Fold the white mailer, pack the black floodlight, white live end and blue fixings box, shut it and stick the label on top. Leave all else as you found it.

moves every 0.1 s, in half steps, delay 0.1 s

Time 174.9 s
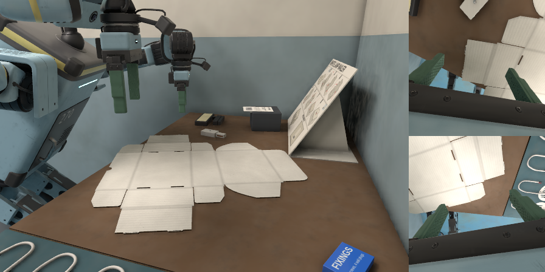C518 R463530387500600499502499400110e394491357 L482558495500600500502500400110e458514568

hold
R500494500 L500494500e504510499
R498480501e495474504 L500480500e505522495
R498462501e491452506 L500462500e503518489
R500450500499500498500e490442509 L500450500e500508485
R500448500e492444510 L498448501e500504484
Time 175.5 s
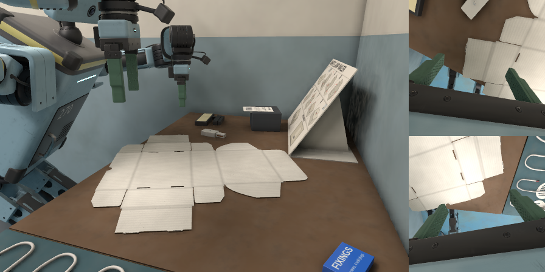C518 R463524387501600499502499400110e393486358 L482552495500600500503500400110e459517566

R500454500e496450507 L500454500e498498484
R500460500e498452507 L502462501e496496485
R502468499e499454504 L500470500e496500485
R502482499e501466502 Le494508487
R502498499501500502500
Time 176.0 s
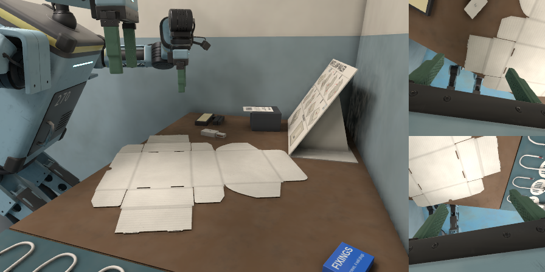C518 R463512387501600499502499400110e391472360 L482541495500600500503500400110e458516562

hold
hold
hold
L500498500
B500498500
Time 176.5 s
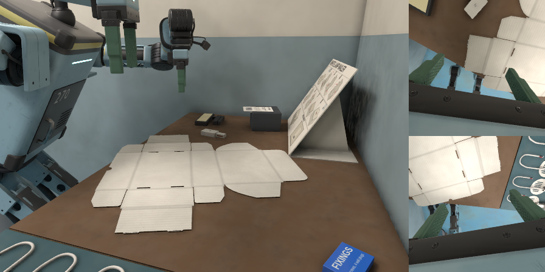C518 R463513387500600499502499400110e392470360 L482541495500600500502500400110e458517561

B499494499
B498488499
B498482499
B497476498
B496471497
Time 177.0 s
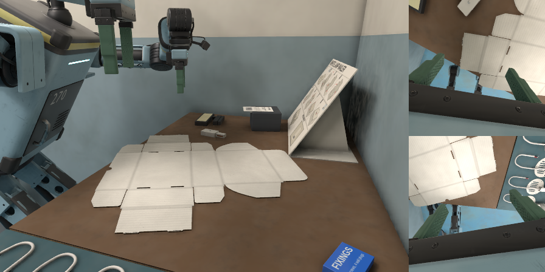C518 R462513381500600499502499400110e391470356 L481541489500600500502500400110e457517556

B496468497
B496466497
B495465497
B495465497
B496466497
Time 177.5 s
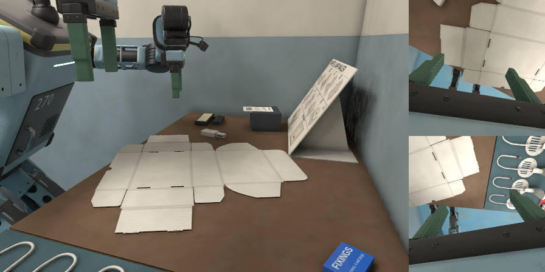C518 R458513359500600499501499400110e387470334 L479541467500600500501500400110e456517534

B496468497
B496471498
B497476498
B498480498
B498486499
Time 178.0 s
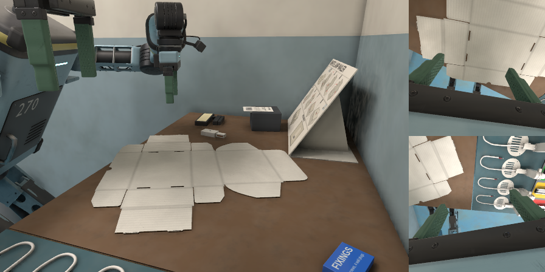C518 R456513344500600499500499400110e384470319 L477541451500600500500500400110e455517518

B499492500
hold
hold
hold
hold
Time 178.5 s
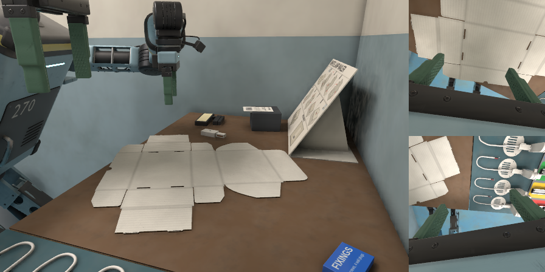C518 R456513342500600499500499400110e384470317 L477541450500600500500500400110e454517516

hold
hold
R499498498
R499498496499502498500
R497496490501506498500
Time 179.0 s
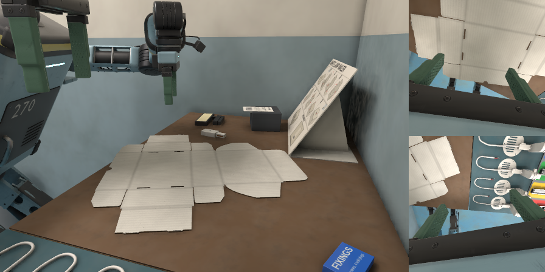C518 R455512342500600499500499400110e383470317 L477541449500600500500500400110e454517516

R494494487501508498500
R493492483501510496500
R491492482502512493500
R490490478502514493500
R489490474502514493500
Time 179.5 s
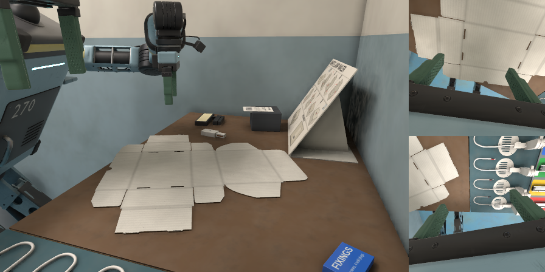C518 R454511337505600501490501400110e380473314 L477541449500600500500500400110e454517516

R489490474504516493500
R488492472506518492500
R488492470506520490500
R488492470506522490500
R488494472506522490500
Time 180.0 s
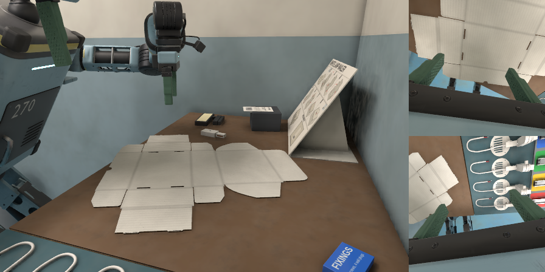C518 R451508330514599504474507404110e374480310 L477541449500600500500500400110e454517516

R488496472508522492500
R491496475510522491500e486544485
R494498477512522491500e488546487
R497500482512522491500
R502500485512520491500
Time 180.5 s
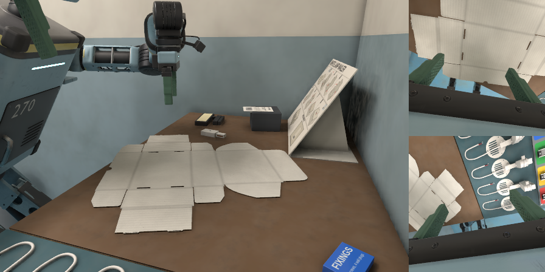C518 R448507323524597509456520412110e370492306 L477541449500600500500500400110e454517516

R505500488512520491500
R511502493512518491500e521550492
R517506502512516492500e525546493
R521508509511512495500e531546498
R530514519512506497500e542542501 Le500502500
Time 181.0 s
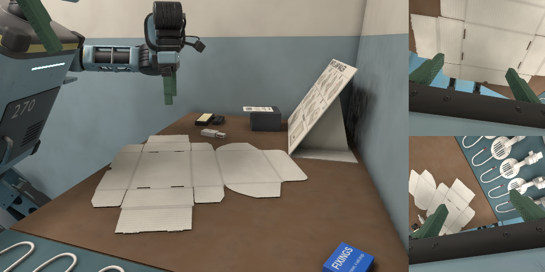C518 R451508321534593516444534424110e374507303 L477541449500600500500500400110e454517516

R539522531510498499500e550538501
R545530544507490502500e555530506
R547538551504484505500e556526510
R546542556502480506500e553518511
R543544561500478506500e551512513
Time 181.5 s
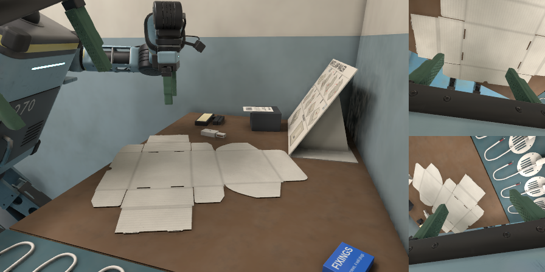C518 R463517333530592525450537422110e390517306 L477541449500600500500500400110e454518516

R540542562498476507500e549504514
R536540563498474507500e550498515
R531536562496474507500e550500517
R529534561493476506500e544494517
R525532560493478506500e545490519
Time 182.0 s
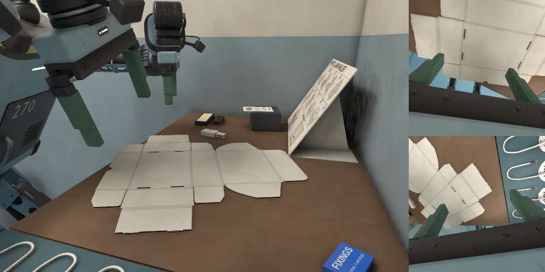C518 R473527350517595527467531411110e404517310 L477541449500600500500500400110e454518516

R522530556491478505500e540488518
R519528553489478505500e538486519
R515524548489478505500e536482519
R512522544489480505500e532480518
R510520539488482503500e530478519
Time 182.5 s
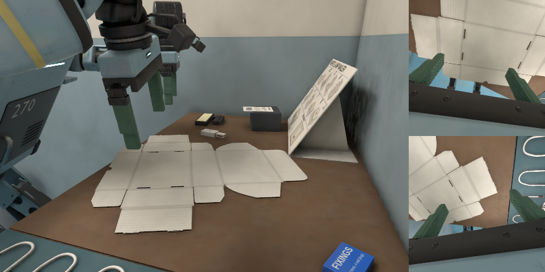C518 R477534363508598521483522404110e412514314 L477541449500600500500500400110e454517516

R509520535488484503500e525480516
R508520529488486503500e526480518
R504516524488486503500e521480515
R504512522490488503500e518480514
R503514518490490503500e516482512
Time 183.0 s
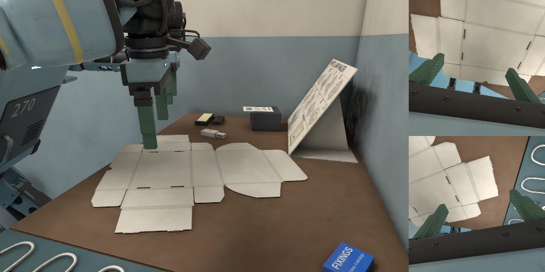C518 R479539371502599510496511401110e420508319 L477541449500600500500500400110e454517516

R504508514490490501500e516482512
R503508510492492500500e513484511
R502510508492494502500e509486510 Le500498500
R502506506494494502500e509484510
R501504504494496502500
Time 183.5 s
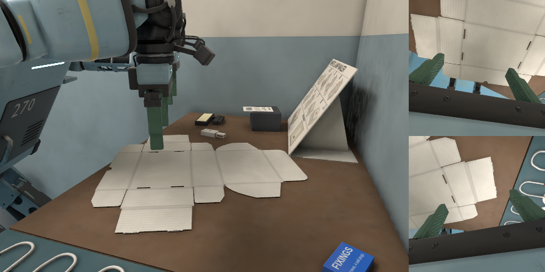C518 R480542374500600502504502400110e423504323 L477542449500600500500500400110e454517516

R501502504496496501500
R501504502498498501500
R500502500
hold
hold
R516516537 L520532519498498494500e499496534
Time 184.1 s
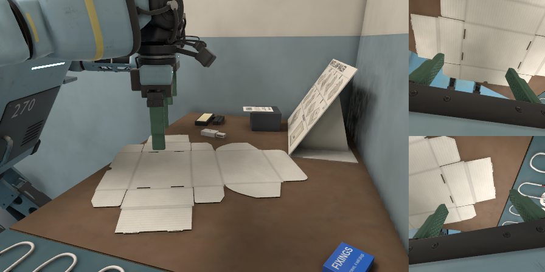C518 R480542375500600500506500400110e424503324 L477541449500600500500500400110e454517516

R534534574e550500548 L539564537499496490495e496488561
R546548587499500498500 L549576551499496490500e493488566
R550556576500500494495 L549574549497496488495e491504558
R550572553503502489500 L546574546497496488500e489526551
R551584534505502482495 L545574544497496488497e489536542
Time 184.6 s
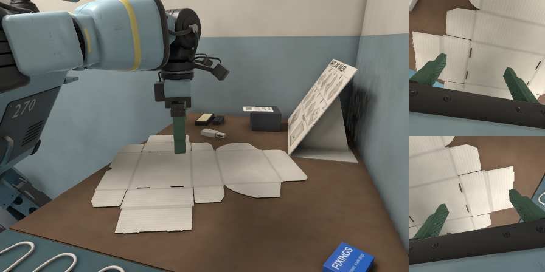C518 R489552391501600500506500400105e436504335 L486556459508600499503499400103e453516529

R553590519506500478500 L546574546499496488500e488536539
R548586510505500480500 L543570542499496488500
R530554502503500487500 L526542526
R510520499 L509514510
hold
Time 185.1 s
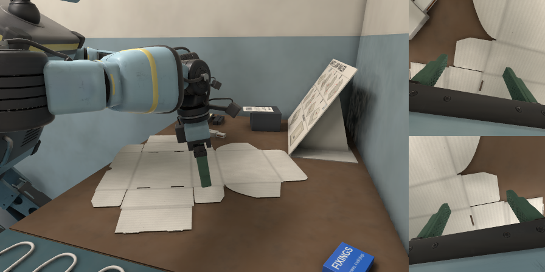C518 R501573396516599504506503400100e439515339 L497574470517599498506497400100e450525538

hold
R502530499 L499532498
R504556499 L499558498
R501552498 L499554498
R500530500 L502528499
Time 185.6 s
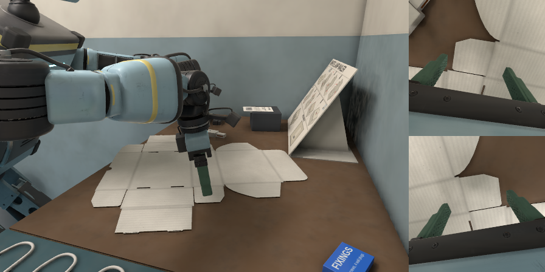C518 R501579396517599504506503400100e439518339 L496581469517599498506497400100e449528538

R498520501 L500518500
R500518500 L498518501
L500512500
hold
R500508500
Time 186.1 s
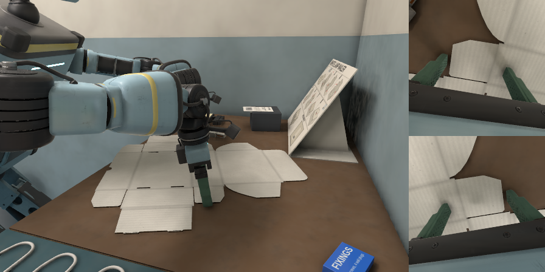C518 R501584396517598503506503400100e439520339 L496585469518598498506497400100e449531537

hold
L499508498
R500506508 L499506490
R500502516e506494509 L499502482
R500494516 L500492484
R499480513502500499494 L501478487500500500493
R498460517 L501458481e508472490
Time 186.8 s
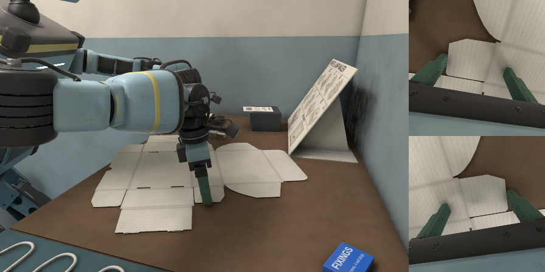C518 R501584397517599503505502400101e440519340 L496585468517599498506497400101e449531536

R498444532504498499477 L500444469494502500478
R498442540513498501500 L499444459485502498500
R496454555525498501470 L499454444472502497470
R497480557534498503500 L501478442465502499500
R497500559543498505481 L500500440459502501481
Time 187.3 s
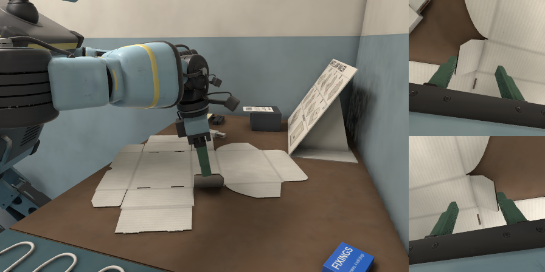C518 R501568401518598507505506400062e440514341 L497570464519598495506493400062e451524534

R500514554543500505500 L501520444457500501500
R499504550542500501490e488528487 L505508449458500497490
R495518549539500500500e489532489 L500518454460500496500
R497532542537500500497 L501534458464500497500
R499552534527500501500 L503554464475500499500
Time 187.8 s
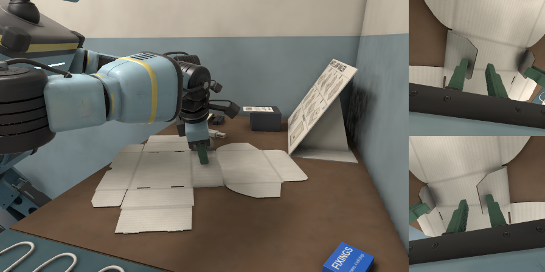C518 R500571417515589544505543410030e438524338 L497573449520588458505456410033e447537538

R499554525515500500505 L503554474485500500500
R499506502500500500500 L499506498500500500500e501496502
R500454477487500499510 L498454523513500501511
R503444464477500498500 L499444535523500500500
R503460458469500500512 L498460540530500502521
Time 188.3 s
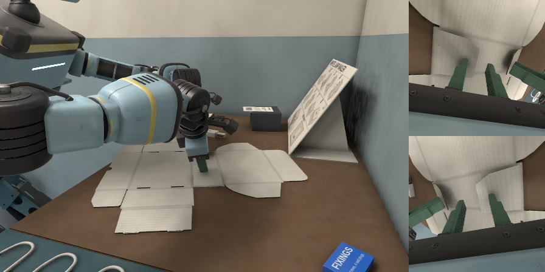C518 R500572417515587547505546412044e438523338 L498574448520587455505454412042e448535538

R503478458466500499500 L497476542534500503500
R503490458466500499517 L497488542534500501517
R501502458466500499500e509468510 L496502540534500501500
R502508462468500498500 L498510538532500502500
R502508477479500499500 L500508523521500501500
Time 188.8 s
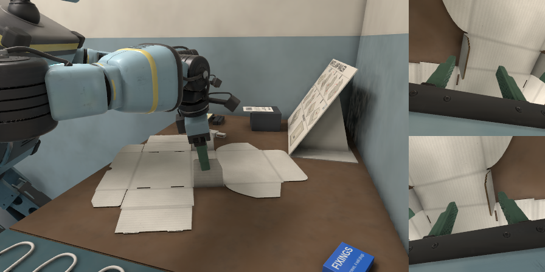C518 R500568407516596521505520402073e439516339 L497570458519596481505479402073e450527536

hold
hold
hold
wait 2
R499502502
L500500500
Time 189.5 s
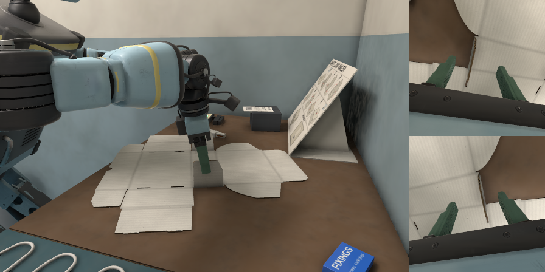C518 R501569404517598512505511401073e440514341 L497571461518598490506488401073e451525534

hold
hold
R491462488496500499500 L487462512507506502500
R476430480491500498517 L468428519512516505506
R445440488490500492500 L449440510512536507500e501458510
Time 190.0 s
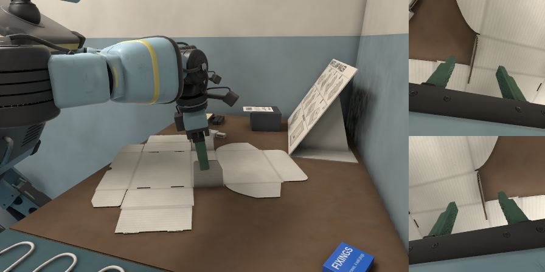C518 R499564403517598510505509401073e440513340 L495565462517598492502491400074e451524535

R419484506489500491525 L434480495513554511506
R416522512492500492500 L428498488514564513500
R429550513494500493500e487514483 L427502485512566513506
R449574510495500495500e496524495 L427508485511566511500
R469582508497500497500e499536498 L425514485512568505503
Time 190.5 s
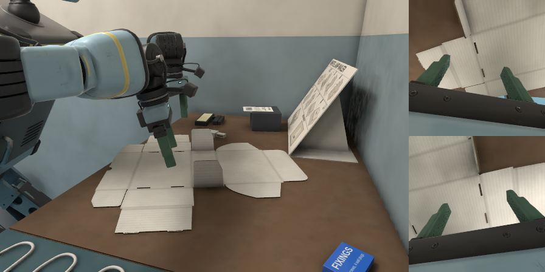C518 R480566404525597503506501400100e435510334 L477561460505600497451500413091e451518535

R487556506e500528500 L424526486510568497500
R496520501e501508502 L423534484508566492503
L421540482508566490500
L421542482507566488503
L422540482507566488500
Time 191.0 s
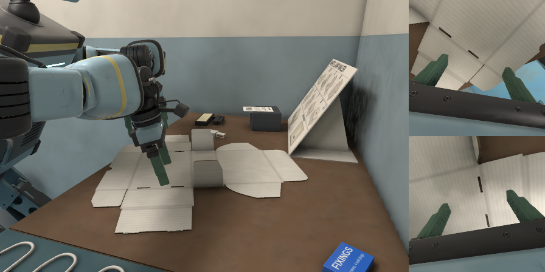C518 R477576405526597502505500400100e435515333 L456569456510599502409510459100e452521532

L429536482508562490500
L454524490505538495500
hold
L500500500500502500500
hold
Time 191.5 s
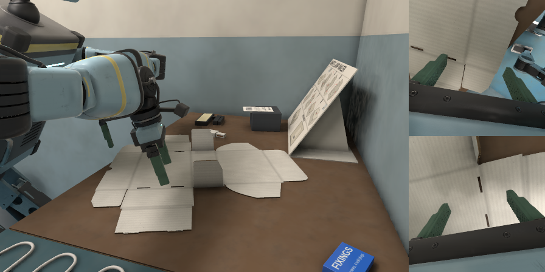C518 R478576405526597502505500400100e435515333 L443575453518598501402518495100e452524527

L500500500
hold
hold
R500520500 L499528498
R500538500 L498552499e497526503
R500542500 L499550498e497524503
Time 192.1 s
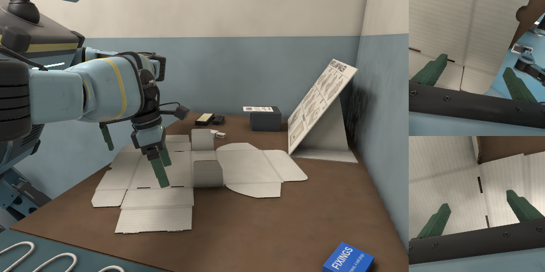C518 R477579405526597502505500400100e435516333 L443579453517598501402517495100e452525527

R500536500 L502536499e497518505
R500534500 L500520500e499508502
R500536500
R498538499
hold
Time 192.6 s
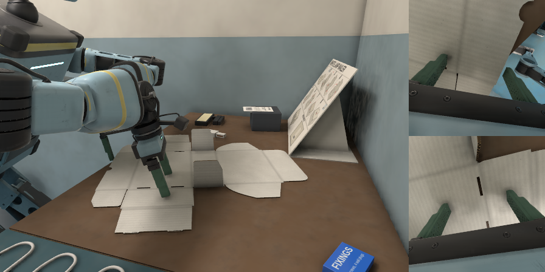C518 R478583405527596501505500400100e435519334 L442585453518598501402518495100e452529527

R498538499
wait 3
L506500500
L508502500
hold
hold
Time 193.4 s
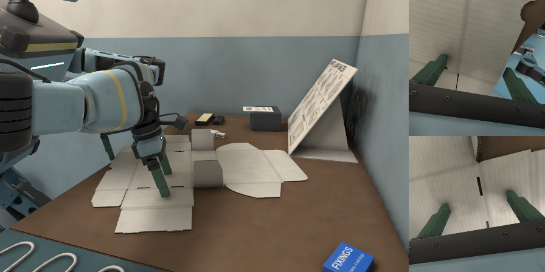C518 R478583405527596501505500400100e435519334 L443585453518598501402518495100e452529527

hold
L513500501
L523498502
L521490501
L516478500500500500500
L525464501499500504500
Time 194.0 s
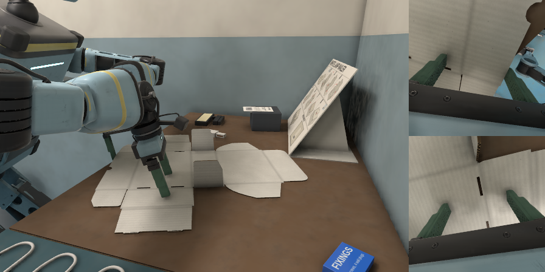C518 R478583405528596501505500400100e435519334 L445585453517599501402517495102e452528528

L537452500498500509500
L552448500500498515500
L563452502496498518489
L573466501486498510500
L573482503473498501483
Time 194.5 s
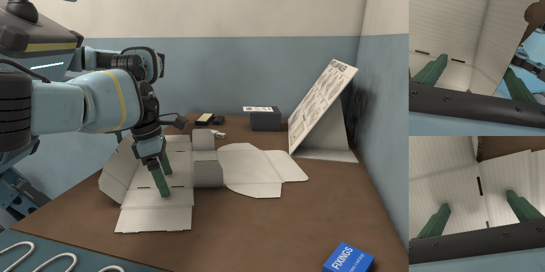C518 R478583405528596501505500400100e435519334 L452572453504600500400504496092e452523530

L567498503468500496500
L563510504466500497480
L559528503468500496500
L551536503474500495500e478532541
L532530502485502498500
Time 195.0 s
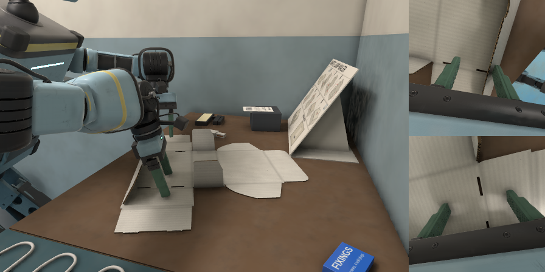C518 R478583405528596501505500400100e435519334 L468572454504596472400502494058e447529543

hold
hold
R498538499
hold
hold
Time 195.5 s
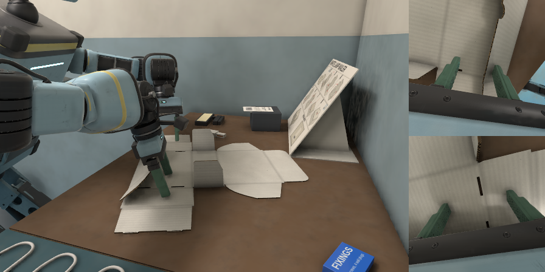C518 R478583405528596501505500400100e435519334 L470575454504594466400502495058e445531546

hold
hold
hold
L471486500512500499503
L434466499520500499500
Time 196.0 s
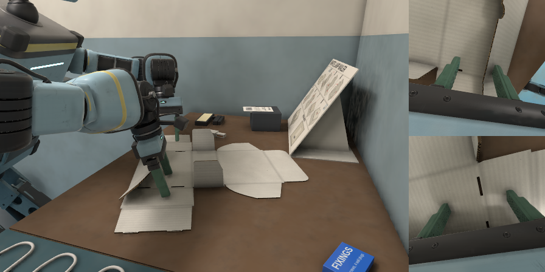C518 R478583405528596501505500400100e435519334 L470574454504594467400502495058e446530545

L409480502521500501500
L407508515516500504497
L424524541e485506535
L452528569503500503497e467508571
L484526585501500504500e455506585
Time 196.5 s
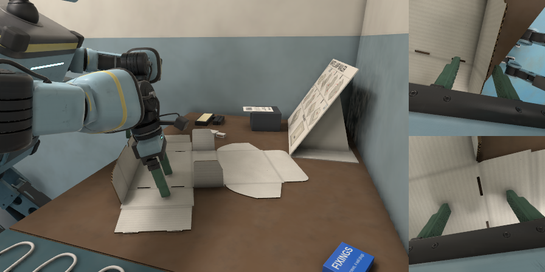C518 R478583405527596501505500400100e435519334 L449572458503598479400502495058e446528546

L512522582501502502495
L547512551
L575502517501500502500
L581488486
L576478467
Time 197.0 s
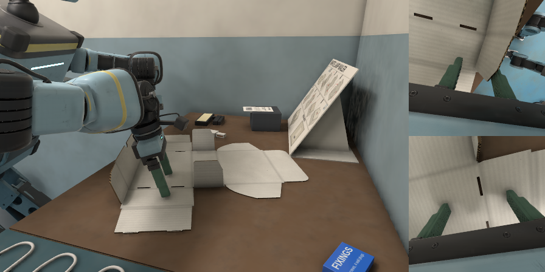C518 R478583405527596501505500400100e435519334 L455576474501598479400500496050e438528561

L560476444
L543484428e539486429
L517496419e536492426
L494506417e529502430
L471518425e519512441
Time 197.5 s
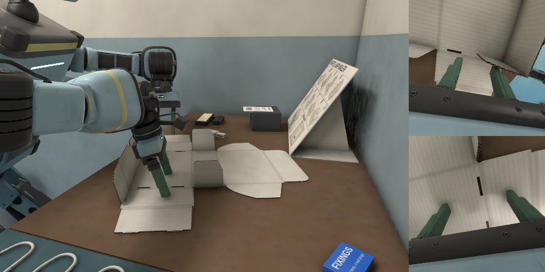C518 R478583405527596501505500400100e435519334 L468572459501598479400500496050e447525544

L464520445500500500504e511512458
L499506498e499504502
L543488551498500501507e487490545
L547486589
L531496599500500500516
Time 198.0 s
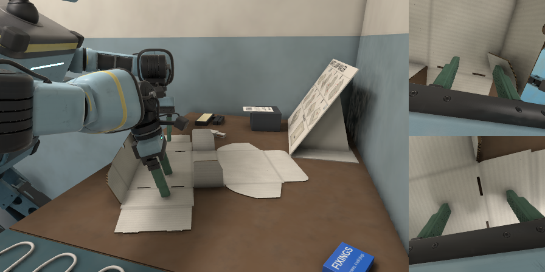C518 R478583405527596501505500400100e435519334 L467572456501598479400500496061e447526544

L546506587
L574512565503500503517
L596514534504500505500
L606512509504500505513
L599510483503500503500e532488433
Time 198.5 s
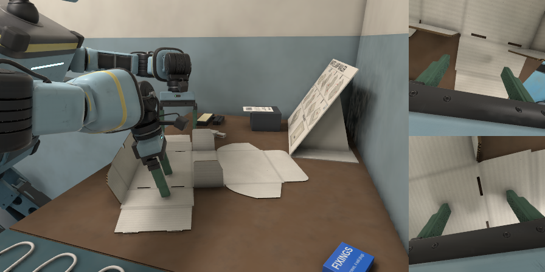C518 R478583405527596501505500400100e435519334 L482574473500598480400499496092e444526550

L582508467505500503500
L535504455
L487500452
L464482468499498504500
L459464486499500513500
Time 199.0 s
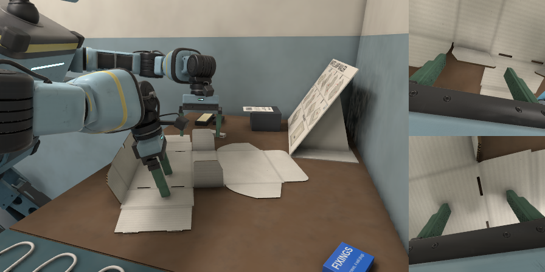C518 R478583405527596501505500400100e435519334 L495575466497598483400496496104e450524536

L448462493501500518500
L436470493499502519500
L428488493499502519500
L425502491501502518500e495504514
L428518493
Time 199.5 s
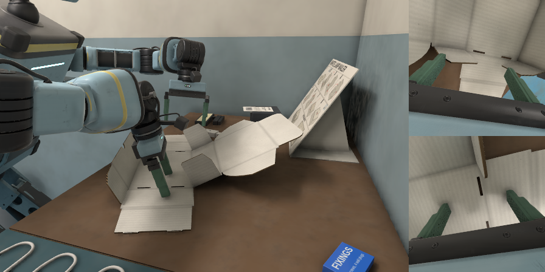C518 R478583405527596501505500400100e435519334 L483563463490598481401489495106e450521539

L432532496503502510505
L449538497502502506500
L468540496503500503491
L487540497504500505500
L502536499504500505487
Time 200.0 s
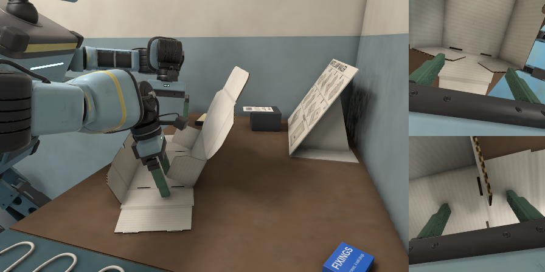C518 R478583405528596501505500400100e435519334 L469564462492598481400491495101e448522544

L513536501503500503500
L515538500502500501489
L515544500501500498500
L513546501503500497500
L509548502504500501500
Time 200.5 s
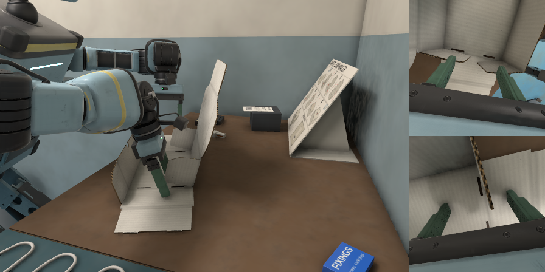C518 R478583405528596501505500400100e435520334 L470566462499598481400498495073e448523544

hold
L504548501
hold
hold
L502548501503500510492
L501550502503500512483
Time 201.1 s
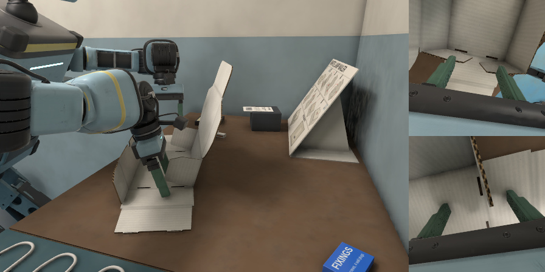C518 R478583405528596501505500400100e435520334 L471566462501598481400500495070e448523544

L501548502504500514500
L501540502503500512493
L501540502503500512500
L500534500503500510500
L500534500502498508500
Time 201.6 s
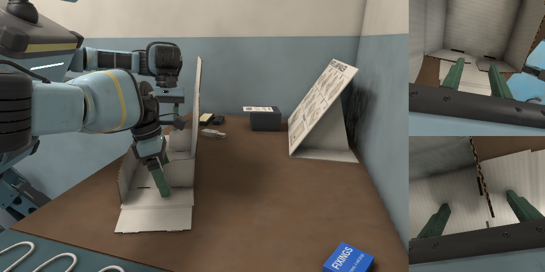C518 R478583405528596501505500400100e435519334 L470568462495598481400495496044e448524544

hold
L502534501
hold
hold
R495492497502498508500
R493446496503500510500e493470489
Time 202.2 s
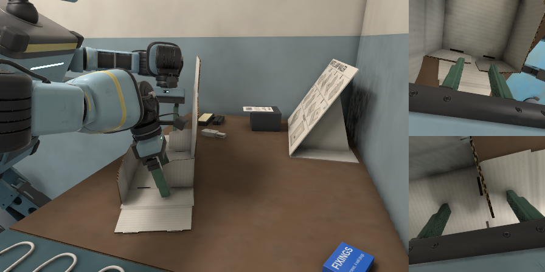C518 R477583405525597501505500400100e435519334 L470568462494598481400493496043e448524544

R497404497504500505500e494448491
R493394496504500507485e491448490
R484414488509500510500e480464481
R473436476512498513472e466474466
R462466467515498517500
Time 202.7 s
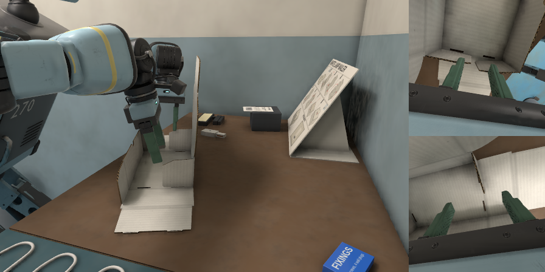C518 R473561403520598507505506400078e432509331 L470568462494598481400493496044e448524544

R458490462517498518471
R456504460517498518500
R455504463517498518471
R452506461519498516500
R446510461518498514472
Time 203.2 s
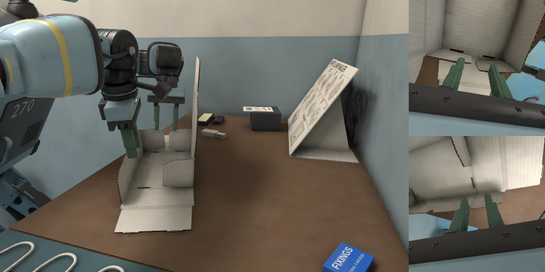C518 R461557393504597522505522403021e418510318 L470568462494598481400493496044e448524544

R436522463517498508500
R433538468514500505500
R464566483509500504500
R504584501
R548562510e537512513
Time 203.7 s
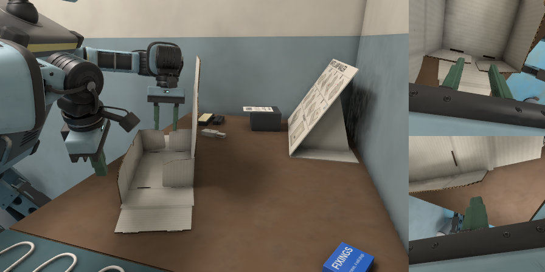C518 R447568385499594534504534406000e398515308 L470568462494598481400493496044e448524544

R578524512
R587504522
R580504536
R565502557
R545502573e568498546
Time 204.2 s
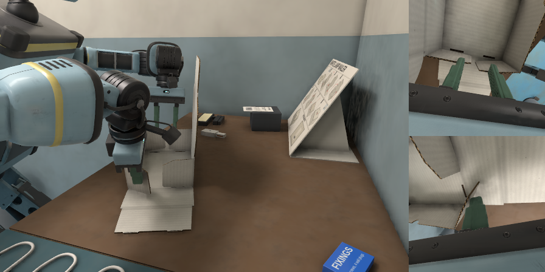C518 R465574392498594534504534406000e414518315 L470568462494598481400493496044e448524544

R516502583
R489502582
R464500572
R454502552
R496502501
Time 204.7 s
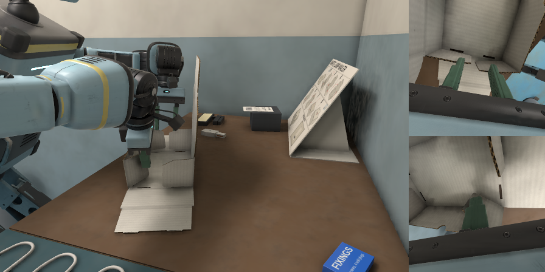C518 R463573412498594534504534406000e428518326 L470568462494598481400493496044e448524544

R546502448
R551502412
R528504397498500501500e450492460
R520500389487500499500e456484466
R523498386479500499500e467482476
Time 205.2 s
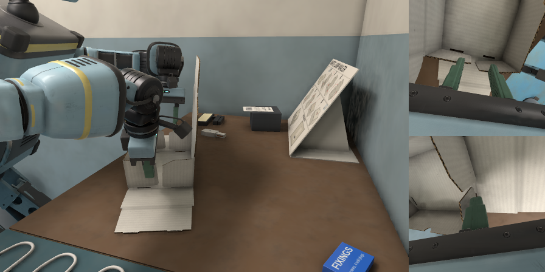C518 R469573394499595533504533406000e421518320 L470568462494598481400493496044e448524544

R524500384473500499500
R526502381469500500500
R524504384466500499500
R522506390466500499500
R515504432477500500500
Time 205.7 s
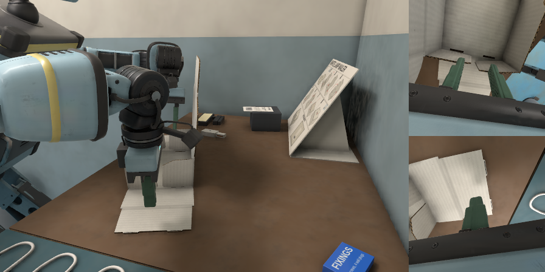C518 R475573360500600504505504400000e413515315 L470568462494598481400493496044e448524544

R508504475
hold
hold
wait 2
R506502500
R509504502
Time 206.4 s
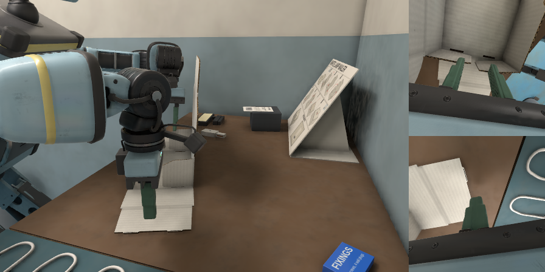C518 R476573357500600500505500400000e413515315 L470568462494598481400493496044e448524544

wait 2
R504502499
hold
R504512499
R501544502500504500500e500506500
R499568504
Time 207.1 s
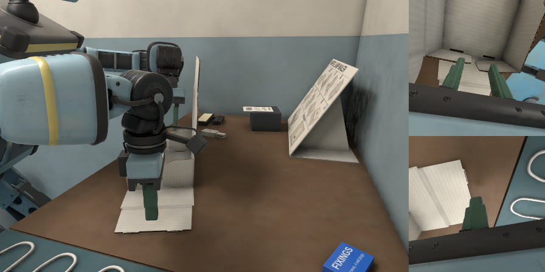C518 R476575357500600500504500400000e413515315 L470568462494598481400493496044e448524544

R501558502
R502536499
hold
hold
R503508510
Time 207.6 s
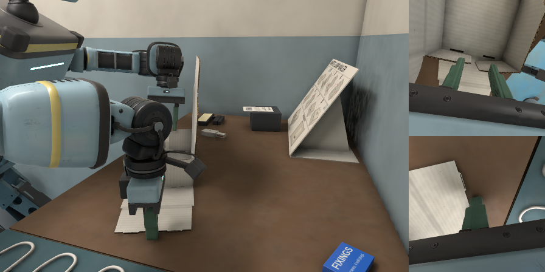C518 R476585358501600500503500400000e414518315 L470568462494598481400493496044e448524544

R503504518
R503496520
R504486514
R502470516
R504460522
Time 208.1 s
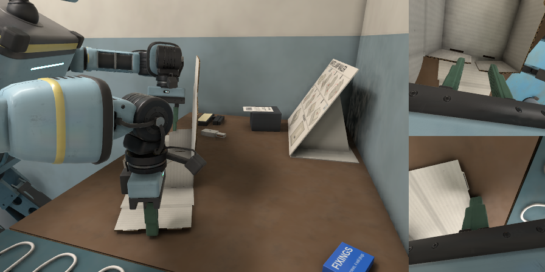C518 R476581359500600499502499400000e415517316 L470568462494598481400493496044e448524544

R503458528
R504458536
R504464545
R503472549e520484513
R502488539
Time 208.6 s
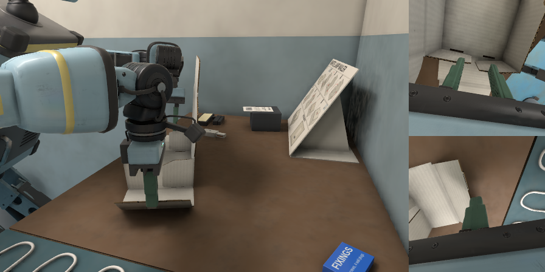C518 R476571365500600498502498400000e417514317 L470568461494598481400493496044e448524544

R504504524
hold
L502534501
R504516507504500501500
R506524498517500502500
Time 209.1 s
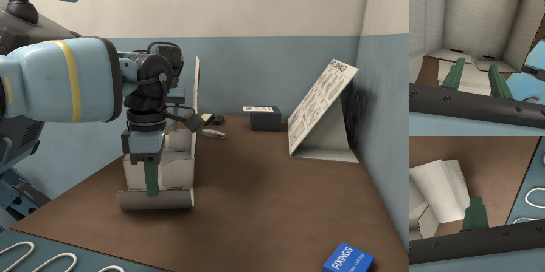C518 R475569368500600499502499400000e418512318 L470568462494598481400493496044e448524544

R505536488532500502500
R504536478539500500500
R504530476539500500500
R504528484538500502500
R504528493538500502500
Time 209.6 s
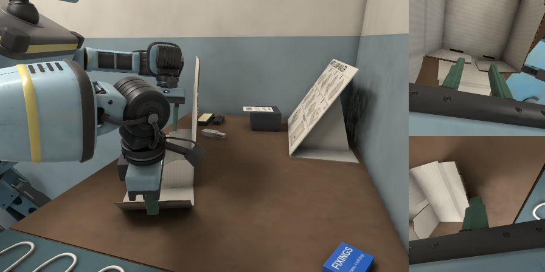C518 R476577364499595532503532405000e409518312 L470568462494598481400493496044e448524544

R503528497537500500500
R503526503537500500500
R504522522537502500500
R503514541534502501500e501514502
R502496553521500501500e507504504
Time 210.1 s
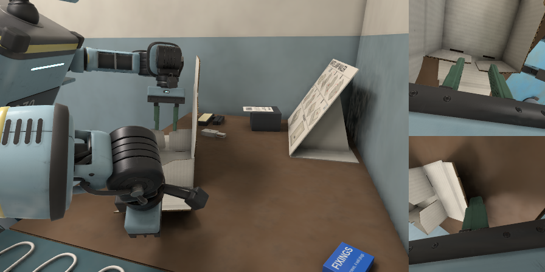C518 R476582366499580559502559420000e405523311 L470568462494598481400493496044e448524544

R501480564e514496507
R501468566490498501500
R503452549477500500500
R503444541472502497500
R502448545469504494510 L502534501503500503497
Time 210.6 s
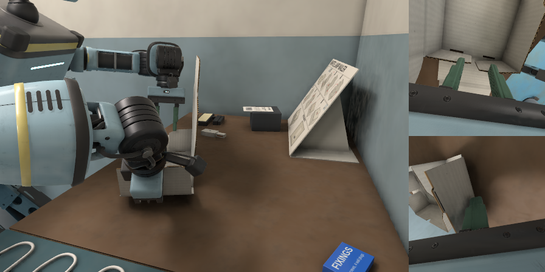C518 R475572379499583556502556417000e408520312 L470568461494598481400493496044e448524544

R503458549469504492509 L503536503504500505500
R502470547470504489528 L503536503502498506497
R503484541480506489500 L503538503502498508500
R504494536489506491523 L503536503502498508500
R504504545495504489500
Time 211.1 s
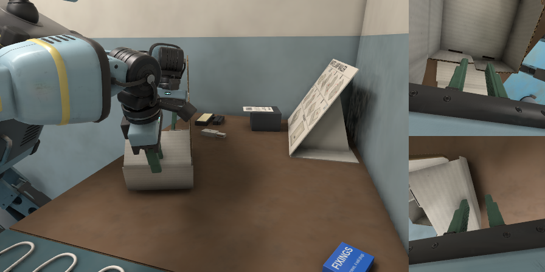C518 R475563390510593536502536407036e416514316 L470569461490598481401489496032e448525543

R504508553497504488500e523494515 L503536503
R502510539
R504508515499502498500
hold
hold
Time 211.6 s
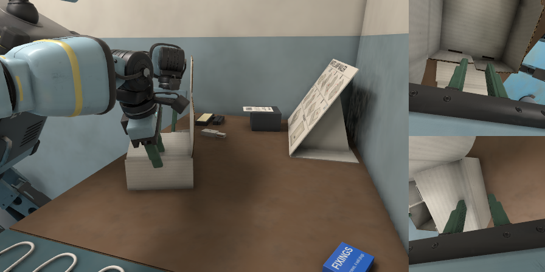C518 R475563398517592534502534406040e420513319 L470569461490598481401489496032e448525543

R503506526500498500492
R502510545497496497489
R505522540486498493500
R509532525476502488500
R512536513473504485500
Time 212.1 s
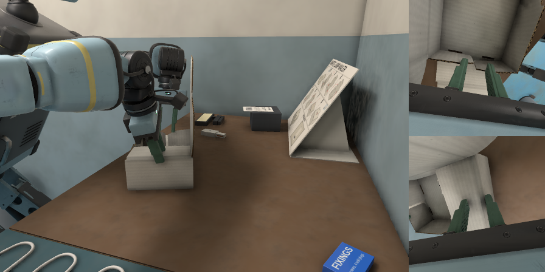C518 R475565404521594528504527404030e424513323 L470569461490598481401489496033e448525543

R515544510473502485496
R517548508477502483500
R517548508479502483493e525510524
R518550504486502479500e518512520
R519552503492500477491
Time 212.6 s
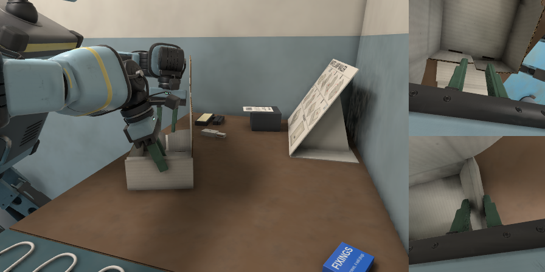C518 R478573404539592503504502400024e432513330 L470569461491598481401490496033e448525543

R514540496496500485500
R510526497501498496493
R507516496
R506514498500500500495
hold
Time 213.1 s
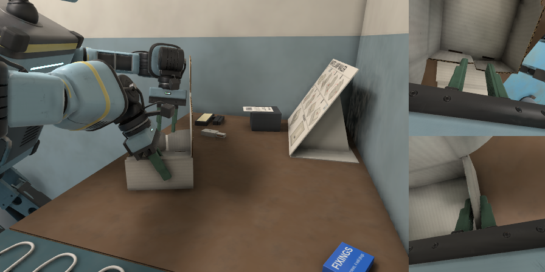C518 R479577402546589502504500400011e431515330 L470569461491598481401490496033e448525543

R505516503501500502500
R505526503
R505540503
R505552503
R505556503 L503538503504500505500
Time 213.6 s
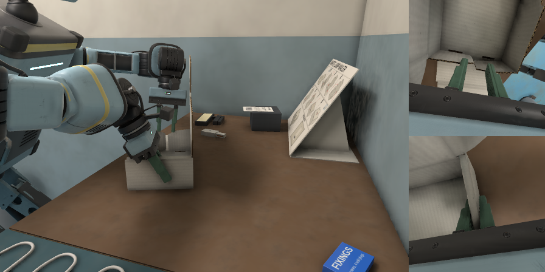C518 R479579402547588502504500400010e431516329 L470569461491598481401490496033e448525543

R503544503
hold
hold
hold
R505536503
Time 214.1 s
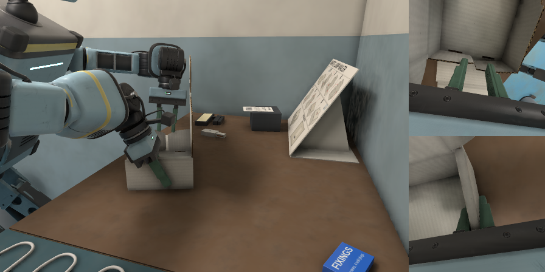C518 R479581402545589501504499400010e432518330 L470569461490598481401490496033e448525543

R505542503
R505548503
R505550503
hold
hold
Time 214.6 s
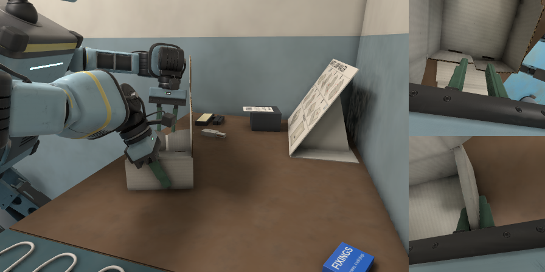C518 R479582402544590501504500400010e432518330 L470569461491598481401490496033e448525543

R507530502501498498504
R507514502501498496505
R509496502e500492500
R509486502e499490498
R508492500e500496500
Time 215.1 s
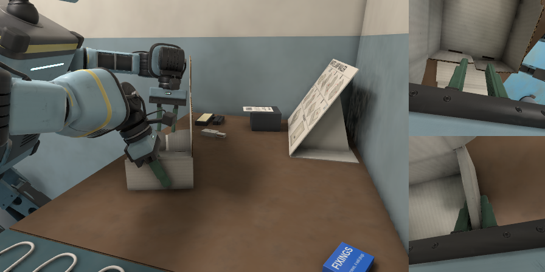C518 R479581403544590503505501400015e431517330 L470569461490598481401489496033e448525543

R508502498
hold
R506504498
hold
R506504498500500500496
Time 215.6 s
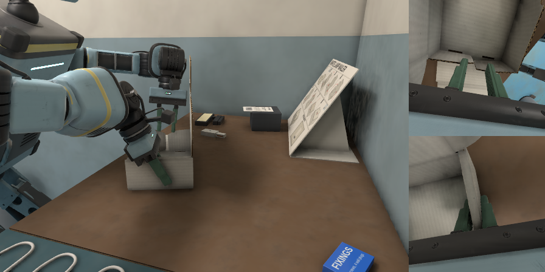C518 R479580403546589502505500400015e431517330 L470569461490598481401489496033e448525543

hold
R504504501
R504504501501500502497
R504504501501500502497
hold
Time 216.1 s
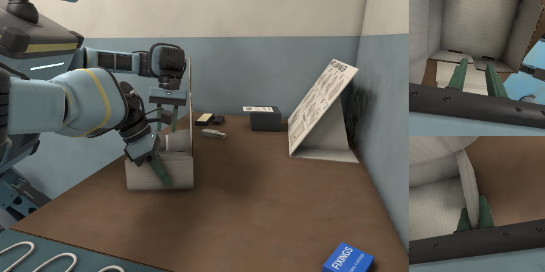C518 R479580402546589502504500400009e431517329 L470569461490598481401489496033e448525543

R505514503
R503524503
R503534503
R503542503
R503540503
hold
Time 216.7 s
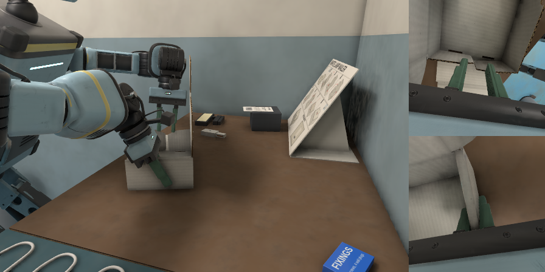C518 R479581402546589502504500400009e431518330 L470569461490598481401490496033e448525543

hold
R505544503
R505552503
hold
hold
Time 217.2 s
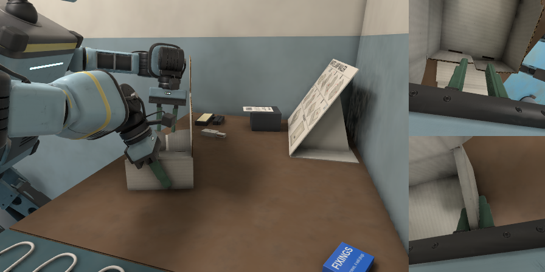C518 R479582402544590502504500400009e431518330 L470569461491598481401490496033e448525543

hold
R507532504501498496505
R507516504
R507498504501500496500e500494500
R507486502
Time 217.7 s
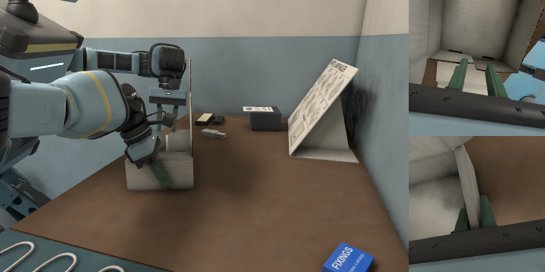C518 R479581402543590503505501400014e431518330 L470569461490598481401489496033e448525543

R507492502
R506504498
R506508498
hold
hold
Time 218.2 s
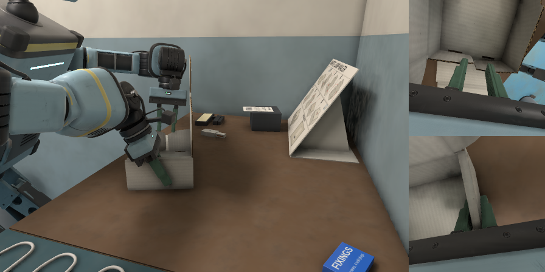C518 R479580402545589502504500400015e431517330 L470569461490598481401489496033e448525543

R504504499500500500496
hold
hold
R502504501500500500497
hold
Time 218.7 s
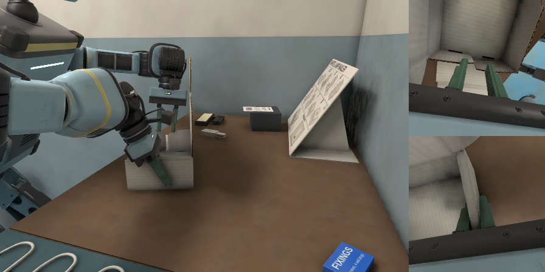C518 R479580402546589502504500400009e431517329 L470569461490598481401489496033e448525543

R503504503
hold
R503504503500498500497
R503506503
R503514503
R503524503
R503534503
R503544503
R503546503
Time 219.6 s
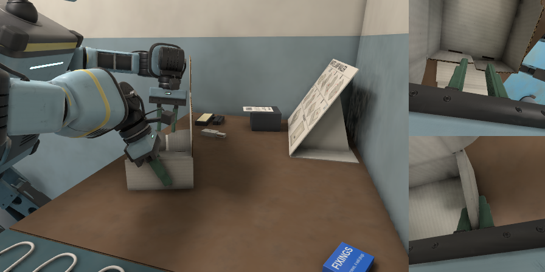C518 R479580402546589502504500400009e431517330 L470569461490598481401489496033e448525543

R501544504501498504505
hold
hold
hold
hold
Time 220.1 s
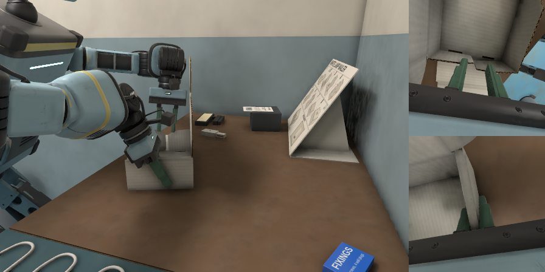C518 R479581402546589502504500400009e431518330 L470569461490598481401490496033e448525543

R503546503
R503552503
hold
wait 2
R505532503500498500510
R505516503500498500506
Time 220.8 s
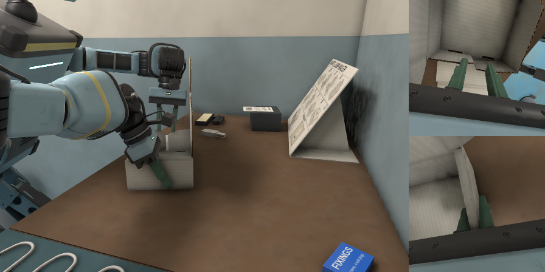C518 R479581402545589502504500400009e431518330 L470569461491598481401490496033e448525543

R505498503e499492498
R507484502e502484501
R507490502e503490503
R504504501e500502500
hold
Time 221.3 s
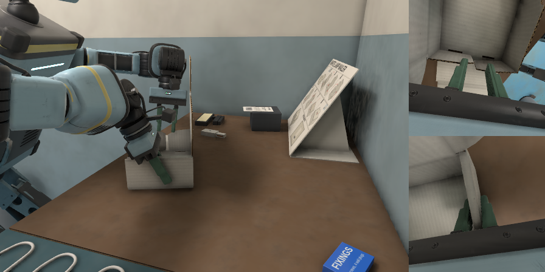C518 R479580403545589502505500400015e432516330 L470569461490598481401489496033e448525543

R504506499
hold
R504504499500502500496
hold
R504504501
R504504501500498500497
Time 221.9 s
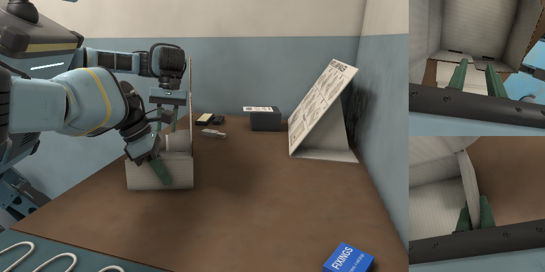C518 R479580402546589502504500400012e431517330 L470569461490598481401489496033e448525543

hold
hold
R505514503
R505524503
R503534503
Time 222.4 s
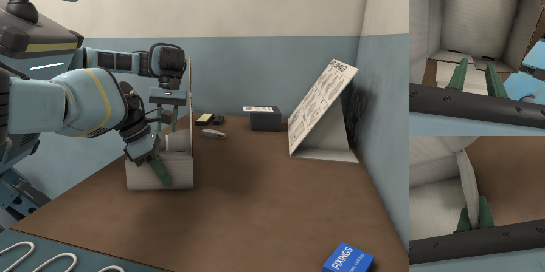C518 R479580402546589502504500400009e431517329 L470569461490598481401489496033e448525543

R503540503
R503538503
hold
hold
R503540503
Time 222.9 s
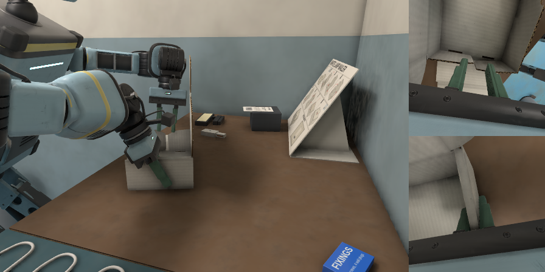C518 R479581402545589502504500400009e431518330 L470569461490598481401489496033e448525543

R505544503
R505548503
R505550503
R505550503
hold
hold
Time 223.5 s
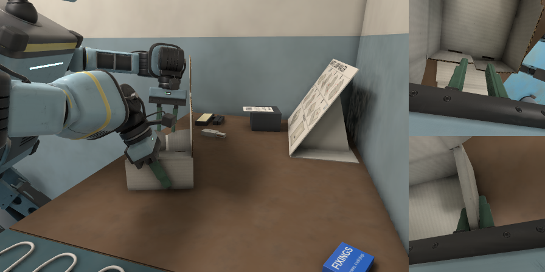C518 R479582402544590502504500400010e431518330 L470569461491598481401490496033e448525543

R507524502501500496503
R507500502499500496504
R508496500496500495500
R508500498492500494500e505494505
R506504492490500494500e506492507
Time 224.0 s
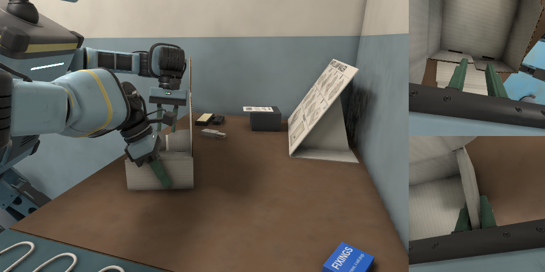C518 R479581402544590501504499400014e432518330 L470569461490598481401489496032e448525543

R506506492491500496500
R504518493493500498500
R503530495
R503542495
R503550495
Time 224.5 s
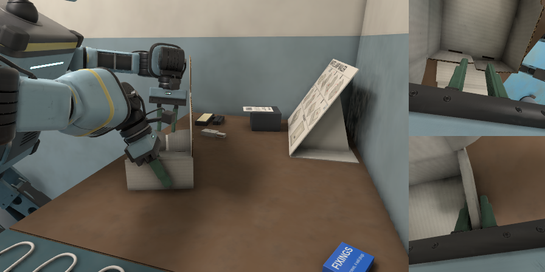C518 R479581401546589497505494400014e433517331 L470569461490598481401489496033e448525543

R503548495
hold
hold
R507544494
R507540494496502495503
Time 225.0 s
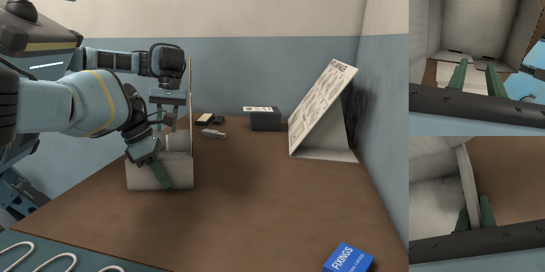C518 R479582401543590497505495400014e433517331 L470569461490598481401489496033e448525543

R507520494
R507498496
R509496494
R508500490498500492505
R507506488498500494500
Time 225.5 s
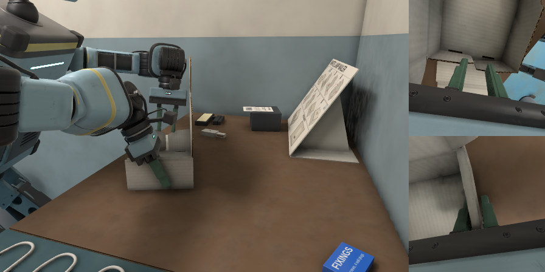C518 R479581401543590496505494400017e433517331 L470569461490598481401489496033e448525543

R507508488e494496493
hold
hold
hold
R505510488
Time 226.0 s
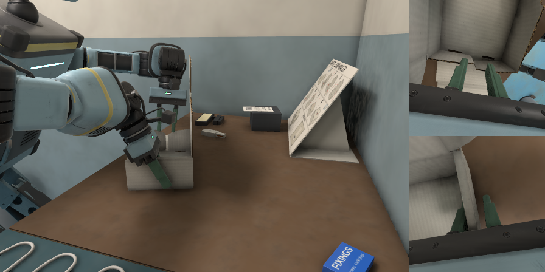C518 R479581400545589496505493400023e432516331 L470569461490598480401489496033e448525543

R506512484498500499500
R507514479496500499500
R506518476494502500500
R505526474494502500500
R505534474
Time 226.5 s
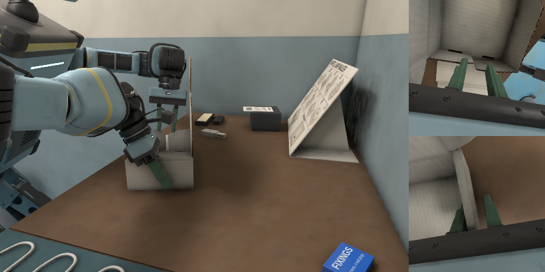C518 R479581400546589496505493400025e432516330 L470569462490598480401489497033e448525543

R507544471
R507550471492502500500
hold
R506548469
hold
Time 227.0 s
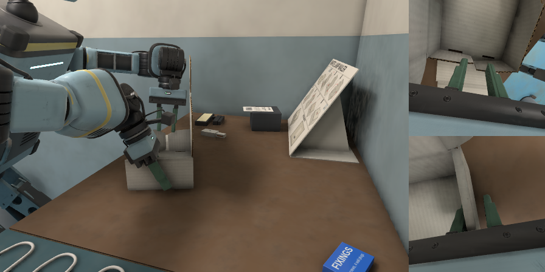C518 R479581400546589496506493400024e432517330 L470569462490598480401490496033e448525543

hold
L502536499504498505505
L502534501504498505507
L502532501
hold
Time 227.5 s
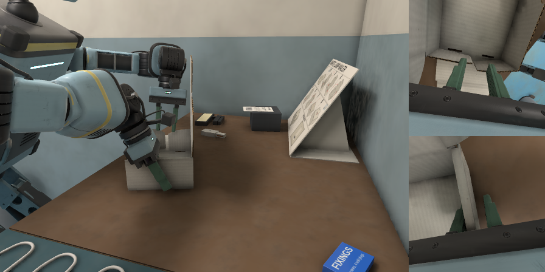C518 R479582400545589496506493400025e432517330 L470568462490597480401489496037e448525543

L504532499
hold
hold
R505530482498502499500
R507516494504502499500 L505530496504500501506
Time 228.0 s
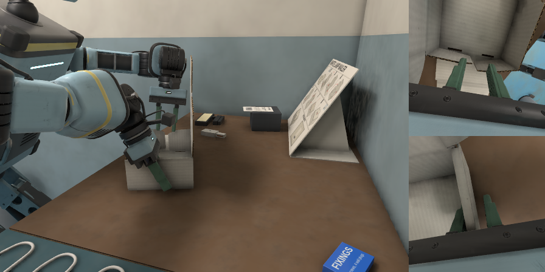C518 R479582400545589496506493400024e432517330 L470568462489597480401488496037e448525543

R506502507508502498503 L506512498504500493500
R506482515508502498504 L506490498503498481507
R506446513506500509500e505464503 L506470498501498475500e499468511
R498412509501500520496 L503460503501496475495e499468511
R490398509499500527500 L495470518501478487500e493480521
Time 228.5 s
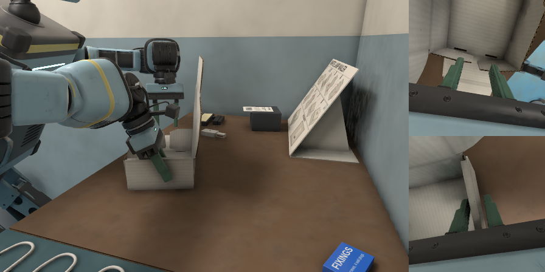C518 R479574402539592502504500400022e432514330 L471564462503598483400502495044e448521544

R487408520498500530484 L490490532501458502494
R482448555499500525500 L488502539499450511500
R478492580499500519492 L488502541499448513495
R481546567500500515500 L488502541499448513500
R489584536500500508500e526538534 L488502541501450510494
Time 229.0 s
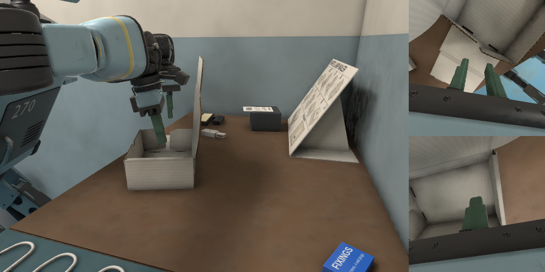C518 R474562416517598501504500400000e441506343 L468561472506599485412498452030e444519553

R495604512500500506500e512546515 L490506540501450510500
R499602504e506550509 L491506542501448510495
R501574502501500502500e504536505 L494510545501448510500
R498546501e503520503 L497518549503448510494
R500526500e500516500 L502520551504448507500
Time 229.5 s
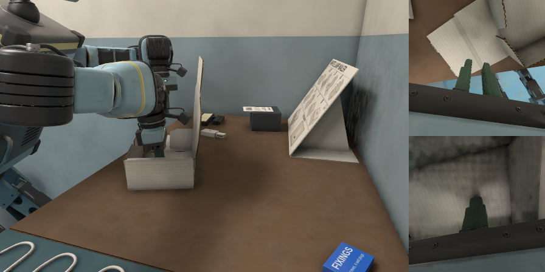C518 R474584418514599500504500400000e443515346 L465563484503599488446492417013e438520562

R500526500e501512502 L505526557506448507495
R500528500e501512502 L512534561508450506500
L518542566510450506494
L520542565510448506500
L516538560510452506500
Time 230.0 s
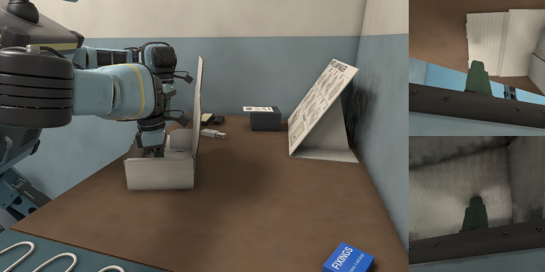C518 R474584418515599500504500400000e443516346 L467571499502600496486496401000e432522569

L512522538507470502500
L506510513502490501500
hold
hold
hold
hold
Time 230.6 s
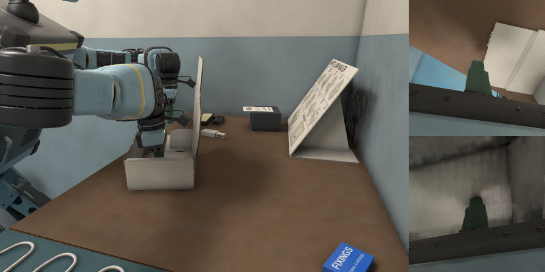C518 R474584418514599500504500400000e443516346 L469575506500600500505500400000e429524572

L507536496e501508498
L509568494e502522493
L505562496e499526496
L504538499e499514498
L504518499
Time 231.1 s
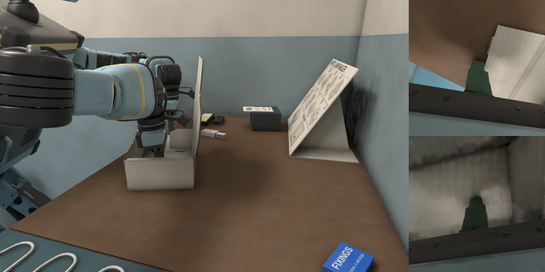C518 R474584418514599500504500400000e443516346 L469585505500600500504500400000e429527571

hold
hold
L504506491
L504502482
L504494482
L503484489
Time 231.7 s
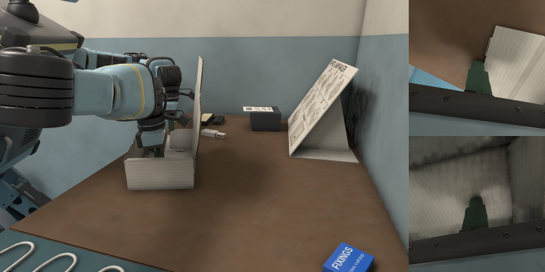C518 R474584418514599500504499400000e443516346 L470586504500600500505500400000e431527569

L502468485
L503458481
L503458472
L503460464
L504464455
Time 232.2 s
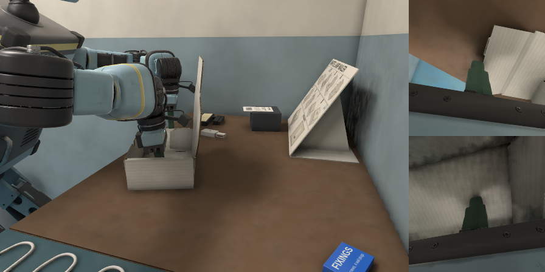C518 R474584418514599500504499400000e443516346 L470578502500600501505501400000e433524568

L503472451
L503490464
L503506481
hold
hold
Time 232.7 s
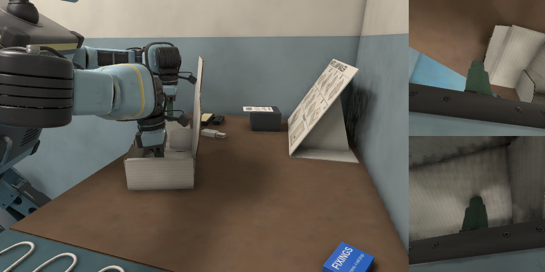C518 R474584418515599500504499400000e443516346 L470570495500600501505501400000e437522563

hold
L502506499496500499500
L502514508483500498500
L501524518469500500500
L502530524463500500500
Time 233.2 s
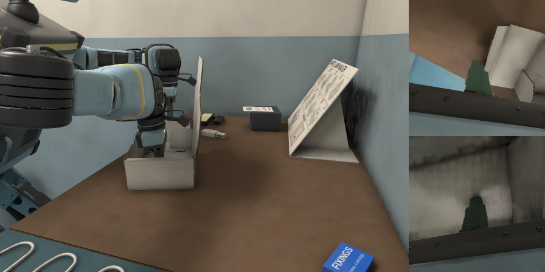C518 R474584418514599500504500400000e443516346 L470572495501600495505495400000e435523565

L502530524462500498500e435516559
L503528518462500498500
L503528510463500500500
L503528503463500500500
L503526495462500498500
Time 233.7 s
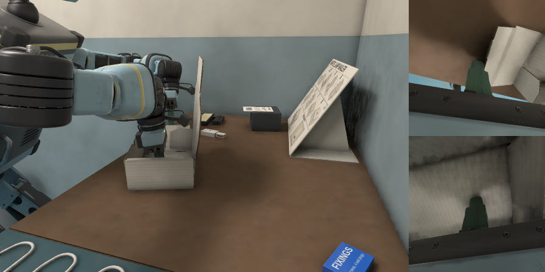C518 R474584418514599500504500400000e443516346 L470580500502591458504458409000e416530581

L504520478462500498500
L504512460466500499500
L504496445479500499500
L505480436494500502500
L503468435511502501500
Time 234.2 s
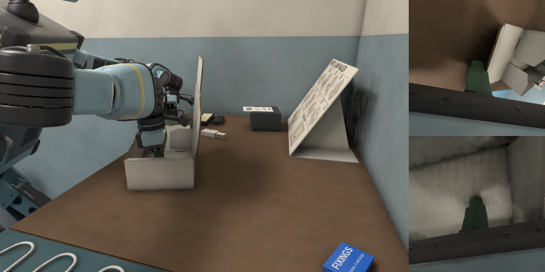C518 R474584418515599500504499400000e443516346 L470582494504576436504436424000e413535582

L505454449523500500500e557474466
L504444462529498498500e560458463
L505448457530496496510e562464454
L505458451531494494509e564466445
L505468451530494490530
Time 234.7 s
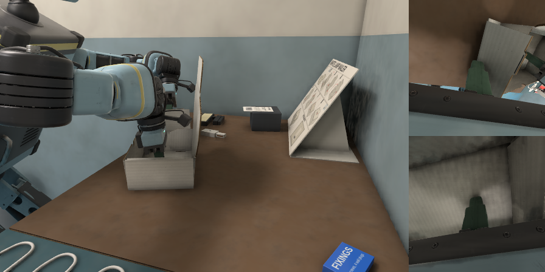C518 R474584418514599500504499400000e443516346 L471569481505587451504451413000e427529572

L504482460522494490500
L503494466512496491527
L504504455506496490500
L506510447503496489500
L505510464502496493500
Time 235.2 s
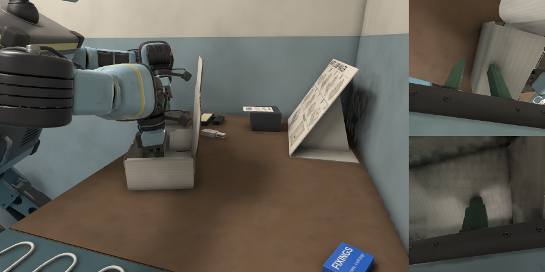C518 R474584418515599500504500400000e443516346 L471564467517592466504465407041e441524557

L503508489
hold
hold
L506506476501500498492
L509510456503500497489
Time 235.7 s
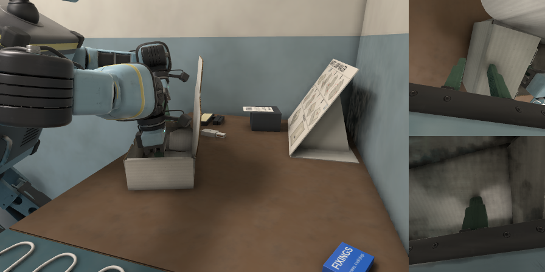C518 R474584418514599500504499400000e443516346 L472564464519592467505465406040e441524556

L512520461515498494500
L513530480526496491500
L516536489529496486500e525486446
L519542493527496484496e520490451
L520546497524496483500
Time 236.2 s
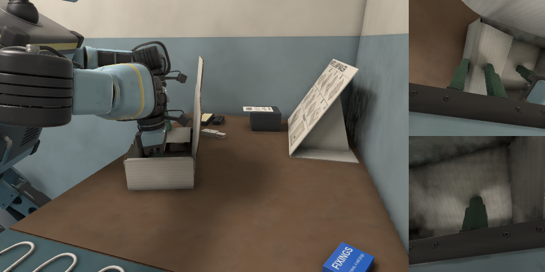C518 R474584418515599500504499400000e443516346 L473567458528595485504483402030e449520542

L525560499526496482500
L530578502526496481500
R510506497501500502500 L510506497499500502500
hold
L508506498502500499510
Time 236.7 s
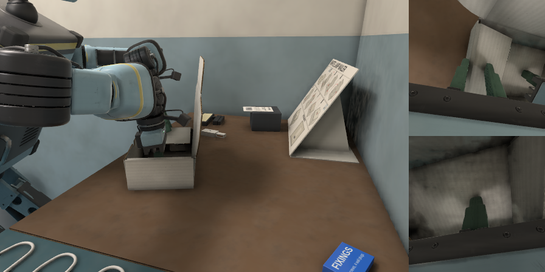C518 R474584418515599500504499400000e443516346 L473567458534594491503489401029e450519540

hold
L504508501502498499493
hold
hold
R499518498 L505512503500498500507
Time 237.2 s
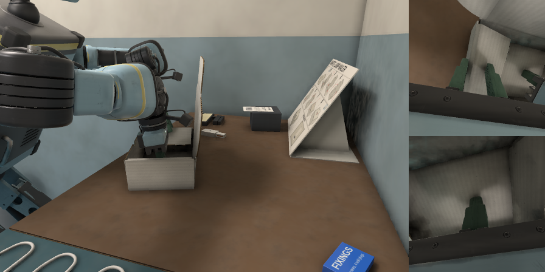C518 R475584417515599500504499400000e443516346 L474567458534594492503490401031e450519539

R499528498 L505520503500496500503
R499530498 L504522501
L506516500498498501493
R499530498 L506512500
L507516496498500501494
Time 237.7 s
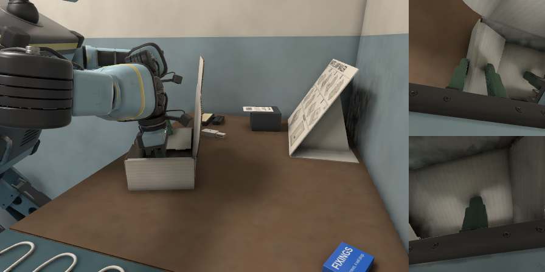C518 R475584417516599500504499400000e443516346 L474569458535593492505489401031e450520539

L510526497508500498500
L514540498515500494495
L518550504515498486500
L518552505511498480491
L513542511507500486500e499512502
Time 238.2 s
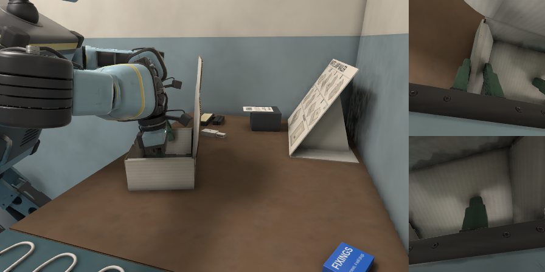C518 R475584417516599500504499400000e443516346 L475575459540592500506498400024e451522536

L511538516503500495490
L511538516
L511538516505496505490
L511538516505496505500
L510540514
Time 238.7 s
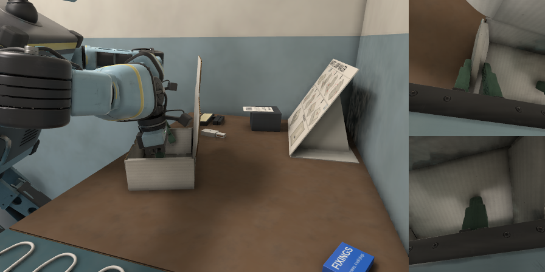C518 R475584417517599500504500400000e443516346 L476575459547588500504497400020e450522536

L511548516
L511558518
L511568518
L510576520
L510580522508498508490
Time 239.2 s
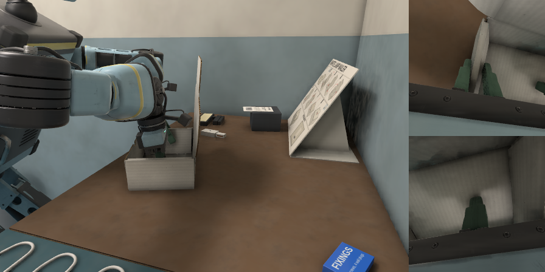C518 R475584417517599500504500400000e443516346 L476576459549587499504496400022e450523537

L509582525508498508490
L507574525510496508490
L507566527511496509490
L505562528511496509490
L505556526508496508490
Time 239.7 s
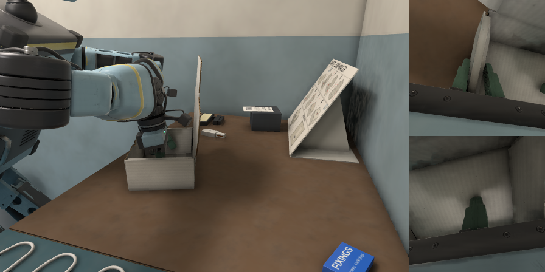C518 R475584417517599501504500400000e443516346 L476581459549587499504496400024e450526537

L506550523508498508490
L506548523510498508490
L506548523510498506490
hold
hold
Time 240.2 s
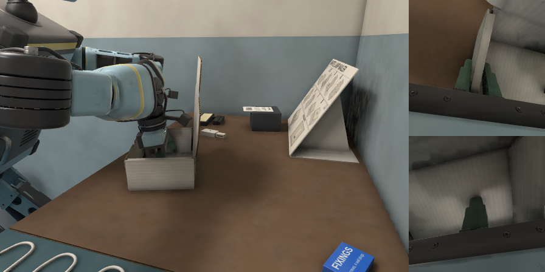C518 R475584417517599500504500400000e443516346 L476582459548588499504496400019e450526537

hold
L505534519
L505522519e501496498
L505508517
L506496513
L505494509507498502495
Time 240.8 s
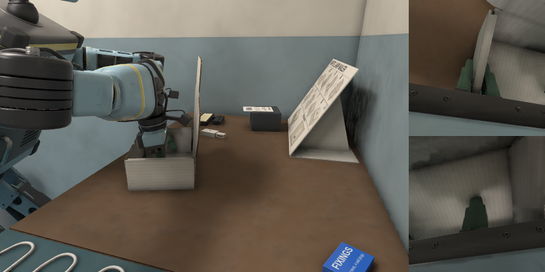C518 R475584417516599500504500400000e443516346 L476582460546589501505498400012e450525537

hold
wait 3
L506500509
L505504511
L506512513
L506522513
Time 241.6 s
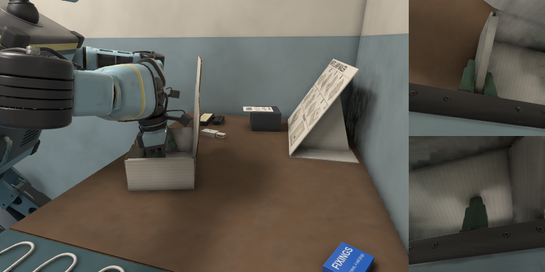C518 R475584417516599500504500400000e443516346 L476581461546589502504500400009e450524537

L506530515
L506534515
L505534517
hold
L507532517
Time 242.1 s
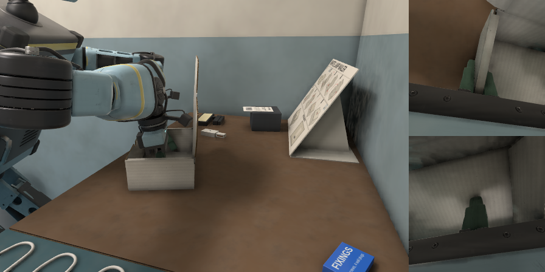C518 R475584417516599500504500400000e443516346 L476582461546589501504499400010e450525537

hold
L506530515504496499507
L506520513
L507508511502498499509
L508496506
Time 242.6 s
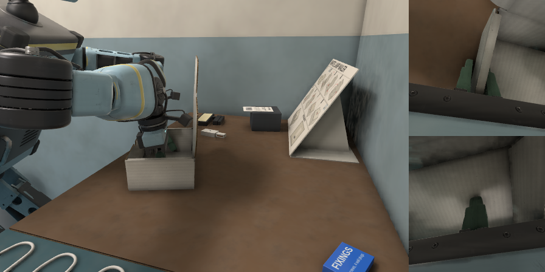C518 R475584417516599500504500400000e443516346 L476583461544590503506500400017e450526536

L509480502e502480501
L504444499500500508500
R499522498 L498412499500500523500
R498486499 L496396499498500530500
R493442498e496466493 L489404505497500528500e499448504
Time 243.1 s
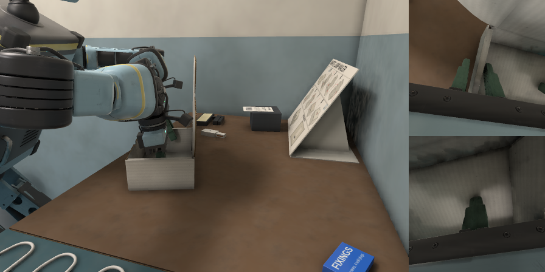C518 R475584417516599500504499400000e443516346 L476571462537593503506501400026e451519537

R493402498e494446493 L465436530499498519500
R490394494500500500510e491446490 L443476559500494508503
R489406476500504500500e482456478 L455500585499484504500
R491424451500506500529e468464457 L479504599499474504500
R494452423499510498500e453480442 L497506602500468506500
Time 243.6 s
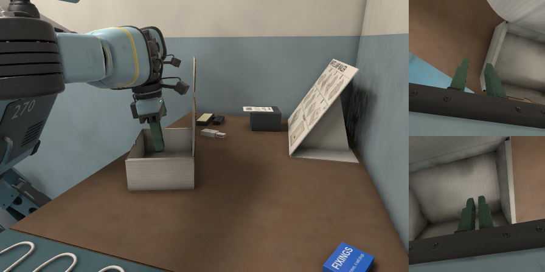C518 R473560413516599500502499400017e438503339 L467557475523597503514500401029e445512552

R492476403499514498524e442496431 L505510602500466506500
R493484396499516498500e432502425 L513508602498466507500
R494486394499518498522e427500431 L521508600498464507504
R494492394499522498500 L538512593498462507500
R494496396499524496516 L554516583498462507506
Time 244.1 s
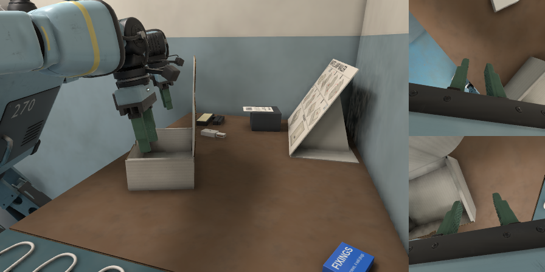C518 R471553390517598498490500401062e424502324 L469559500516598507542500409029e434513568

R497502397498530494500 L567518571496462507500
R500506401496534495512 L574520565495462505500
R499508405496536495500 L576520564495462504500
R500508415498534494500 L576522564495462504504e505504495
R498506449499522496500 L575520563495462504500e509502489
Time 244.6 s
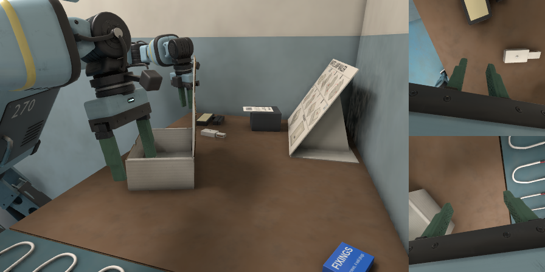C518 R470554362521598491463500407090e406507312 L487563520507599507571500430035e430516572

R500502484 L575518563494462502500e516502483
L577520564494462502500
L577520562495464504503
L573518557495464504500
L569518554494466502500
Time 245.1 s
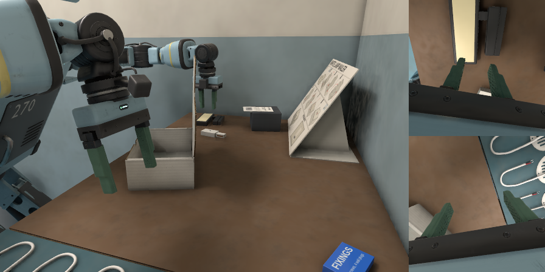C518 R470554356521597489454500411090e402508310 L507569538501600503591500459042e435517566

L547512537496478499500
L520506513499492498500
hold
L499500498502500499500
L500500500
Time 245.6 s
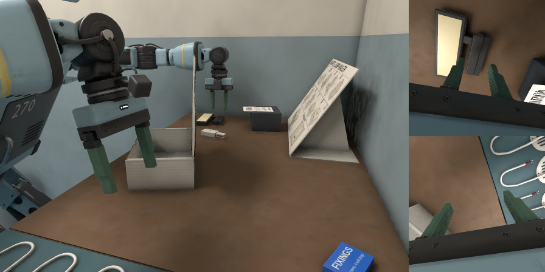C518 R470554356521597489454500411090e403508310 L517571546500600500597500475042e440518559

hold
hold
hold
R496500499 L496500499
hold
R498498499
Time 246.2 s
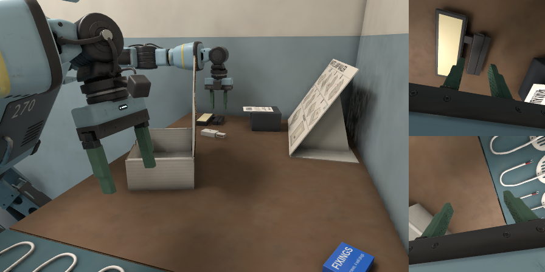C518 R469554356521597489454500411090e402508310 L516571546500600501597500475042e440518559

hold
R500500500
L500504500
L504530499
L508560498498500501500
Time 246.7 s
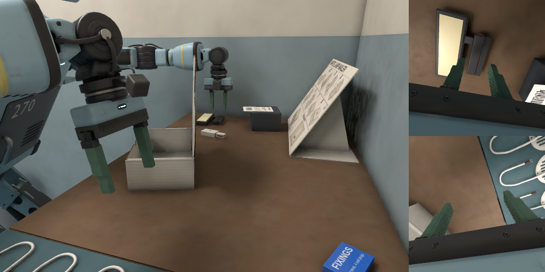C518 R469554356521597489454500411090e402508309 L516574546500600501597500475042e440519559

L506566498
L502552499
L500528500
L500510500
hold
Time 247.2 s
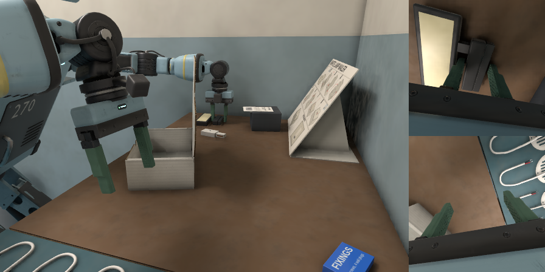C518 R469554356521597489454500411090e402508310 L517585546500600500597500475042e441525557

hold
L500500500500502500488
hold
L500500500500500500500
hold
L500500500500500500490
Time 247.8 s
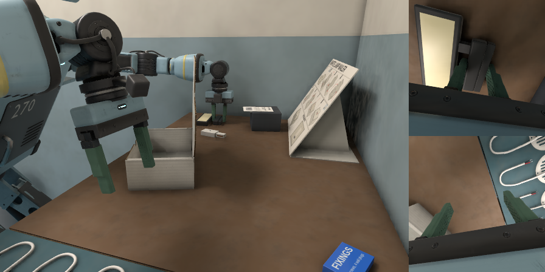C518 R469554356521597489454500411090e402508309 L517585546500600500597500475034e441525557

L500500500500500500490
L500490500500500500490
L500468500e499478504
L500448500
L500438500
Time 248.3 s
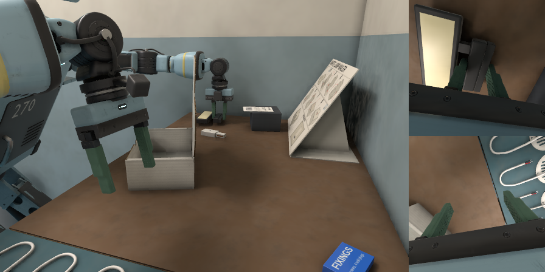C518 R469554356521597489454500411090e402507310 L517579546500600500597500475034e441521558

L499452498
L500476500
L500494500
hold
hold
L498454499500510500500
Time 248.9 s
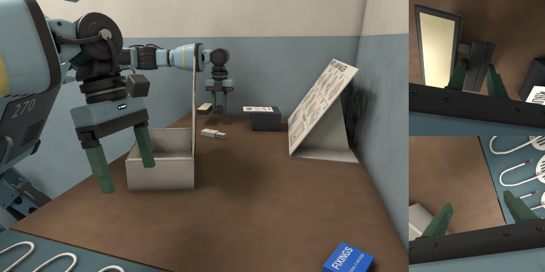C518 R469554356521597489454500411090e402508309 L517573546500600500597500475034e441519558

L492414494500522500500
L465420476500540500500
L435458460501558502500e464482549
L418482450501566502500
L412494443501568502500
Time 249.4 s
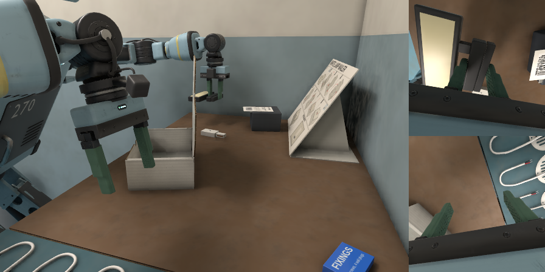C518 R469554356521597489454500411090e402508309 L510559541501600500585499448034e437513564

L411500441501570502500
L411502441501570502500
L409502440499570502500
L409502440499570502500
L411502441501570502500e487498512
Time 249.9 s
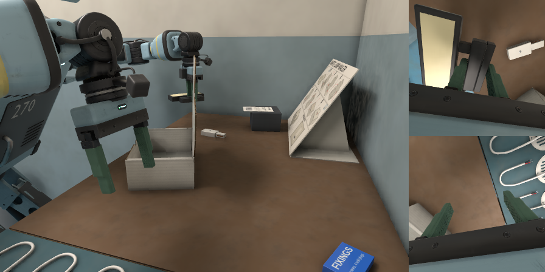C518 R469554356521597489454500411090e402508309 L486558525501600500537500407034e428515574

L411502439501570502500e493496506
L414500434501572502500e503498497
L422502428501574502500e517504485
L446500415500572500500e538500463
L467502401500570500500e556500439
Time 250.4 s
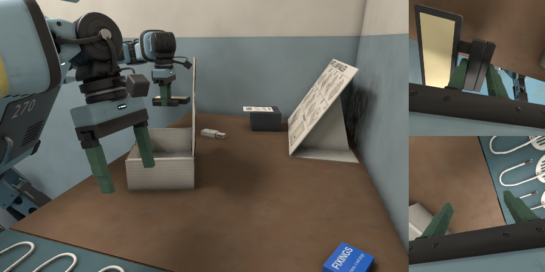C518 R469554356521597489454500411090e402508310 L462558505500600500465500406034e430515572

L488500394501566502500e565502426
L502500394501562502500e564500416
L509500394500560500500e558498410
L510498394499560498500e551496405
L509500394500560500500e544498403
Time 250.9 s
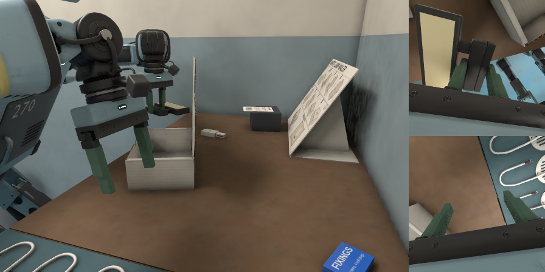C518 R469554356521597489454500411090e402508310 L461559480499600500421500439034e443515554

L509500394500560500500e537498401
L510500394499554498500e530498403
L509502396499548498500e523498401
L508510398499532498500e515500403
L508520409499516498500e507506413
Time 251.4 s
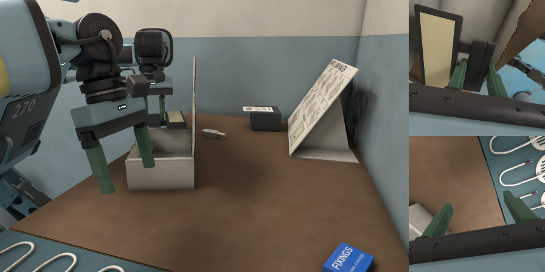C518 R469554356521597489454500411090e402508310 L464559448499600501400499491034e454514521

L507548442e502524446
L504574478e498538486
L502582499e497544503
L501578504e496542507
L502564501e497534503
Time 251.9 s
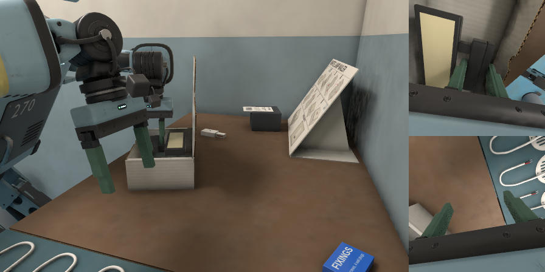C518 R469554356521597489454500411090e402508310 L465573438500600500400500495034e454521514

L502548499500500500500e497524503
L500524500
L500508500499500498510
L500502500500500500507
hold
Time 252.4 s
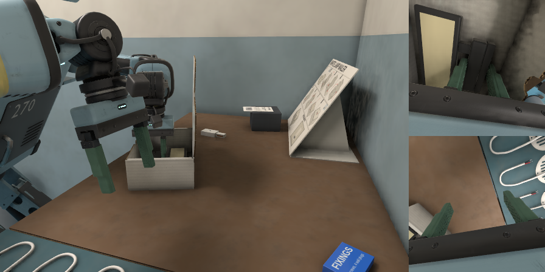C518 R469554356521597489454500411090e402508309 L465584438500600500400500495042e453527514

hold
hold
hold
L498456501
L498412501
L501392502
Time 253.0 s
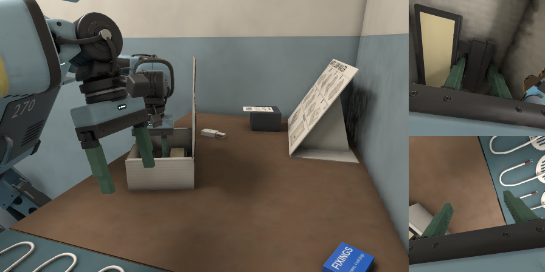C518 R469554356521597489454500411090e402508309 L465581438500600500400500495041e454525514

L500400508500500500500
L500428539e500458537
L500460577500498500500e495476574
L501482597498492501500e489494596
L501494603498486501503e482502600
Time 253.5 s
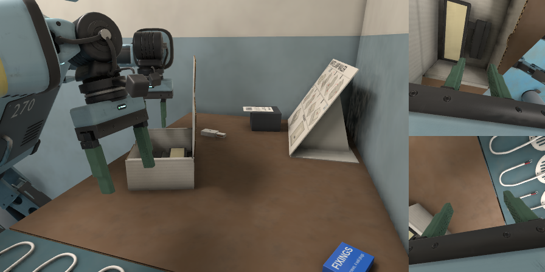C518 R469554356521597489454500411090e402508309 L465559449500600500400500494041e453514528

L504498605498478501500
L506500604498470501500
L507502604496466499500
L509504603496466499504
L509506603496468499500
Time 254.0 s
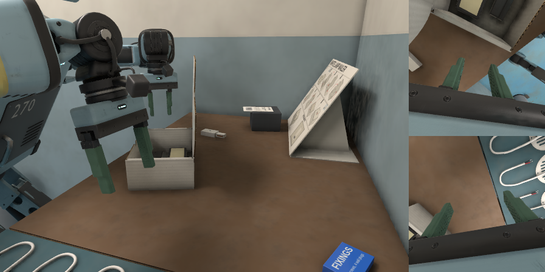C518 R469554356521597489454500411090e402508309 L466558477502600496405500469048e443516555

L513506602498468499500e443500582
L530512594498462499500e448498568
L550518578495460497504
L573526547495462497500
L592530518497462497500
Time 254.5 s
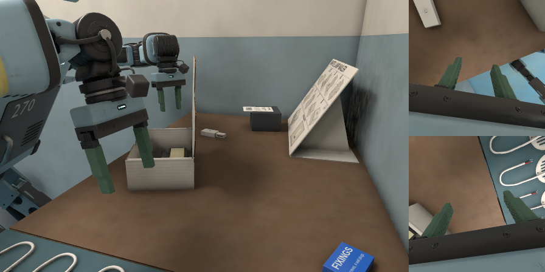C518 R469554356521597489454500411090e402508309 L474562502505600493421500439052e432518570

L599536498497464497500
L602534493496466495505
L601534491496466495500e538510448
L595532491497468497500e535506447
L560520492499482496500
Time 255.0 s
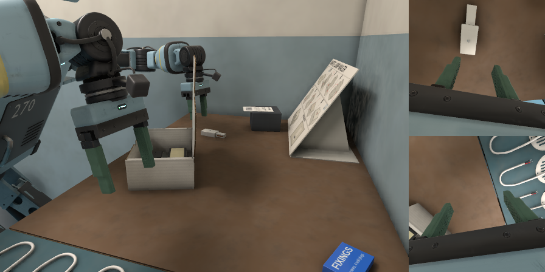C518 R469554356521597489454500411090e402508310 L498570502510599492443500418057e439521561

hold
hold
hold
L504528499
L504554501500502500500
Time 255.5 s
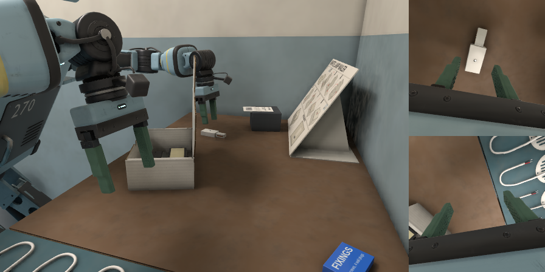C518 R469554356521597489454500411090e402508310 L506573502512599493449500414057e442522556

L502560501
L500546500
L500528500
hold
hold
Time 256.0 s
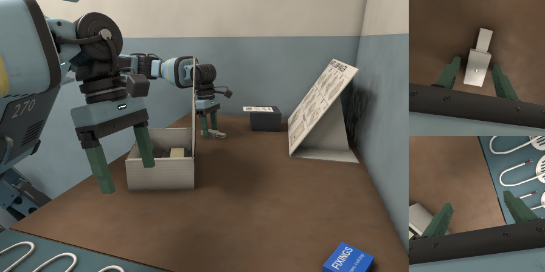C518 R469554356521597489454500411090e402508309 L506585502512599493449500414057e441528555

hold
L498500501500500500481
hold
L500500500
hold
L500500500500500500483
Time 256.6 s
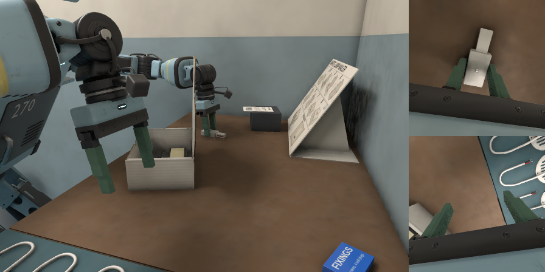C518 R469554356521597489454500411090e402508309 L506585502512599493449500414038e441528556

hold
hold
hold
L500486500
L500464500
L500448500
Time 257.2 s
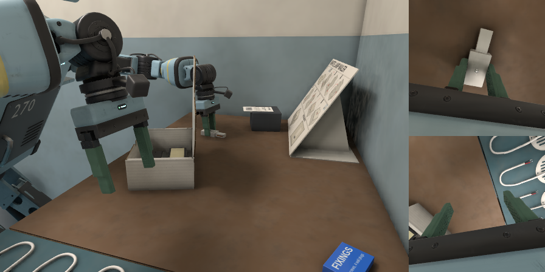C518 R469554356521597489454500411090e402508309 L506584502512599493449500414033e441528556

L500444500
L499456498
L499480498
L500496500e502492499
Le501492502
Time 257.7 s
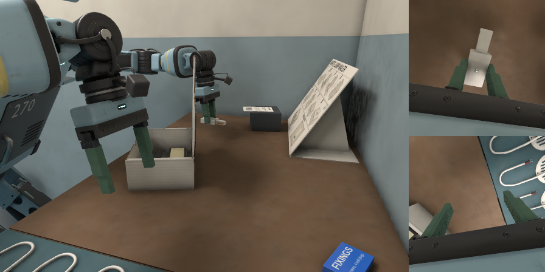C518 R469554356521597489454500411090e402508309 L506573502512599493449500414033e442523556

hold
hold
L461476502500494500500
L422452504500488500500
L405444507500484500500
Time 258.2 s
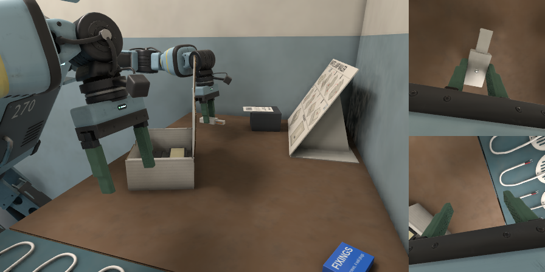C518 R470554356521597489454500411090e402508309 L503571502512599493450500413033e440522558

L402450504501484502500
L400462498501484502500e466480542
L400474490501484502500
L403488472501482502500
L414498451501480502500
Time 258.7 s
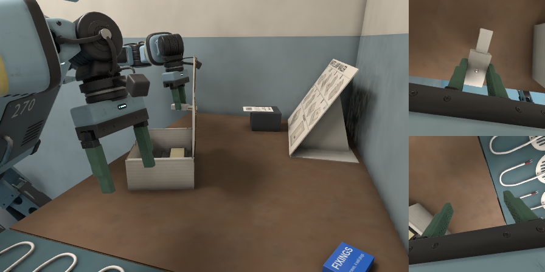C518 R469554356521597489454500411090e402507310 L474559501514599495465501406033e431517570

L446500423500482500500
L478500402498484501500
L498500393499484502500e563494410
L506500391500486500500e560490399
L507500390500486500500e552494395
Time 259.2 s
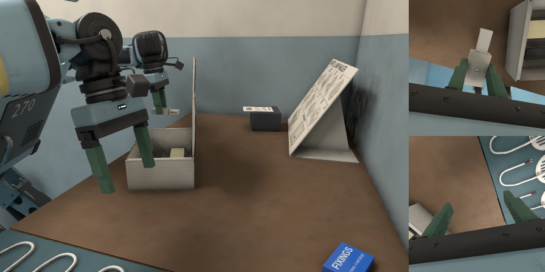C518 R469554356521597489454500411090e402507310 L465559481513599497479500402033e442517556

L508500392498486501500e541498393
L508500392498486499500e532496398
L508500392499486498500
L508500392500486500500
L508498392500486500500
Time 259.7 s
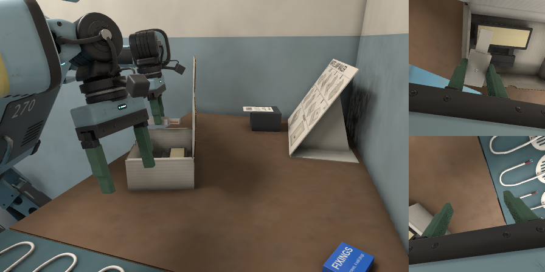C518 R469554356521597489454500411090e402508310 L468559448513599500494500400033e454515521

L509500394499486498500
L509502394498488499500
L507508395498492499500e486492396
L507518403
L506544438
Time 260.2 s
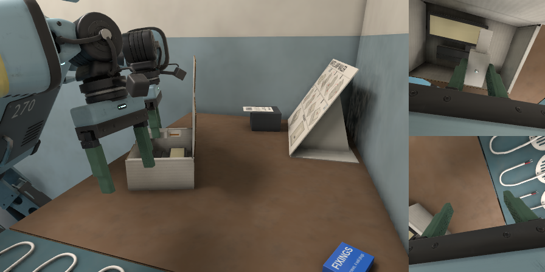C518 R469554356521597489454500411090e402508310 L470560422513599501504500400033e453514497

L503574474
L505586496
L502582501
L500568500e498530499
L500550500500498500500
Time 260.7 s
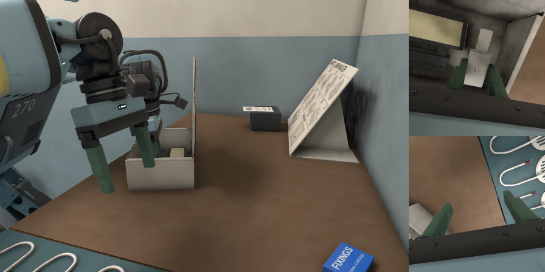C518 R469554356521597489454500411090e402508310 L471579414514599501504500400033e450525489

L500526500
L500508500500500500510
L500502500500500500508
hold
hold
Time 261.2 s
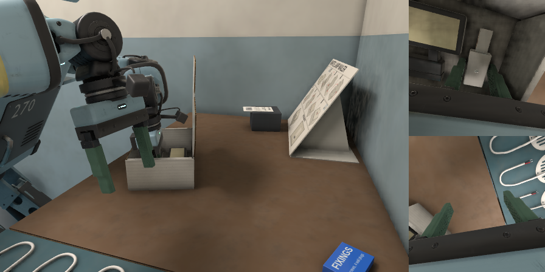C518 R469554356521597489454500411090e402508309 L471584414514599501505500400041e450526489

hold
hold
L500454500
L500410500500502500500
L499390502
L498396509498506499504e507442511
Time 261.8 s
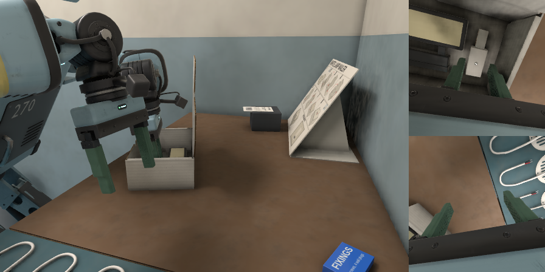C518 R469554356521597489454500411090e402508309 L471569414514599501505500400041e451519489

L496412532492526494500e515452556
L495432557487548489504
L495448574484560486500
L494452578483564484504
L494458578483566484500
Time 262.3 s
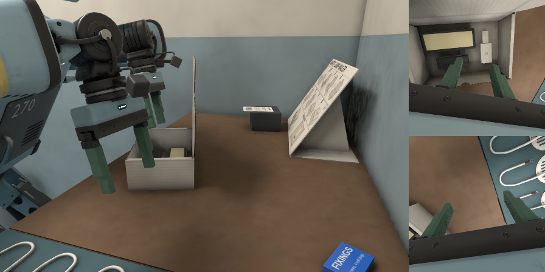C518 R469554356521597489454500411090e402508309 L470551426521596484468491406053e454512507

L496460576483568484503
L500460575484568486500
L502460570482566486500e472514609
L509460564481566484500
L512460561483566484503
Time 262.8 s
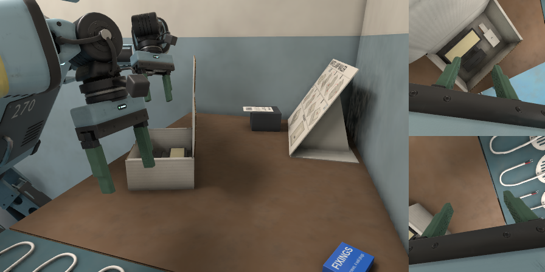C518 R469554356521597489454500411090e402508309 L469539448514587453414487450056e448516545

L514460560483566484500
L518462559481566484500
L518462559481566484500
L517464554484562486500
L509478533491540490500
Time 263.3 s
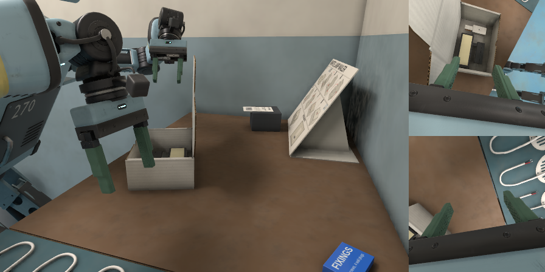C518 R469554356521597489454500411090e402508309 L474528464493577437400498509059e442522556

hold
hold
hold
B500500501
B502495509
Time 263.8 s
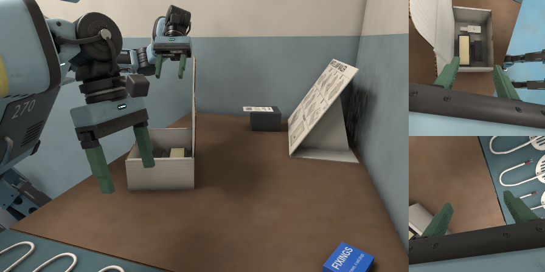C518 R469554356521597489454500411090e402508310 L474527465490577437401500515059e442522556

B507487522
B512480535
R505504495500500500500 L505502496 B515474544
B516473546
B515475543
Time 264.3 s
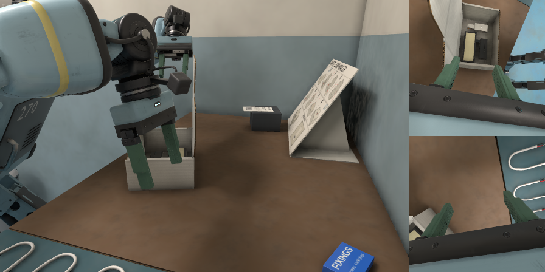C518 R485554360523597491464500407090e420508307 L477527470497577436400500504059e436522556

B511481534
B506489520
R497498503
hold
hold
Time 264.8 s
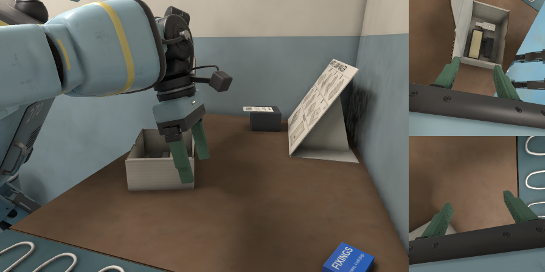C518 R496554365523597493472500404090e439508306 L479527473503577436400500495059e429522556

hold
L501500498
hold
hold
hold
hold
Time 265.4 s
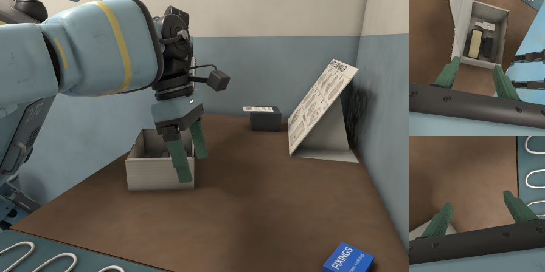C518 R496554365523597493472500404090e439508306 L479527473503577436400500496059e429522556

R538512481499510496500
R577522464496520495503
R594530458496522495500
R594528458496522493500
R592528456495524491500
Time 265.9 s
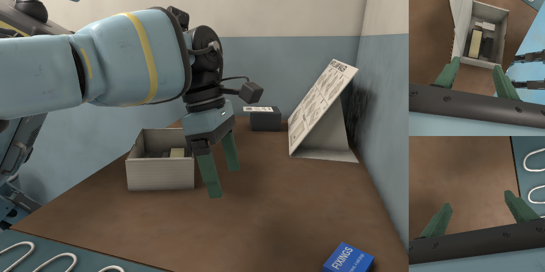C518 R512559358525596488460499409093e443509309 L479527473503577436400500496059e429522556

R592526456495524491500e538502531
R594526456496522493500e539500535
R596526455494522493503e543504542
R594528456494522491500
R592526456495522491500
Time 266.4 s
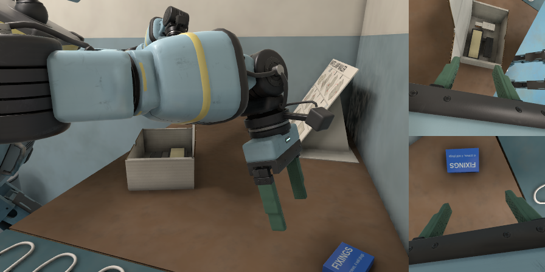C518 R537566346527594478441498419096e454510319 L479527473503577436400500496059e430522556

R588524459495522491500
R581524463496520493500
R557516474496514495500
R524506489
hold
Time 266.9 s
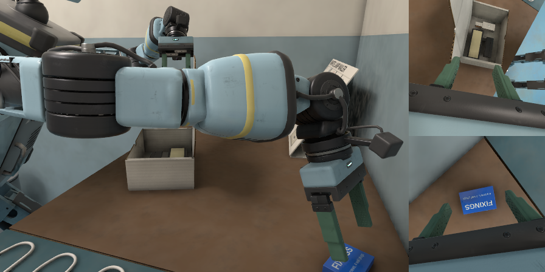C518 R556571337528592471428499430096e466515335 L479527473503577436400500496059e430522556

R500500500
hold
R501520502
R497546503
R496556501e501518504
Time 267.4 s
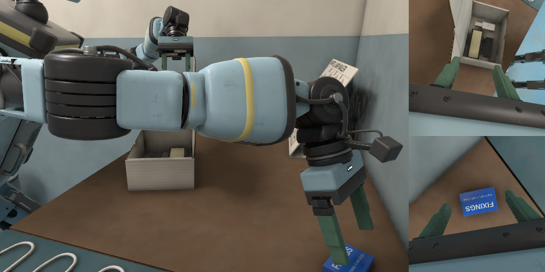C518 R555576337528591471428500430096e466517336 L479527473503577436400500496059e430522556

R500548500
R501530502
R498516501
hold
hold
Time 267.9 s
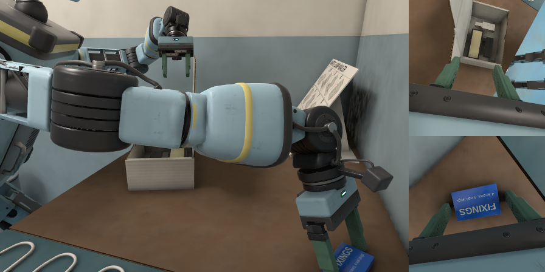C518 R555583337528591471428500430096e466520337 L479527473503577436400500496059e429522556

hold
hold
R500498500500502500483
hold
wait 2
R500500500500500500482
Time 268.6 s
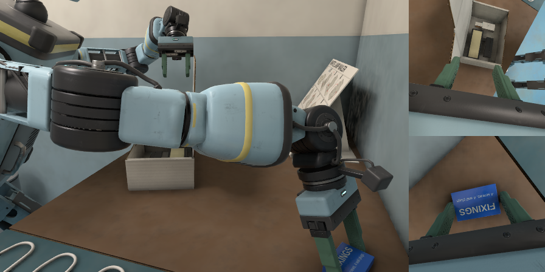C518 R555583337528591470428500431079e466520337 L479527473503577436400500496059e429522556

hold
hold
hold
R500494500
R500474500
R502452499
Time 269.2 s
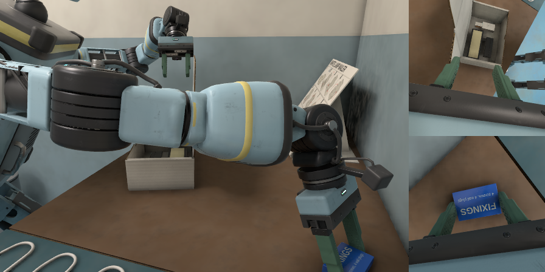C518 R555581337528591470428500431073e466519336 L479527473503577436400500496059e429522556

R500444500
R500452500
R500474500
hold
R500500500
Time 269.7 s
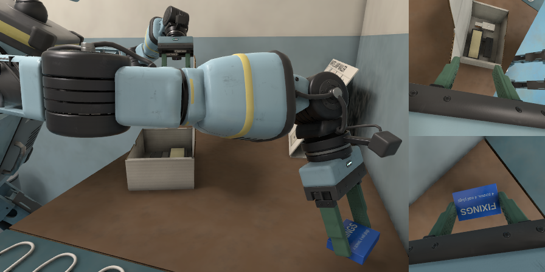C518 R555571337528591470428500431073e466515335 L479527473503577436400500496059e429522556

hold
R491496505500498500500
R462490514500490500500
R433484520500484500500e454480432
R416480525502482499500
R407478531502482501500
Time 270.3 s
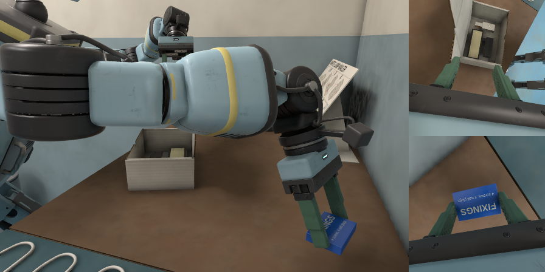C518 R546569341531591472434500425073e460513327 L479527473503577436400500496059e429522556

R403480533501480502500
R401478533501478502500
R399478534501478502500
R402478535501480502500
R405480538501478502500
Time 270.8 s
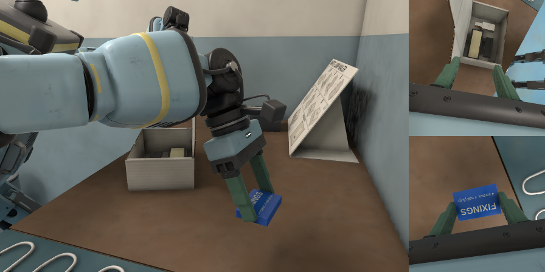C518 R517562350536591480451500413073e442511308 L479527473503577436400500496059e429522556

R406482544501476502500
R406484550501474502500
R408486556501472502500e475492484
R414488565501470502500
R420490572501470502500
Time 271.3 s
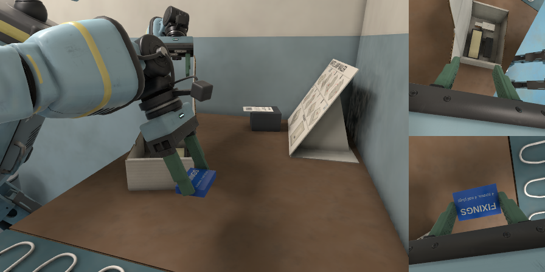C518 R492558364540591490474500403073e434510303 L479527473503577436400500496059e429522556

R435494582501474502500
R451496594500476500500e558486536
R468498602500478500500e579482555
R481498605501482502500e588482571
R485500606501486502500e587482584
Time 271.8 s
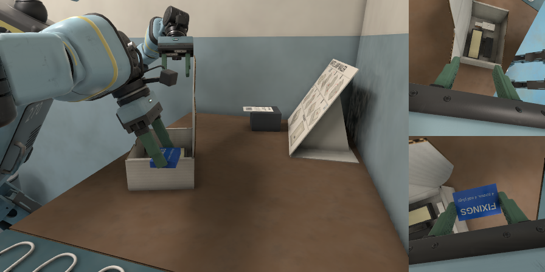C518 R480557389541591498495500400073e449507314 L479528473503577436400500496059e429522556

R488500607500488500500e583482593
R485504606500490500500e575486600
R481504605500492500500e568490606
R476504604e559494610
R474506604e550494617
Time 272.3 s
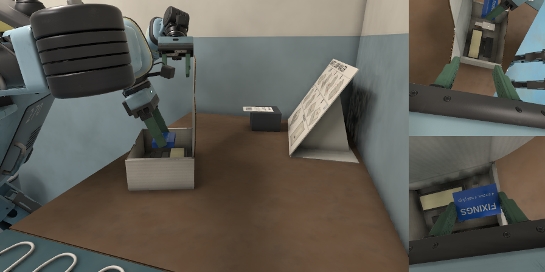C518 R476557415541591500503499400073e466504337 L479527473503577436400500496059e430522556

R478524587e536506602
R484546564
R491564536
R495574514
R499568502
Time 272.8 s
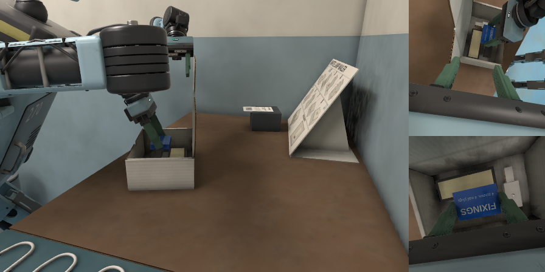C518 R472568433541591500503499400073e475508361 L479527473503577436400500496059e429522556

R499552498e501530502
R499532498e500516500
R500512500502500499510e499506498
Re499502498
R502504499501500502511
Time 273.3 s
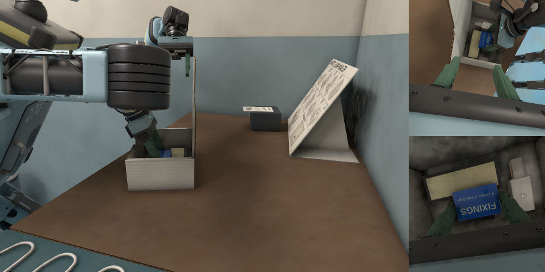C518 R471578433541591501503500400082e475515362 L479527473503577436400500496059e429522556

hold
hold
hold
R502458499
R501416498
R500402485504506505497e491444474
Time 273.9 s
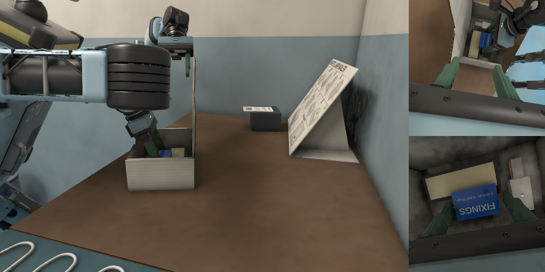C518 R472572433541591502503500400088e475510360 L479527473503577436400500496059e429522556

R500414471512512513494e482454441
R501438444523522525500
R501466421535532536495
R501480411538538541500
R501480413538538541496
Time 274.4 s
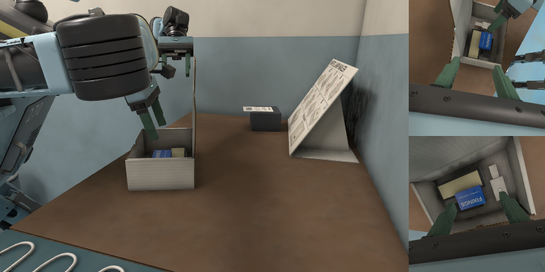C518 R472555419522597515482519404077e463508331 L479527473503577436400500496059e429522556

R502476415538538541500
R504476414538538541496
R506478415538536541500
R510482421538536541500
R515488432538538541500
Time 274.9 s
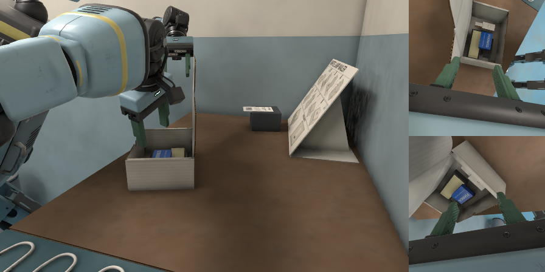C518 R473549396495588547440535428069e435514304 L479527473503577436400500496059e429522556

R520494443538538541497
R522502452538536541500
R526508460538536539500
R530512465538538539500
R533514468538538541500
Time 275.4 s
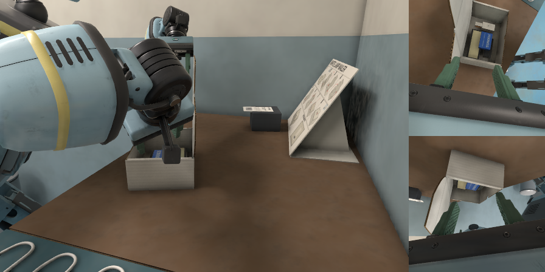C518 R478548383487565575411526462066e422515298 L479527473503577436400500496059e429522556

R535516470540538541500
R536516472537534538500
R522510482523522523500
hold
R500498500
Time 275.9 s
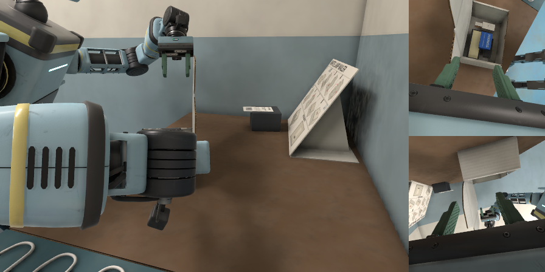C518 R486552375497534594400501496066e418517296 L479527473503577436400500496059e429522556

hold
R500500500 L507500496
L540504481
L571510462496500501496
R502500499501500502500 L560528440487500499500
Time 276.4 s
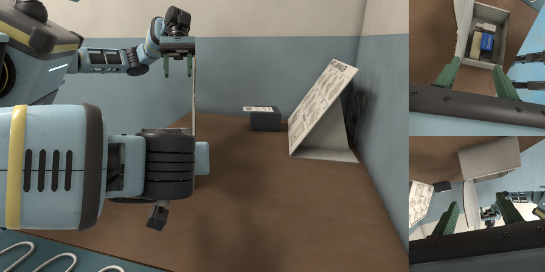C518 R486552375497534594400501497066e418516296 L482528472503577436400500496059e432522553

R500500500 L531546425479500498495
L513556420473500499500
R502500501500500500483 L507552426473500499483e501558475
R523502508 L504534453483500498500
R544504517500500500473 L502510485494500500481
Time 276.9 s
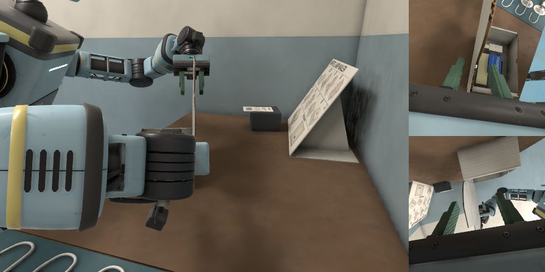C518 R486552375497534594400500497059e419517296 L492539453503564423400500496036e437533543

R553504521
R553502521500500500482e554508523 L501500502500500500481
R550502526
R545504537
R522508558
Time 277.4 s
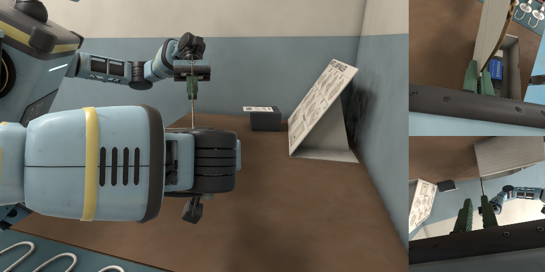C518 R501552382496534594400500496016e434520303 L492540451503562421400500496003e437535542

R498506569499500498519
R473502547 L500500500
R461500517500502500529
R461500510
R466500522500500500521
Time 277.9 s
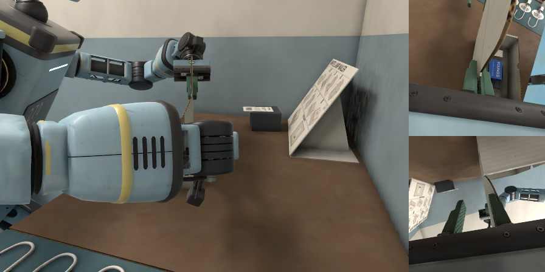C518 R497554393498534594400500497055e433521303 L491540451501562421400499499003e437535542

R474500542500498500500
R480500557
R494500570
R511500572e542504526
R532500564e554510537
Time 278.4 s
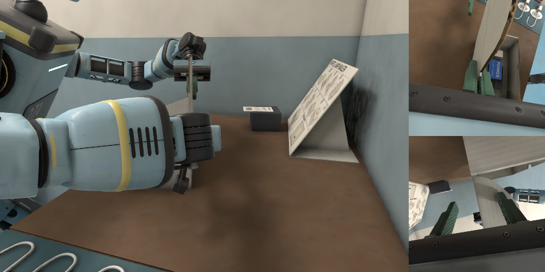C518 R492554405497534594400500497070e436522305 L492540451501562421400499498003e437535542

R543500551500500500482e547522537
R524500529
R501500510500502500467
R490498501
R490498501500502500478
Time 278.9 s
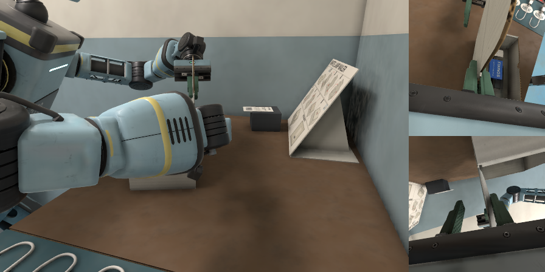C518 R497554416496534594400500496035e445525311 L493540452504562421400500495003e437535542

R488500501
R490500501500502500479 L495500495501504502520
R485500500 L493500496
R489500499 L492504502502504501526
R494500500 L491522536511502501500
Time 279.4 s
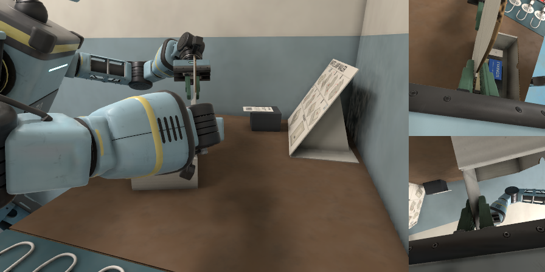C518 R494554416496535594400500496008e443524310 L492540451504562421400500495027e437535543

R496500501 L486544570521500502509
L482552588527500501500
L479550582525502501496
L459532546506502500500e462506543
L437516505487500499500
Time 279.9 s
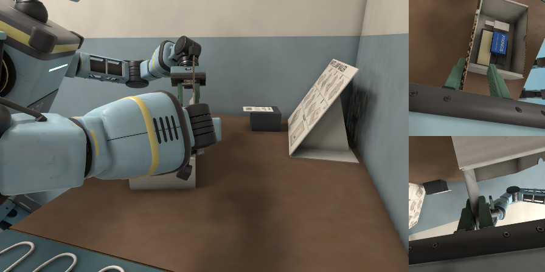C518 R493554416497535594400500496008e442524309 L488550468503574433400500496037e431535551

L434510470473500501500
L446510446465500501500
L468510434463498500500
L488506435462494498500
L509506442464488497500
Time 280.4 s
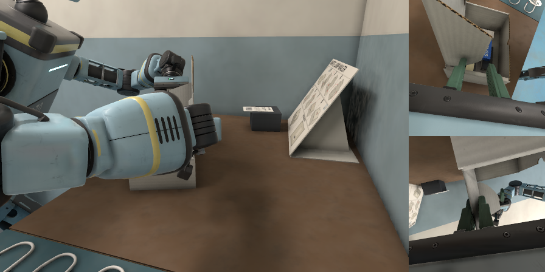C518 R493554416495534594400500495008e443524310 L475554458506554416400500493037e419549556

L521506447468482496500
L538506448477476498500
L551504453485474498500e515514473
L538500471494482500500e514502484
hold
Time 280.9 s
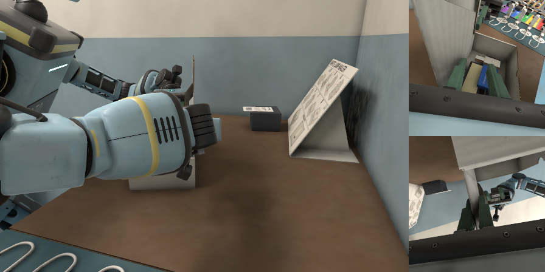C518 R493554415496534594400500496008e442524309 L483555445524534409403500475036e420556550

hold
hold
L502500499
L499500502500502500500
L482500519502512499500
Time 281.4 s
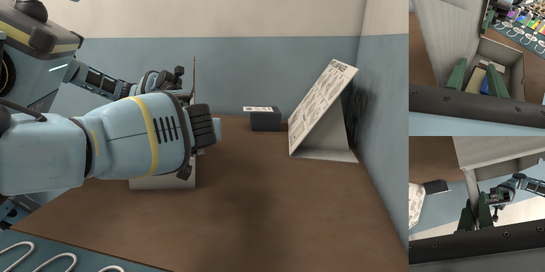C518 R493554415497534594400500497008e442524309 L484555445525534409404500474036e420556549

L467500540506524500500
L464498549517528502500
L472494549526524503500
L483492550532518502500
L491488552534512501503
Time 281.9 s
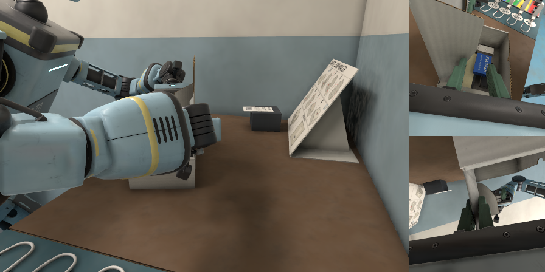C518 R493554416497534594400500497008e442524309 L476554455507547412400500493036e419552554

L493462552536508503500
L494434547536504503518e528414513
L498414530535500501500
L503406510535500501519
L507402494539500500500
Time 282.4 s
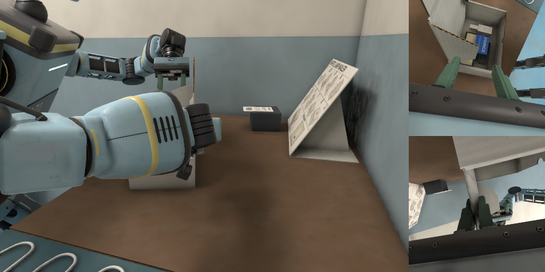C518 R493553416497534594400500496008e442524309 L475539466502573432400500497064e426532557

L510406485543498497505
L515418471545496490500
L518430460546496485500
L520444451547496483500
L525452446547494481496e524394396
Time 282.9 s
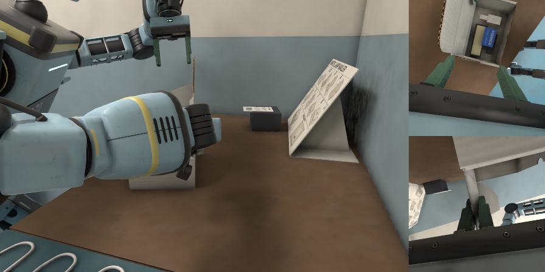C518 R493554416497534594400500496008e442524309 L479516459510594467400509496076e441504540

L532458444544494480500e507390395
L544460447540494481500e497406391
L567470457527496484500e501448398
L589482468512500491500e504480414
L598490478502500493500e504494422
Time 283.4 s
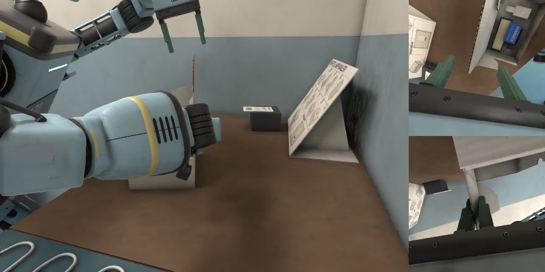C518 R493554416497534594400500497008e442524309 L493506446525597501403525497076e444480511

L594492481
L565498487
L529500494
hold
hold
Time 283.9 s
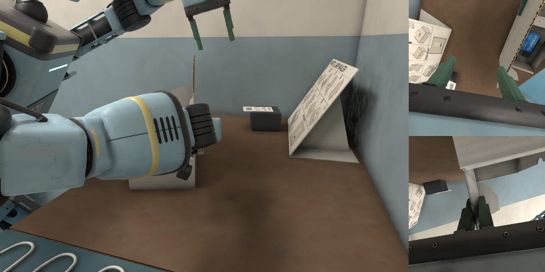C518 R493554416497534594400500496008e442524309 L509504443527596501404527497072e444479494

hold
hold
L494538500
L482568501
L457556503
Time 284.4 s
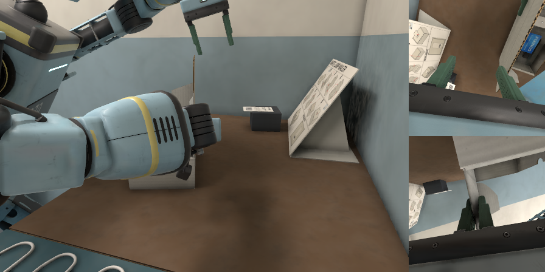C518 R493554416497534594400500496008e442524309 L507512443527596501404527497072e446484499

L432528500e501506556
L427536499500500508500e503512541
L439558498499502521500e508528523
L466582499500500531500e514546505
L489590499499500534500e518554489
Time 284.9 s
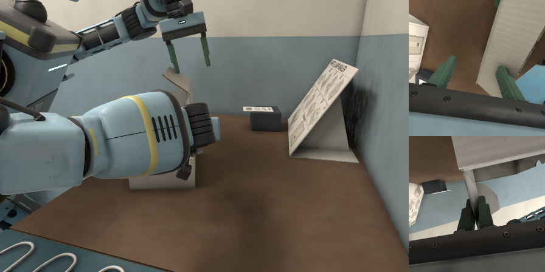C518 R493554416496535594400502495008e442524309 L492522443519598500402519498072e447487508

L504584499500500529500e514550484
L508568498499500521500
L506544498
L502520499501500502485
L496506501
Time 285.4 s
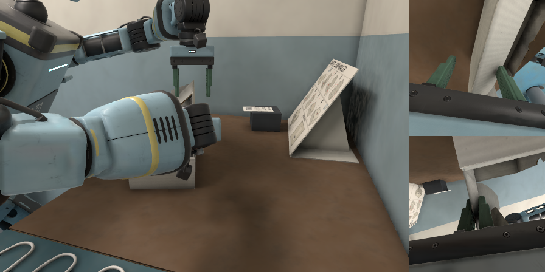C518 R493554416496535594400500496008e442524309 L493538443499600500400499497071e450498505

L490502501499500498478
L485500500
L487500499
L492500500
hold
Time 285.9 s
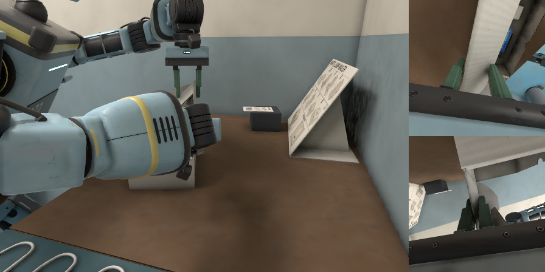C518 R493554416497534594400500497008e442524309 L489538442500600500400500497043e450498507

L502502501500500500497
L502502501502500499509
hold
R500500500500500500512 L500500500500500500500
R500500500500502500500
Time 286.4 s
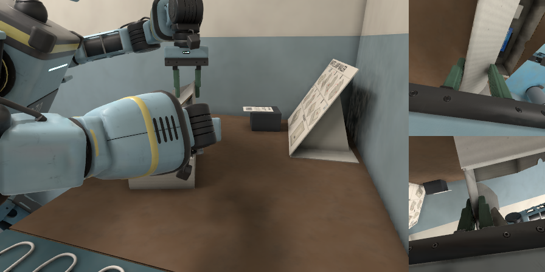C518 R493554416497535594400500497008e442524309 L489538442500600500400500497042e450498507

R502500499500502500530
R504500499500502500500
R505500495500504500509
R500500463
R496500422500500500503
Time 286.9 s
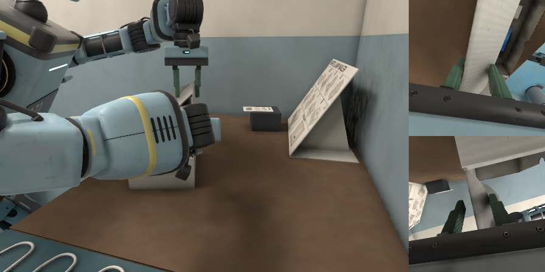C518 R494553414499534594400500499043e442524309 L489538442499600500400499498042e450498507

R492502403
R492500401500500500504 L500504500501500498500
R490500403 L477512500501500487500
R493500407 L449522502501500475500
R494502439 L434534501501502466500e492500554
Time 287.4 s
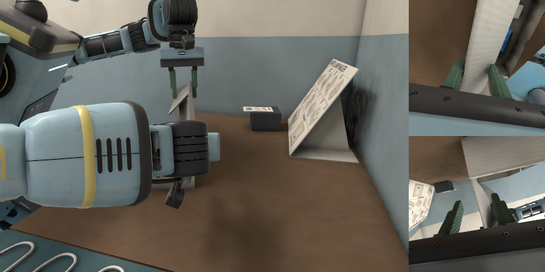C518 R492553389499535594400500499050e428521300 L486539442506600500400506498043e450498509

R498500478 L432542502501500465500e492500546
L436550501499500465500e494504533
R502500501 L442556499499500467500
L450564499499500475500
L456568499501500487500
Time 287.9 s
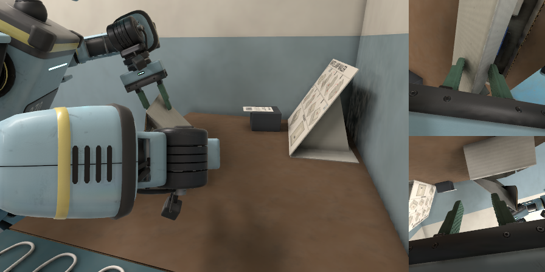C518 R491553383499535594400500499050e424519299 L468552442539592501408539498043e448499519

L463550500499500504500
L466528499499500519500
L466512499501500525500
L466508499501500525500
L475514499499500527500
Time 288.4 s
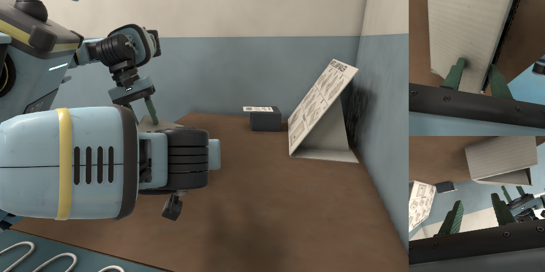C518 R491553383499535594400500499050e424519299 L459559442530596501404530498042e449504519

L485520500500500529500
L492524500499500527500
L494524500501500525500
L496524501499500521500e501520498
L498524501500500516500e501516498
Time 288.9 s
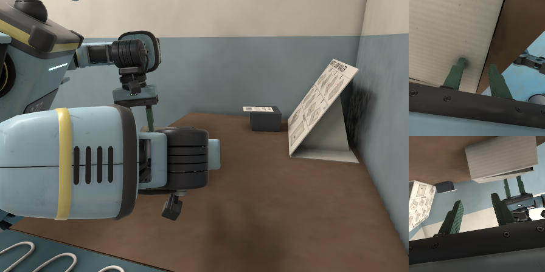C518 R491553383499535594400500499050e424519299 L456565442506600500400506498042e450510519

L500518500501500510500e501510502
hold
hold
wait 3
R502502499
hold
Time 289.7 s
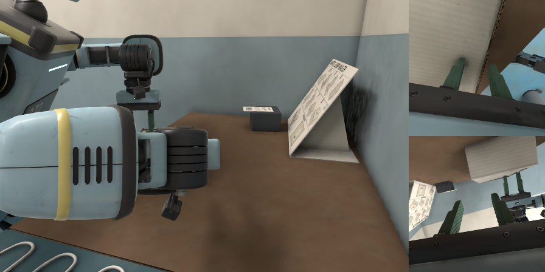C518 R491553383499535594400500499050e424519299 L456567442500600500400500498042e450512519

hold
hold
R494498508491482488497 L499476504
R487498514481462476496 L499446511
R486498518478454471500 L499428513
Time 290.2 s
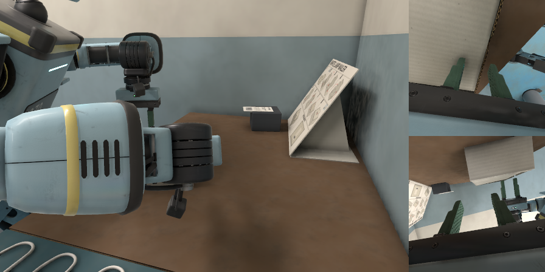C518 R490553385490541590402508485046e428520300 L456561443500600500400500498042e449509520

R486498518477454469500e543496521 L505434517499500498497
R486498516477456469500e544492523 L531460539498502486500
R487498514477456469496e542492524 L560488567498504471500
R488498516477454469500 L572500580499504467500
R490498515476454471500 L573500580499504465496
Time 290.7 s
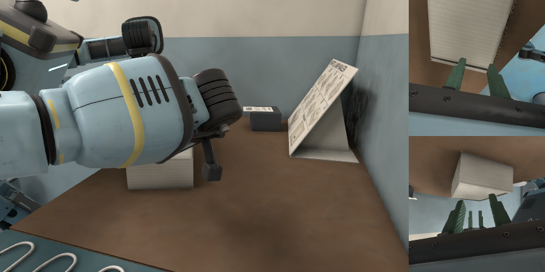C518 R487553388472563573419526447042e437519305 L464553454514599499401514500039e446504528

R491498513476456471500 L573500580499504465500
R491498513478456471496 L573500580499504465500e458508576
R491496513477456469500 L571500578497502466500e456508568
R493496512477456469500 L571500578497502466496e452514569
R495498512478456471500 L571502578497504468500e452518561
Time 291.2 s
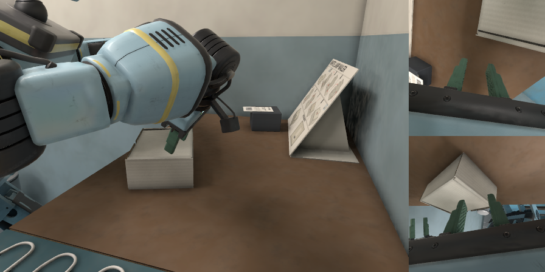C518 R484552392469586540462528412038e450516315 L486552478547588496412547502031e433507552

R495498512478454471496 L571504578498506469500
R497494513477454469500 L571506578497506472500
R497496513478458471500 L569512577493508475500
R500496508485474483500 L570510576494508477500
R499500502495492495500 L570512574494508477500
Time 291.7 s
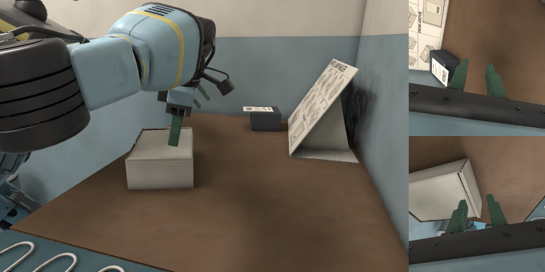C518 R484551395482598513503514401034e457512322 L504555499567574489426568505031e420514565

L569514572492508477500
L568514575492510479500
L568514575492510479500
L568514575492508477500e489516507
L567516571490508480500e497508503
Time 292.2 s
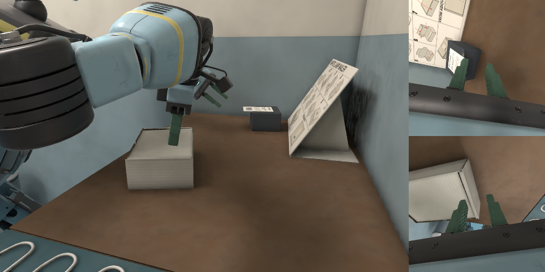C518 R483551395482598513502514401034e457512322 L521558517578560480440580506031e414519569

Re500494500 L564512568493508481500
L541504543494506487500
L514500513
L502500499499500498500
hold
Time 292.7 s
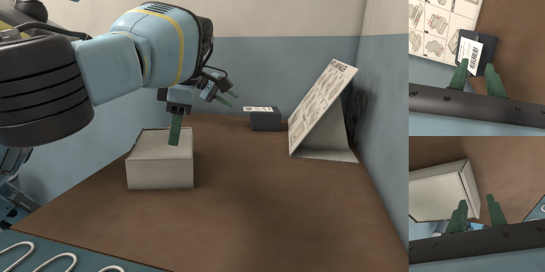C518 R483551395482598513502514401034e457512322 L531560529583549473450587506031e414521569

hold
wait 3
R500498500
hold
hold
hold
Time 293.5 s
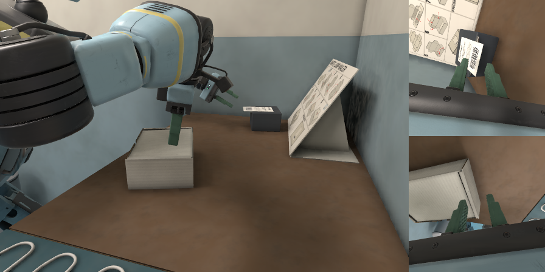C518 R483551395482598513502514401034e457511322 L531560529583549474450587506031e414521569

L516508498
L531518498
L534522497
L534522497
L535522499
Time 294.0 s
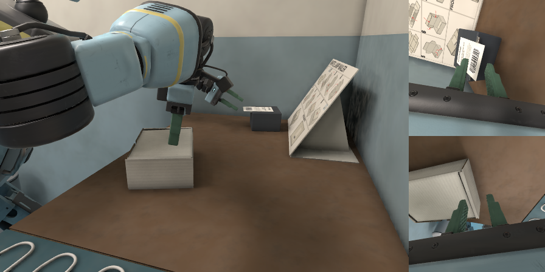C518 R484551395482598513502514401034e457511322 L538565528583549474450587506031e420522564

L533520499
L520512499
hold
hold
hold
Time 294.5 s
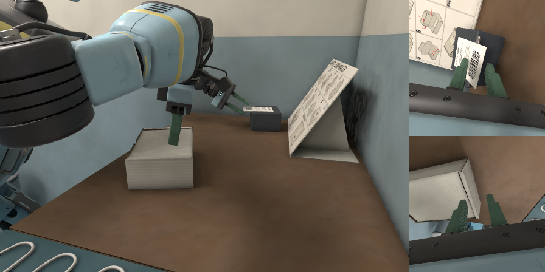C518 R483551395482598513502514401034e457511322 L543567528583549474450587506031e424524561

L501500502500500500485
hold
hold
hold
L500500500500500500484
hold
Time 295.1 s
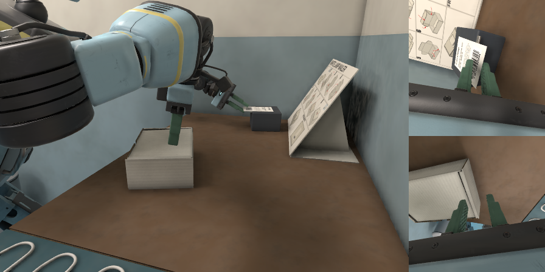C518 R483551395482598513502514401034e457511322 L543567528583549474450587506016e424524561

hold
hold
L496520499
L492512500
L486502502
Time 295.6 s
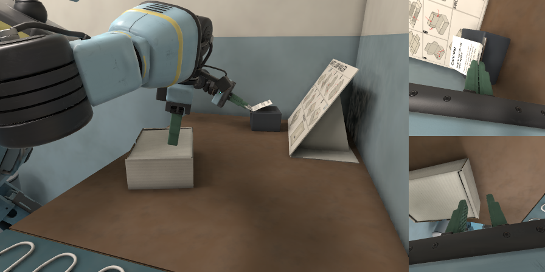C518 R483551395482598513502514401034e457511322 L543565528585546473453588505000e424524561

L478490502
L472478503
L464462504
L454454504
L450440505499500504500
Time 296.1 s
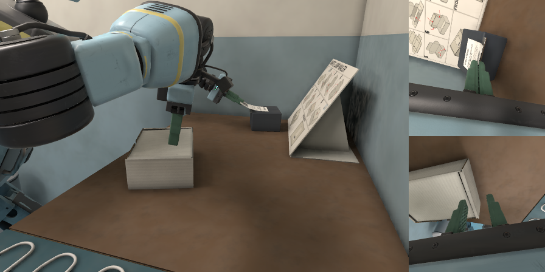C518 R484551395482598513502514401034e457511322 L538560529583549474451587506000e419521565

L455436504500500508500e469460523
L469430502501500512500e481454513
L482430501502500516500e498454501
L489456499502502514500
L498480499
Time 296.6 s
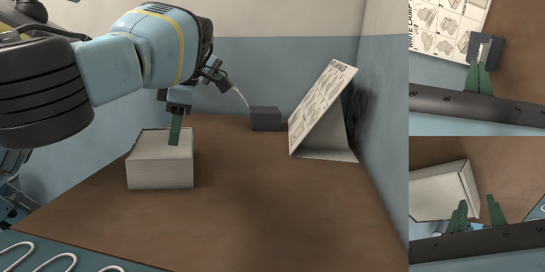C518 R483551395482598513502514401034e457512322 L527543530579556475443582506000e412511571

hold
hold
hold
hold
L500500500
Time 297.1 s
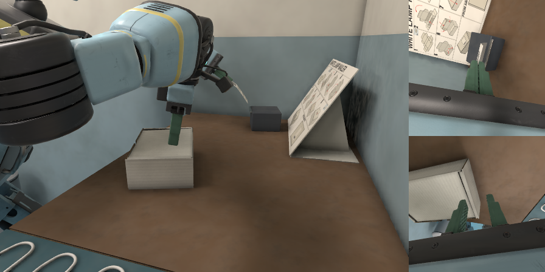C518 R483551395482598513502514401034e457511322 L527541530577558474441581507000e412509570

Le499522502
Le504534499
Le500534500
Le503530497
Le503536497
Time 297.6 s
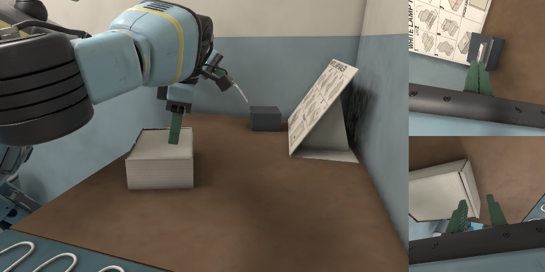C518 R483551395482598513502514401034e457512322 L527540530577558474441581507000e413517570

Le505530495
L494502493e498528499
L474502459499498498500e496518501
L455502425500496500500
L444498409500496500500
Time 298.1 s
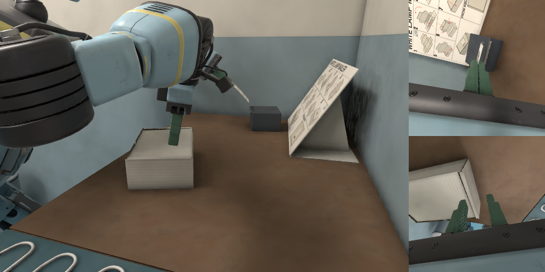C518 R483551395482598513502514401034e457512322 L525541526577558474442581506000e413522570

L443502406500496500500
L444502408499496498500
L444502408499496498500
L444502408500496500500
L444502408
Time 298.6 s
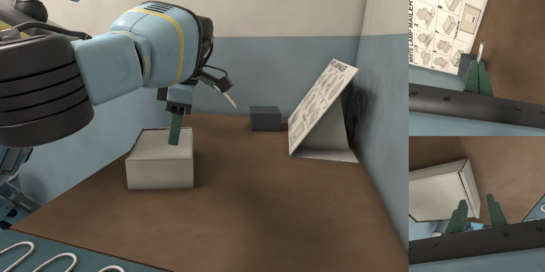C518 R483551395482598513502514401034e457511322 L508541498579557478442582504000e416525567

L446502407500496500500
L446502407500496500500e551500457
L444500408500496500500e555498450
L444500408
L444502408500496500500
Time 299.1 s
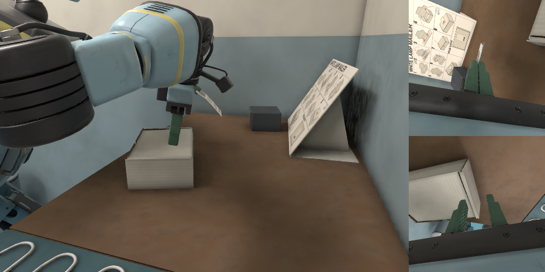C518 R483551395482598513502514401034e457512322 L495541476580557480442582502000e427526558

L444502408e561498419
L443502406500496500500e560486409
L444502408
L444500408500496500500
L444502408
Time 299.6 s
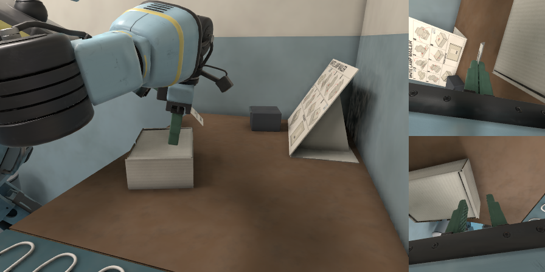C518 R483551395482598513502514401034e457511322 L478541448581557483443582500000e446525529

L444502408500496500500e534484381
L450506414e523490388
L469522440e511496425
L490540470e502496468
L495544489500500500500e502484491
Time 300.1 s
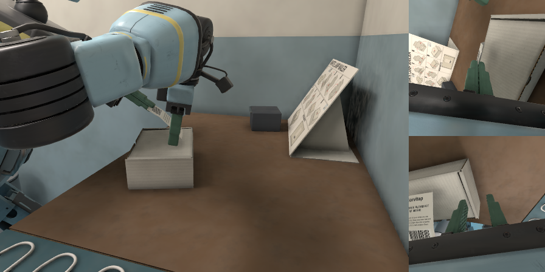C518 R483551395482598513502514401034e457511322 L467545427581556485443582498000e451523506

R498502509 L489544499e501484496
R497508536495500504500 L485540500e501498496
R497510567492498508500 L485534500
R498510583491498511500 L486532502
R498510583490500509500 L486532502
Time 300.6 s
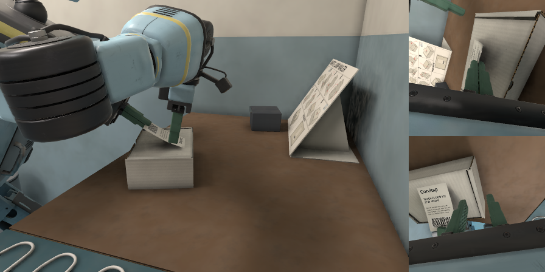C518 R483552403479597510503511401034e462512329 L464555426581556485443582498000e451523505

R497512582488500509500 L487534499
R496516578490500509500e536494586 L489532499
R498528569492500508500e526504572 L494518500
R500538552495500505500
R499538525497500503500
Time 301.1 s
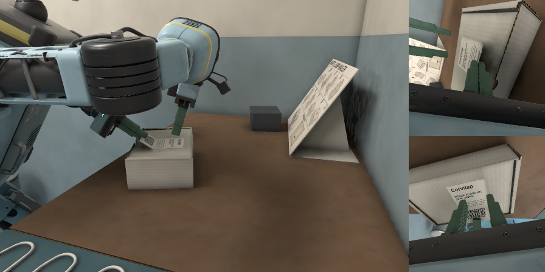C518 R482556424471596500502501400034e473512352 L461562427581556485443582498000e451527504

R500528506
R500526500
R500524500
R500514500
hold
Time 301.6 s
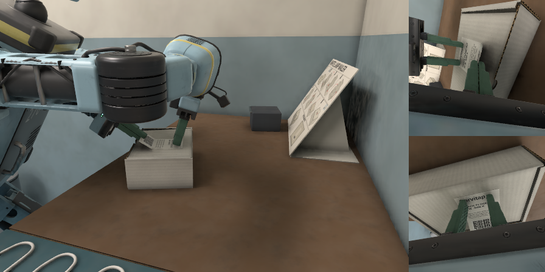C518 R482564427469595499502500400034e474516356 L461562426581557485443582498000e451527503

hold
L500500500500500500510
L500500500500500500508
L500498500500500500508
hold
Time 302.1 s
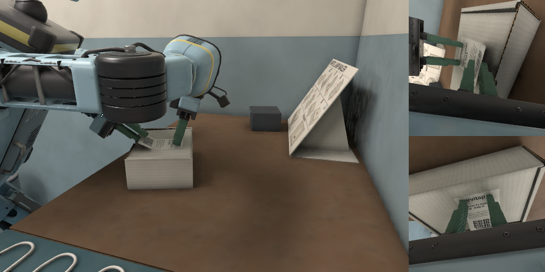C518 R482564427469595499502500400034e474516356 L461562426581557485443582498010e451527504

hold
L488494501
L473488501e501490481
L485484500e505466486
L523480500e504458505
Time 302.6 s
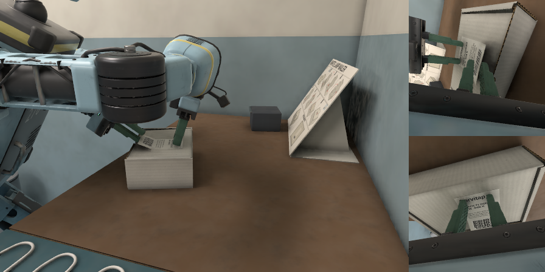C518 R482564427469595499502500400034e474516356 L457560426581557485443582498012e451524501

L556490501e503468526
L573508503
L563522504
L536530503
L513526501
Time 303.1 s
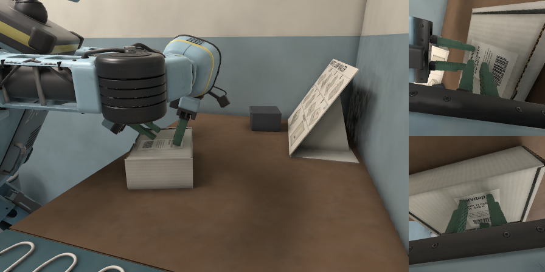C518 R482564427469595499502500400034e474516356 L470560427581557485443582498012e451520507

L504514499
hold
hold
L479506499
L456504499
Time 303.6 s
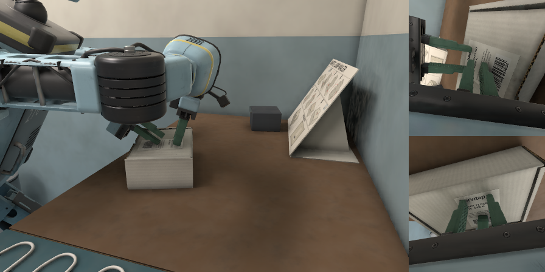C518 R482564427470595499502500400034e474516356 L471563427582556485443582498011e451522507

L439506498
L439506498
L460506498
hold
hold
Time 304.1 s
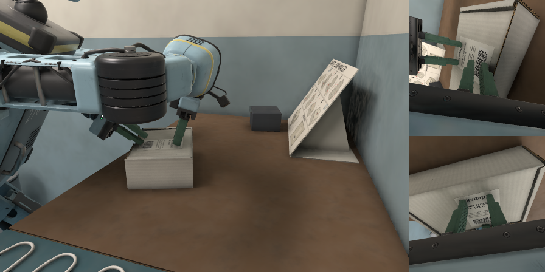C518 R482564427469595499502500400034e474516356 L460563427582556485443582498011e451525503

L496504499
R500504500 L496498501501500504513
R499472498 L496472509500500508500e503468512
R499436490502500499511 L501444525500500515524e502436531
R501426466504500499500 L511442547499500521500e498440569
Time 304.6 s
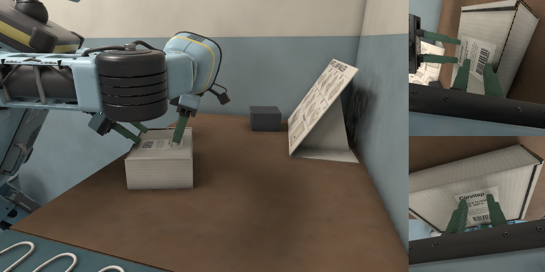C518 R482560427469595499502500400034e474515356 L460559428579559485440580498031e452522503

R502442439506500500518 L520456567499500525512e487464597
R506458424509500502500 L524466574499500525500e479480605
R507464417509498502512 L525466576499500525511e471482605
R504466416509498502500 L523468577501500525500
R506466422508500500500 L522468573500500523500
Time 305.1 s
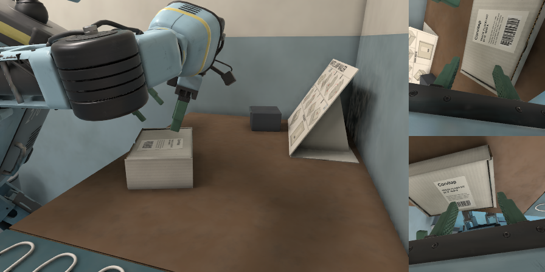C518 R483546409469595506503507400070e468510341 L465548446564575485424565497060e447512527

R503482451504500501500 L514482544500500515500
R502494483 L506494515500500506500
hold
hold
hold
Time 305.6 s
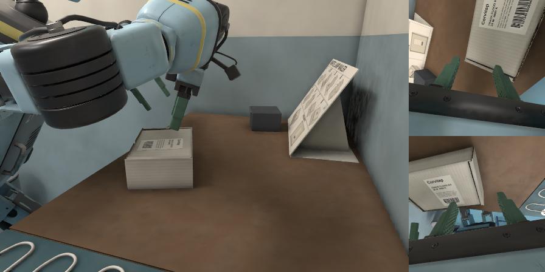C518 R484543401469595509503510401070e463509332 L467545454557581484418557497060e442510539

hold
hold
hold
hold
hold
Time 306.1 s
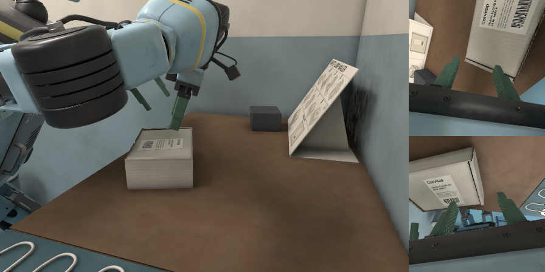C518 R484543401469595509503510401070e464509332 L467545454557581484418557497060e442510539

hold
hold
hold
hold
hold
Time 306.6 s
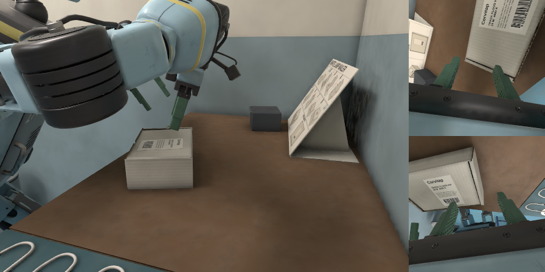C518 R484543401469595509503510401070e464509332 L467545454557581484418557497060e442510539

done
